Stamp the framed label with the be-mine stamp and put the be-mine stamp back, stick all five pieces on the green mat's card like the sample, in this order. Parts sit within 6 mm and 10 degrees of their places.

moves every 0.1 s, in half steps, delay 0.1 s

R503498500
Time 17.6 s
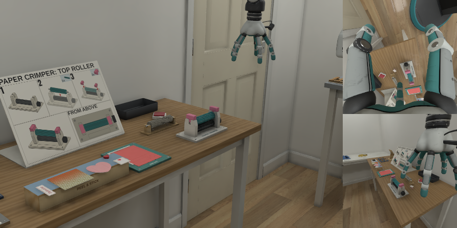C518 R586581691500600500459500409158t500410647i585472647m553573647r447573647l415472647e643441656

R488506496500518500500t500504500i496501500m498497500r502497500l504501500
R468520489500546500500t500507500i493502500m496494500r504494500l507502500
R451530483500564500500t500510500i491503500m494492500r506492500l509503500
R445532480500572500500t500510500i491503500m494492500r506492500l509503500
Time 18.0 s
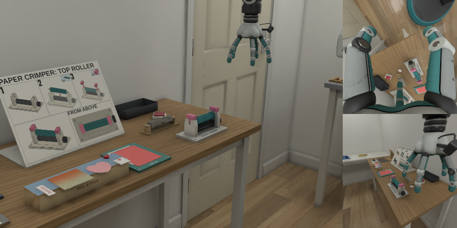C518 R581584689501600500439500421152t500416647i580474647m550568647r450568647l420474647e639443656

R443532482501576502500t500509500i490503500m494492500r506492500l510503500
R446532482501576502500t500506500i490504500m494491500r506491500l510504500
R446532482500576503500t500505500i490504500m494491500r506491500l510504500
R443532482500576503500t500505500i490504500m494491500r506491500l510504500
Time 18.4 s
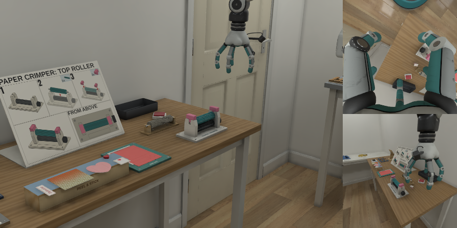C518 R568592685501600500406501466128t500426647i568478647m542558647r458558647l432478647e629450657

R443534482498576501500t500506500i490503500m493491500r507491500l510503500
R445534480500576500500t500507500i489503500m493491500r507491500l511503500
R445532480501576502500t500508500i489503500m493491500r507491500l511503500
R444532483500576503500t500509500i489503500m493491500r507491500l511503500
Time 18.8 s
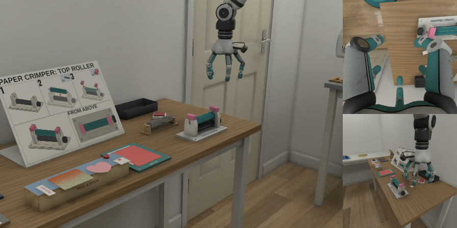C518 R555600680501600500403501524106t500434647i556482647m534547647r466547647l444482647e619459656

R444532483500576503500t500509500i489504500m493491500r507491500l511504500
R446532482501576502500t500509500i489504500m493491500r507491500l511504500
R445532480500576500500t500509500i489504500m493490500r507490500l511504500
R444534483498576501500t500510500i489503500m494491500r506491500l511503500
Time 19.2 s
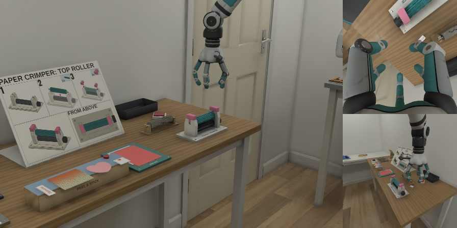C518 R542607676501600500432500573081t500445647i543486647m526537647r474537647l457486647e610469655

R444534483500576503500t500510500i494502500m497495500r503495500l506502500
R446534482501576502500t500511500i496501500m498497500r502497500l504501500
R450538481501576502500t500511500
R455546485500576503500t500506500
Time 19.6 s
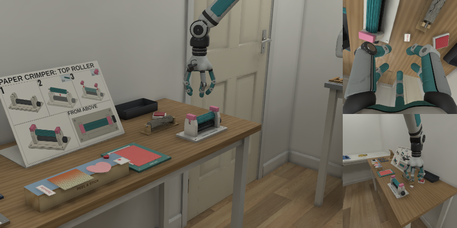C518 R529615671501600500484500599062t500458647i535488647m522530647r478530647l465488647e603482653

R463552489500572503500t500502499i497501499m498497499r502497499l503501499
R471558491501566502500t500502500i499500500m499499500r501499500l501500500
R484556494501548502500t500502500
R494548499
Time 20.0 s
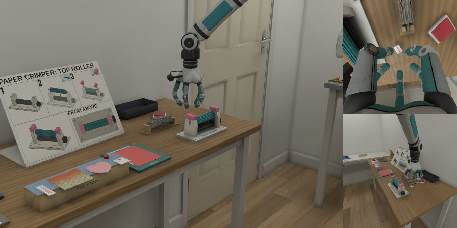C518 R521628668501600500535499594055t500463647i534489647m521528647r479528647l467489647e597497651

R500530500500504503500
hold
hold
hold
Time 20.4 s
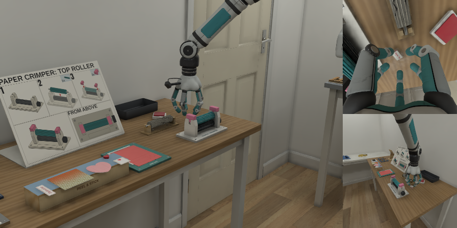C518 R521633668500600500539500592055t500464647i534489647m521529647r479529647l466489647e596504651

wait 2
R504496502
hold
R504496502
hold
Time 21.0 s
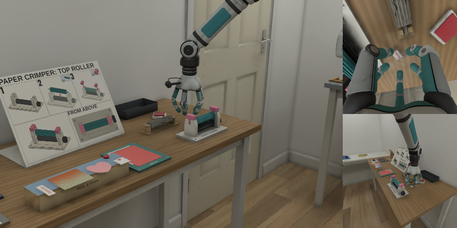C518 R521633668500600500539500592055t500464647i534489647m521529647r479529647l466489647e596503651

hold
R504516499
R506534498500502500500
R506540498
R502534499
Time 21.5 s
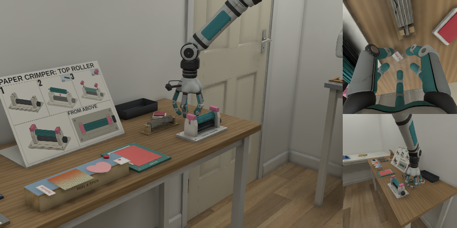C518 R521637668500600500540500592055t500464647i534489647m521529647r479529647l466489647e596506651

R503526500
R503518500
R501512502
R503510500
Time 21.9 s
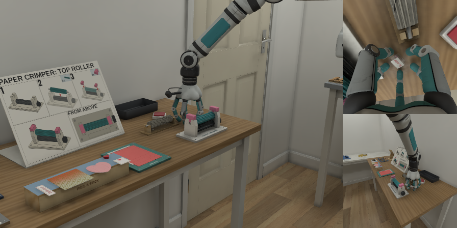C518 R521644668500600500540500592055t500464647i534489647m521529647r479529647l466489647e595512651

hold
Rm501500500
Ri501500500r500501500
hold
Rt500502500i498501500m499498500r501498500l502501500
R504496499t500506500i495502500m497495500r504495500l505502500
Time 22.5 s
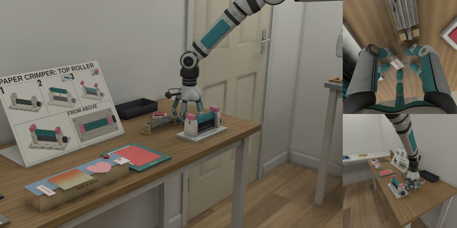C518 R521644668500600500540500592055t500464647i534489647m521529647r479529647l466489647e595513651

R506488501t500509500i491503500m495492500r506492500l509503500
R503488500t500511500i489504500m493491500r507491500l511504500
R503492500t500511500i489504500m493490500r507490500l511504500
R503496500t500511500i488504500m493490500r507490500l511504500
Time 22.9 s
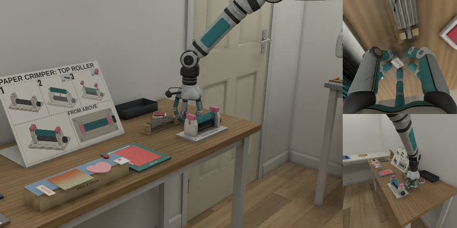C518 R521643668500600500540500592039t500473647i526491647m517522647r484522647l473491647e595511651

Rt500504498i494502497m496495497r504494497l506502497
Rt500513492i485505490m489485489r511484488l517505489
Rt500522484i476508480m482476478r518475477l528509479
Rt500525484i474508480m481475477r519473476l530510478
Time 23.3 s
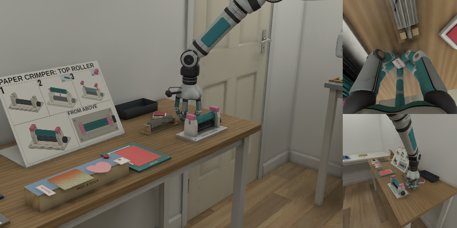C518 R521643668500600500540500592030t500476647i518494646m513518647r487519647l479493647e595511651

R504496502t500522487i479506486m485478483r512477484l527509482
R504486502t500517491i486503492m490483489r505482491l521507487
R506474505500496500500r503482492
R512470521500480500500t500518490r503481491l522508486
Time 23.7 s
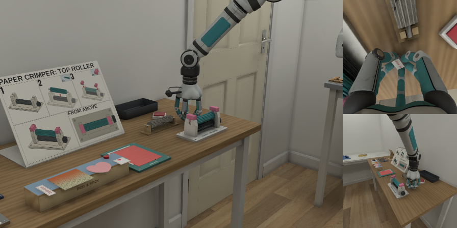C518 R521642668500600500540500592026t500477646i516495644m511517645r492518644l479493646e595510651

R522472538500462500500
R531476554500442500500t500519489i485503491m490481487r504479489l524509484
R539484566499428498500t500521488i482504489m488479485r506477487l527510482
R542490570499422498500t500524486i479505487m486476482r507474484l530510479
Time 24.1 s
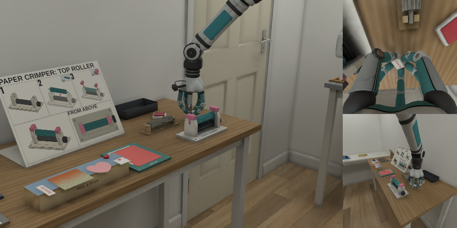C518 R525636676500600500513500599026t500477646i516495644m511517645r491518644l478493646e597503656

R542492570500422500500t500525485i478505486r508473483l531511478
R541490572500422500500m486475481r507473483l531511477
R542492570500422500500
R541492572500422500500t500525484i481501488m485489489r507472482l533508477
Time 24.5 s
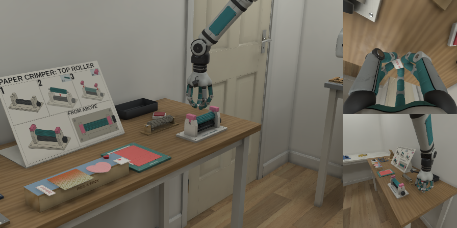C518 R534635691500600500456500590022t500477646i515497643m513508642r491517645l477494646e601500665

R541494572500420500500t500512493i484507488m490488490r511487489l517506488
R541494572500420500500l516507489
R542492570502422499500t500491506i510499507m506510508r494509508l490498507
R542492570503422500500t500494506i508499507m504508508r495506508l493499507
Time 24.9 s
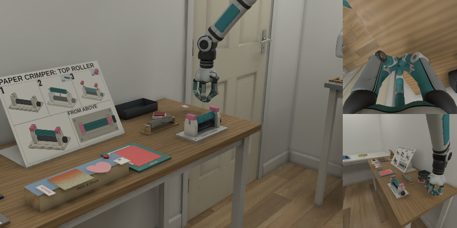C518 R542634707500600499413500549002t500489641i508496639m506506639r495506639l492496639e606498673

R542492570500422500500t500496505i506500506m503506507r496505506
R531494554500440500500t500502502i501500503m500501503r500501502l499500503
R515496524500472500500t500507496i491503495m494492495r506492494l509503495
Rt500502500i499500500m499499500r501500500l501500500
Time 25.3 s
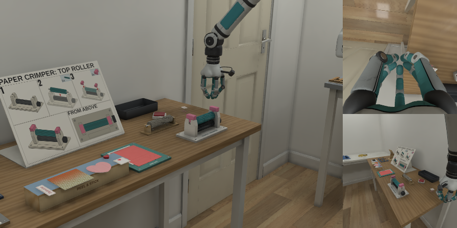C518 R550632722500600499400500497016t500483647i515495647m509513647r491513647l485495646e610498681

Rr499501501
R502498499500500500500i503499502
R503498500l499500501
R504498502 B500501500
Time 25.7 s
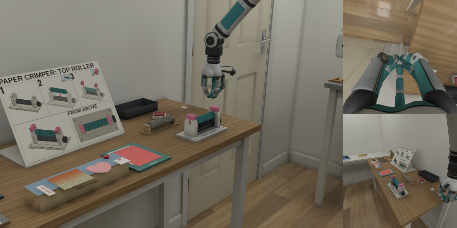C518 R550632722500600499400500494012t500485647i513495646m508511647r492512646l486495646e610498681

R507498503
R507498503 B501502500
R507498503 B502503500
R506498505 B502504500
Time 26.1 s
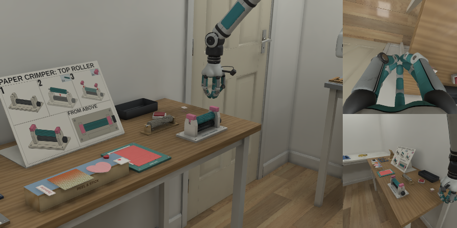C518 R551632722500600499400500494013t500485647i514495646m508512647r491512646l486495647e610498681

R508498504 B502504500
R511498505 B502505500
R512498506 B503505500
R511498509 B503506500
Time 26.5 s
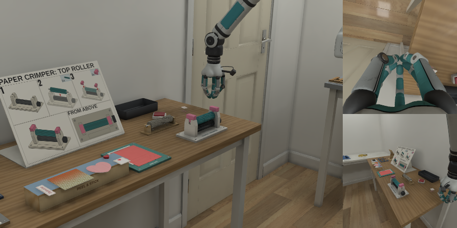C518 R550632722500600499400500494013t500485647i514495646m508512647r491512646l486495647e609497680

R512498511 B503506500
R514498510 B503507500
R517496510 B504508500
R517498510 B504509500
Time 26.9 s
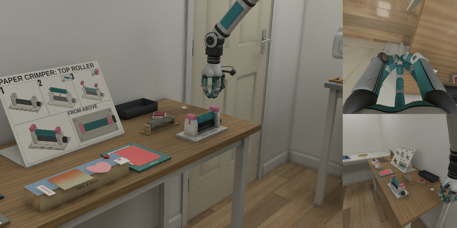C518 R550632723500600499400500494013t500485647i514495646m508512647r491512646l486495647e608497680

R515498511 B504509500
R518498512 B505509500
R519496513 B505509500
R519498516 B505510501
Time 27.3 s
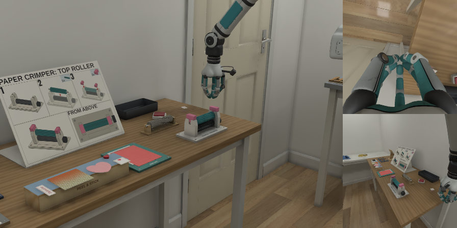C518 R550632722500600499400500494013t500485647i514495646m508512647r491512646l486495647e606496679

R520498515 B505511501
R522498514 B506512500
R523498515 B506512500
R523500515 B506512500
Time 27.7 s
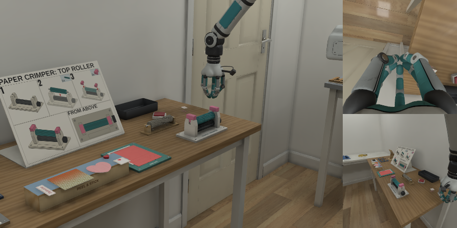C518 R550632722500600499400500494013t500485647i514495646m508512647r491512646l486495647e604495677

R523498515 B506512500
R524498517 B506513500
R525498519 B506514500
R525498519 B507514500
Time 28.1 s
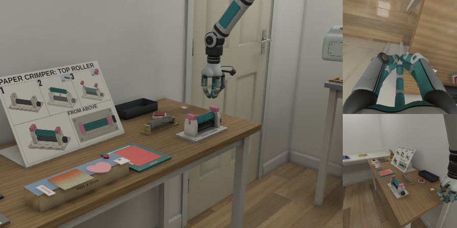C518 R550632722500600499400500494013t500485647i514495646m508512647r491512646l486495647e602494676

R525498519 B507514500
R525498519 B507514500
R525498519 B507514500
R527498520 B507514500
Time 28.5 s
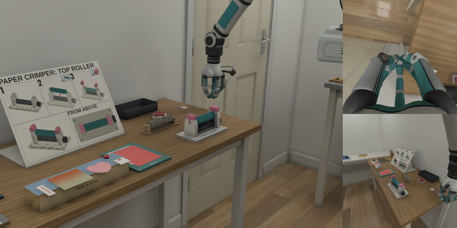C518 R550632722500600499400500494013t500485647i514495646m508512647r491512646l486495647e599494674

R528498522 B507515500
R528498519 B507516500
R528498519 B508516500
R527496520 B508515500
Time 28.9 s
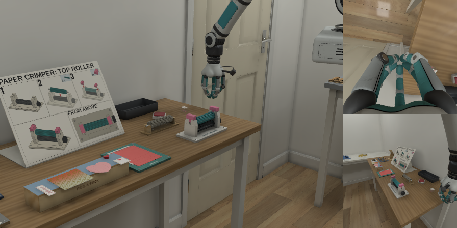C518 R550632722500600499400500494013t500485647i514495646m508512647r491512646l486495647e597494672

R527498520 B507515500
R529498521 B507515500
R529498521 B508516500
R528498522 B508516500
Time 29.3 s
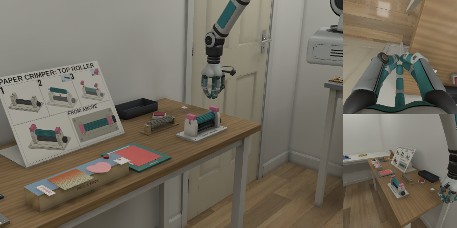C518 R551632722500600499400500494013t500485647i514495646m508512647r491512646l486495647e594493670

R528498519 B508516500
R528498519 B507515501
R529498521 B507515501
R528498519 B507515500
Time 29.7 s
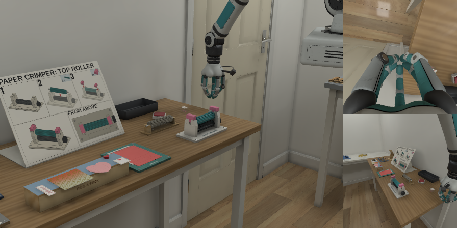C518 R550632722500600499400500494013t500485647i514495646m508512647r491512646l486495647e591494668

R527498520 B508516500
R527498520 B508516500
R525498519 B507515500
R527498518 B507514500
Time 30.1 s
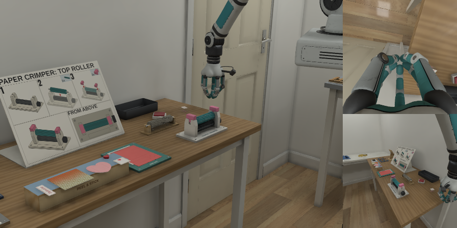C518 R550632722500600499400500494013t500485647i514495646m508512647r491512646l486495647e589494665

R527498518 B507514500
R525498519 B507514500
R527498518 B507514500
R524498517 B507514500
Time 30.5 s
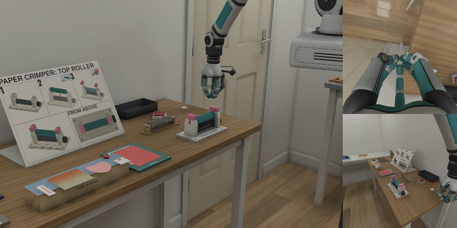C518 R550632722500600499400500494013t500485647i514495646m508512647r491512646l486495647e587495663

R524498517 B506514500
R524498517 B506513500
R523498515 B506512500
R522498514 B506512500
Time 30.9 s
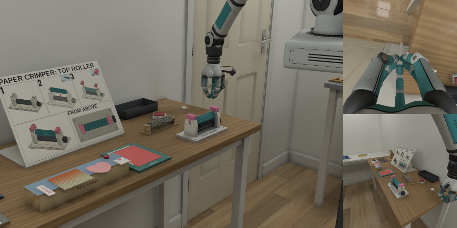C518 R550632722500600499400500494013t500485647i514495646m508512647r491512646l486495647e585496661

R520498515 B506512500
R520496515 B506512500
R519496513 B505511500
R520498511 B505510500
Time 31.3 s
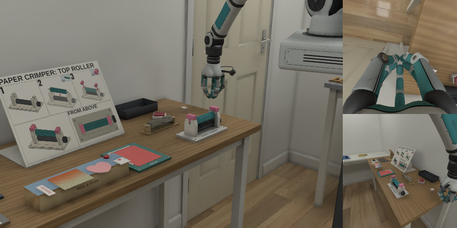C518 R550632722500600499400500494013t500485647i514495646m508512647r491512646l486495647e583497659

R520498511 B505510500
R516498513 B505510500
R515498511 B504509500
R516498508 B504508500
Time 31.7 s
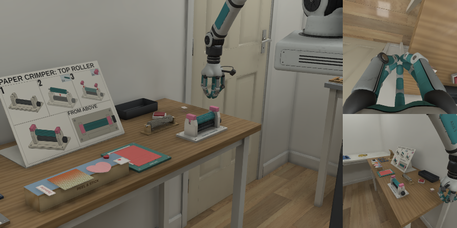C518 R550632722500600499400500494013t500485647i514495646m508512647r491512646l486495647e581498657

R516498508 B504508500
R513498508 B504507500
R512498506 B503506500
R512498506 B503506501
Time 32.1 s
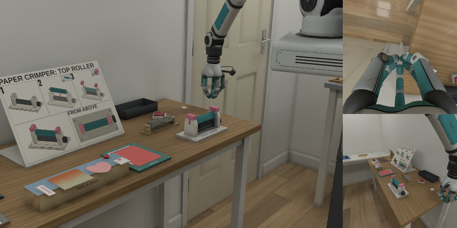C518 R550632722500600499400500494013t500485647i514495646m508512647r491512646l486495647e580499656

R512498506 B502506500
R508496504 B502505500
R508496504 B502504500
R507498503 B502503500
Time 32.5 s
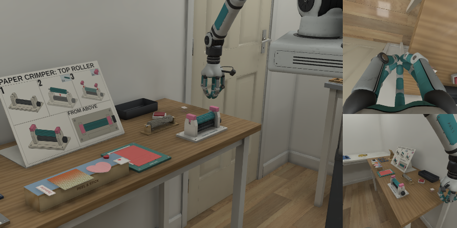C518 R550632722500600499400500494013t500485647i514495646m508512647r491512646l486495647e579499654

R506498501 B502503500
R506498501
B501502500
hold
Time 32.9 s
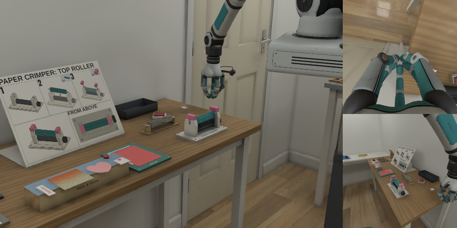C518 R550632722500600499400500494013t500485647i514495646m508512647r491512646l486495647e579500654

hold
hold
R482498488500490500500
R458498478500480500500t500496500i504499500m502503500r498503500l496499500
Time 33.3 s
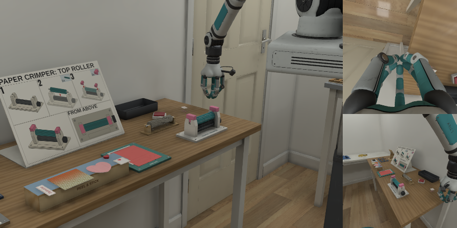C518 R550632722500600499400500494013t500485647i514495646m508512647r491512646l486495647e578500654

R438498468500472500500t500493500i507498500m504506500r496506500l493498500
R427498463500466500500t500490500i510497500m506508500r494508500l490497500
R424498461503464500500t500489499i511497500m507510500r493509500l489496500
R424498461503464500500t500489499i512496500m508510500r493510500l489496500
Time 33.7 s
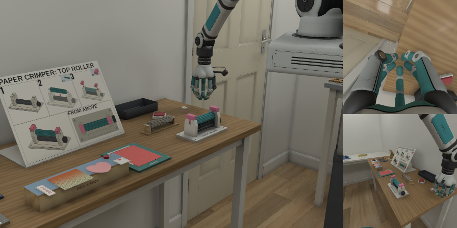C518 R537632716500600499404500474024t500479647i519494646m512516646r488516646l481494646e571500651

R430498464500466500500t500490500i510497500m507509500r494509500l490497500
R442498470500472500500
R457498477501478502500m502503500
R467498481501484502500
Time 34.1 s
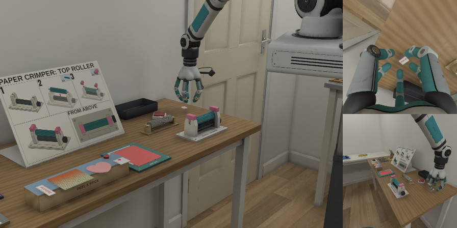C518 R522633709501600500413501450050t500467647i531490646m519527646r481526646l469490646e563500646

R483500490498492501500
hold
R502498499
hold
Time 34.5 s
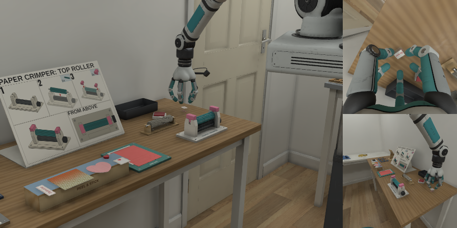C518 R517633706500600500417500444052t500466647i532490646m520527646r480528646l468490646e561501645

hold
hold
R500498497
R499498496
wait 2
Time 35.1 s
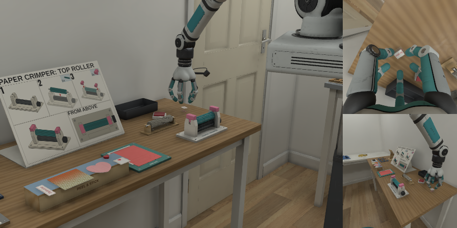C518 R517633706500600500417500444052t500466647i532490646m520527646r480528646l468490646e561501645

hold
R506516498
R509534499
R506540498502498499500
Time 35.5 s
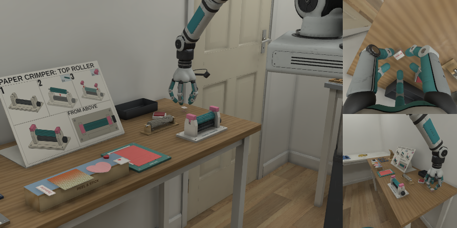C518 R518636706500600500417500444052t500466647i532490646m520527646r480528646l468490646e561502645

R503534498
R500528497
R502520499
R502514499
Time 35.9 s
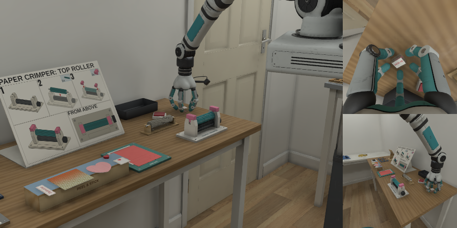C518 R518643706501600500418501443052t500466647i532490646m520527646r480528646l468490646e560509645

R502508499
R502504499
hold
Rr499500501
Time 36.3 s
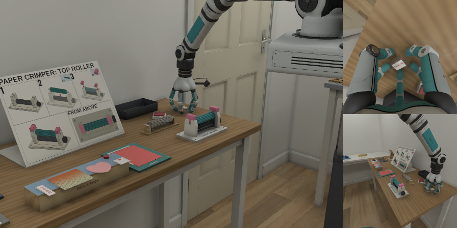C518 R518644706500600500418501443052t500466647i532490646m520527646r480528646l468490646e560511646

hold
Rt500502500i499500501r500499501l501500501
R503496498t500505500i496501500m497497500r502497500l504501500
R503490498t500509500i493502500m495494500r504494500l508502500
R502488499t500511500i490503500m494491500r506492500l510503500
Rt500511500i489504500m493491500r507491500l511504500
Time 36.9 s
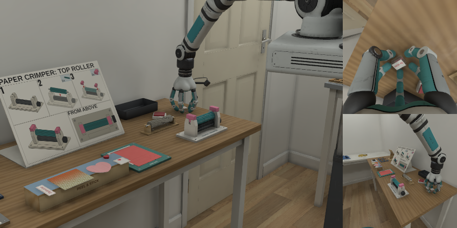C518 R518643706500600500418501443042t500472647i528491647m517524646r483524647l472491647e561510646

R500496497t500511500i489504500m493491500r507490500l511504500
Rt500503500i495502500m495494500r503495500l503501500
Rt500509495i488504493m493490493r507490493l513504493
Rt500518489i476508484m486480484r514480484l525508483
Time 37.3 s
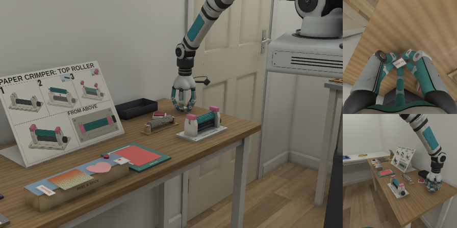C518 R518642706500600501418501443029t500479648i522493648m513519648r487519649l477493649e561509646

Rt500524484i468510476m481473476r519473476l533511475
Rt500524484m483473478r516474479
Rm484474479r514474480
Rm492474483r508474483l532509477
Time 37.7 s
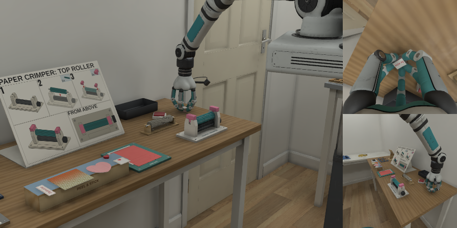C518 R518643706500600500418501443022t500480646i521494646m506518644r494518644l479494646e560509646

Rt500523485m493474483r507474483l532508477
R502496499
R500488497m494473483r506473483
R499478496500502500500
R489472488500516500500i468509477m495473484r505473484l532509477
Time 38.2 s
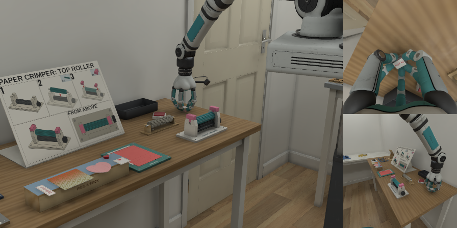C518 R518642706500600500418501443022t500480646i521494646m507517644r493517644l479494646e560508645

R479470481500532500500
R466472470500550500500i468509476m497472484r503473484
R457474464500564500500
R452478460500570500500m498472485r502473485l532510477
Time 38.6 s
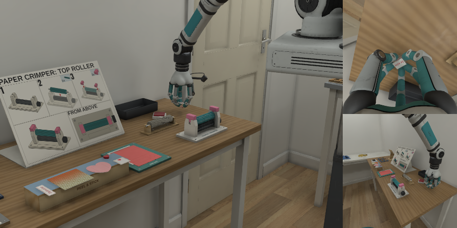C518 R514636702500600500407501464022t500480646i521494646m507517644r493517644l479494646e558503643

R451482459498570501500
R451484459500570503500t500524484i468510476m499472484r501472485
R451486459501570502500
R451486459500570500500m500472485r499472486l532510476
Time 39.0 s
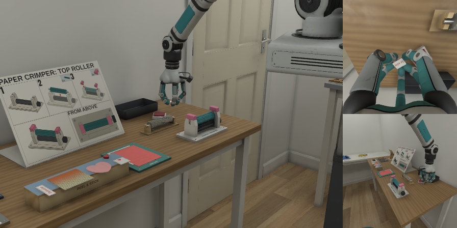C518 R503633693500600500401500516022t500480646i521493646m507517644r493517644l479494646e553500638

R453486462500566500500
R465492471498552501500i468511476m502471485r498472486
R476500480498538501500
R490502490500520500500
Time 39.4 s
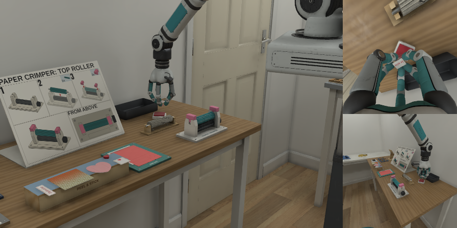C518 R493630685500600500420500560022t500479646i521493646m508517644r493517644l479494646e548499633

Rm504471486r496472486l532511476
R502498499
hold
R502500499
R501514502
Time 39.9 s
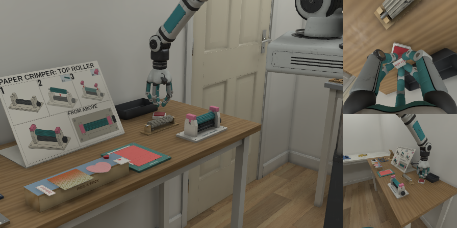C518 R491631684500600500425500567022t500479646i521493646m508517644r492517644l479494646e547500632

R501526504
R501530504501502502500
R501524502
R502518499
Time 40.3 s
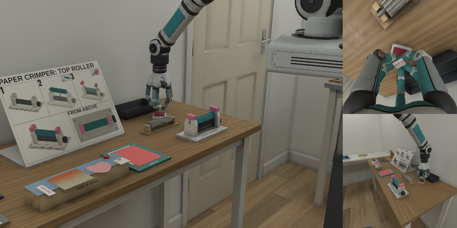C518 R491636685500600500426500567022t500479646i521493646m508517644r492517644l479494646e547505633

R502514499
R502510499t500525484i468511475m504472486r496472487l533510475
R502510499
hold
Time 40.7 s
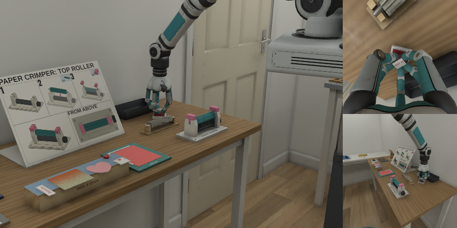C518 R491639685500600501426499567022t500479646i520493646m508517644r492517644l479494646e547507633

hold
R502498499
R502486496
R500470486
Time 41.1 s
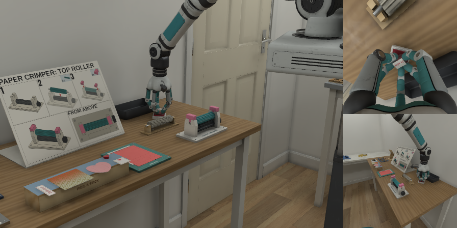C518 R491639685500600500426500567022t500479646i521493646m508517644r492517644l479493646e547508633

R498458472
R492460447
R487468423i468510476m504473487r496473487l533509476
R483476407
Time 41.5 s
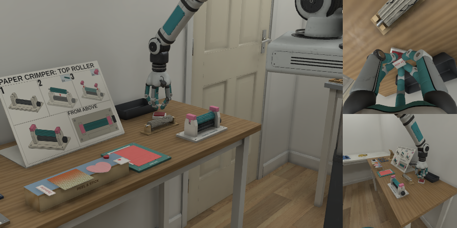C518 R490632678500600501426499567022t500479646i521493646m508517644r492517644l479493646e546498630

R483484399
R482488398
R482488398
R482488398
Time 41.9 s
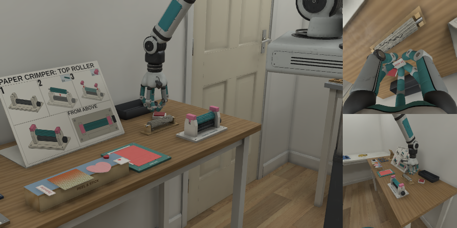C518 R486628657500600501426499567022t500479646i521493646m508517644r492517644l479493646e542488620

R482488398
R482488398
R482488398
R482488398
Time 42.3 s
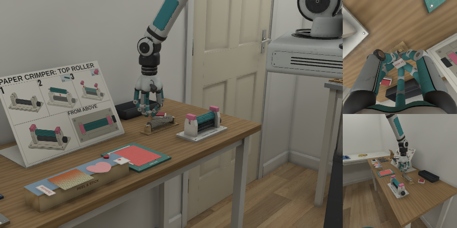C518 R482626634500600501426499567022t500479646i521493646m508517644r492517644l479493646e538482608

R482488398
R483488397
R483488399t500526483i467509476m504473488r495474488
R483486399
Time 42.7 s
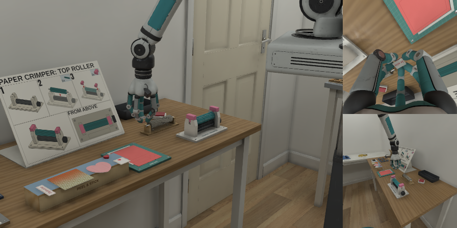C518 R478624611500600501426499567022t500479646i521493646m508517644r492517644l479493646e535478595

R482488398
R482488398
R483488399
R483488399
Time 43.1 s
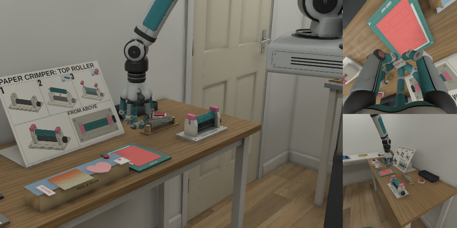C518 R473622588500600501426499567022t500479646i521493646m508517645r492517644l479493646e533476581

R483488399
R483486399
R483488399
R484488408m505474488l534508475
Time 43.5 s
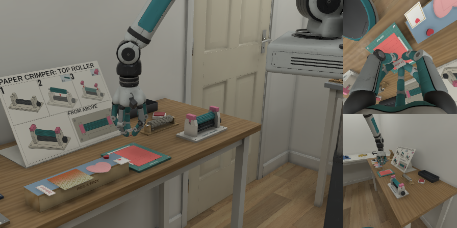C518 R469619566500600501426499567022t500479646i521493646m508517645r492517644l479493646e533476569

R488492420
R491496443
R495502465
R498502484
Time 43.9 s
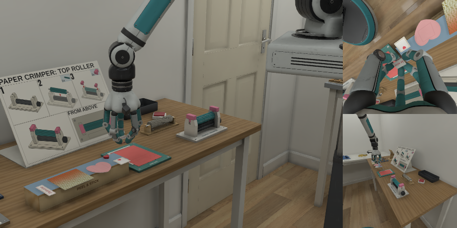C518 R466618548500600501426499567022t500479646i521493646m508517644r492517644l479493646e533478559

hold
hold
R504498502498500501500
hold
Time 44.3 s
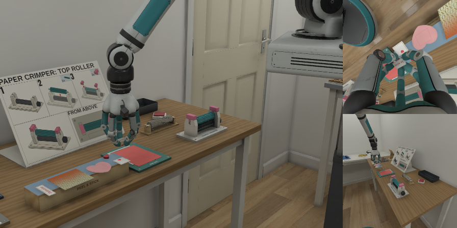C518 R466619546500600501426499567022t500479646i521493646m508517644r492517644l479493646e533479558

hold
Rr495475489
hold
hold
R502496503
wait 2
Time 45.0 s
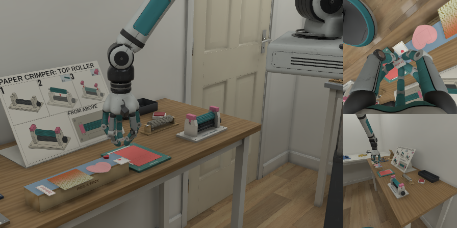C518 R466618546500600500426499567022t500479646i521493646m508517644r492517644l479493646e533479559

hold
R505520494
R505540487500498500500
R504546488
R503538490
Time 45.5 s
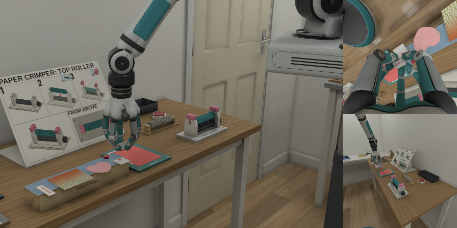C518 R466623545500600500426500567022t500479646i521493646m508517644r492517644l479493646e531482558

R504530495
R503522498t500526482i467508476m505475489r495475490l534507475
R503514500
R503512500
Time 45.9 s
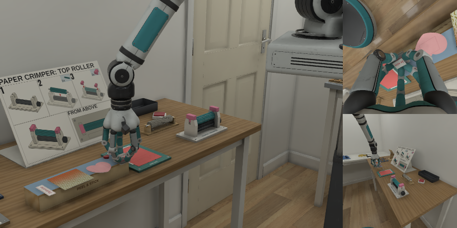C518 R466630543500600500425500567022t500480646i520493646m508517644r492517645l479493646e529488556

hold
R503512500t500523486i470510479m486476481r514475480l531510478
hold
hold
R501500502
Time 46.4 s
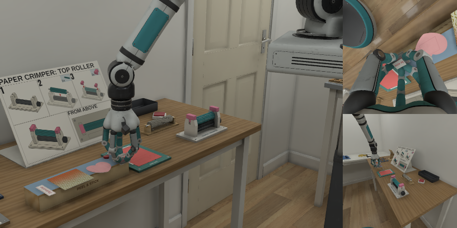C518 R466630543500600500425500567022t500480645i520494646m506517644r494517644l479494646e529489556

R502488503500500500500
R500470507
R501452512
R503446515
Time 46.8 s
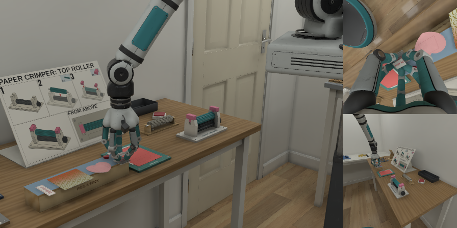C518 R466628544500600500425500566022t500480646i521494646m506517644r494517644l479494646e530486557

R502450516
R501468512
R501488504
hold
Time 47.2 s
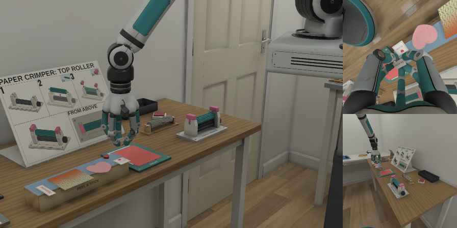C518 R466618547500600500425500566022t500480646i521494646m506517644r494517644l479494646e533479559

hold
R510498525500514500500
R519500551500530500500
R526502575500544500500
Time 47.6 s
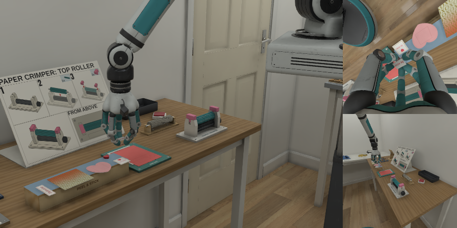C518 R466619548500600500428500570022t500480646i521494646m506517644r494517644l479494646e533479560

R530504591500554500500
R534504601500560500500
R537506604500564500500
R537504604500564500500
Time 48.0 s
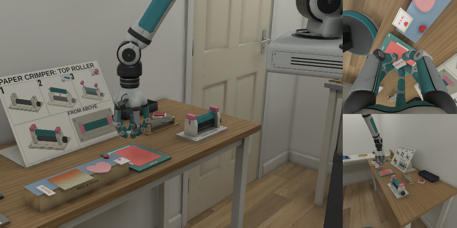C518 R472620567500600500460500592022t500480646i521494646m506517644r494517644l479494646e533475570

R537504604500562500500
R536506607503562500500
R538506606503564500500
R540504602500564500500
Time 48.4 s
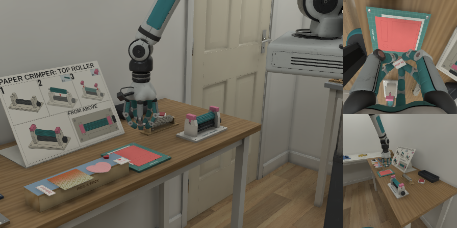C518 R479621591500600500508500600022t500480646i521494646m506517644r494517644l479494646e535474583

R543504602500564500500
R549504600502562499500
R554504597502562499500
R559504593501564502500
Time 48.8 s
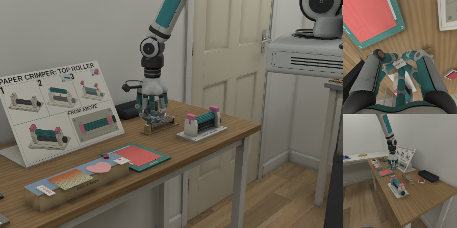C518 R488623613500600500554500584022t500480646i521494646m506517644r494517644l479494646e538473597

R563506593501564502500
R565506592502562499500
R565506589502562499500
R565506589500562500500
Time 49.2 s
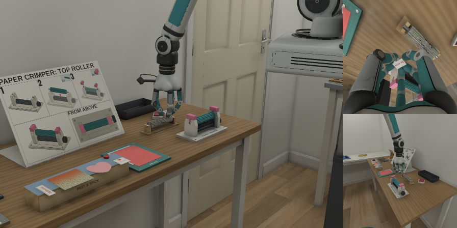C518 R500624634500600500587500549022t500480646i521494646m506517644r494517644l479494646e544473610

R565506589500564500500
R563510590502564499500
R561516587502562499500
R552536571502558499500
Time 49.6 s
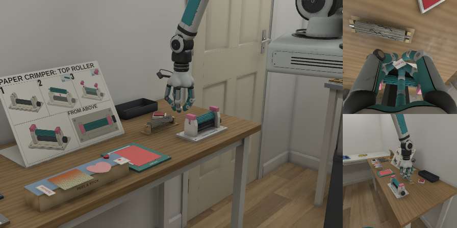C518 R514626654500600500600500502022t500480646i521494646m506517644r494517644l479494646e552474623

R540552553502550499500
R524554530502536499500
R511546512501520502500
R504534502501508502500
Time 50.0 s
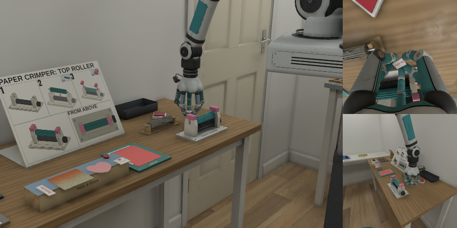C518 R522636666501600500594499465022t500480646i521494646m506517644r494517644l479494646e555483632

R503522500
R502514499
R502512499
hold
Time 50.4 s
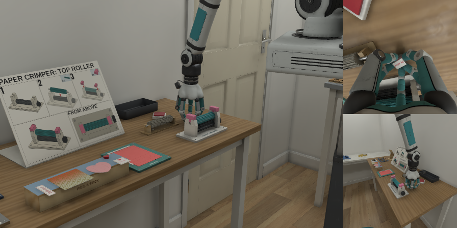C518 R523643667500600500592500462022t500480646i521494646m506517644r494517644l479494646e554488634

hold
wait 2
Rt500512494i483505491m494487492r506486492l517505491
Rt500501500i499500500m500499500r500499500l501500500
Rt500499500i501500500m500501500r500501500l499500500
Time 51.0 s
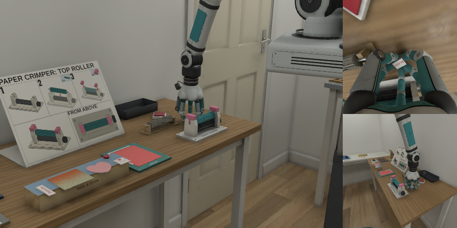C518 R523643667500600500592500462023t500479646i521493646m507517644r494517644l479494646e554489634

hold
Rt500500499i500500499m500500499r500500499l500500499
Rt500499499i500500499m501500499r499500499l500500499
Rt500495500i504498500m503503500r496503500l496498500
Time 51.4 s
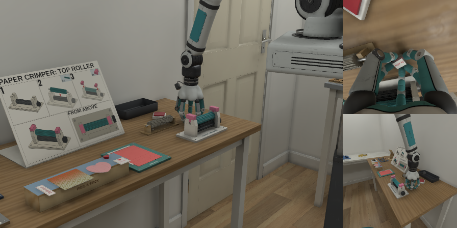C518 R523643667500600500592500462027t500477646i523493646m507520644r493519645l477493646e554489634

Rt500490500i509497500m509507501r490508501l491497500
Rt500491501m511507502r489508502
Rt500495501i505498501m508505502r492505502l495498501
hold
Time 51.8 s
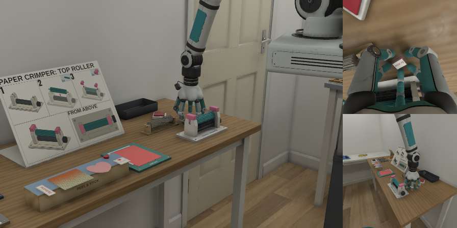C518 R523643667500600500592500462046t500468646i530490646m516525645r484526646l469491646e554489634

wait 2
R500496500m501500500
R500490500
R502482499
R502470499
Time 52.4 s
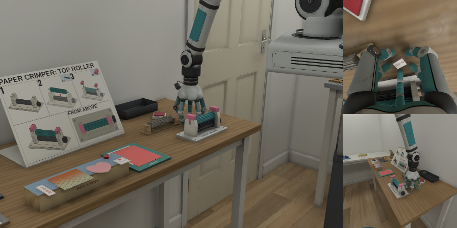C518 R522643667500600500592500462049t500468647i531490647m519527646r481527646l469490647e554488634

R502456499
R503460498
R502480499
hold
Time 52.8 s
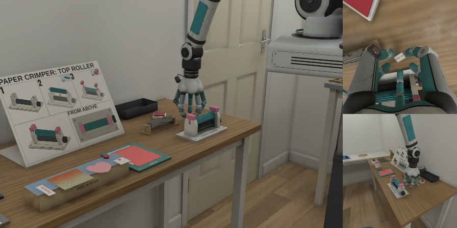C518 R522635667500600500592500462049t500468647i531490647m519527646r481527646l469490647e555482632

hold
hold
hold
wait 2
R497484495500494500500t500497499i503499499m502502500r498502500l497499499
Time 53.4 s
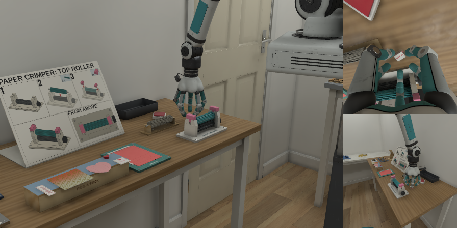C518 R522635667500600500592500462049t500468647i531490647m519527646r481527646l469490647e555482632

R490468490500484500500t500493499i506498499m504505500r496505500l494498499
R476464480500460500500t500490500i509497500m506508500r494507500l491497500
R463468472500438500500t500489500i511497500m507509500r493509500l490496500
R458472468500430500500t500489500i511496500m507510500r493509500l489496500
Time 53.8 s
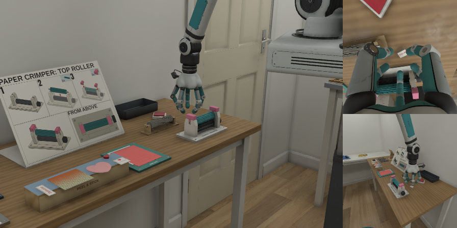C518 R520630664500600500597500476060t500461646i536488646m522531646r478531647l464488646e555478629

R457476467500428500500t500489500i511496500m507510500r493510500l489496500
R456478465500428500500t500489500i511496500m507510500r493510500l488496500
R454478466500428500500t500490500i510497500m506508500r493509500l490497500
R455478468500428500500l493498500
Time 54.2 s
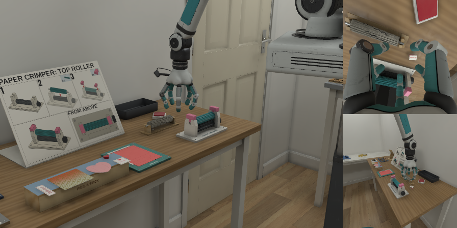C518 R510625657500600500595500531088t500448646i549484646m530542646r470542647l451484647e551475623

R457478467498430501500m502503500
R457478467498430501500r499501500
R455478468500428500500
R454478466500428500500
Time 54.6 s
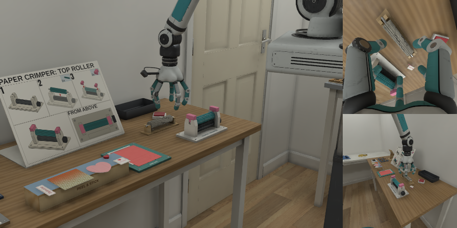C518 R500620650500600500565500576101t500441646i555482646m534547646r466547647l445482647e548473617

R454478466500428500500
R457480467500428500500
R455480468498430501500
R457480467497430500500
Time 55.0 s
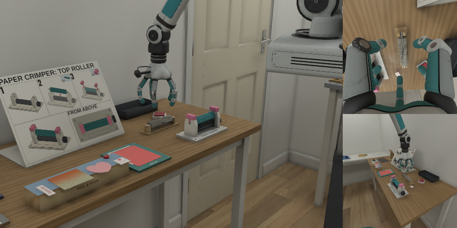C518 R489616642500600501516499599101t500441646i555482646m534547646r466547647l444482647e544473611

R455478468500428500500
R457478467500428500500
R457478467498430501500
R458480468498432501500
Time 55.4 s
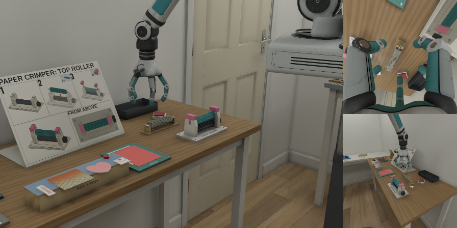C518 R479611634500600500462500592101t500441646i555482646m534547646r466547647l444482647e542473606

R462482473500436500500
R477488485500462500500
R495494496500488500500
R504498502
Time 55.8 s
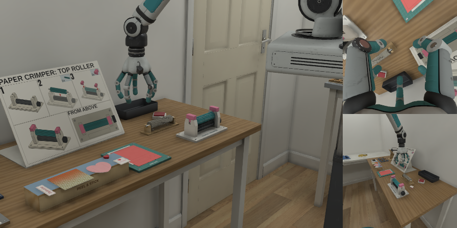C518 R471608629500600500427500568101t500441646i555482646m534547646r466547647l444482647e539474602

hold
hold
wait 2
R504498502
hold
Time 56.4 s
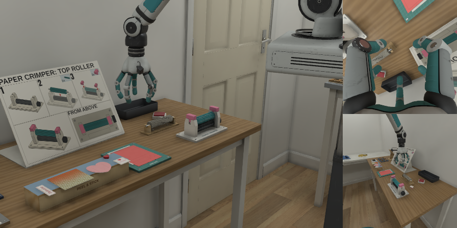C518 R471608629500600500426500568101t500441646i555482646m534547646r465547647l444482647e539474602

hold
hold
B500502500
B499507500
B499513500
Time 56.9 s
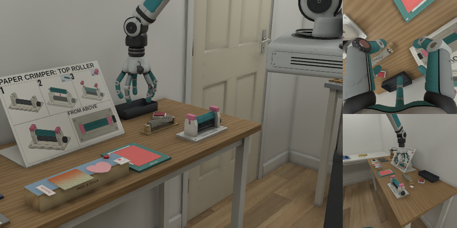C518 R471608629500600500426500568101t500441646i555482646m534547646r465547647l444482647e539474602

B498520500
B497528500
B496534500
B496540501
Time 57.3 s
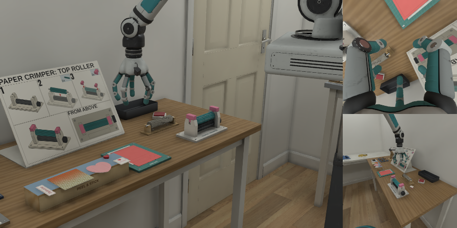C518 R469608621500600500426500568101t500441646i555482646m534547646r465547647l444482647e537474594

B495545501
B494550500
B494554500
B494557500
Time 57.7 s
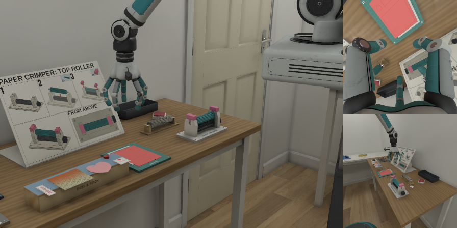C518 R463608602500600500426500567101t500441646i555482646m534547646r465547647l444482647e531474575

B494559501
B493561501
B493563500
B493563500
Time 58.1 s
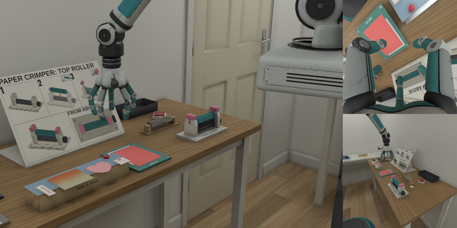C518 R454608577500600500426500567101t500441646i555482646m534547646r465547647l444482647e523474550

B493562501
B493560501
B494558500
B494555500
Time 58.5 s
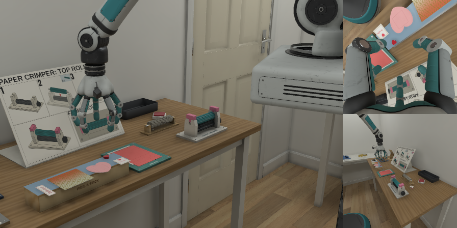C518 R446608550500600500426500567101t500441646i555482646m534547646r465547647l444482647e514474523

B494551501
B495546501
B496541500
B496535500
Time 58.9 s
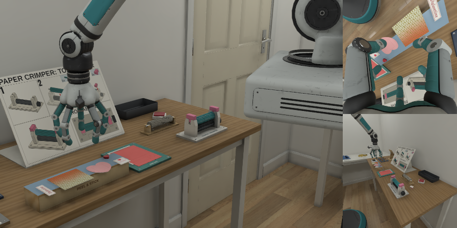C518 R439608528500600500426500567101t500441646i555482646m534547646r466547647l444482647e507474502

B497529500
B497523500
B498516500
B499508500
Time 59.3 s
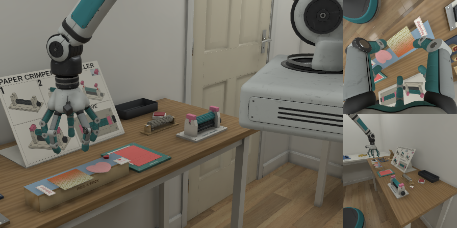C518 R435608515500600500426500567101t500441646i555482646m534547646r466547647l444482647e503474489

hold
hold
hold
hold
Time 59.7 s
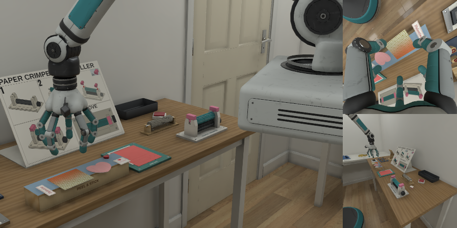C518 R435608514500600500426500567101t500441646i555482646m534547646r465547647l444482647e503474487

hold
hold
hold
R501518502
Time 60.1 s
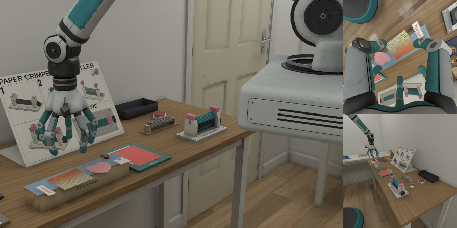C518 R434608513500600500426500567101t500441646i555482646m534547646r465547647l444482647e503474487

R501540502
R501552502
R501550502
R503542500
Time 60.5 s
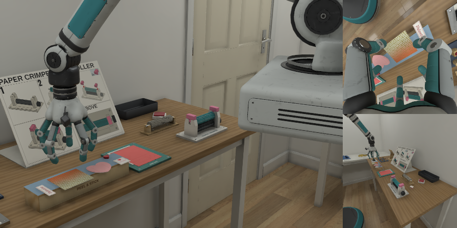C518 R434616513501600500426500567101t500441646i555482646m534547646r465547647l444482647e500479488

R503530500
R503516500
hold
hold
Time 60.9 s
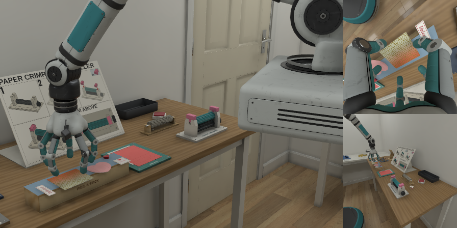C518 R434623513501600500426500567101t500441646i555482646m534547646r465547647l444482647e498484489

R503498500498502501500
hold
hold
R500514500
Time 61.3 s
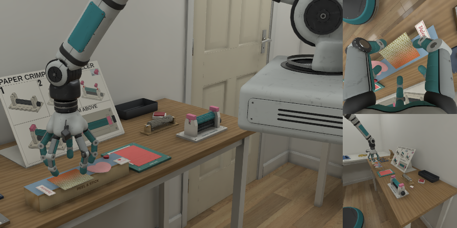C518 R434623513500600500426500568101t500441646i555482646m534547646r466547647l444482647e498484489

R500530497
R500532497
R502524499
R503518500
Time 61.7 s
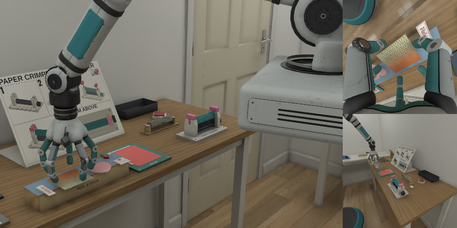C518 R434628513500600500427500568101t500441646i555482646m534547646r465547647l444482647e497489489

R503512500
R503508500
R501506502
hold
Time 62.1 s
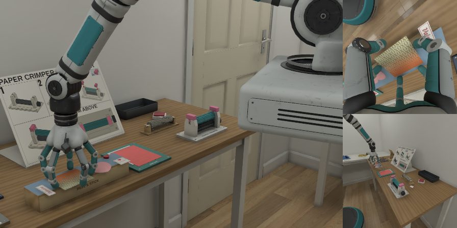C518 R434632513500600500426500568101t500441646i555482646m534547646r465547647l444482647e496491489

hold
Rt500502500i498501500m499499500r502499500l502501500
Rt500506500i495502500m497496500r504496500l505502500
Rt500509500i492503500m495493500r506493500l508503500
Rt500511500i489504500m493491500r507491500l511504500
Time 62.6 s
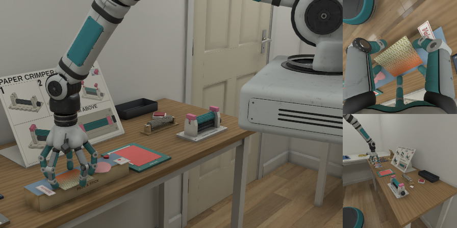C518 R433632513500600500427500568098t500443646i554482646m534546646r466546646l445482646e496492489

Rt500511500i489504500m493490500r507490500l511504500
Rt500511500i489503500m493491500r504494500l511504500
Rt500505500i499500500m500499500r501499500l501501500
Rt500500499i494502499m497495499r503495499l506503499
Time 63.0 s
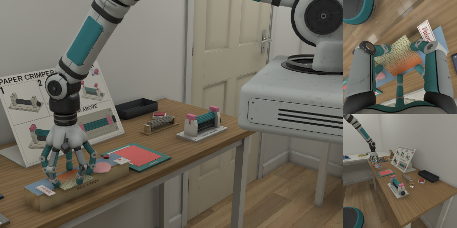C518 R433632513500600500427500568079t500457646i548484647m529541647r471541647l449483647e496492489

Rt500503499i490503498m495491498r506491498l511504498
Rt500503499
R506504498m495491498
R506498498r505491498
R507490500
R511480505
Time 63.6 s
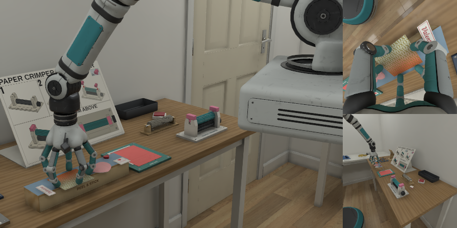C518 R433631513500600500427500568078t500456646i547484647m528540647r472540647l449483647e496491489

R515474514
R527480528
R539484541
R554490555
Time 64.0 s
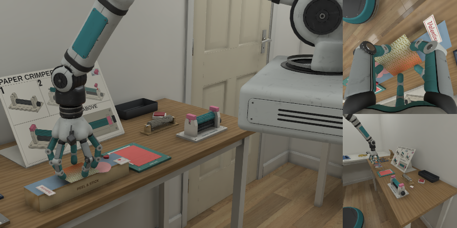C518 R437627517500600500426500568077t500455647i547484647m527539647r474539646l449483647e498487491

R563494568
R569498574
R569500576
R563500583
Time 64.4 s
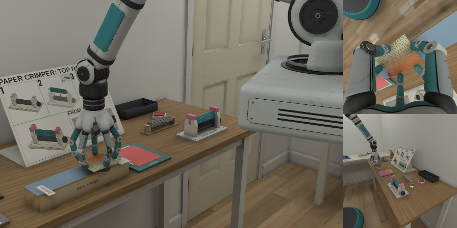C518 R451626532500600499426500568077t500455647i547484647m527539647r474539646l449483647e504483499

R558500586
R549500590
R539500593
R531500596
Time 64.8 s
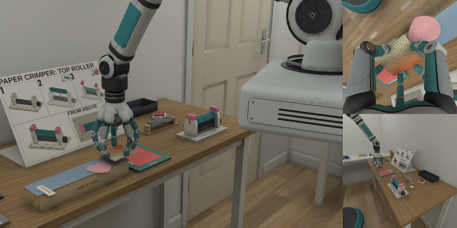C518 R462627552500600499426500568077t500455647i547484647m527539647r474539646l449483647e511484510

R529502597
R526506596
R525512590
R518522568
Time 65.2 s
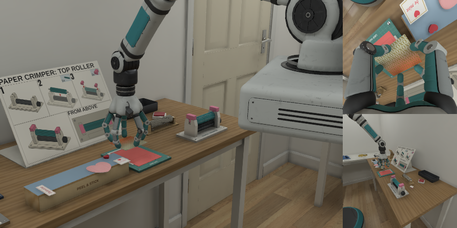C518 R467628573500600499426501568077t500455647i547484647m527539647r474539646l449483647e516492520

R512532545
R506532523
R503528508
R500514500
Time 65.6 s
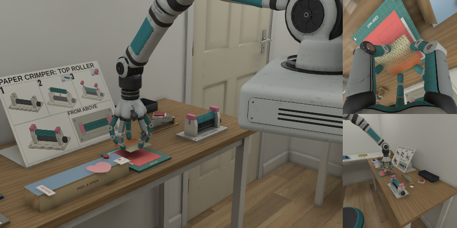C518 R469635582500600499426501568077t500455647i547484647m527539647r474539646l449483647e518502525

R500504497
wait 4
R500498497
hold
hold
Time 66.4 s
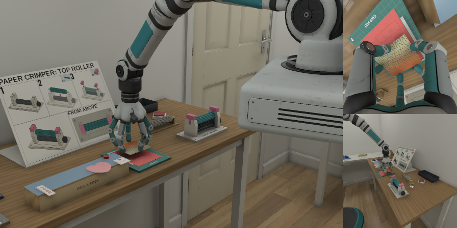C518 R469636582500600500426500568077t500455647i547484647m527539647r474539646l449483647e518504526

hold
R497508500
R496520501
R496522501
R499516498
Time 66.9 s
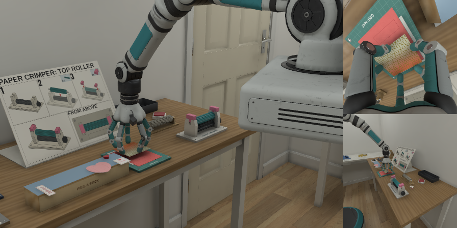C518 R468639583500600500427500568077t500455647i547484647m527539647r474539646l449483647e518507526

R502508499
R503506498
R502502499
hold
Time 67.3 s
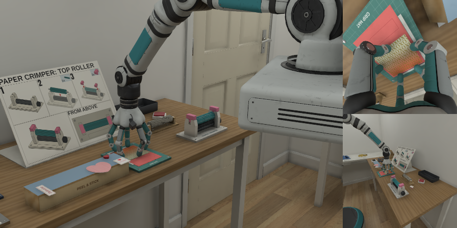C518 R468642583500600500426500568077t500455647i547484647m527539647r474539646l449483647e517510526

hold
Rt500503499i492503499m497494499r502494499l510503499
Rt500497499i498501499m501500499r498500499l504502499
Rt500490500i505499500m506506500r494506500l498500500
Rt500487500i508498500m507508500r492508500l496499500
Ri509498500m507508501l495499500
Rm507509501r494508501l495498500
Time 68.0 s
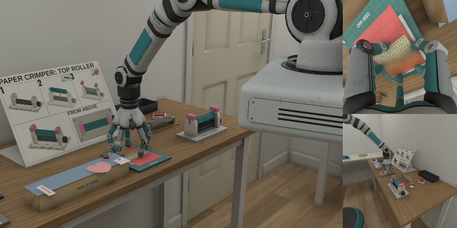C518 R468642582500600500426500568086t500447646i550484647m529541646r470541646l448483647e517510526

Rm505507500l498499500
Rm505506500r499502500
Ri500499500
Ri499500500m500501500
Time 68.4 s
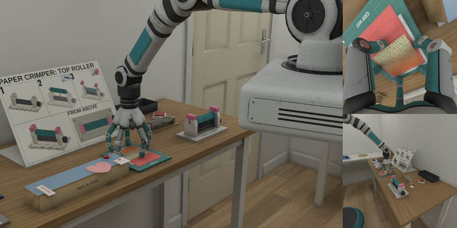C518 R468642583500600500427500568101t500442646i556482647m536549647r466546646l444482647e517510526

R502498499m498498500
R502494499m497497500
R503490498m498497500
R507488495
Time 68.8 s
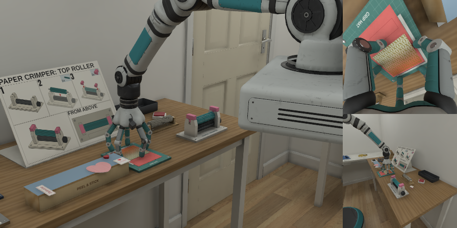C518 R468641583500600500427500568101t500442646i556482647m535548647r466547646l444482647e517510526

R508490494r500499500
hold
R502496499
hold
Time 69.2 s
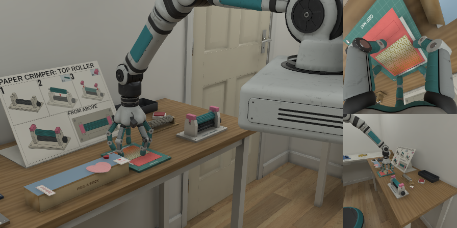C518 R469640582500600500426500568100t500442646i555482647m534547647r465547646l444482647e518507526

hold
Rt500504500i497501500m498497500r503497500l503501500
Rt500507500i493502500m496494500r505495500l507502500
Rt500510500i490503500m494492500r506492500l510503500
Rt500511500i489503500m493491500r507491500l511504500
Rt500511500i489504500m493491500r507490500l511504500
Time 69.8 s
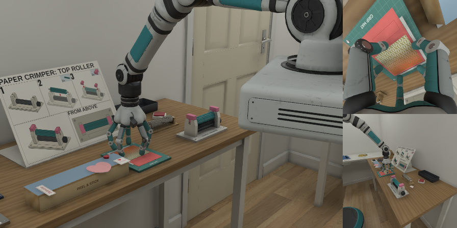C518 R469640582500600500426500568088t500448646i550484647m531543647r469543646l450484647e518507526

Rt500511500i489504500m493490500r507490500l511504500
Rt500504500i496502500m497496500r502496500l505501500
Rt500507498i490503497m494491497r506491497l511503497
Rt500501500i499500500m499499500r501499500l501500500
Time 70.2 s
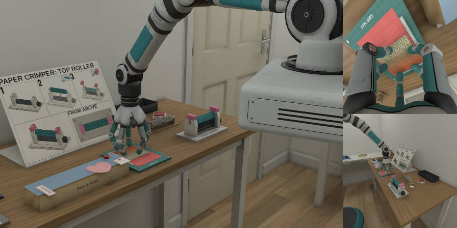C518 R469640582500600500426500568063t500461646i538488647m523532647r477532646l462488647e518507526

Rt500503500i496501500m498497500r502497500l503501500
Rt500504499i493502498m496494498r504495498l507503498
Rt500515495i478507491m486481491r513482491l522508491
Rt500500501i500500501m500500501r500500501l500500501
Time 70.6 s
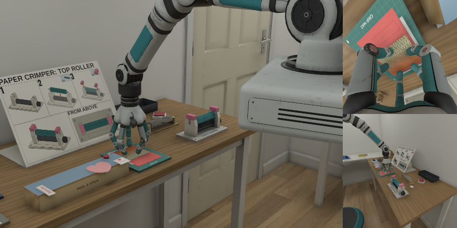C518 R469640582500600500426500568054t500464646i533489646m521528646r479528646l466489646e518507526

Rt500501500i498501500m499498500r501498500l503501500
R503500498t500493503i511496505m507510505r493509505l489496505
R507504495
R507506495i506498502
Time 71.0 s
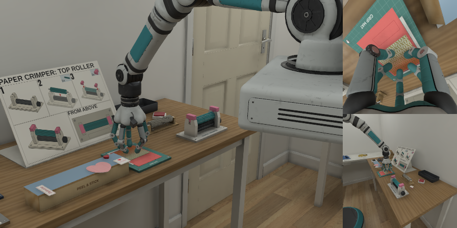C518 R469640582500600500426500568044t500468645i527491644m517523645r483523644l473491645e518507526

R505506497
R502504499
R502504499
R502504499l499500500
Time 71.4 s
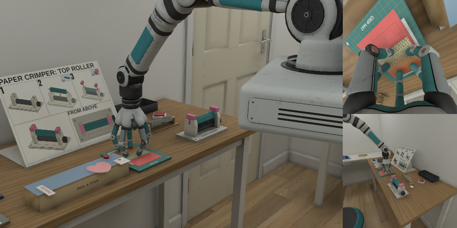C518 R470641582500600500426500568053t500465646i533489646m520528647r479528646l468489647e518508526

Rr500501500
Rl498500500
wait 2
R502486496t500503500i497501500m498498500r502498500l502502500
R500468493501502502500t500504500i496502500m497497500r503497500l503502500
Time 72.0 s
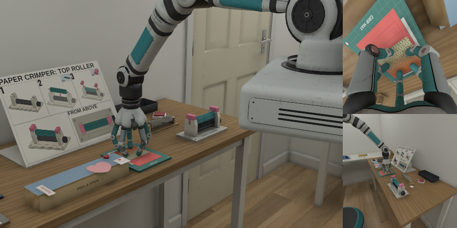C518 R470641582500600500426500568053t500465646i533489646m520528646r479528646l467489646e518508526

R496446481507504510500t500504500m497496500
R494438460511506519500t500504500i496502500m498496500r502497500l504501500
R487444433513506522500t500504500i496501500m498496500r502497500l504501500
R483462409515506521500t500504500i496501500m498497500r502497500
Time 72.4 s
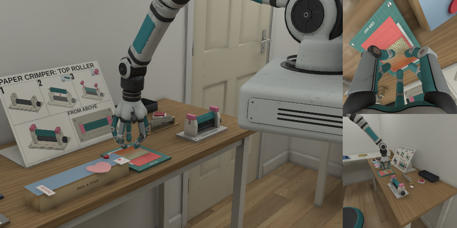C518 R468632578492600504429491570044t500470646i529491646m517524646r482525646l470491646e519493523

R478476400517504520500r502497500l504501500
R477484398519502521500t500508497i488504495m492490495r507490495l512504495
R477486398521500519500t500500501i499500500m499499500r500500501l500500501
R478486400522498517500t500501500i498500500m499498500r501499500l501500500
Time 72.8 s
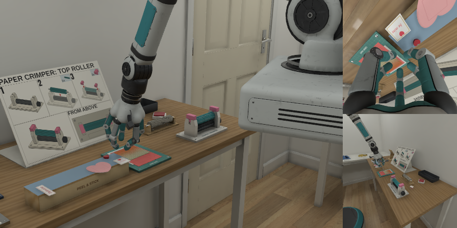C518 R463626557477596518434471569034t500475646i524492646m514520646r485520645l476492645e516477512

R479488407522496517500t500497502i505498503m503504503r498503503l496499503
R481490418520496515500m502503501
R487492436515496511500r499501501
R493494456512496506500i501500500
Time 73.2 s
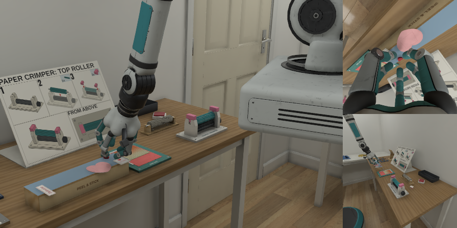C518 R459623537465588532437452562034t500475647i524492647m514520647r485521647l475492647e510472499

R497496478
R500498493501498502500
hold
hold
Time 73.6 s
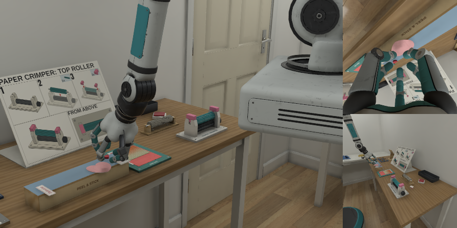C518 R457622531461585536438447558036t500474647i525492647m515521646r485521647l475492647e508472495

hold
hold
R502500503
hold
hold
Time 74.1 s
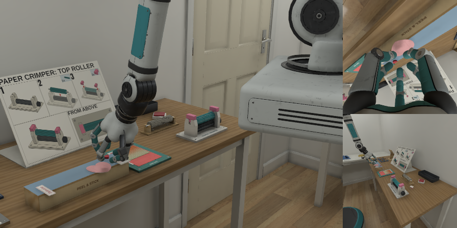C518 R457623531461585536438447558036t500474647i525492647m515521646r485521647l475492647e508472495

hold
R509504489510500510500
R516510474518500519500
R519512467522500524500
R517512468522500524500
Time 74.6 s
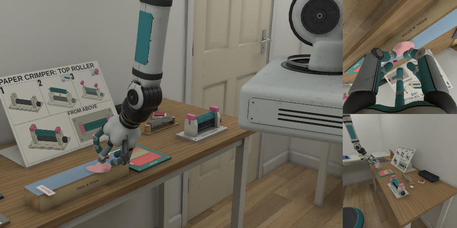C518 R459624529456580541442439554036t500474647i525492647m515521646r485521647l475492647e506474494

R517514468522500524500
R516518471522500524500
R514522475522500524500
R511526480522500524500
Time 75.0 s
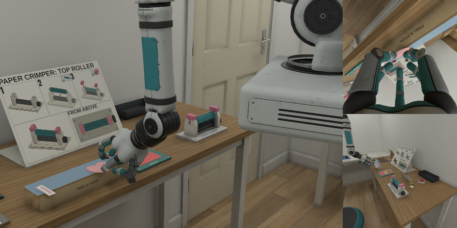C518 R462627523443563553454422543036t500474647i525492647m515521646r485521647l475492647e498485489

R503532493515500514500
R495534506506500505500
R490522514
R487508516
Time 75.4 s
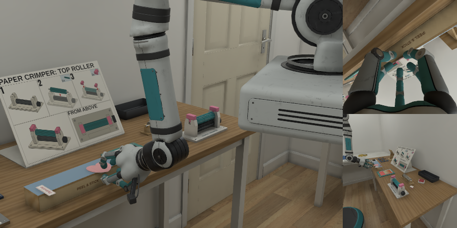C518 R461633521437550559463413534036t500474647i525492647m515521646r485521647l475492647e493500487

R484500519
R484496519
R489494512
R495492506
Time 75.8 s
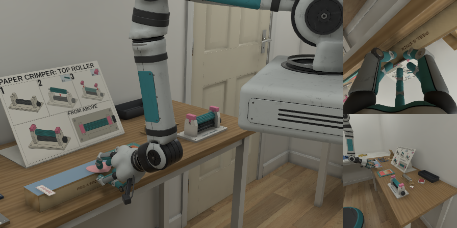C518 R458634525437550559463413534036t500474647i525492647m515521646r485521647l475492647e493501489

R498494504
R500494503
hold
hold
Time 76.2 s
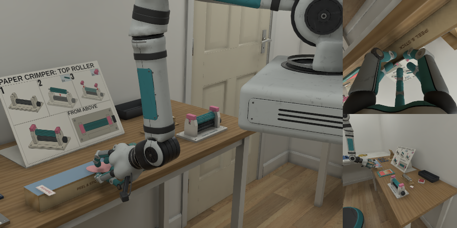C518 R457633526437550559463413534036t500474647i525492647m515521646r485521647l475492647e494500490

hold
Rt500504500i497501500m498497500r503497500l504501500
Rt500506500i495502500m497496500r504495500l506501500
Rl506502500
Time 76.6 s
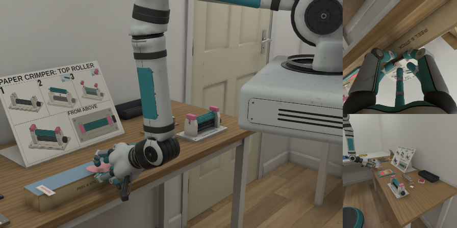C518 R457633526437550559463413534035t500475647i525492647m515521646r485521647l475492647e494500490

Rt500506499i500500499m497496500r504495499l506502499
Rt500506499i500500499m497496500r504495499l501500499
Rt500505500m497496500r503495500l501500499
R501498502t500504500m497496500r503496500
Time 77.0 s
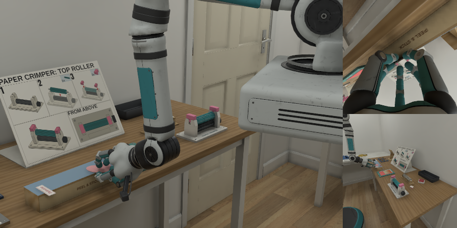C518 R457633526437550559463413534020t500483646i523492647m512516647r490515647l479494648e494500490

Rt500504500m497496500r503496500
Rt500505500m497496500r503495500
Rt500505500m497495500r503495500
Rt500505500m497495499r503495499
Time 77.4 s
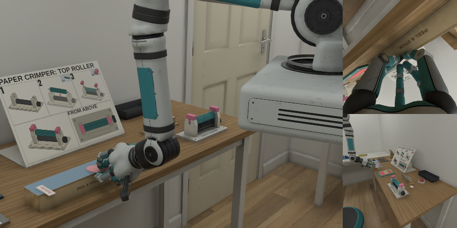C518 R457633526437550559463413534010t500488646i523492647m508512647r493510647l479493647e494500490

Rt500505500m496495500r505494502
Rt500501500m495495500r503497501
Rt500499499m495494501r501499497
Rt500507496i492503497m493491495r509488491l509503496
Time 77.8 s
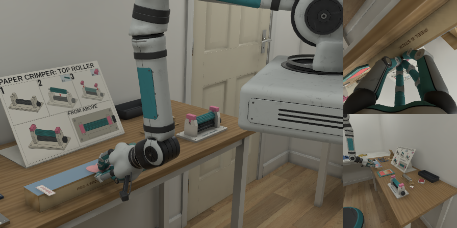C518 R457633526437550559463413534003t500492647i523492647m507508648r494508652l479493647e494500490

Rt500518489i479507488m486482481r518477479l522507487
Rt500526482i469510479m479473467r524469468l532511477
Rt500526481i473510481m478471465r526466464l533510475
R504498499i484508489r525465464
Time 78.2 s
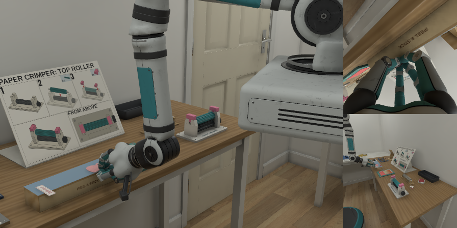C518 R456633526437550559463413534000t500494646i512494641m506507648r495507649l483495645e494500490

R503492498t500523483i480509484m478472469r523466465l528509478
R503488498i480509484l526511480
R503484498l525512480
R505478497
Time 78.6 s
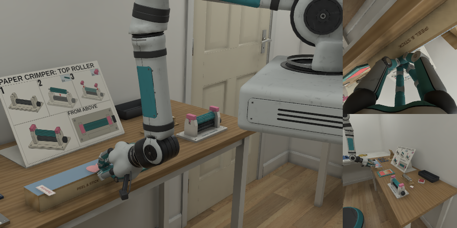C518 R456633526437550559463414534000t500495645i511494641m507506647r496506649l486494644e494499490

R504470495
R504460495t500524482r523468466l528512477
R504450495
R508460504t500522484i483509486m479475472r521470470l525509480
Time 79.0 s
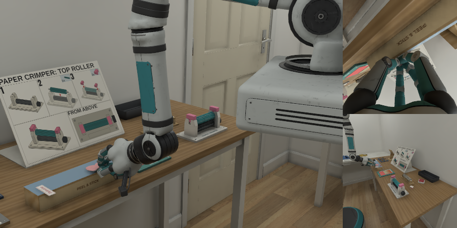C518 R456629526437551559463414534000t500494646i511493641m507506647r497506649l486494645e495495490

R505464524501500502500t500520486i485508489m481477476r519472474l522508483
R511468551500500500500t500517489i489507492m482480480r517475478l519507487
R520480577498500497500t500517488
R527490594494500495500
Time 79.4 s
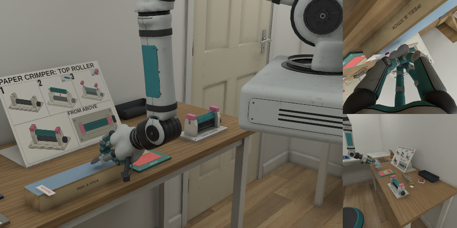C518 R458620531437550559463413534000t500494646i511493641m507506647r497506649l487494645e499487493

R528496598493500493500
R527498601491500491500
R528498598489500488500
R526498599489500488500t500519487i487508490m481478477r518473475l520508485
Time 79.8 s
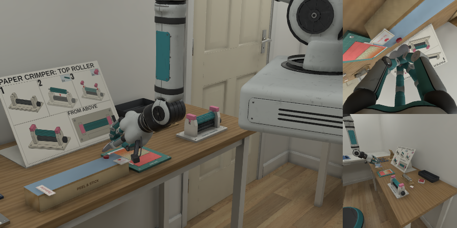C518 R463620552440556556459417538000t500494646i511493641m507506647r497506649l487494644e510483509

R526502599490498490500t500521485i484509488m479475474r520470472l523509483
R526514592490498490500t500520486i485509489m480477475r519471474l521508484
R523528577490500490500t500521485i484509488m479476474r520470472l523509482
R515538556493502493500t500523483i481510485m478474470r522468467l525510479
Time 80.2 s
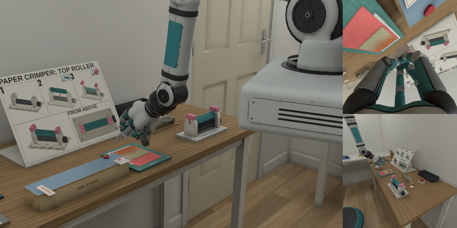C518 R468622573444565551451424544000t500494646i511493641m507506647r497506649l487494644e521483520

R509540530494500495500t500524481i480510483m477473468r523467465l527510477
R505536511t500524482l527510478
R502528503499500498500t500522484i483509486m478475472r521469469l524509481
R502518499t500517489i489507492m482480480r517474477l518506487
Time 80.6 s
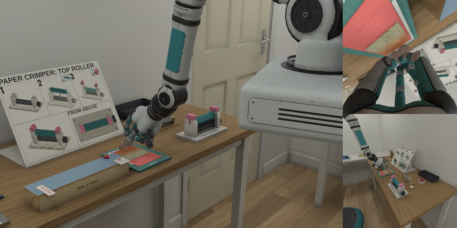C518 R470631582447570548448429547000t500494646i510493641m507506647r497506649l487494644e523490526

R502506499t500518487i487508490m481479478r518472475l517509486
Rt500517489i489507492m482480480r517474477l515508488
hold
hold
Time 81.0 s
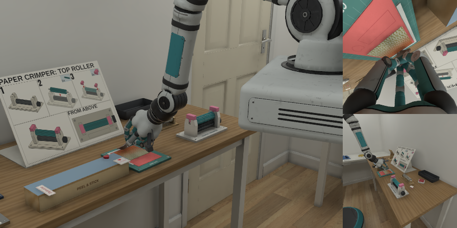C518 R470633582447570548448429547000t500494646i510493641m507506647r497506649l489494643e523492526

hold
hold
R500498497
hold
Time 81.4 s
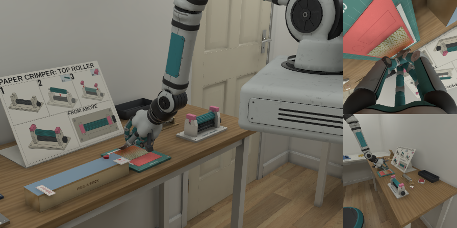C518 R470633582448570548448429548000t500494646i510493641m507506647r497506649l489494643e523492526

R500498497
hold
hold
R508506494
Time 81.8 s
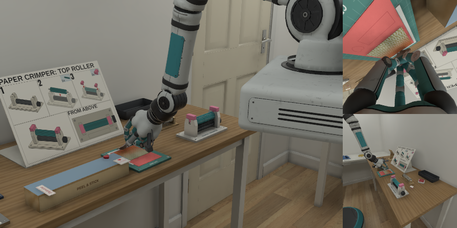C518 R470633582447570548448429548000t500494646i510493641m507506647r497506649l489493643e523492526

R514516488
R515520487498500497500t501517489r517473477
R510516490495500493500
R505508494490502485500
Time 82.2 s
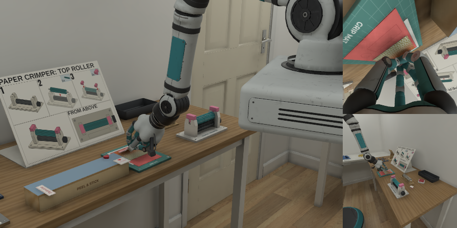C518 R472637580449572547447431548000t500494646i511493641m507506647r497506649l489493643e523494527

R500502497484502474500
R498498501481500469500t501518487i487508490m481479478r518471474l517509486
R498498501478500469500t501521485i484509488m479476474r520469470l520510484
R498498501478500472500t501523483i481510485m477474471r521466466l523511481
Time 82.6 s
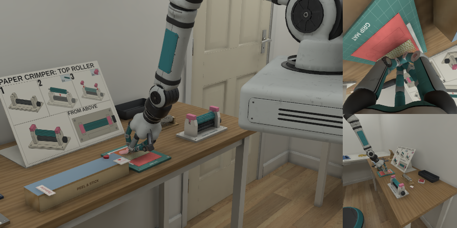C518 R473638579464585538435448556000t500494646i511493641m507506647r496506649l489494643e521492525

R500498503478502472500t501524482i480510484m477473469r522465464l524512479
R500500503477502475500t501523482
R497500502474502477500t501523482
R497502502474502477500
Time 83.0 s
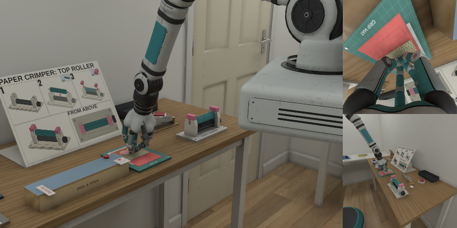C518 R473639579483596522428472563000t500494646i510493641m506506647r497506649l490494643e520492523

R498502504475502478500
R498502504476500483500
R498500504478500486500
R500500500487502492500
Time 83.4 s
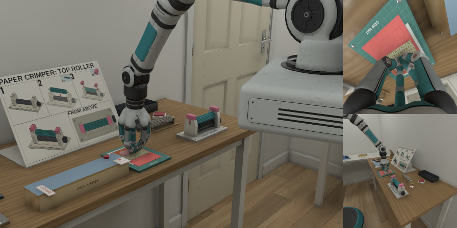C518 R472640580498600504426496567000t500494646i510493641m506506647r496506649l490494643e518500525

hold
hold
R502498499
hold
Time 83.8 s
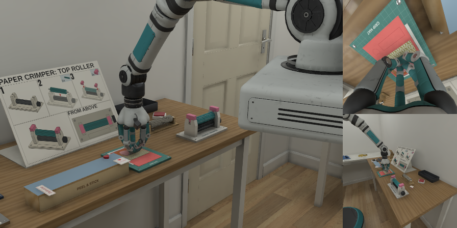C518 R472640580500600500426500568000t500494646i510493641m506506647r497506649l490494643e518504525

R502502499
R502504499t501523483r522465463
R502506499
R502510499
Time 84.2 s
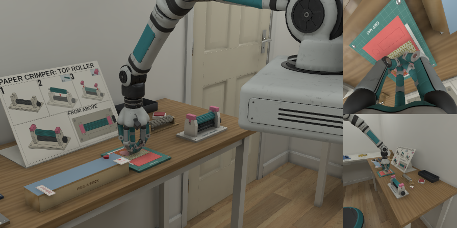C518 R472640580500600500426500568000t500494646i510493641m507506647r497506649l490494643e518504526

hold
hold
Rt500493499i511500503m500499500r500499500l492500501
Rt500491500
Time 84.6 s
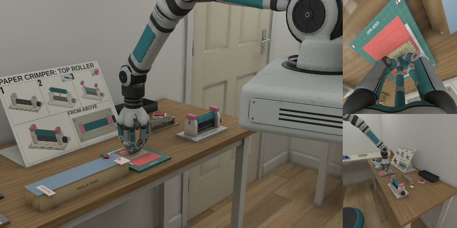C518 R472640580500600501426500568000t500494646i510493641m507506647r497506649l490494643e518505526

Rt500491500i513500505m499500500l489500503
Rt500490500i516502507r500502501l486503505
Rt500490500i517505506l484504505
Rt500488500i517505506r500501500l483505504
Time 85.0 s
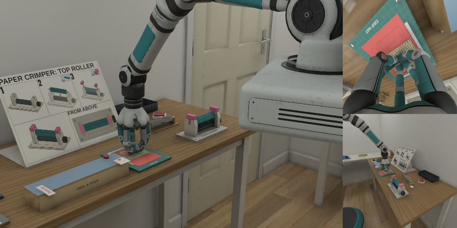C518 R472640580500600501426499568003t500486644i514487642m510505647r497503648l477491646e518505526

Rt500484503i517505506r499501501l485505502
Rt500480504i517506505m496500499l490499500
hold
hold
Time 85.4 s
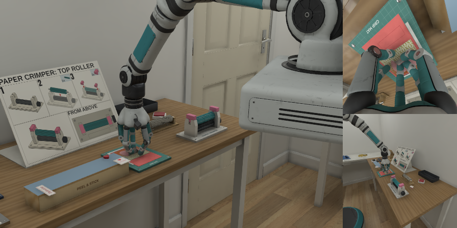C518 R472640580500600501426499568018t500465647i519491643m510506648r498504648l461495649e518505526

Rt500480501i515500505l493490500
Rt500481500i516501505l492491500
Rt500481499i508500500m500500501r501500500l492492500
Rt500488498i507499499m500501500r500501500l491495499
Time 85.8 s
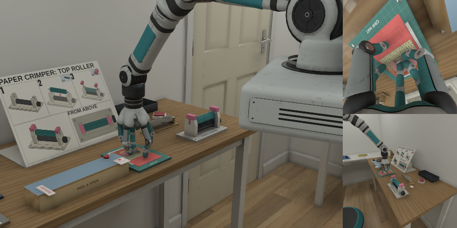C518 R472640580500600501426499568031t500445649i521491644m510506648r498504648l454486649e518505526

Ri514496505m500501500l490496499
Ri514497505l490497499
Ri515498505m500501501r500501501l490497499
hold
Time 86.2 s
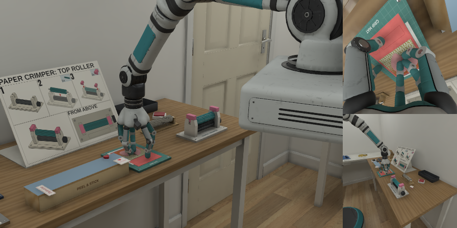C518 R472640581500600501426499568038t500436647i523489644m511505648r498504648l444482648e518505526

Ri515500504
Ri516501504l498499499
Ri516501504
Ri516501504r499502501
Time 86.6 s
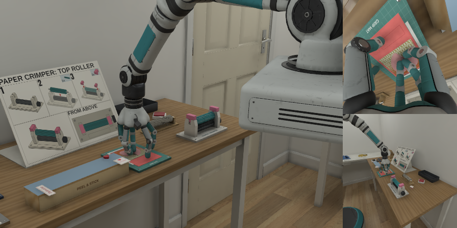C518 R472640581500600501426499568037t500435647i528489645m511505648r499503648l438480647e518505526

Ri515496503r500501500
Ri514492502m500501500
Ri513491501r501501500
Ri514492500
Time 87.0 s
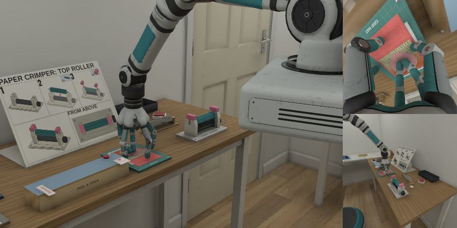C518 R472640580500600501426499568038t500435647i548485650m511505648r497503648l438480647e518505526

R504502495i514493499
R504494495i513495498
R497490500i512496498
R490486507t500499500i514496497
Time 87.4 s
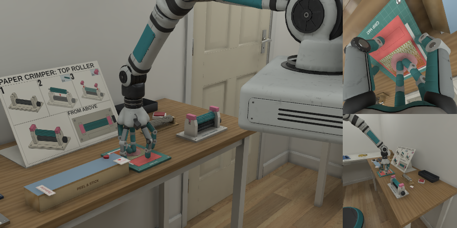C518 R472640580500600500426500568039t500435647i564477648m512505648r497504648l438480647e518504526

R495490506i513497498
Ri509499499
Ri506500500
hold
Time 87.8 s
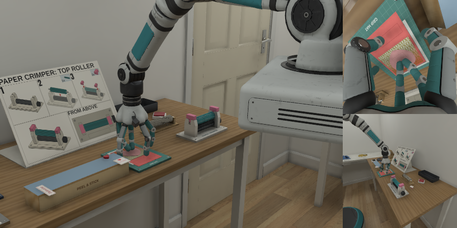C518 R471639581500600500426500568039t500435647i578474646m512505648r497504648l438480647e518504525

Rt500503500i498501500m503511500r495508501l502501500
Rt500506500i493502500m505518499r486519498l505502500
Rt500509500i490503500m505516499l508503500
Rt500511500i490504500l510503500
Rt500511500i490504500l511504500
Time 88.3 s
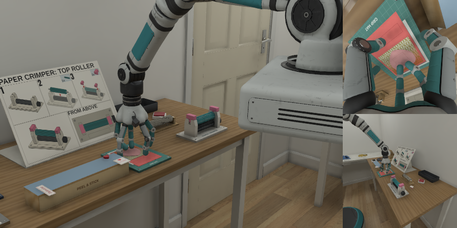C518 R471639581500600500426500568053t500440647i573476647m515519647r489516647l442481647e518504526

Rt500511500i489504500l511504500
Rt500511500i489503500l511504500
Rt500511500i489503500l511504500
Rt500512500i489503500l511503500
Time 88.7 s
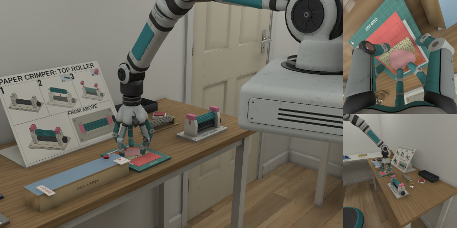C518 R471639581500600500426500568052t500454647i561480647m517523647r484523646l454485647e518504526

Rt500512500i489504500l512503500
Rt500506500i489504500l512503500
Rt500506499i489504500l505502500
Ri488504500l505502500
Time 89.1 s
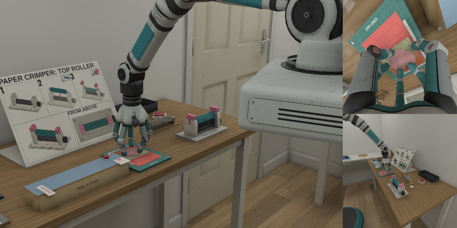C518 R471639581500600500426500568043t500468647i548484647m517523647r484523646l468489647e518504526

Ri488504500
Rt500502500i488504500
Rt500499500
Rt500504499i497501498m496495498r503495498l506502498
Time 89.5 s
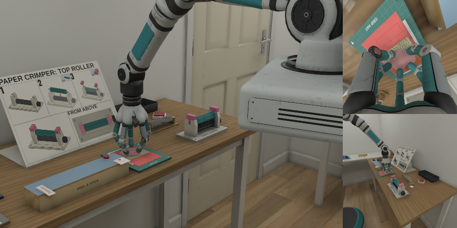C518 R471639581500600500426500568041t500471646i534489647m517523647r484523646l472491647e518504526

R498502501t500501500i499500500m499500500r499500500l501500500
R497506502i497501500m500501500r499501500l499500500
R498508501t500499501
R500508500
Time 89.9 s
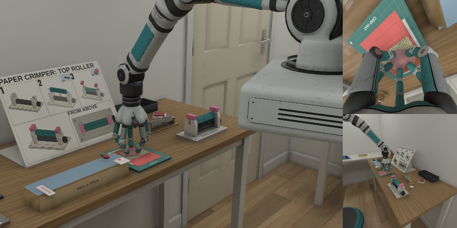C518 R470639582500600500426500568038t500473646i530490646m515522646r484522646l474492646e518506526

R502508499
R502506499
Ri499500500
Rt500499500
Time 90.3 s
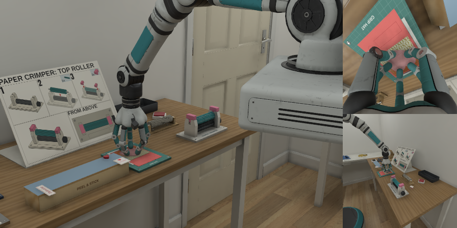C518 R470641582500600500426500568040t500472647i528491646m516523646r483523646l473491646e518507526

Rm501500500
hold
R502502499t500497500i502500500m502503500r499502500l498499500
R501488494t500494500i505499500m504506500r497504500l495498500
R502470489t500493501i506499501m504506501l494498501
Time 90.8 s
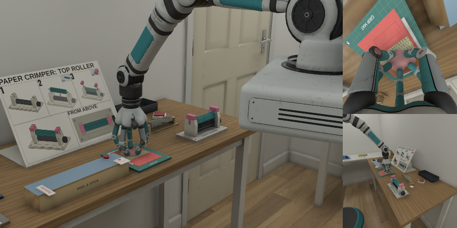C518 R470641582500600500426500568043t500470646i528491646m517524646r483524646l472491646e518508526

R498452472t500497500i504499500m502503500l496499500
R495448447i501499500l499500500
R491452425t500501500m500499500
R489458412
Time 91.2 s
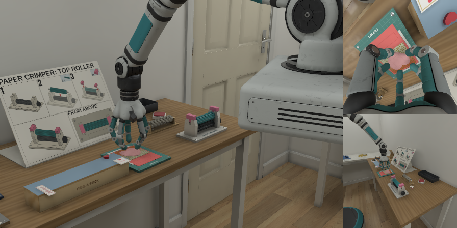C518 R469631574500600501426499568052t500466647i532490646m520528646r480527646l468489647e517496523

R489462405
R490464406
R491468414
R491476425
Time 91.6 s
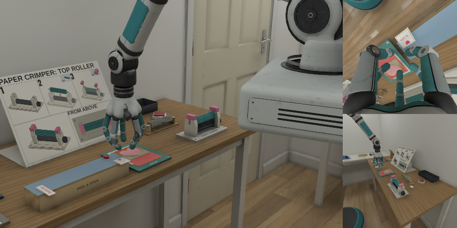C518 R467623553500600501426499568051t500466647i532489646m520527647r480527646l468489646e514482513

R495492447
R500506468
R501508484
hold
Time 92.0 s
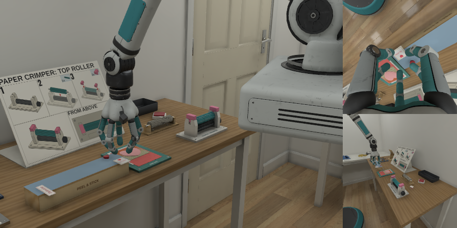C518 R465623543500600501426500568051t500466647i532489646m520527647r480527646l468489646e512477507

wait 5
R503498500
hold
hold
hold
R501516502500498500500
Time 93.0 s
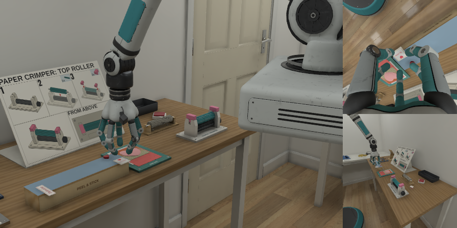C518 R466623543500600500426500568051t500466647i532489646m520527647r480527646l468489646e512477507

R501532502
R503532500
R503524500
R503518500
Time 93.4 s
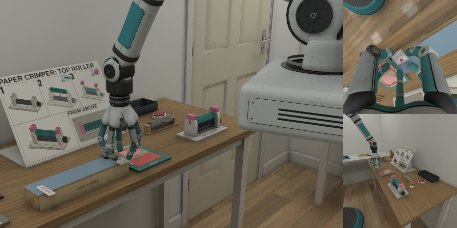C518 R465628543500600500426500567051t500466647i532489646m520527647r480527646l468489646e511481508

R502514499
R500508500
R500506500
hold
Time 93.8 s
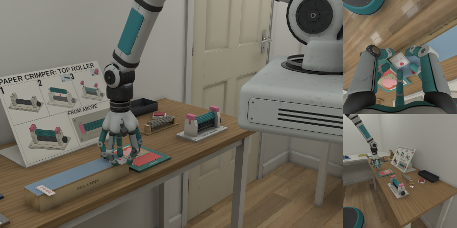C518 R465632543500600500426500567051t500466647i532489646m520526646r480527646l468489646e510484509

hold
Rt500502500i499501500m499500501r501500501l501501500
Rt500506500i495502500m497498501r503497501l505502500
R504502499t500509500i492503500m495495501r505494501l508503500
Rt500511500i489504500m493492500r507492500l510503500
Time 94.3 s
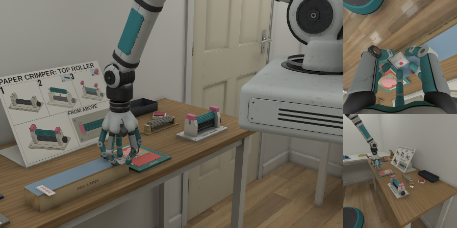C518 R465632543500600501426499567046t500470647i531489647m519525647r481526647l470491647e510484509

Rt500511500i488505500m492491500r507490500l511503500
Rt500506500i487506499m492490500r508490500l511504500
Rt500506499i492505498m499500499r501499499l501500499
Rt500501499i492506497r500500498
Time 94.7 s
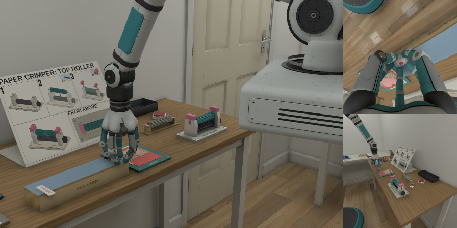C518 R465631544499600501426499567030t500480648i521489649m515519649r486519649l478492649e510483509

Rt500505497i492507495m494492495r506492495l508503495
Rt500508496i488507493m491487494r509487494l513504495
R504504499
R504498499l514504495
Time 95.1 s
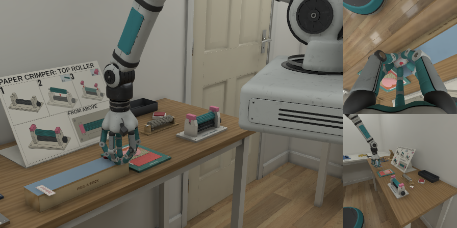C518 R465631543500600500426500567030t500480647i520490648m515520648r486520648l477493648e510484509

R506492501l514504494
R504484509
R504478519
R505482538
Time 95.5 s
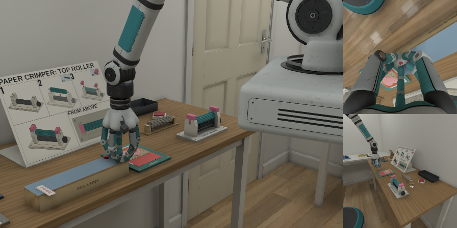C518 R466629545500600500426500567028t500480647i520494647m514520648r490519648l477493648e511482509

R509492557
R511504578
R510510594
R512514600
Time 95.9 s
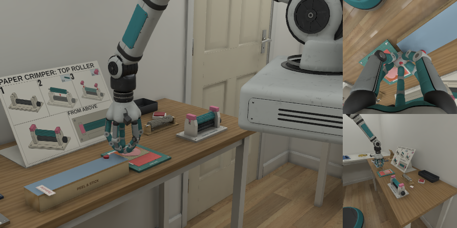C518 R467629559500600500426500567028t500480647i520494647m514520648r490519647l477493648e513485514

R512514597
R510514581
R509514562
R505516538
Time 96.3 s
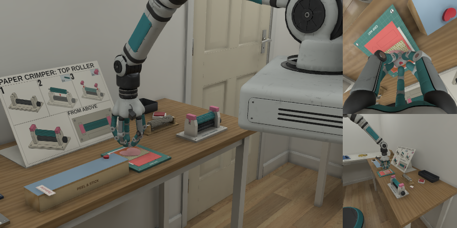C518 R468632579500600500426500567028t500480647i520494647m514520648r490519647l477493648e517497523

R504518519
R502512506
hold
hold
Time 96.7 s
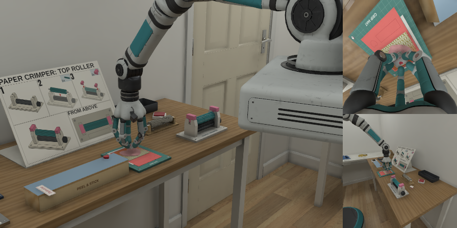C518 R469636583500600500426500567028t500480647i520494647m514520648r490519647l477493648e518504525

hold
hold
hold
R500498497
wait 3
R499510498
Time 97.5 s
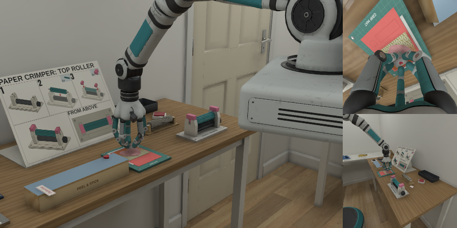C518 R469635583500600500426500567028t500480647i520494647m514520648r490519647l477493648e518504525

R498520497500498500500
R499520496
R500514497
R502510499
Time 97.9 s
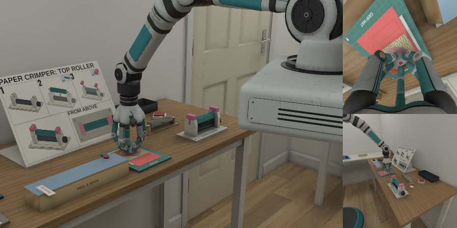C518 R468639582500600500425500566028t500480647i520494647m514520648r490519647l477493648e517507525

R502506499
R502504499
hold
hold
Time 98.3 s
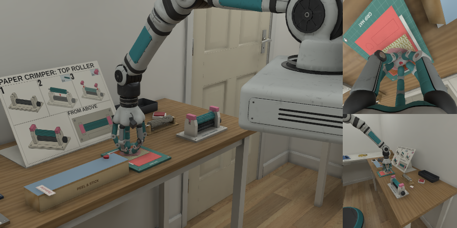C518 R468640582500600500425500566028t500479648i520493647m514519648r490519647l477492648e517508526

Rt500507496i490503495m493490494r503490495l512504494
Rt500500497i498501497m498497496r499497497l504501496
R502502499t500491499i508498499m503504498r493505499l495499498
Rt500489500i511497500m505507499r491508500l492498499
Rt500489501i511496501m506508501r491508501l491498500
Rt500495500i507498500m504505500r496505500l494498500
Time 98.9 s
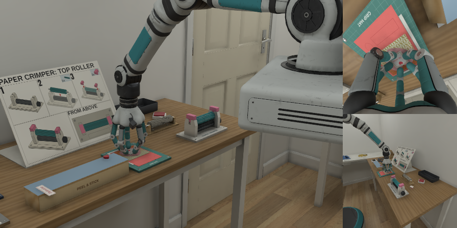C518 R468641583500600500425500566038t500472646i525492646m516522646r485522646l474492646e517509526

Rt500498500m501502500l498499500
Ri502499500
hold
Ri499500500
R502496499
R502494499
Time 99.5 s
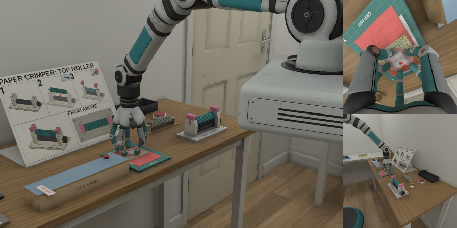C518 R468641583500600500425500566049t500467647i532490646m519527646r481527646l469490647e517509526

R503490498
R505488497
R503488498
hold
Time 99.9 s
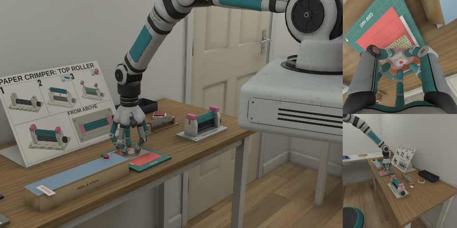C518 R469639582500600500425500566049t500467647i531490646m519527646r481527646l469490647e517507525

hold
hold
Rt500504500i497501500m498498500r501498500l503501500
Rt500507500i494502500m496495500r503495500l507502500
Rt500510500i491503500m495492500r505493500l509503500
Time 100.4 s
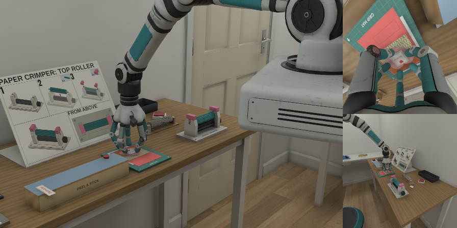C518 R469639582500600500425500566049t500468647i530490646m519526646r481526646l469490647e517506525

Rt500511500i490503500m494491500r506491500l511504500
Rt500510500i489504500m493491500r507491500l511504500
Rt500505500i495502500m497496500r504495500l505502500
Rt500504500i495502500m497496500r503496500l504501500
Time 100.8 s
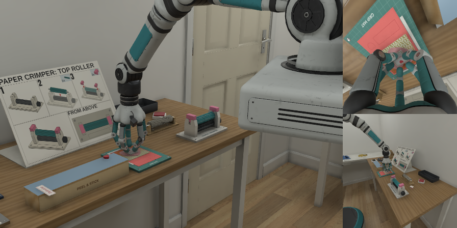C518 R469639582500600500425500566026t500480647i520493647m513517647r487518647l480494647e517506525

Rt500503499i497501499m498497499r501498499l504501498
R503500498t500506497i492503496m495493496r505494496l509503495
R506504498t500501500i499500500m499499500r501498500l501500500
R506506498t500499501r500500501
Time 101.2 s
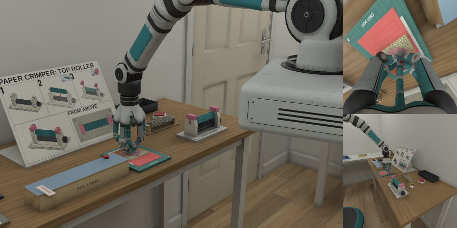C518 R469639582500600500425500566015t500485646i514495646m509513646r490513645l486495645e517506525

R503504498m502502502
R502504499
R502504499t500499500l499500500
R502506499
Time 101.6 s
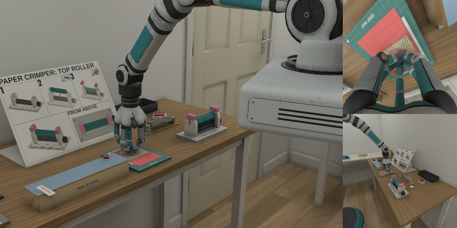C518 R469640582500600500425500566015t500485647i515495646m509513646r491513646l485495647e518507526

Ri501500500
hold
hold
R502492499t500499501m501501501
R502478496i501500501
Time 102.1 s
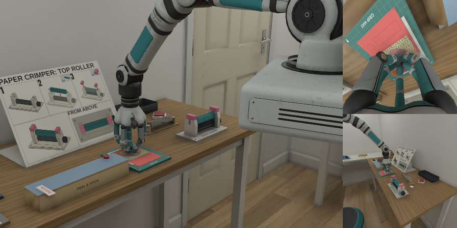C518 R469640582500600500425500566015t500484646i515495646m509512646r491513646l485495646e517508526

R504460488
R505450477500502500500
R507452465
R507460461t500501499
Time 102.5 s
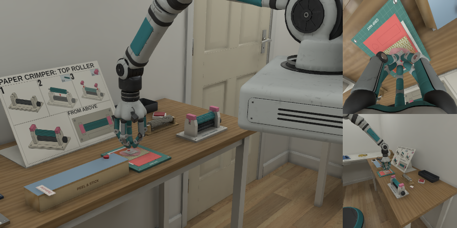C518 R470633580500600500426500567017t500483647i516495647m510513647r490513646l485495646e518499524

R505476472
hold
hold
R501498502
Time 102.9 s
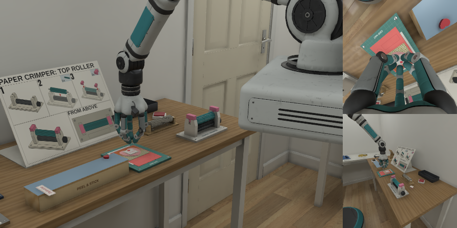C518 R471628574500600500426500567016t500484646i516495647m510513647r490513646l485495646e518492522

hold
hold
Rt500496502i504498502m502503501r498503502l495498502
Rt500478507i529491507m512517506r487517507l470490508
Rt500454507i556482504m525534507r472538507l444482505
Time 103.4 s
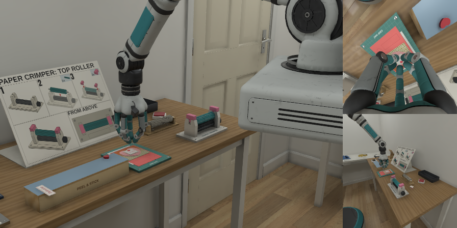C518 R471628574500600500426500567017t500484647i516495647m510514647r490514647l484495647e518492522

Rt500438500i584473485m533546502r463551500l416473485
Rt500452496i570477478m532544495l431478478
Rt500468492m522530492r480527492
Ri517494487
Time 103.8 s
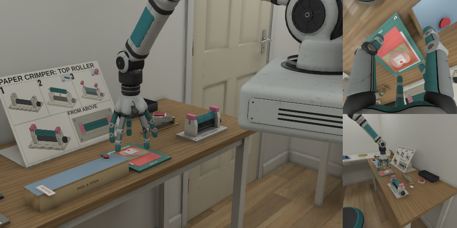C518 R471628574500600500426500567131t500423651i594470644m541557653r456560652l407470644e518492522

Rt500493497i507498493r495507497l491497493
Ri504499497
Rt500500501i503499498
Rt500502501i504499496
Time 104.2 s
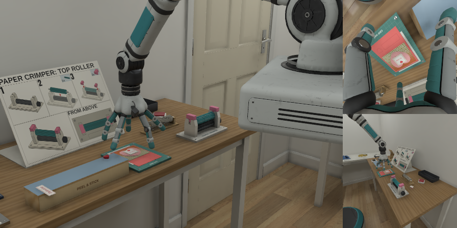C518 R471628574500600500426500567158t500409646i608465633m553572647r447573647l388464630e518492522

R495498489500496500500t500508500i503499497m498497500r503497500
R485496476500486500500t500511500m496494500r505494500
R474496460500474500500t500511500m494492500r506492500
R464494445500466500500t500509500m494492500r506492500
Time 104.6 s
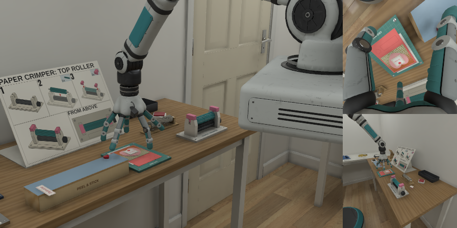C518 R469628572500600500423500564154t500416647i610464632m551569647r450570647l387464629e517491521

R453494430500458500500t500506500m494492500r506491500
R445494422498450501500t500505499m494492499r506491499
R444496417498448501500t500505499m494491499r506491499
R444494417500448500500t500506500m493491500r506492500
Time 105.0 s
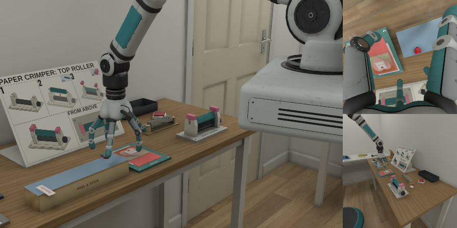C518 R459627558500600500407500536130t500426647i611464631m543559647r457559647l387464629e511489513

R444494417500446500500t500507500m493491500r506492500
R443494416498446501500t500507500m493491500r507491500
R443494416498448501500t500508500m493491500r507490500
R442494418500448500500t500508500m493491500r507490500
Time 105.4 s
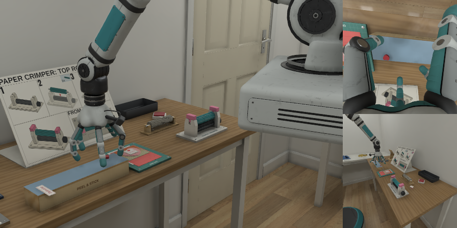C518 R446627539500600500400500496108t500434647i611464631m535548646r464549646l387464629e504488503

R442496418500448500500t500508500m493490500r507490500
R442494418498448501500t500508500m493490497r507490497
R444494417498446501500t500508500m493490493r507490493
R445494419500446503500t500510500m494491490r507491490
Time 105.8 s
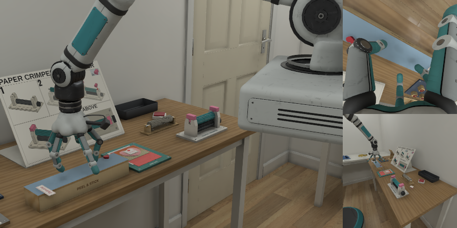C518 R433626521501600500410501457082t500444647i611464631m527537646r473537646l387464629e498489492

R449496424498450501500t500511499m494492489r506492489
R453498433500456500500t500511495m494492493r506492493
R464504449500468500500t500511491m494492496r506492496
R480514468498482501500t500511488m498497499r502497499
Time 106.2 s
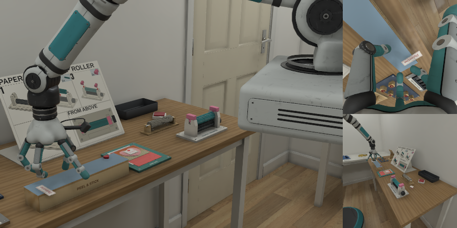C518 R421625504500600500433501426055t500457645i611464631m519526634r481526634l387464629e493493483

R491512484500492503500t500510490m498497499r502497499
R498506494t500510495m498498500r502498500
Rt500508499
Rt500499502i501500499m497496498r503496498l501500501
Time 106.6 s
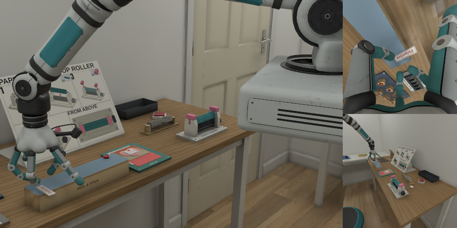C518 R418628499500600500440500420039t500470633i611464631m515521633r485521633l387464629e491496480

Rt500494501i502499498m500499500r500499500l500500499
Rt500497499
R504496502t500504499i502499498
R505496504t500507497m498498499r502498499l498499498
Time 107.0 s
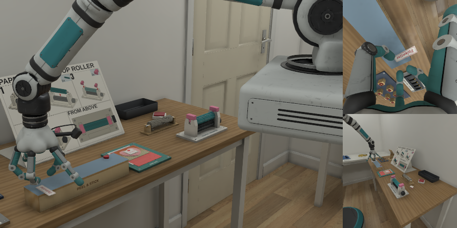C518 R418628499500600500439500420036t500469634i612464630m514519632r486519632l389464631e491496480

Rt500511494i498501502m495493495r505493495l500500499
Rt500501500i501500499m500500499r500500499l496499497
Rt500499502i501500499m502502501r498503501
Rm503504503l496499496
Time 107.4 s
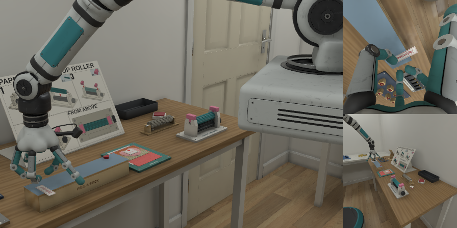C518 R418628499500600500439500420024t500479630i611464631m511516630r489515630l392465633e492496480

R503502500l496499496
R503514500
R503524500
R503524500
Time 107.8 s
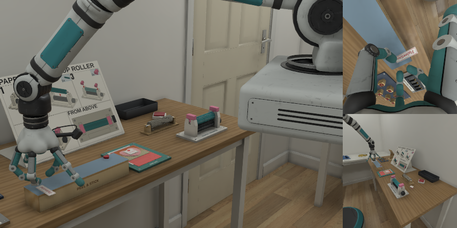C518 R418629499500600500439500420032t500476633i611464631m514519633r486520632l390465632e491497480

R504520502
R504514502i502499498
R503510500
R503506500
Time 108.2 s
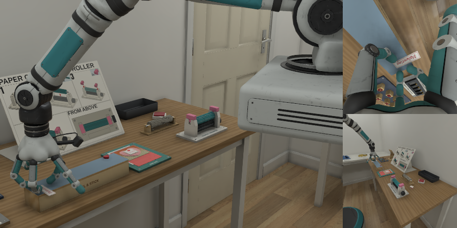C518 R419634499500600500439500420033t500475633i611464631m514519633r486520632l390465632e490501481

R503504500
hold
hold
Rt500502500m499498500r501499500l497499497
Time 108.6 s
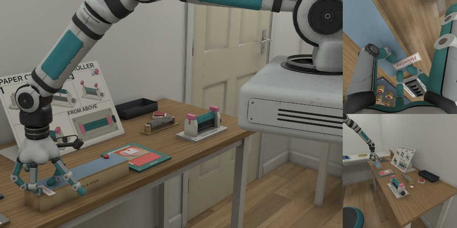C518 R419636499500600500439500420033t500475633i613463629m514519633r486520632l390465632e490502481

Rt500505500m497496500r503496500
hold
Rt500505500m500501500r503496500
Rt500505500m500501500r503496500
Rt500505500m501501500r503496500
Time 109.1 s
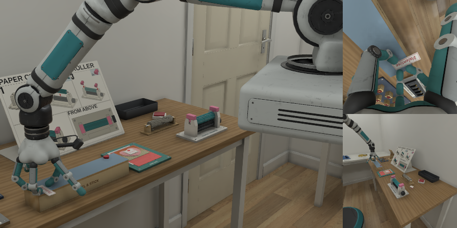C518 R419635499500600500439500420025t500481633i613463629m513518633r488516632l390464632e490502481

Rt500505500r499500500
Rt500502500r499500500
Rt500502498i499500501m498498499r501497498l498499498
Rt500502497i496502504m497496498r502495497l501500501
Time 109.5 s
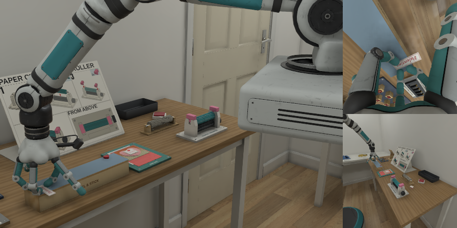C518 R419635499500600500439500420022t500485633i613463629m514519633r489517633l390464632e490502481

R503498500i493502506l504501503
R503490500i492503507m498497498l506502505
R504482502t500504498i494502505m500498499
R510476510500504500500i494502505l506502505
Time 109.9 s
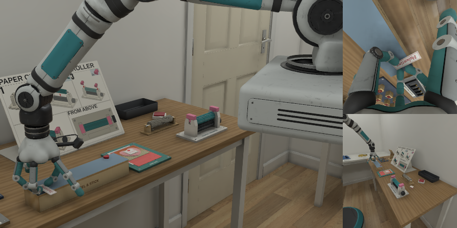C518 R419634499500600500439500421021t500484633i606465635m512517632r490516632l394466635e490501481

R519474521499510498500
R533476533500520500500
R546480548500528500500t500504497i499500500r501495498l501500500
R562484567500538500500
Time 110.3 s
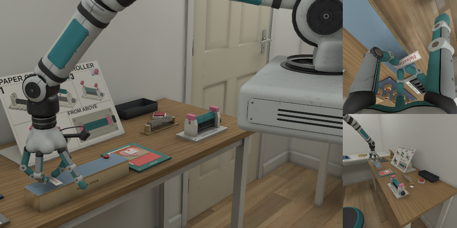C518 R424630505500600500431500428020t500484633i602467639m512517632r490516632l399467639e492495483

R571490577500546500500
R576492581500548500500
R576492581500548500500
R576492581499548498500
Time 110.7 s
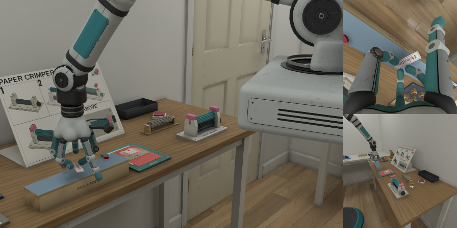C518 R439628522500600500411500455020t500484633i597468642m512517632r490516633l403468642e498488492

R576492581499546498500
R576492581500546500500
R576492581502548499500m501499500r500495497
R576492581502548499500
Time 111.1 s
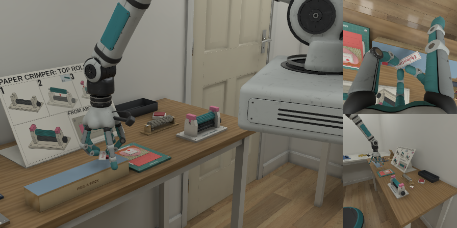C518 R455626540500600499400500490020t500484633i597468642m512517632r490516633l403468642e506484503

R576492581502548499500
R576494581500548500500
R574498580500548500500
R571512577502546499500
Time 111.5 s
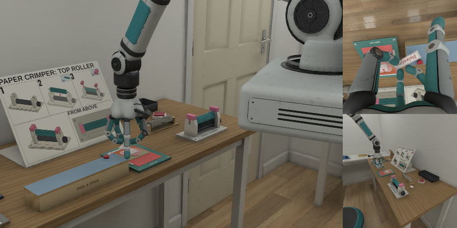C518 R471625558500600499404500527021t500484633i597468642m512517632r490515633l403468642e515482514

R564528567502544499500
R546544544500538500500
R525552524500530500500t500505496r499494498
R511546509502518499500
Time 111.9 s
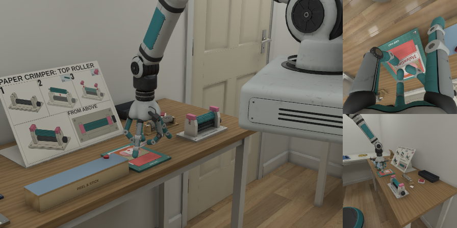C518 R482633571500600499417500556021t500484633i597468642m512517632r490515633l403468642e521487523

R503532500502508499500
R499516498
hold
R502498499501500502500
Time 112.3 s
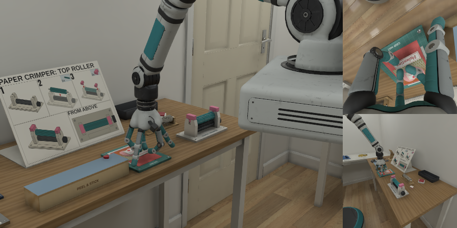C518 R483639571501600500420501560021t500484633i597468642m512517632r490515633l403468642e521494525

hold
Rm501499500
hold
hold
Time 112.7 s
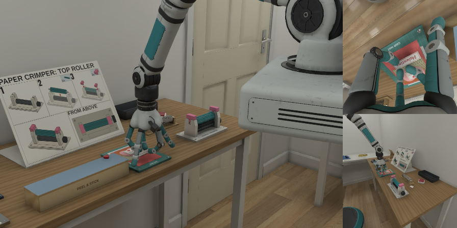C518 R483639572500600500420500561021t500484633i597468642m512518633r489515633l403468642e521494525

R500498497
R499498496
hold
hold
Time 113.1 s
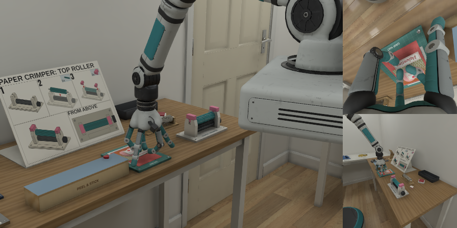C518 R483639571500600500420500561021t500484633i597468642m513518633r489515633l403468642e521494525

R502500499
R500512500500502500500
R500524500
R500524500500502500500
R500516500
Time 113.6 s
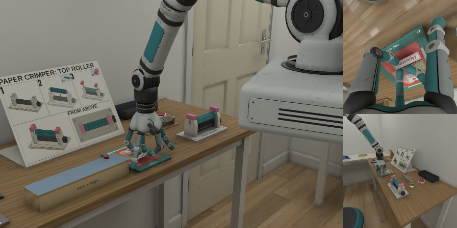C518 R483642571500600500421500561021t500484633i597468642m513518633r489515633l403468642e520497525

R502512499
R502508499
hold
hold
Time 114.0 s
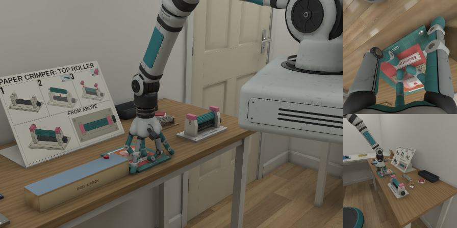C518 R482646571500600500421500562021t500484633i597468642m513518633r489515633l403468642e520499526

Rt500504497i504499497m501499500r501496498l496499497
Rt500501499i501500499r500499499l499500499
Rt500499500i501500500m500501500r500501500l499500500
Rm500501500r499501500
Rt500499500i502499499m501502500l498499499
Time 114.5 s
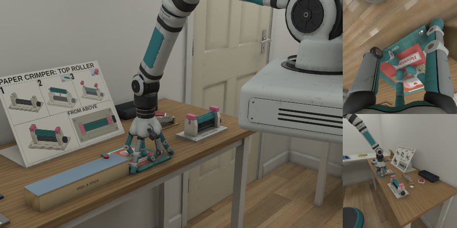C518 R482646571500600500421500562022t500484633i596469643m513518633r489515633l405469643e520499526

Rt500498500r499502500
Rt500497500i502499499m502502500r498503500l498499499
Rt500497500
Rm501502500r498502501
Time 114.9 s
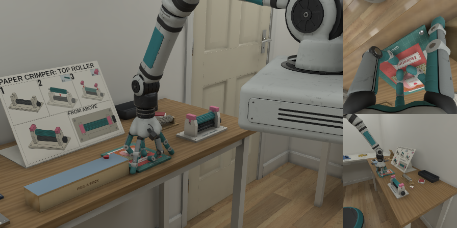C518 R482646571500600500421500562025t500482633i597468642m514519633r488516633l403468642e520499526

Rm501502500r498502501
R502496499
Rm501501501
R500496500
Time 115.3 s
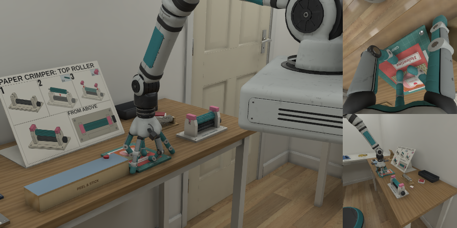C518 R482645571500600500421500562030t500480633i599467641m515521632r487519633l401468641e520499526

R500492500r501499500
R500488497
R502488486t500499500i506498496m499499500l494498496
R501492477i508498494m498498500l492497494
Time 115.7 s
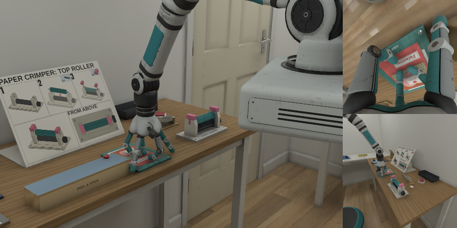C518 R482644571500600500421500562029t500480633i599467640m515521633r487518633l401468641e520498526

R503500473i510497492
R503504476m498497500l493498494
R501506484i507498494
R501508494l496499497
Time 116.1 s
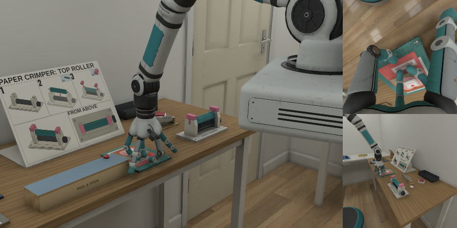C518 R483644566500600500421500562028t500479633i609465633m513518633r487518633l393465634e519496524

R502510499i503499497r500499500l494498494
R502508499l496499497
Rm499500500l497499497
Ri503499497m499501501r500501501
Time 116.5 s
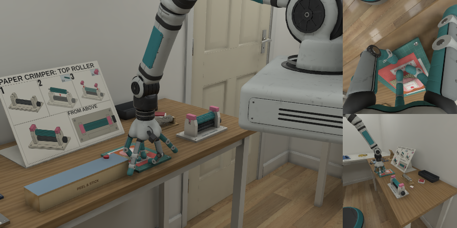C518 R482645566500600500421500562025t500479633i610464632m513516632r487516632l389464630e518497524

Ri503499497
Rl499500499
Rt500499500m500503502r500502502
R502492496r500503502
R498474494
R484458487500502500500
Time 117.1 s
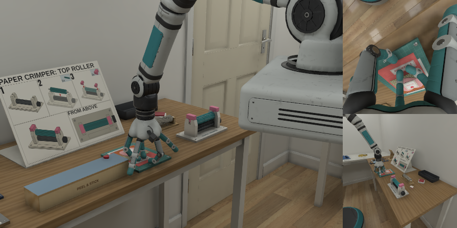C518 R482644566500600500421500562028t500478633i611464631m512518633r488518633l387464629e519496524

R468452479500504500500m500500499r500500499
R449452470500504500500m500499499
R438454461499504498500r500499499
R430458456500504500500
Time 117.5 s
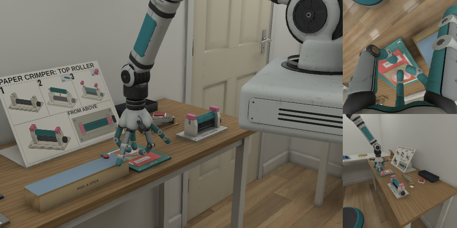C518 R473634560500600500423500564028t500478633i611464631m513518633r488518633l387464629e516489519

R428462458500504500500
R436468462500504500500
R448476468498504501500
R464492477
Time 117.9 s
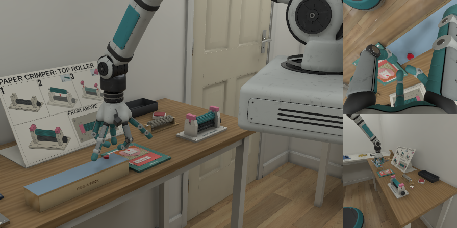C518 R459627551500600500425500566028t500478633i611464631m513518633r487518632l387464629e510486511

R478504486
R491506494
hold
hold
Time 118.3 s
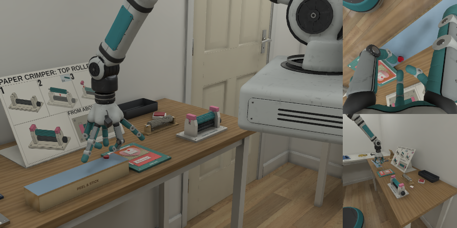C518 R454628549500600500425500567028t500478633i611464631m513518633r487518632l387464629e508488509

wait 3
R503498500
hold
R503498500
hold
hold
R500514500500504500500
R500528500500506500500
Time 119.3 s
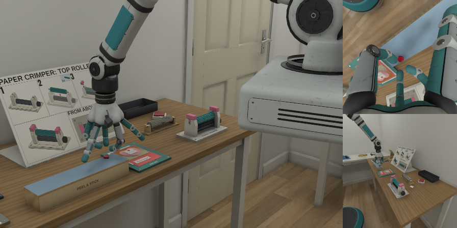C518 R454628549500600500426500567028t500478633i611464631m513518633r487518632l387464629e508488509

R502530499500504500500
R503522500
R501514502501502502500
R503512500
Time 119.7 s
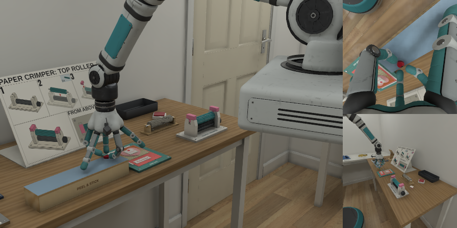C518 R454634549500600500428500569028t500478633i611464631m513518633r487518632l387464629e507493510

R502508499
R502506499
hold
hold
Rt500501500m499499500r500499500
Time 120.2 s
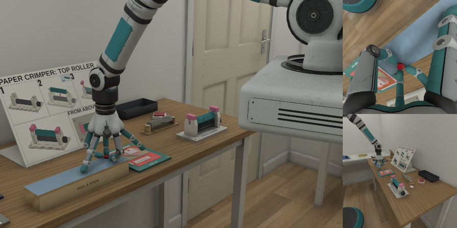C518 R454636549500600500428500569027t500478632i611464631m513518632r487518632l387464629e506494510

Rt500504500m497496500r502496500
hold
Rt500504500m498496500r503496500
Rt500504500m498496500r503496500
Rt500504500m501500500r500501500
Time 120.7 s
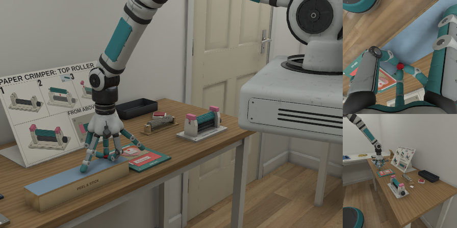C518 R454636549500600500428500569019t500483632i611464631m510514632r490514632l387464629e506494510

Rt500500501m500500501r500501500
Rt500499500i501500499m500501500r499500500l501500501
Rr500499500l502501502
Ri500500499l503501503
Ri500500499
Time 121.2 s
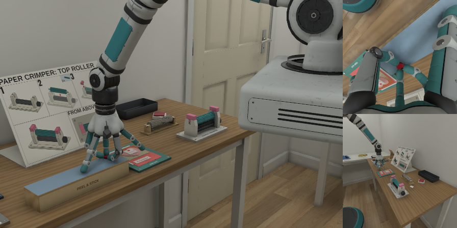C518 R454636549500600500428500569017t500484632i610464632m510513632r490514632l388464630e506494510

hold
hold
R504498499
R504494499
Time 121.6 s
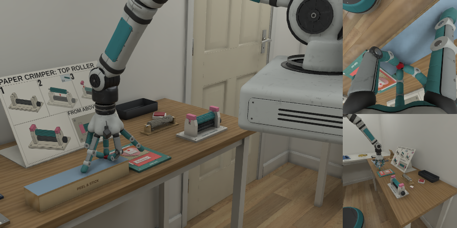C518 R454636549499600500428500569017t500484632i608465633m509514632r490514632l390465632e506494510

R502490499m500499500l501500501
R502486499
R502482499
R503480500l499500499
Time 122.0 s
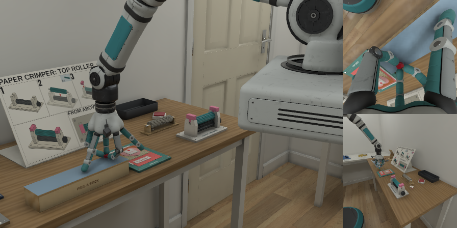C518 R454634549500600500428500569017t500483632i607466635m510513632r490514632l390464632e507493510

R503486500
hold
hold
R509490506
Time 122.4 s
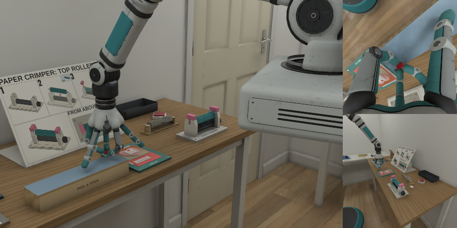C518 R454632549500600500428500569017t500483632i607466635m510513632r490514632l392465633e507491509

R519484513
R536488526
R550496540
R563498551500498500500
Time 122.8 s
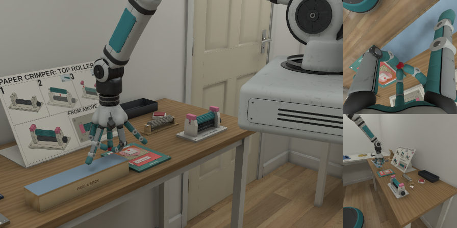C518 R458630552500600500428500569017t500483632i607466635m510513632r490514632l392465634e509488511

R572500557
R576500559
R576502559502498499500
R572508557
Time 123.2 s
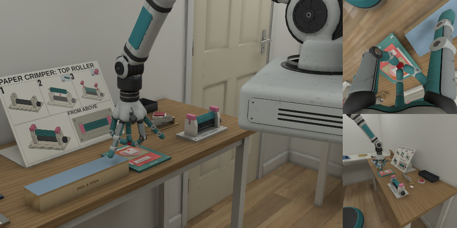C518 R472630565499600500427500569017t500483632i607466635m510513632r490514632l392465634e517487519

R565514550
R550524536
R533530523500498500500
R516532513
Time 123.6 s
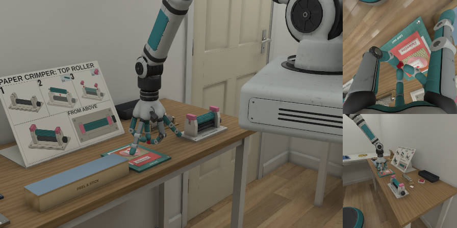C518 R486633576500600500427500568017t500483632i607466635m510513632r490513632l392465634e524490526

R505526504
R502514499t500503501i506498494m498498501r502498501l495498495
Rt500504501m497497501r503497501
Rt500505500m497496500r503496500
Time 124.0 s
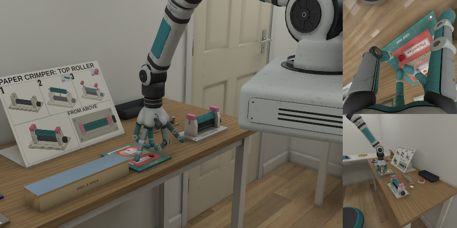C518 R488639578500600500426500567016t500484632i607466635m509513632r490513632l392465634e524495528

Rt500505500m497495500r503495500
Rt500505500m497495500r503495500
Rt500505500m497496500r503496500
Rt500505500m495495502r505495501
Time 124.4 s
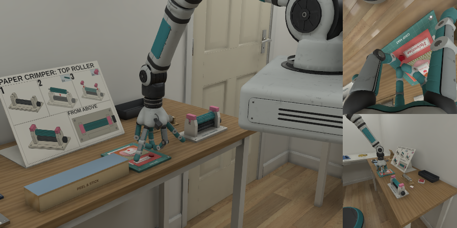C518 R488639578500600500426500567005t500490633i608465633m507508634r493508633l390464632e524495528

Rt500501499i504498496m497499498r502499498l497499497
Rt500499499i502499498m499501497r501501497l496499496
Rt500493499m503507498r498506498
Rt500488501i503499498m506511501r495510500
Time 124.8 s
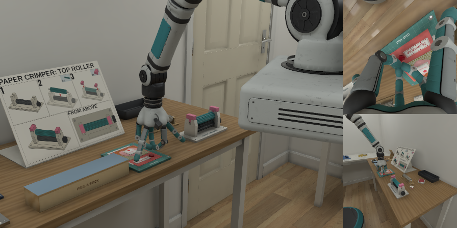C518 R488639578500600500426500567001t500492633i608465633m506506634r493506634l390464632e524495528

Rt500487500m506511500r494510500
Ri504499496
Ri503499497
Rt500499500
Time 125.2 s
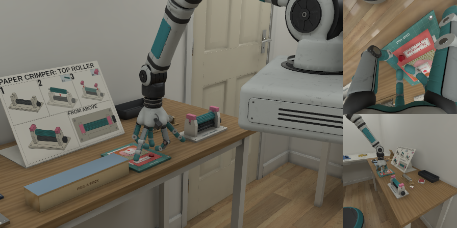C518 R488639578500600500426500567025t500479633i610464631m512516633r488516633l390465632e524495528

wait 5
R500498497
hold
hold
hold
R494504502
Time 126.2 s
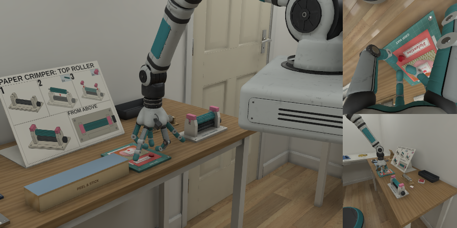C518 R488639577500600500426500567028t500478633i612464630m513518633r487518633l390465632e524495528

R487512506
R484516509
R486514508
R492512503
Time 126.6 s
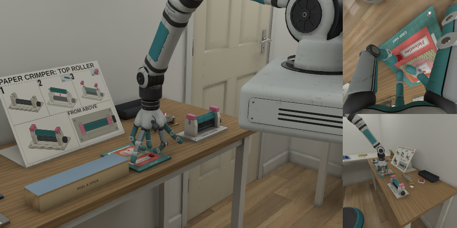C518 R485642579500600500426500567028t500478633i612464630m513518633r487518633l390465632e523499528

R497508500
R500506497
R502502499
R501500502
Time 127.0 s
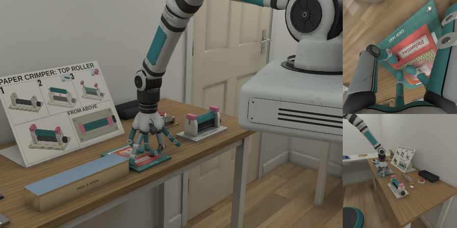C518 R484644579500600500426500567028t500478633i612464630m513518633r487518633l390465632e522501528

hold
R504498502
R505498504
hold
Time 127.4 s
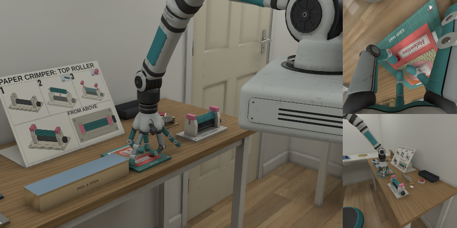C518 R484644580500600500426500567028t500478632i612464630m513518633r487518633l390465632e523502529

R504500502
Rt500499501
hold
hold
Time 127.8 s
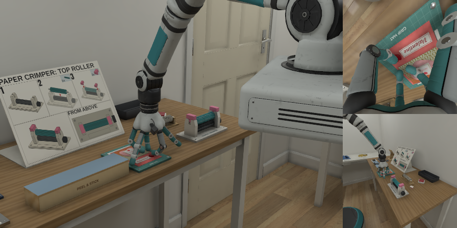C518 R485644580500600500426500567028t500478632i612464630m513518633r487518633l390465632e523502529

R500496497
R499494496
R498494494
R497496492
R498500494
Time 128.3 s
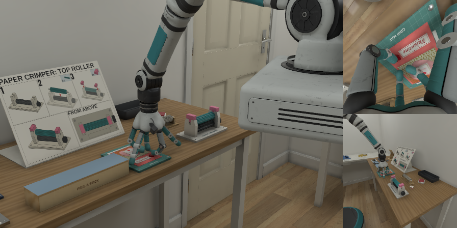C518 R484644580500600500426500567028t500478633i612464630m513518633r487518633l390465632e523501529

R500504497
R502506499
R502508499
Rt500500501
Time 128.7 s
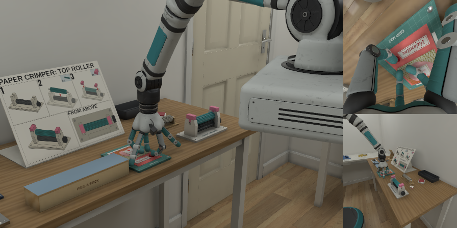C518 R484644579500600500426500567028t500478632i612464630m513518633r487518633l390465632e522502529

hold
hold
R500492500t500495502m502503499r498503499
R500478500t500490502m505506499r496506499
R500462500t500488502m506508501r494509501
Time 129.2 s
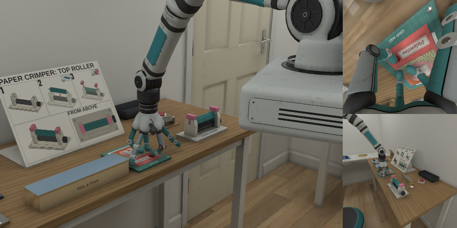C518 R484644579500600500426500567031t500476633i612464630m514519633r486519632l390465632e522502528

R500446500t500489505m507509506r493510506
R498428501t500494504m505507506
R498420501
R497426502
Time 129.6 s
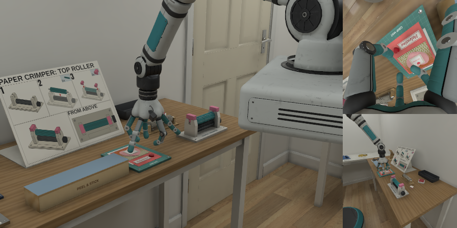C518 R484631580500600500426500567055t500464637i612464630m521529638r479529637l390465632e524492527

R496440501
R497466500
R500488500
R502498499t500499501
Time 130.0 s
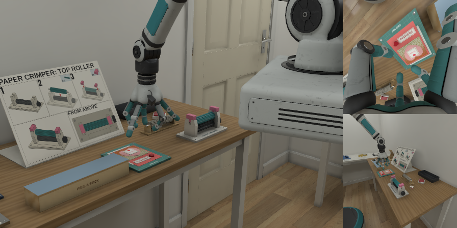C518 R483621580500600500426500567056t500464638i612464630m521529638r479530638l390464632e525484524

hold
hold
hold
hold
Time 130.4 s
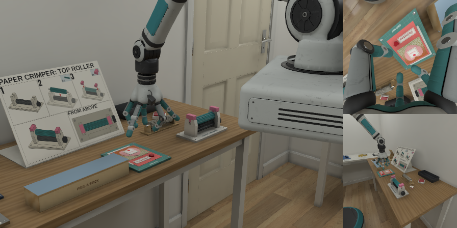C518 R483621580500600500426500567057t500463638i612464630m521529638r479530638l390464632e525484524

hold
hold
hold
hold
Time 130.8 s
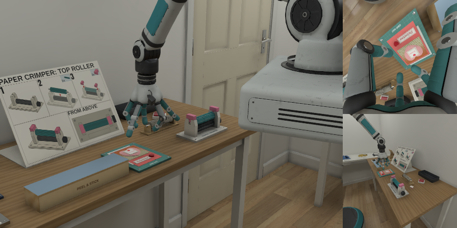C518 R483621580500600500426500567057t500463638i612464630m521529638r479530638l390464632e525484524

done
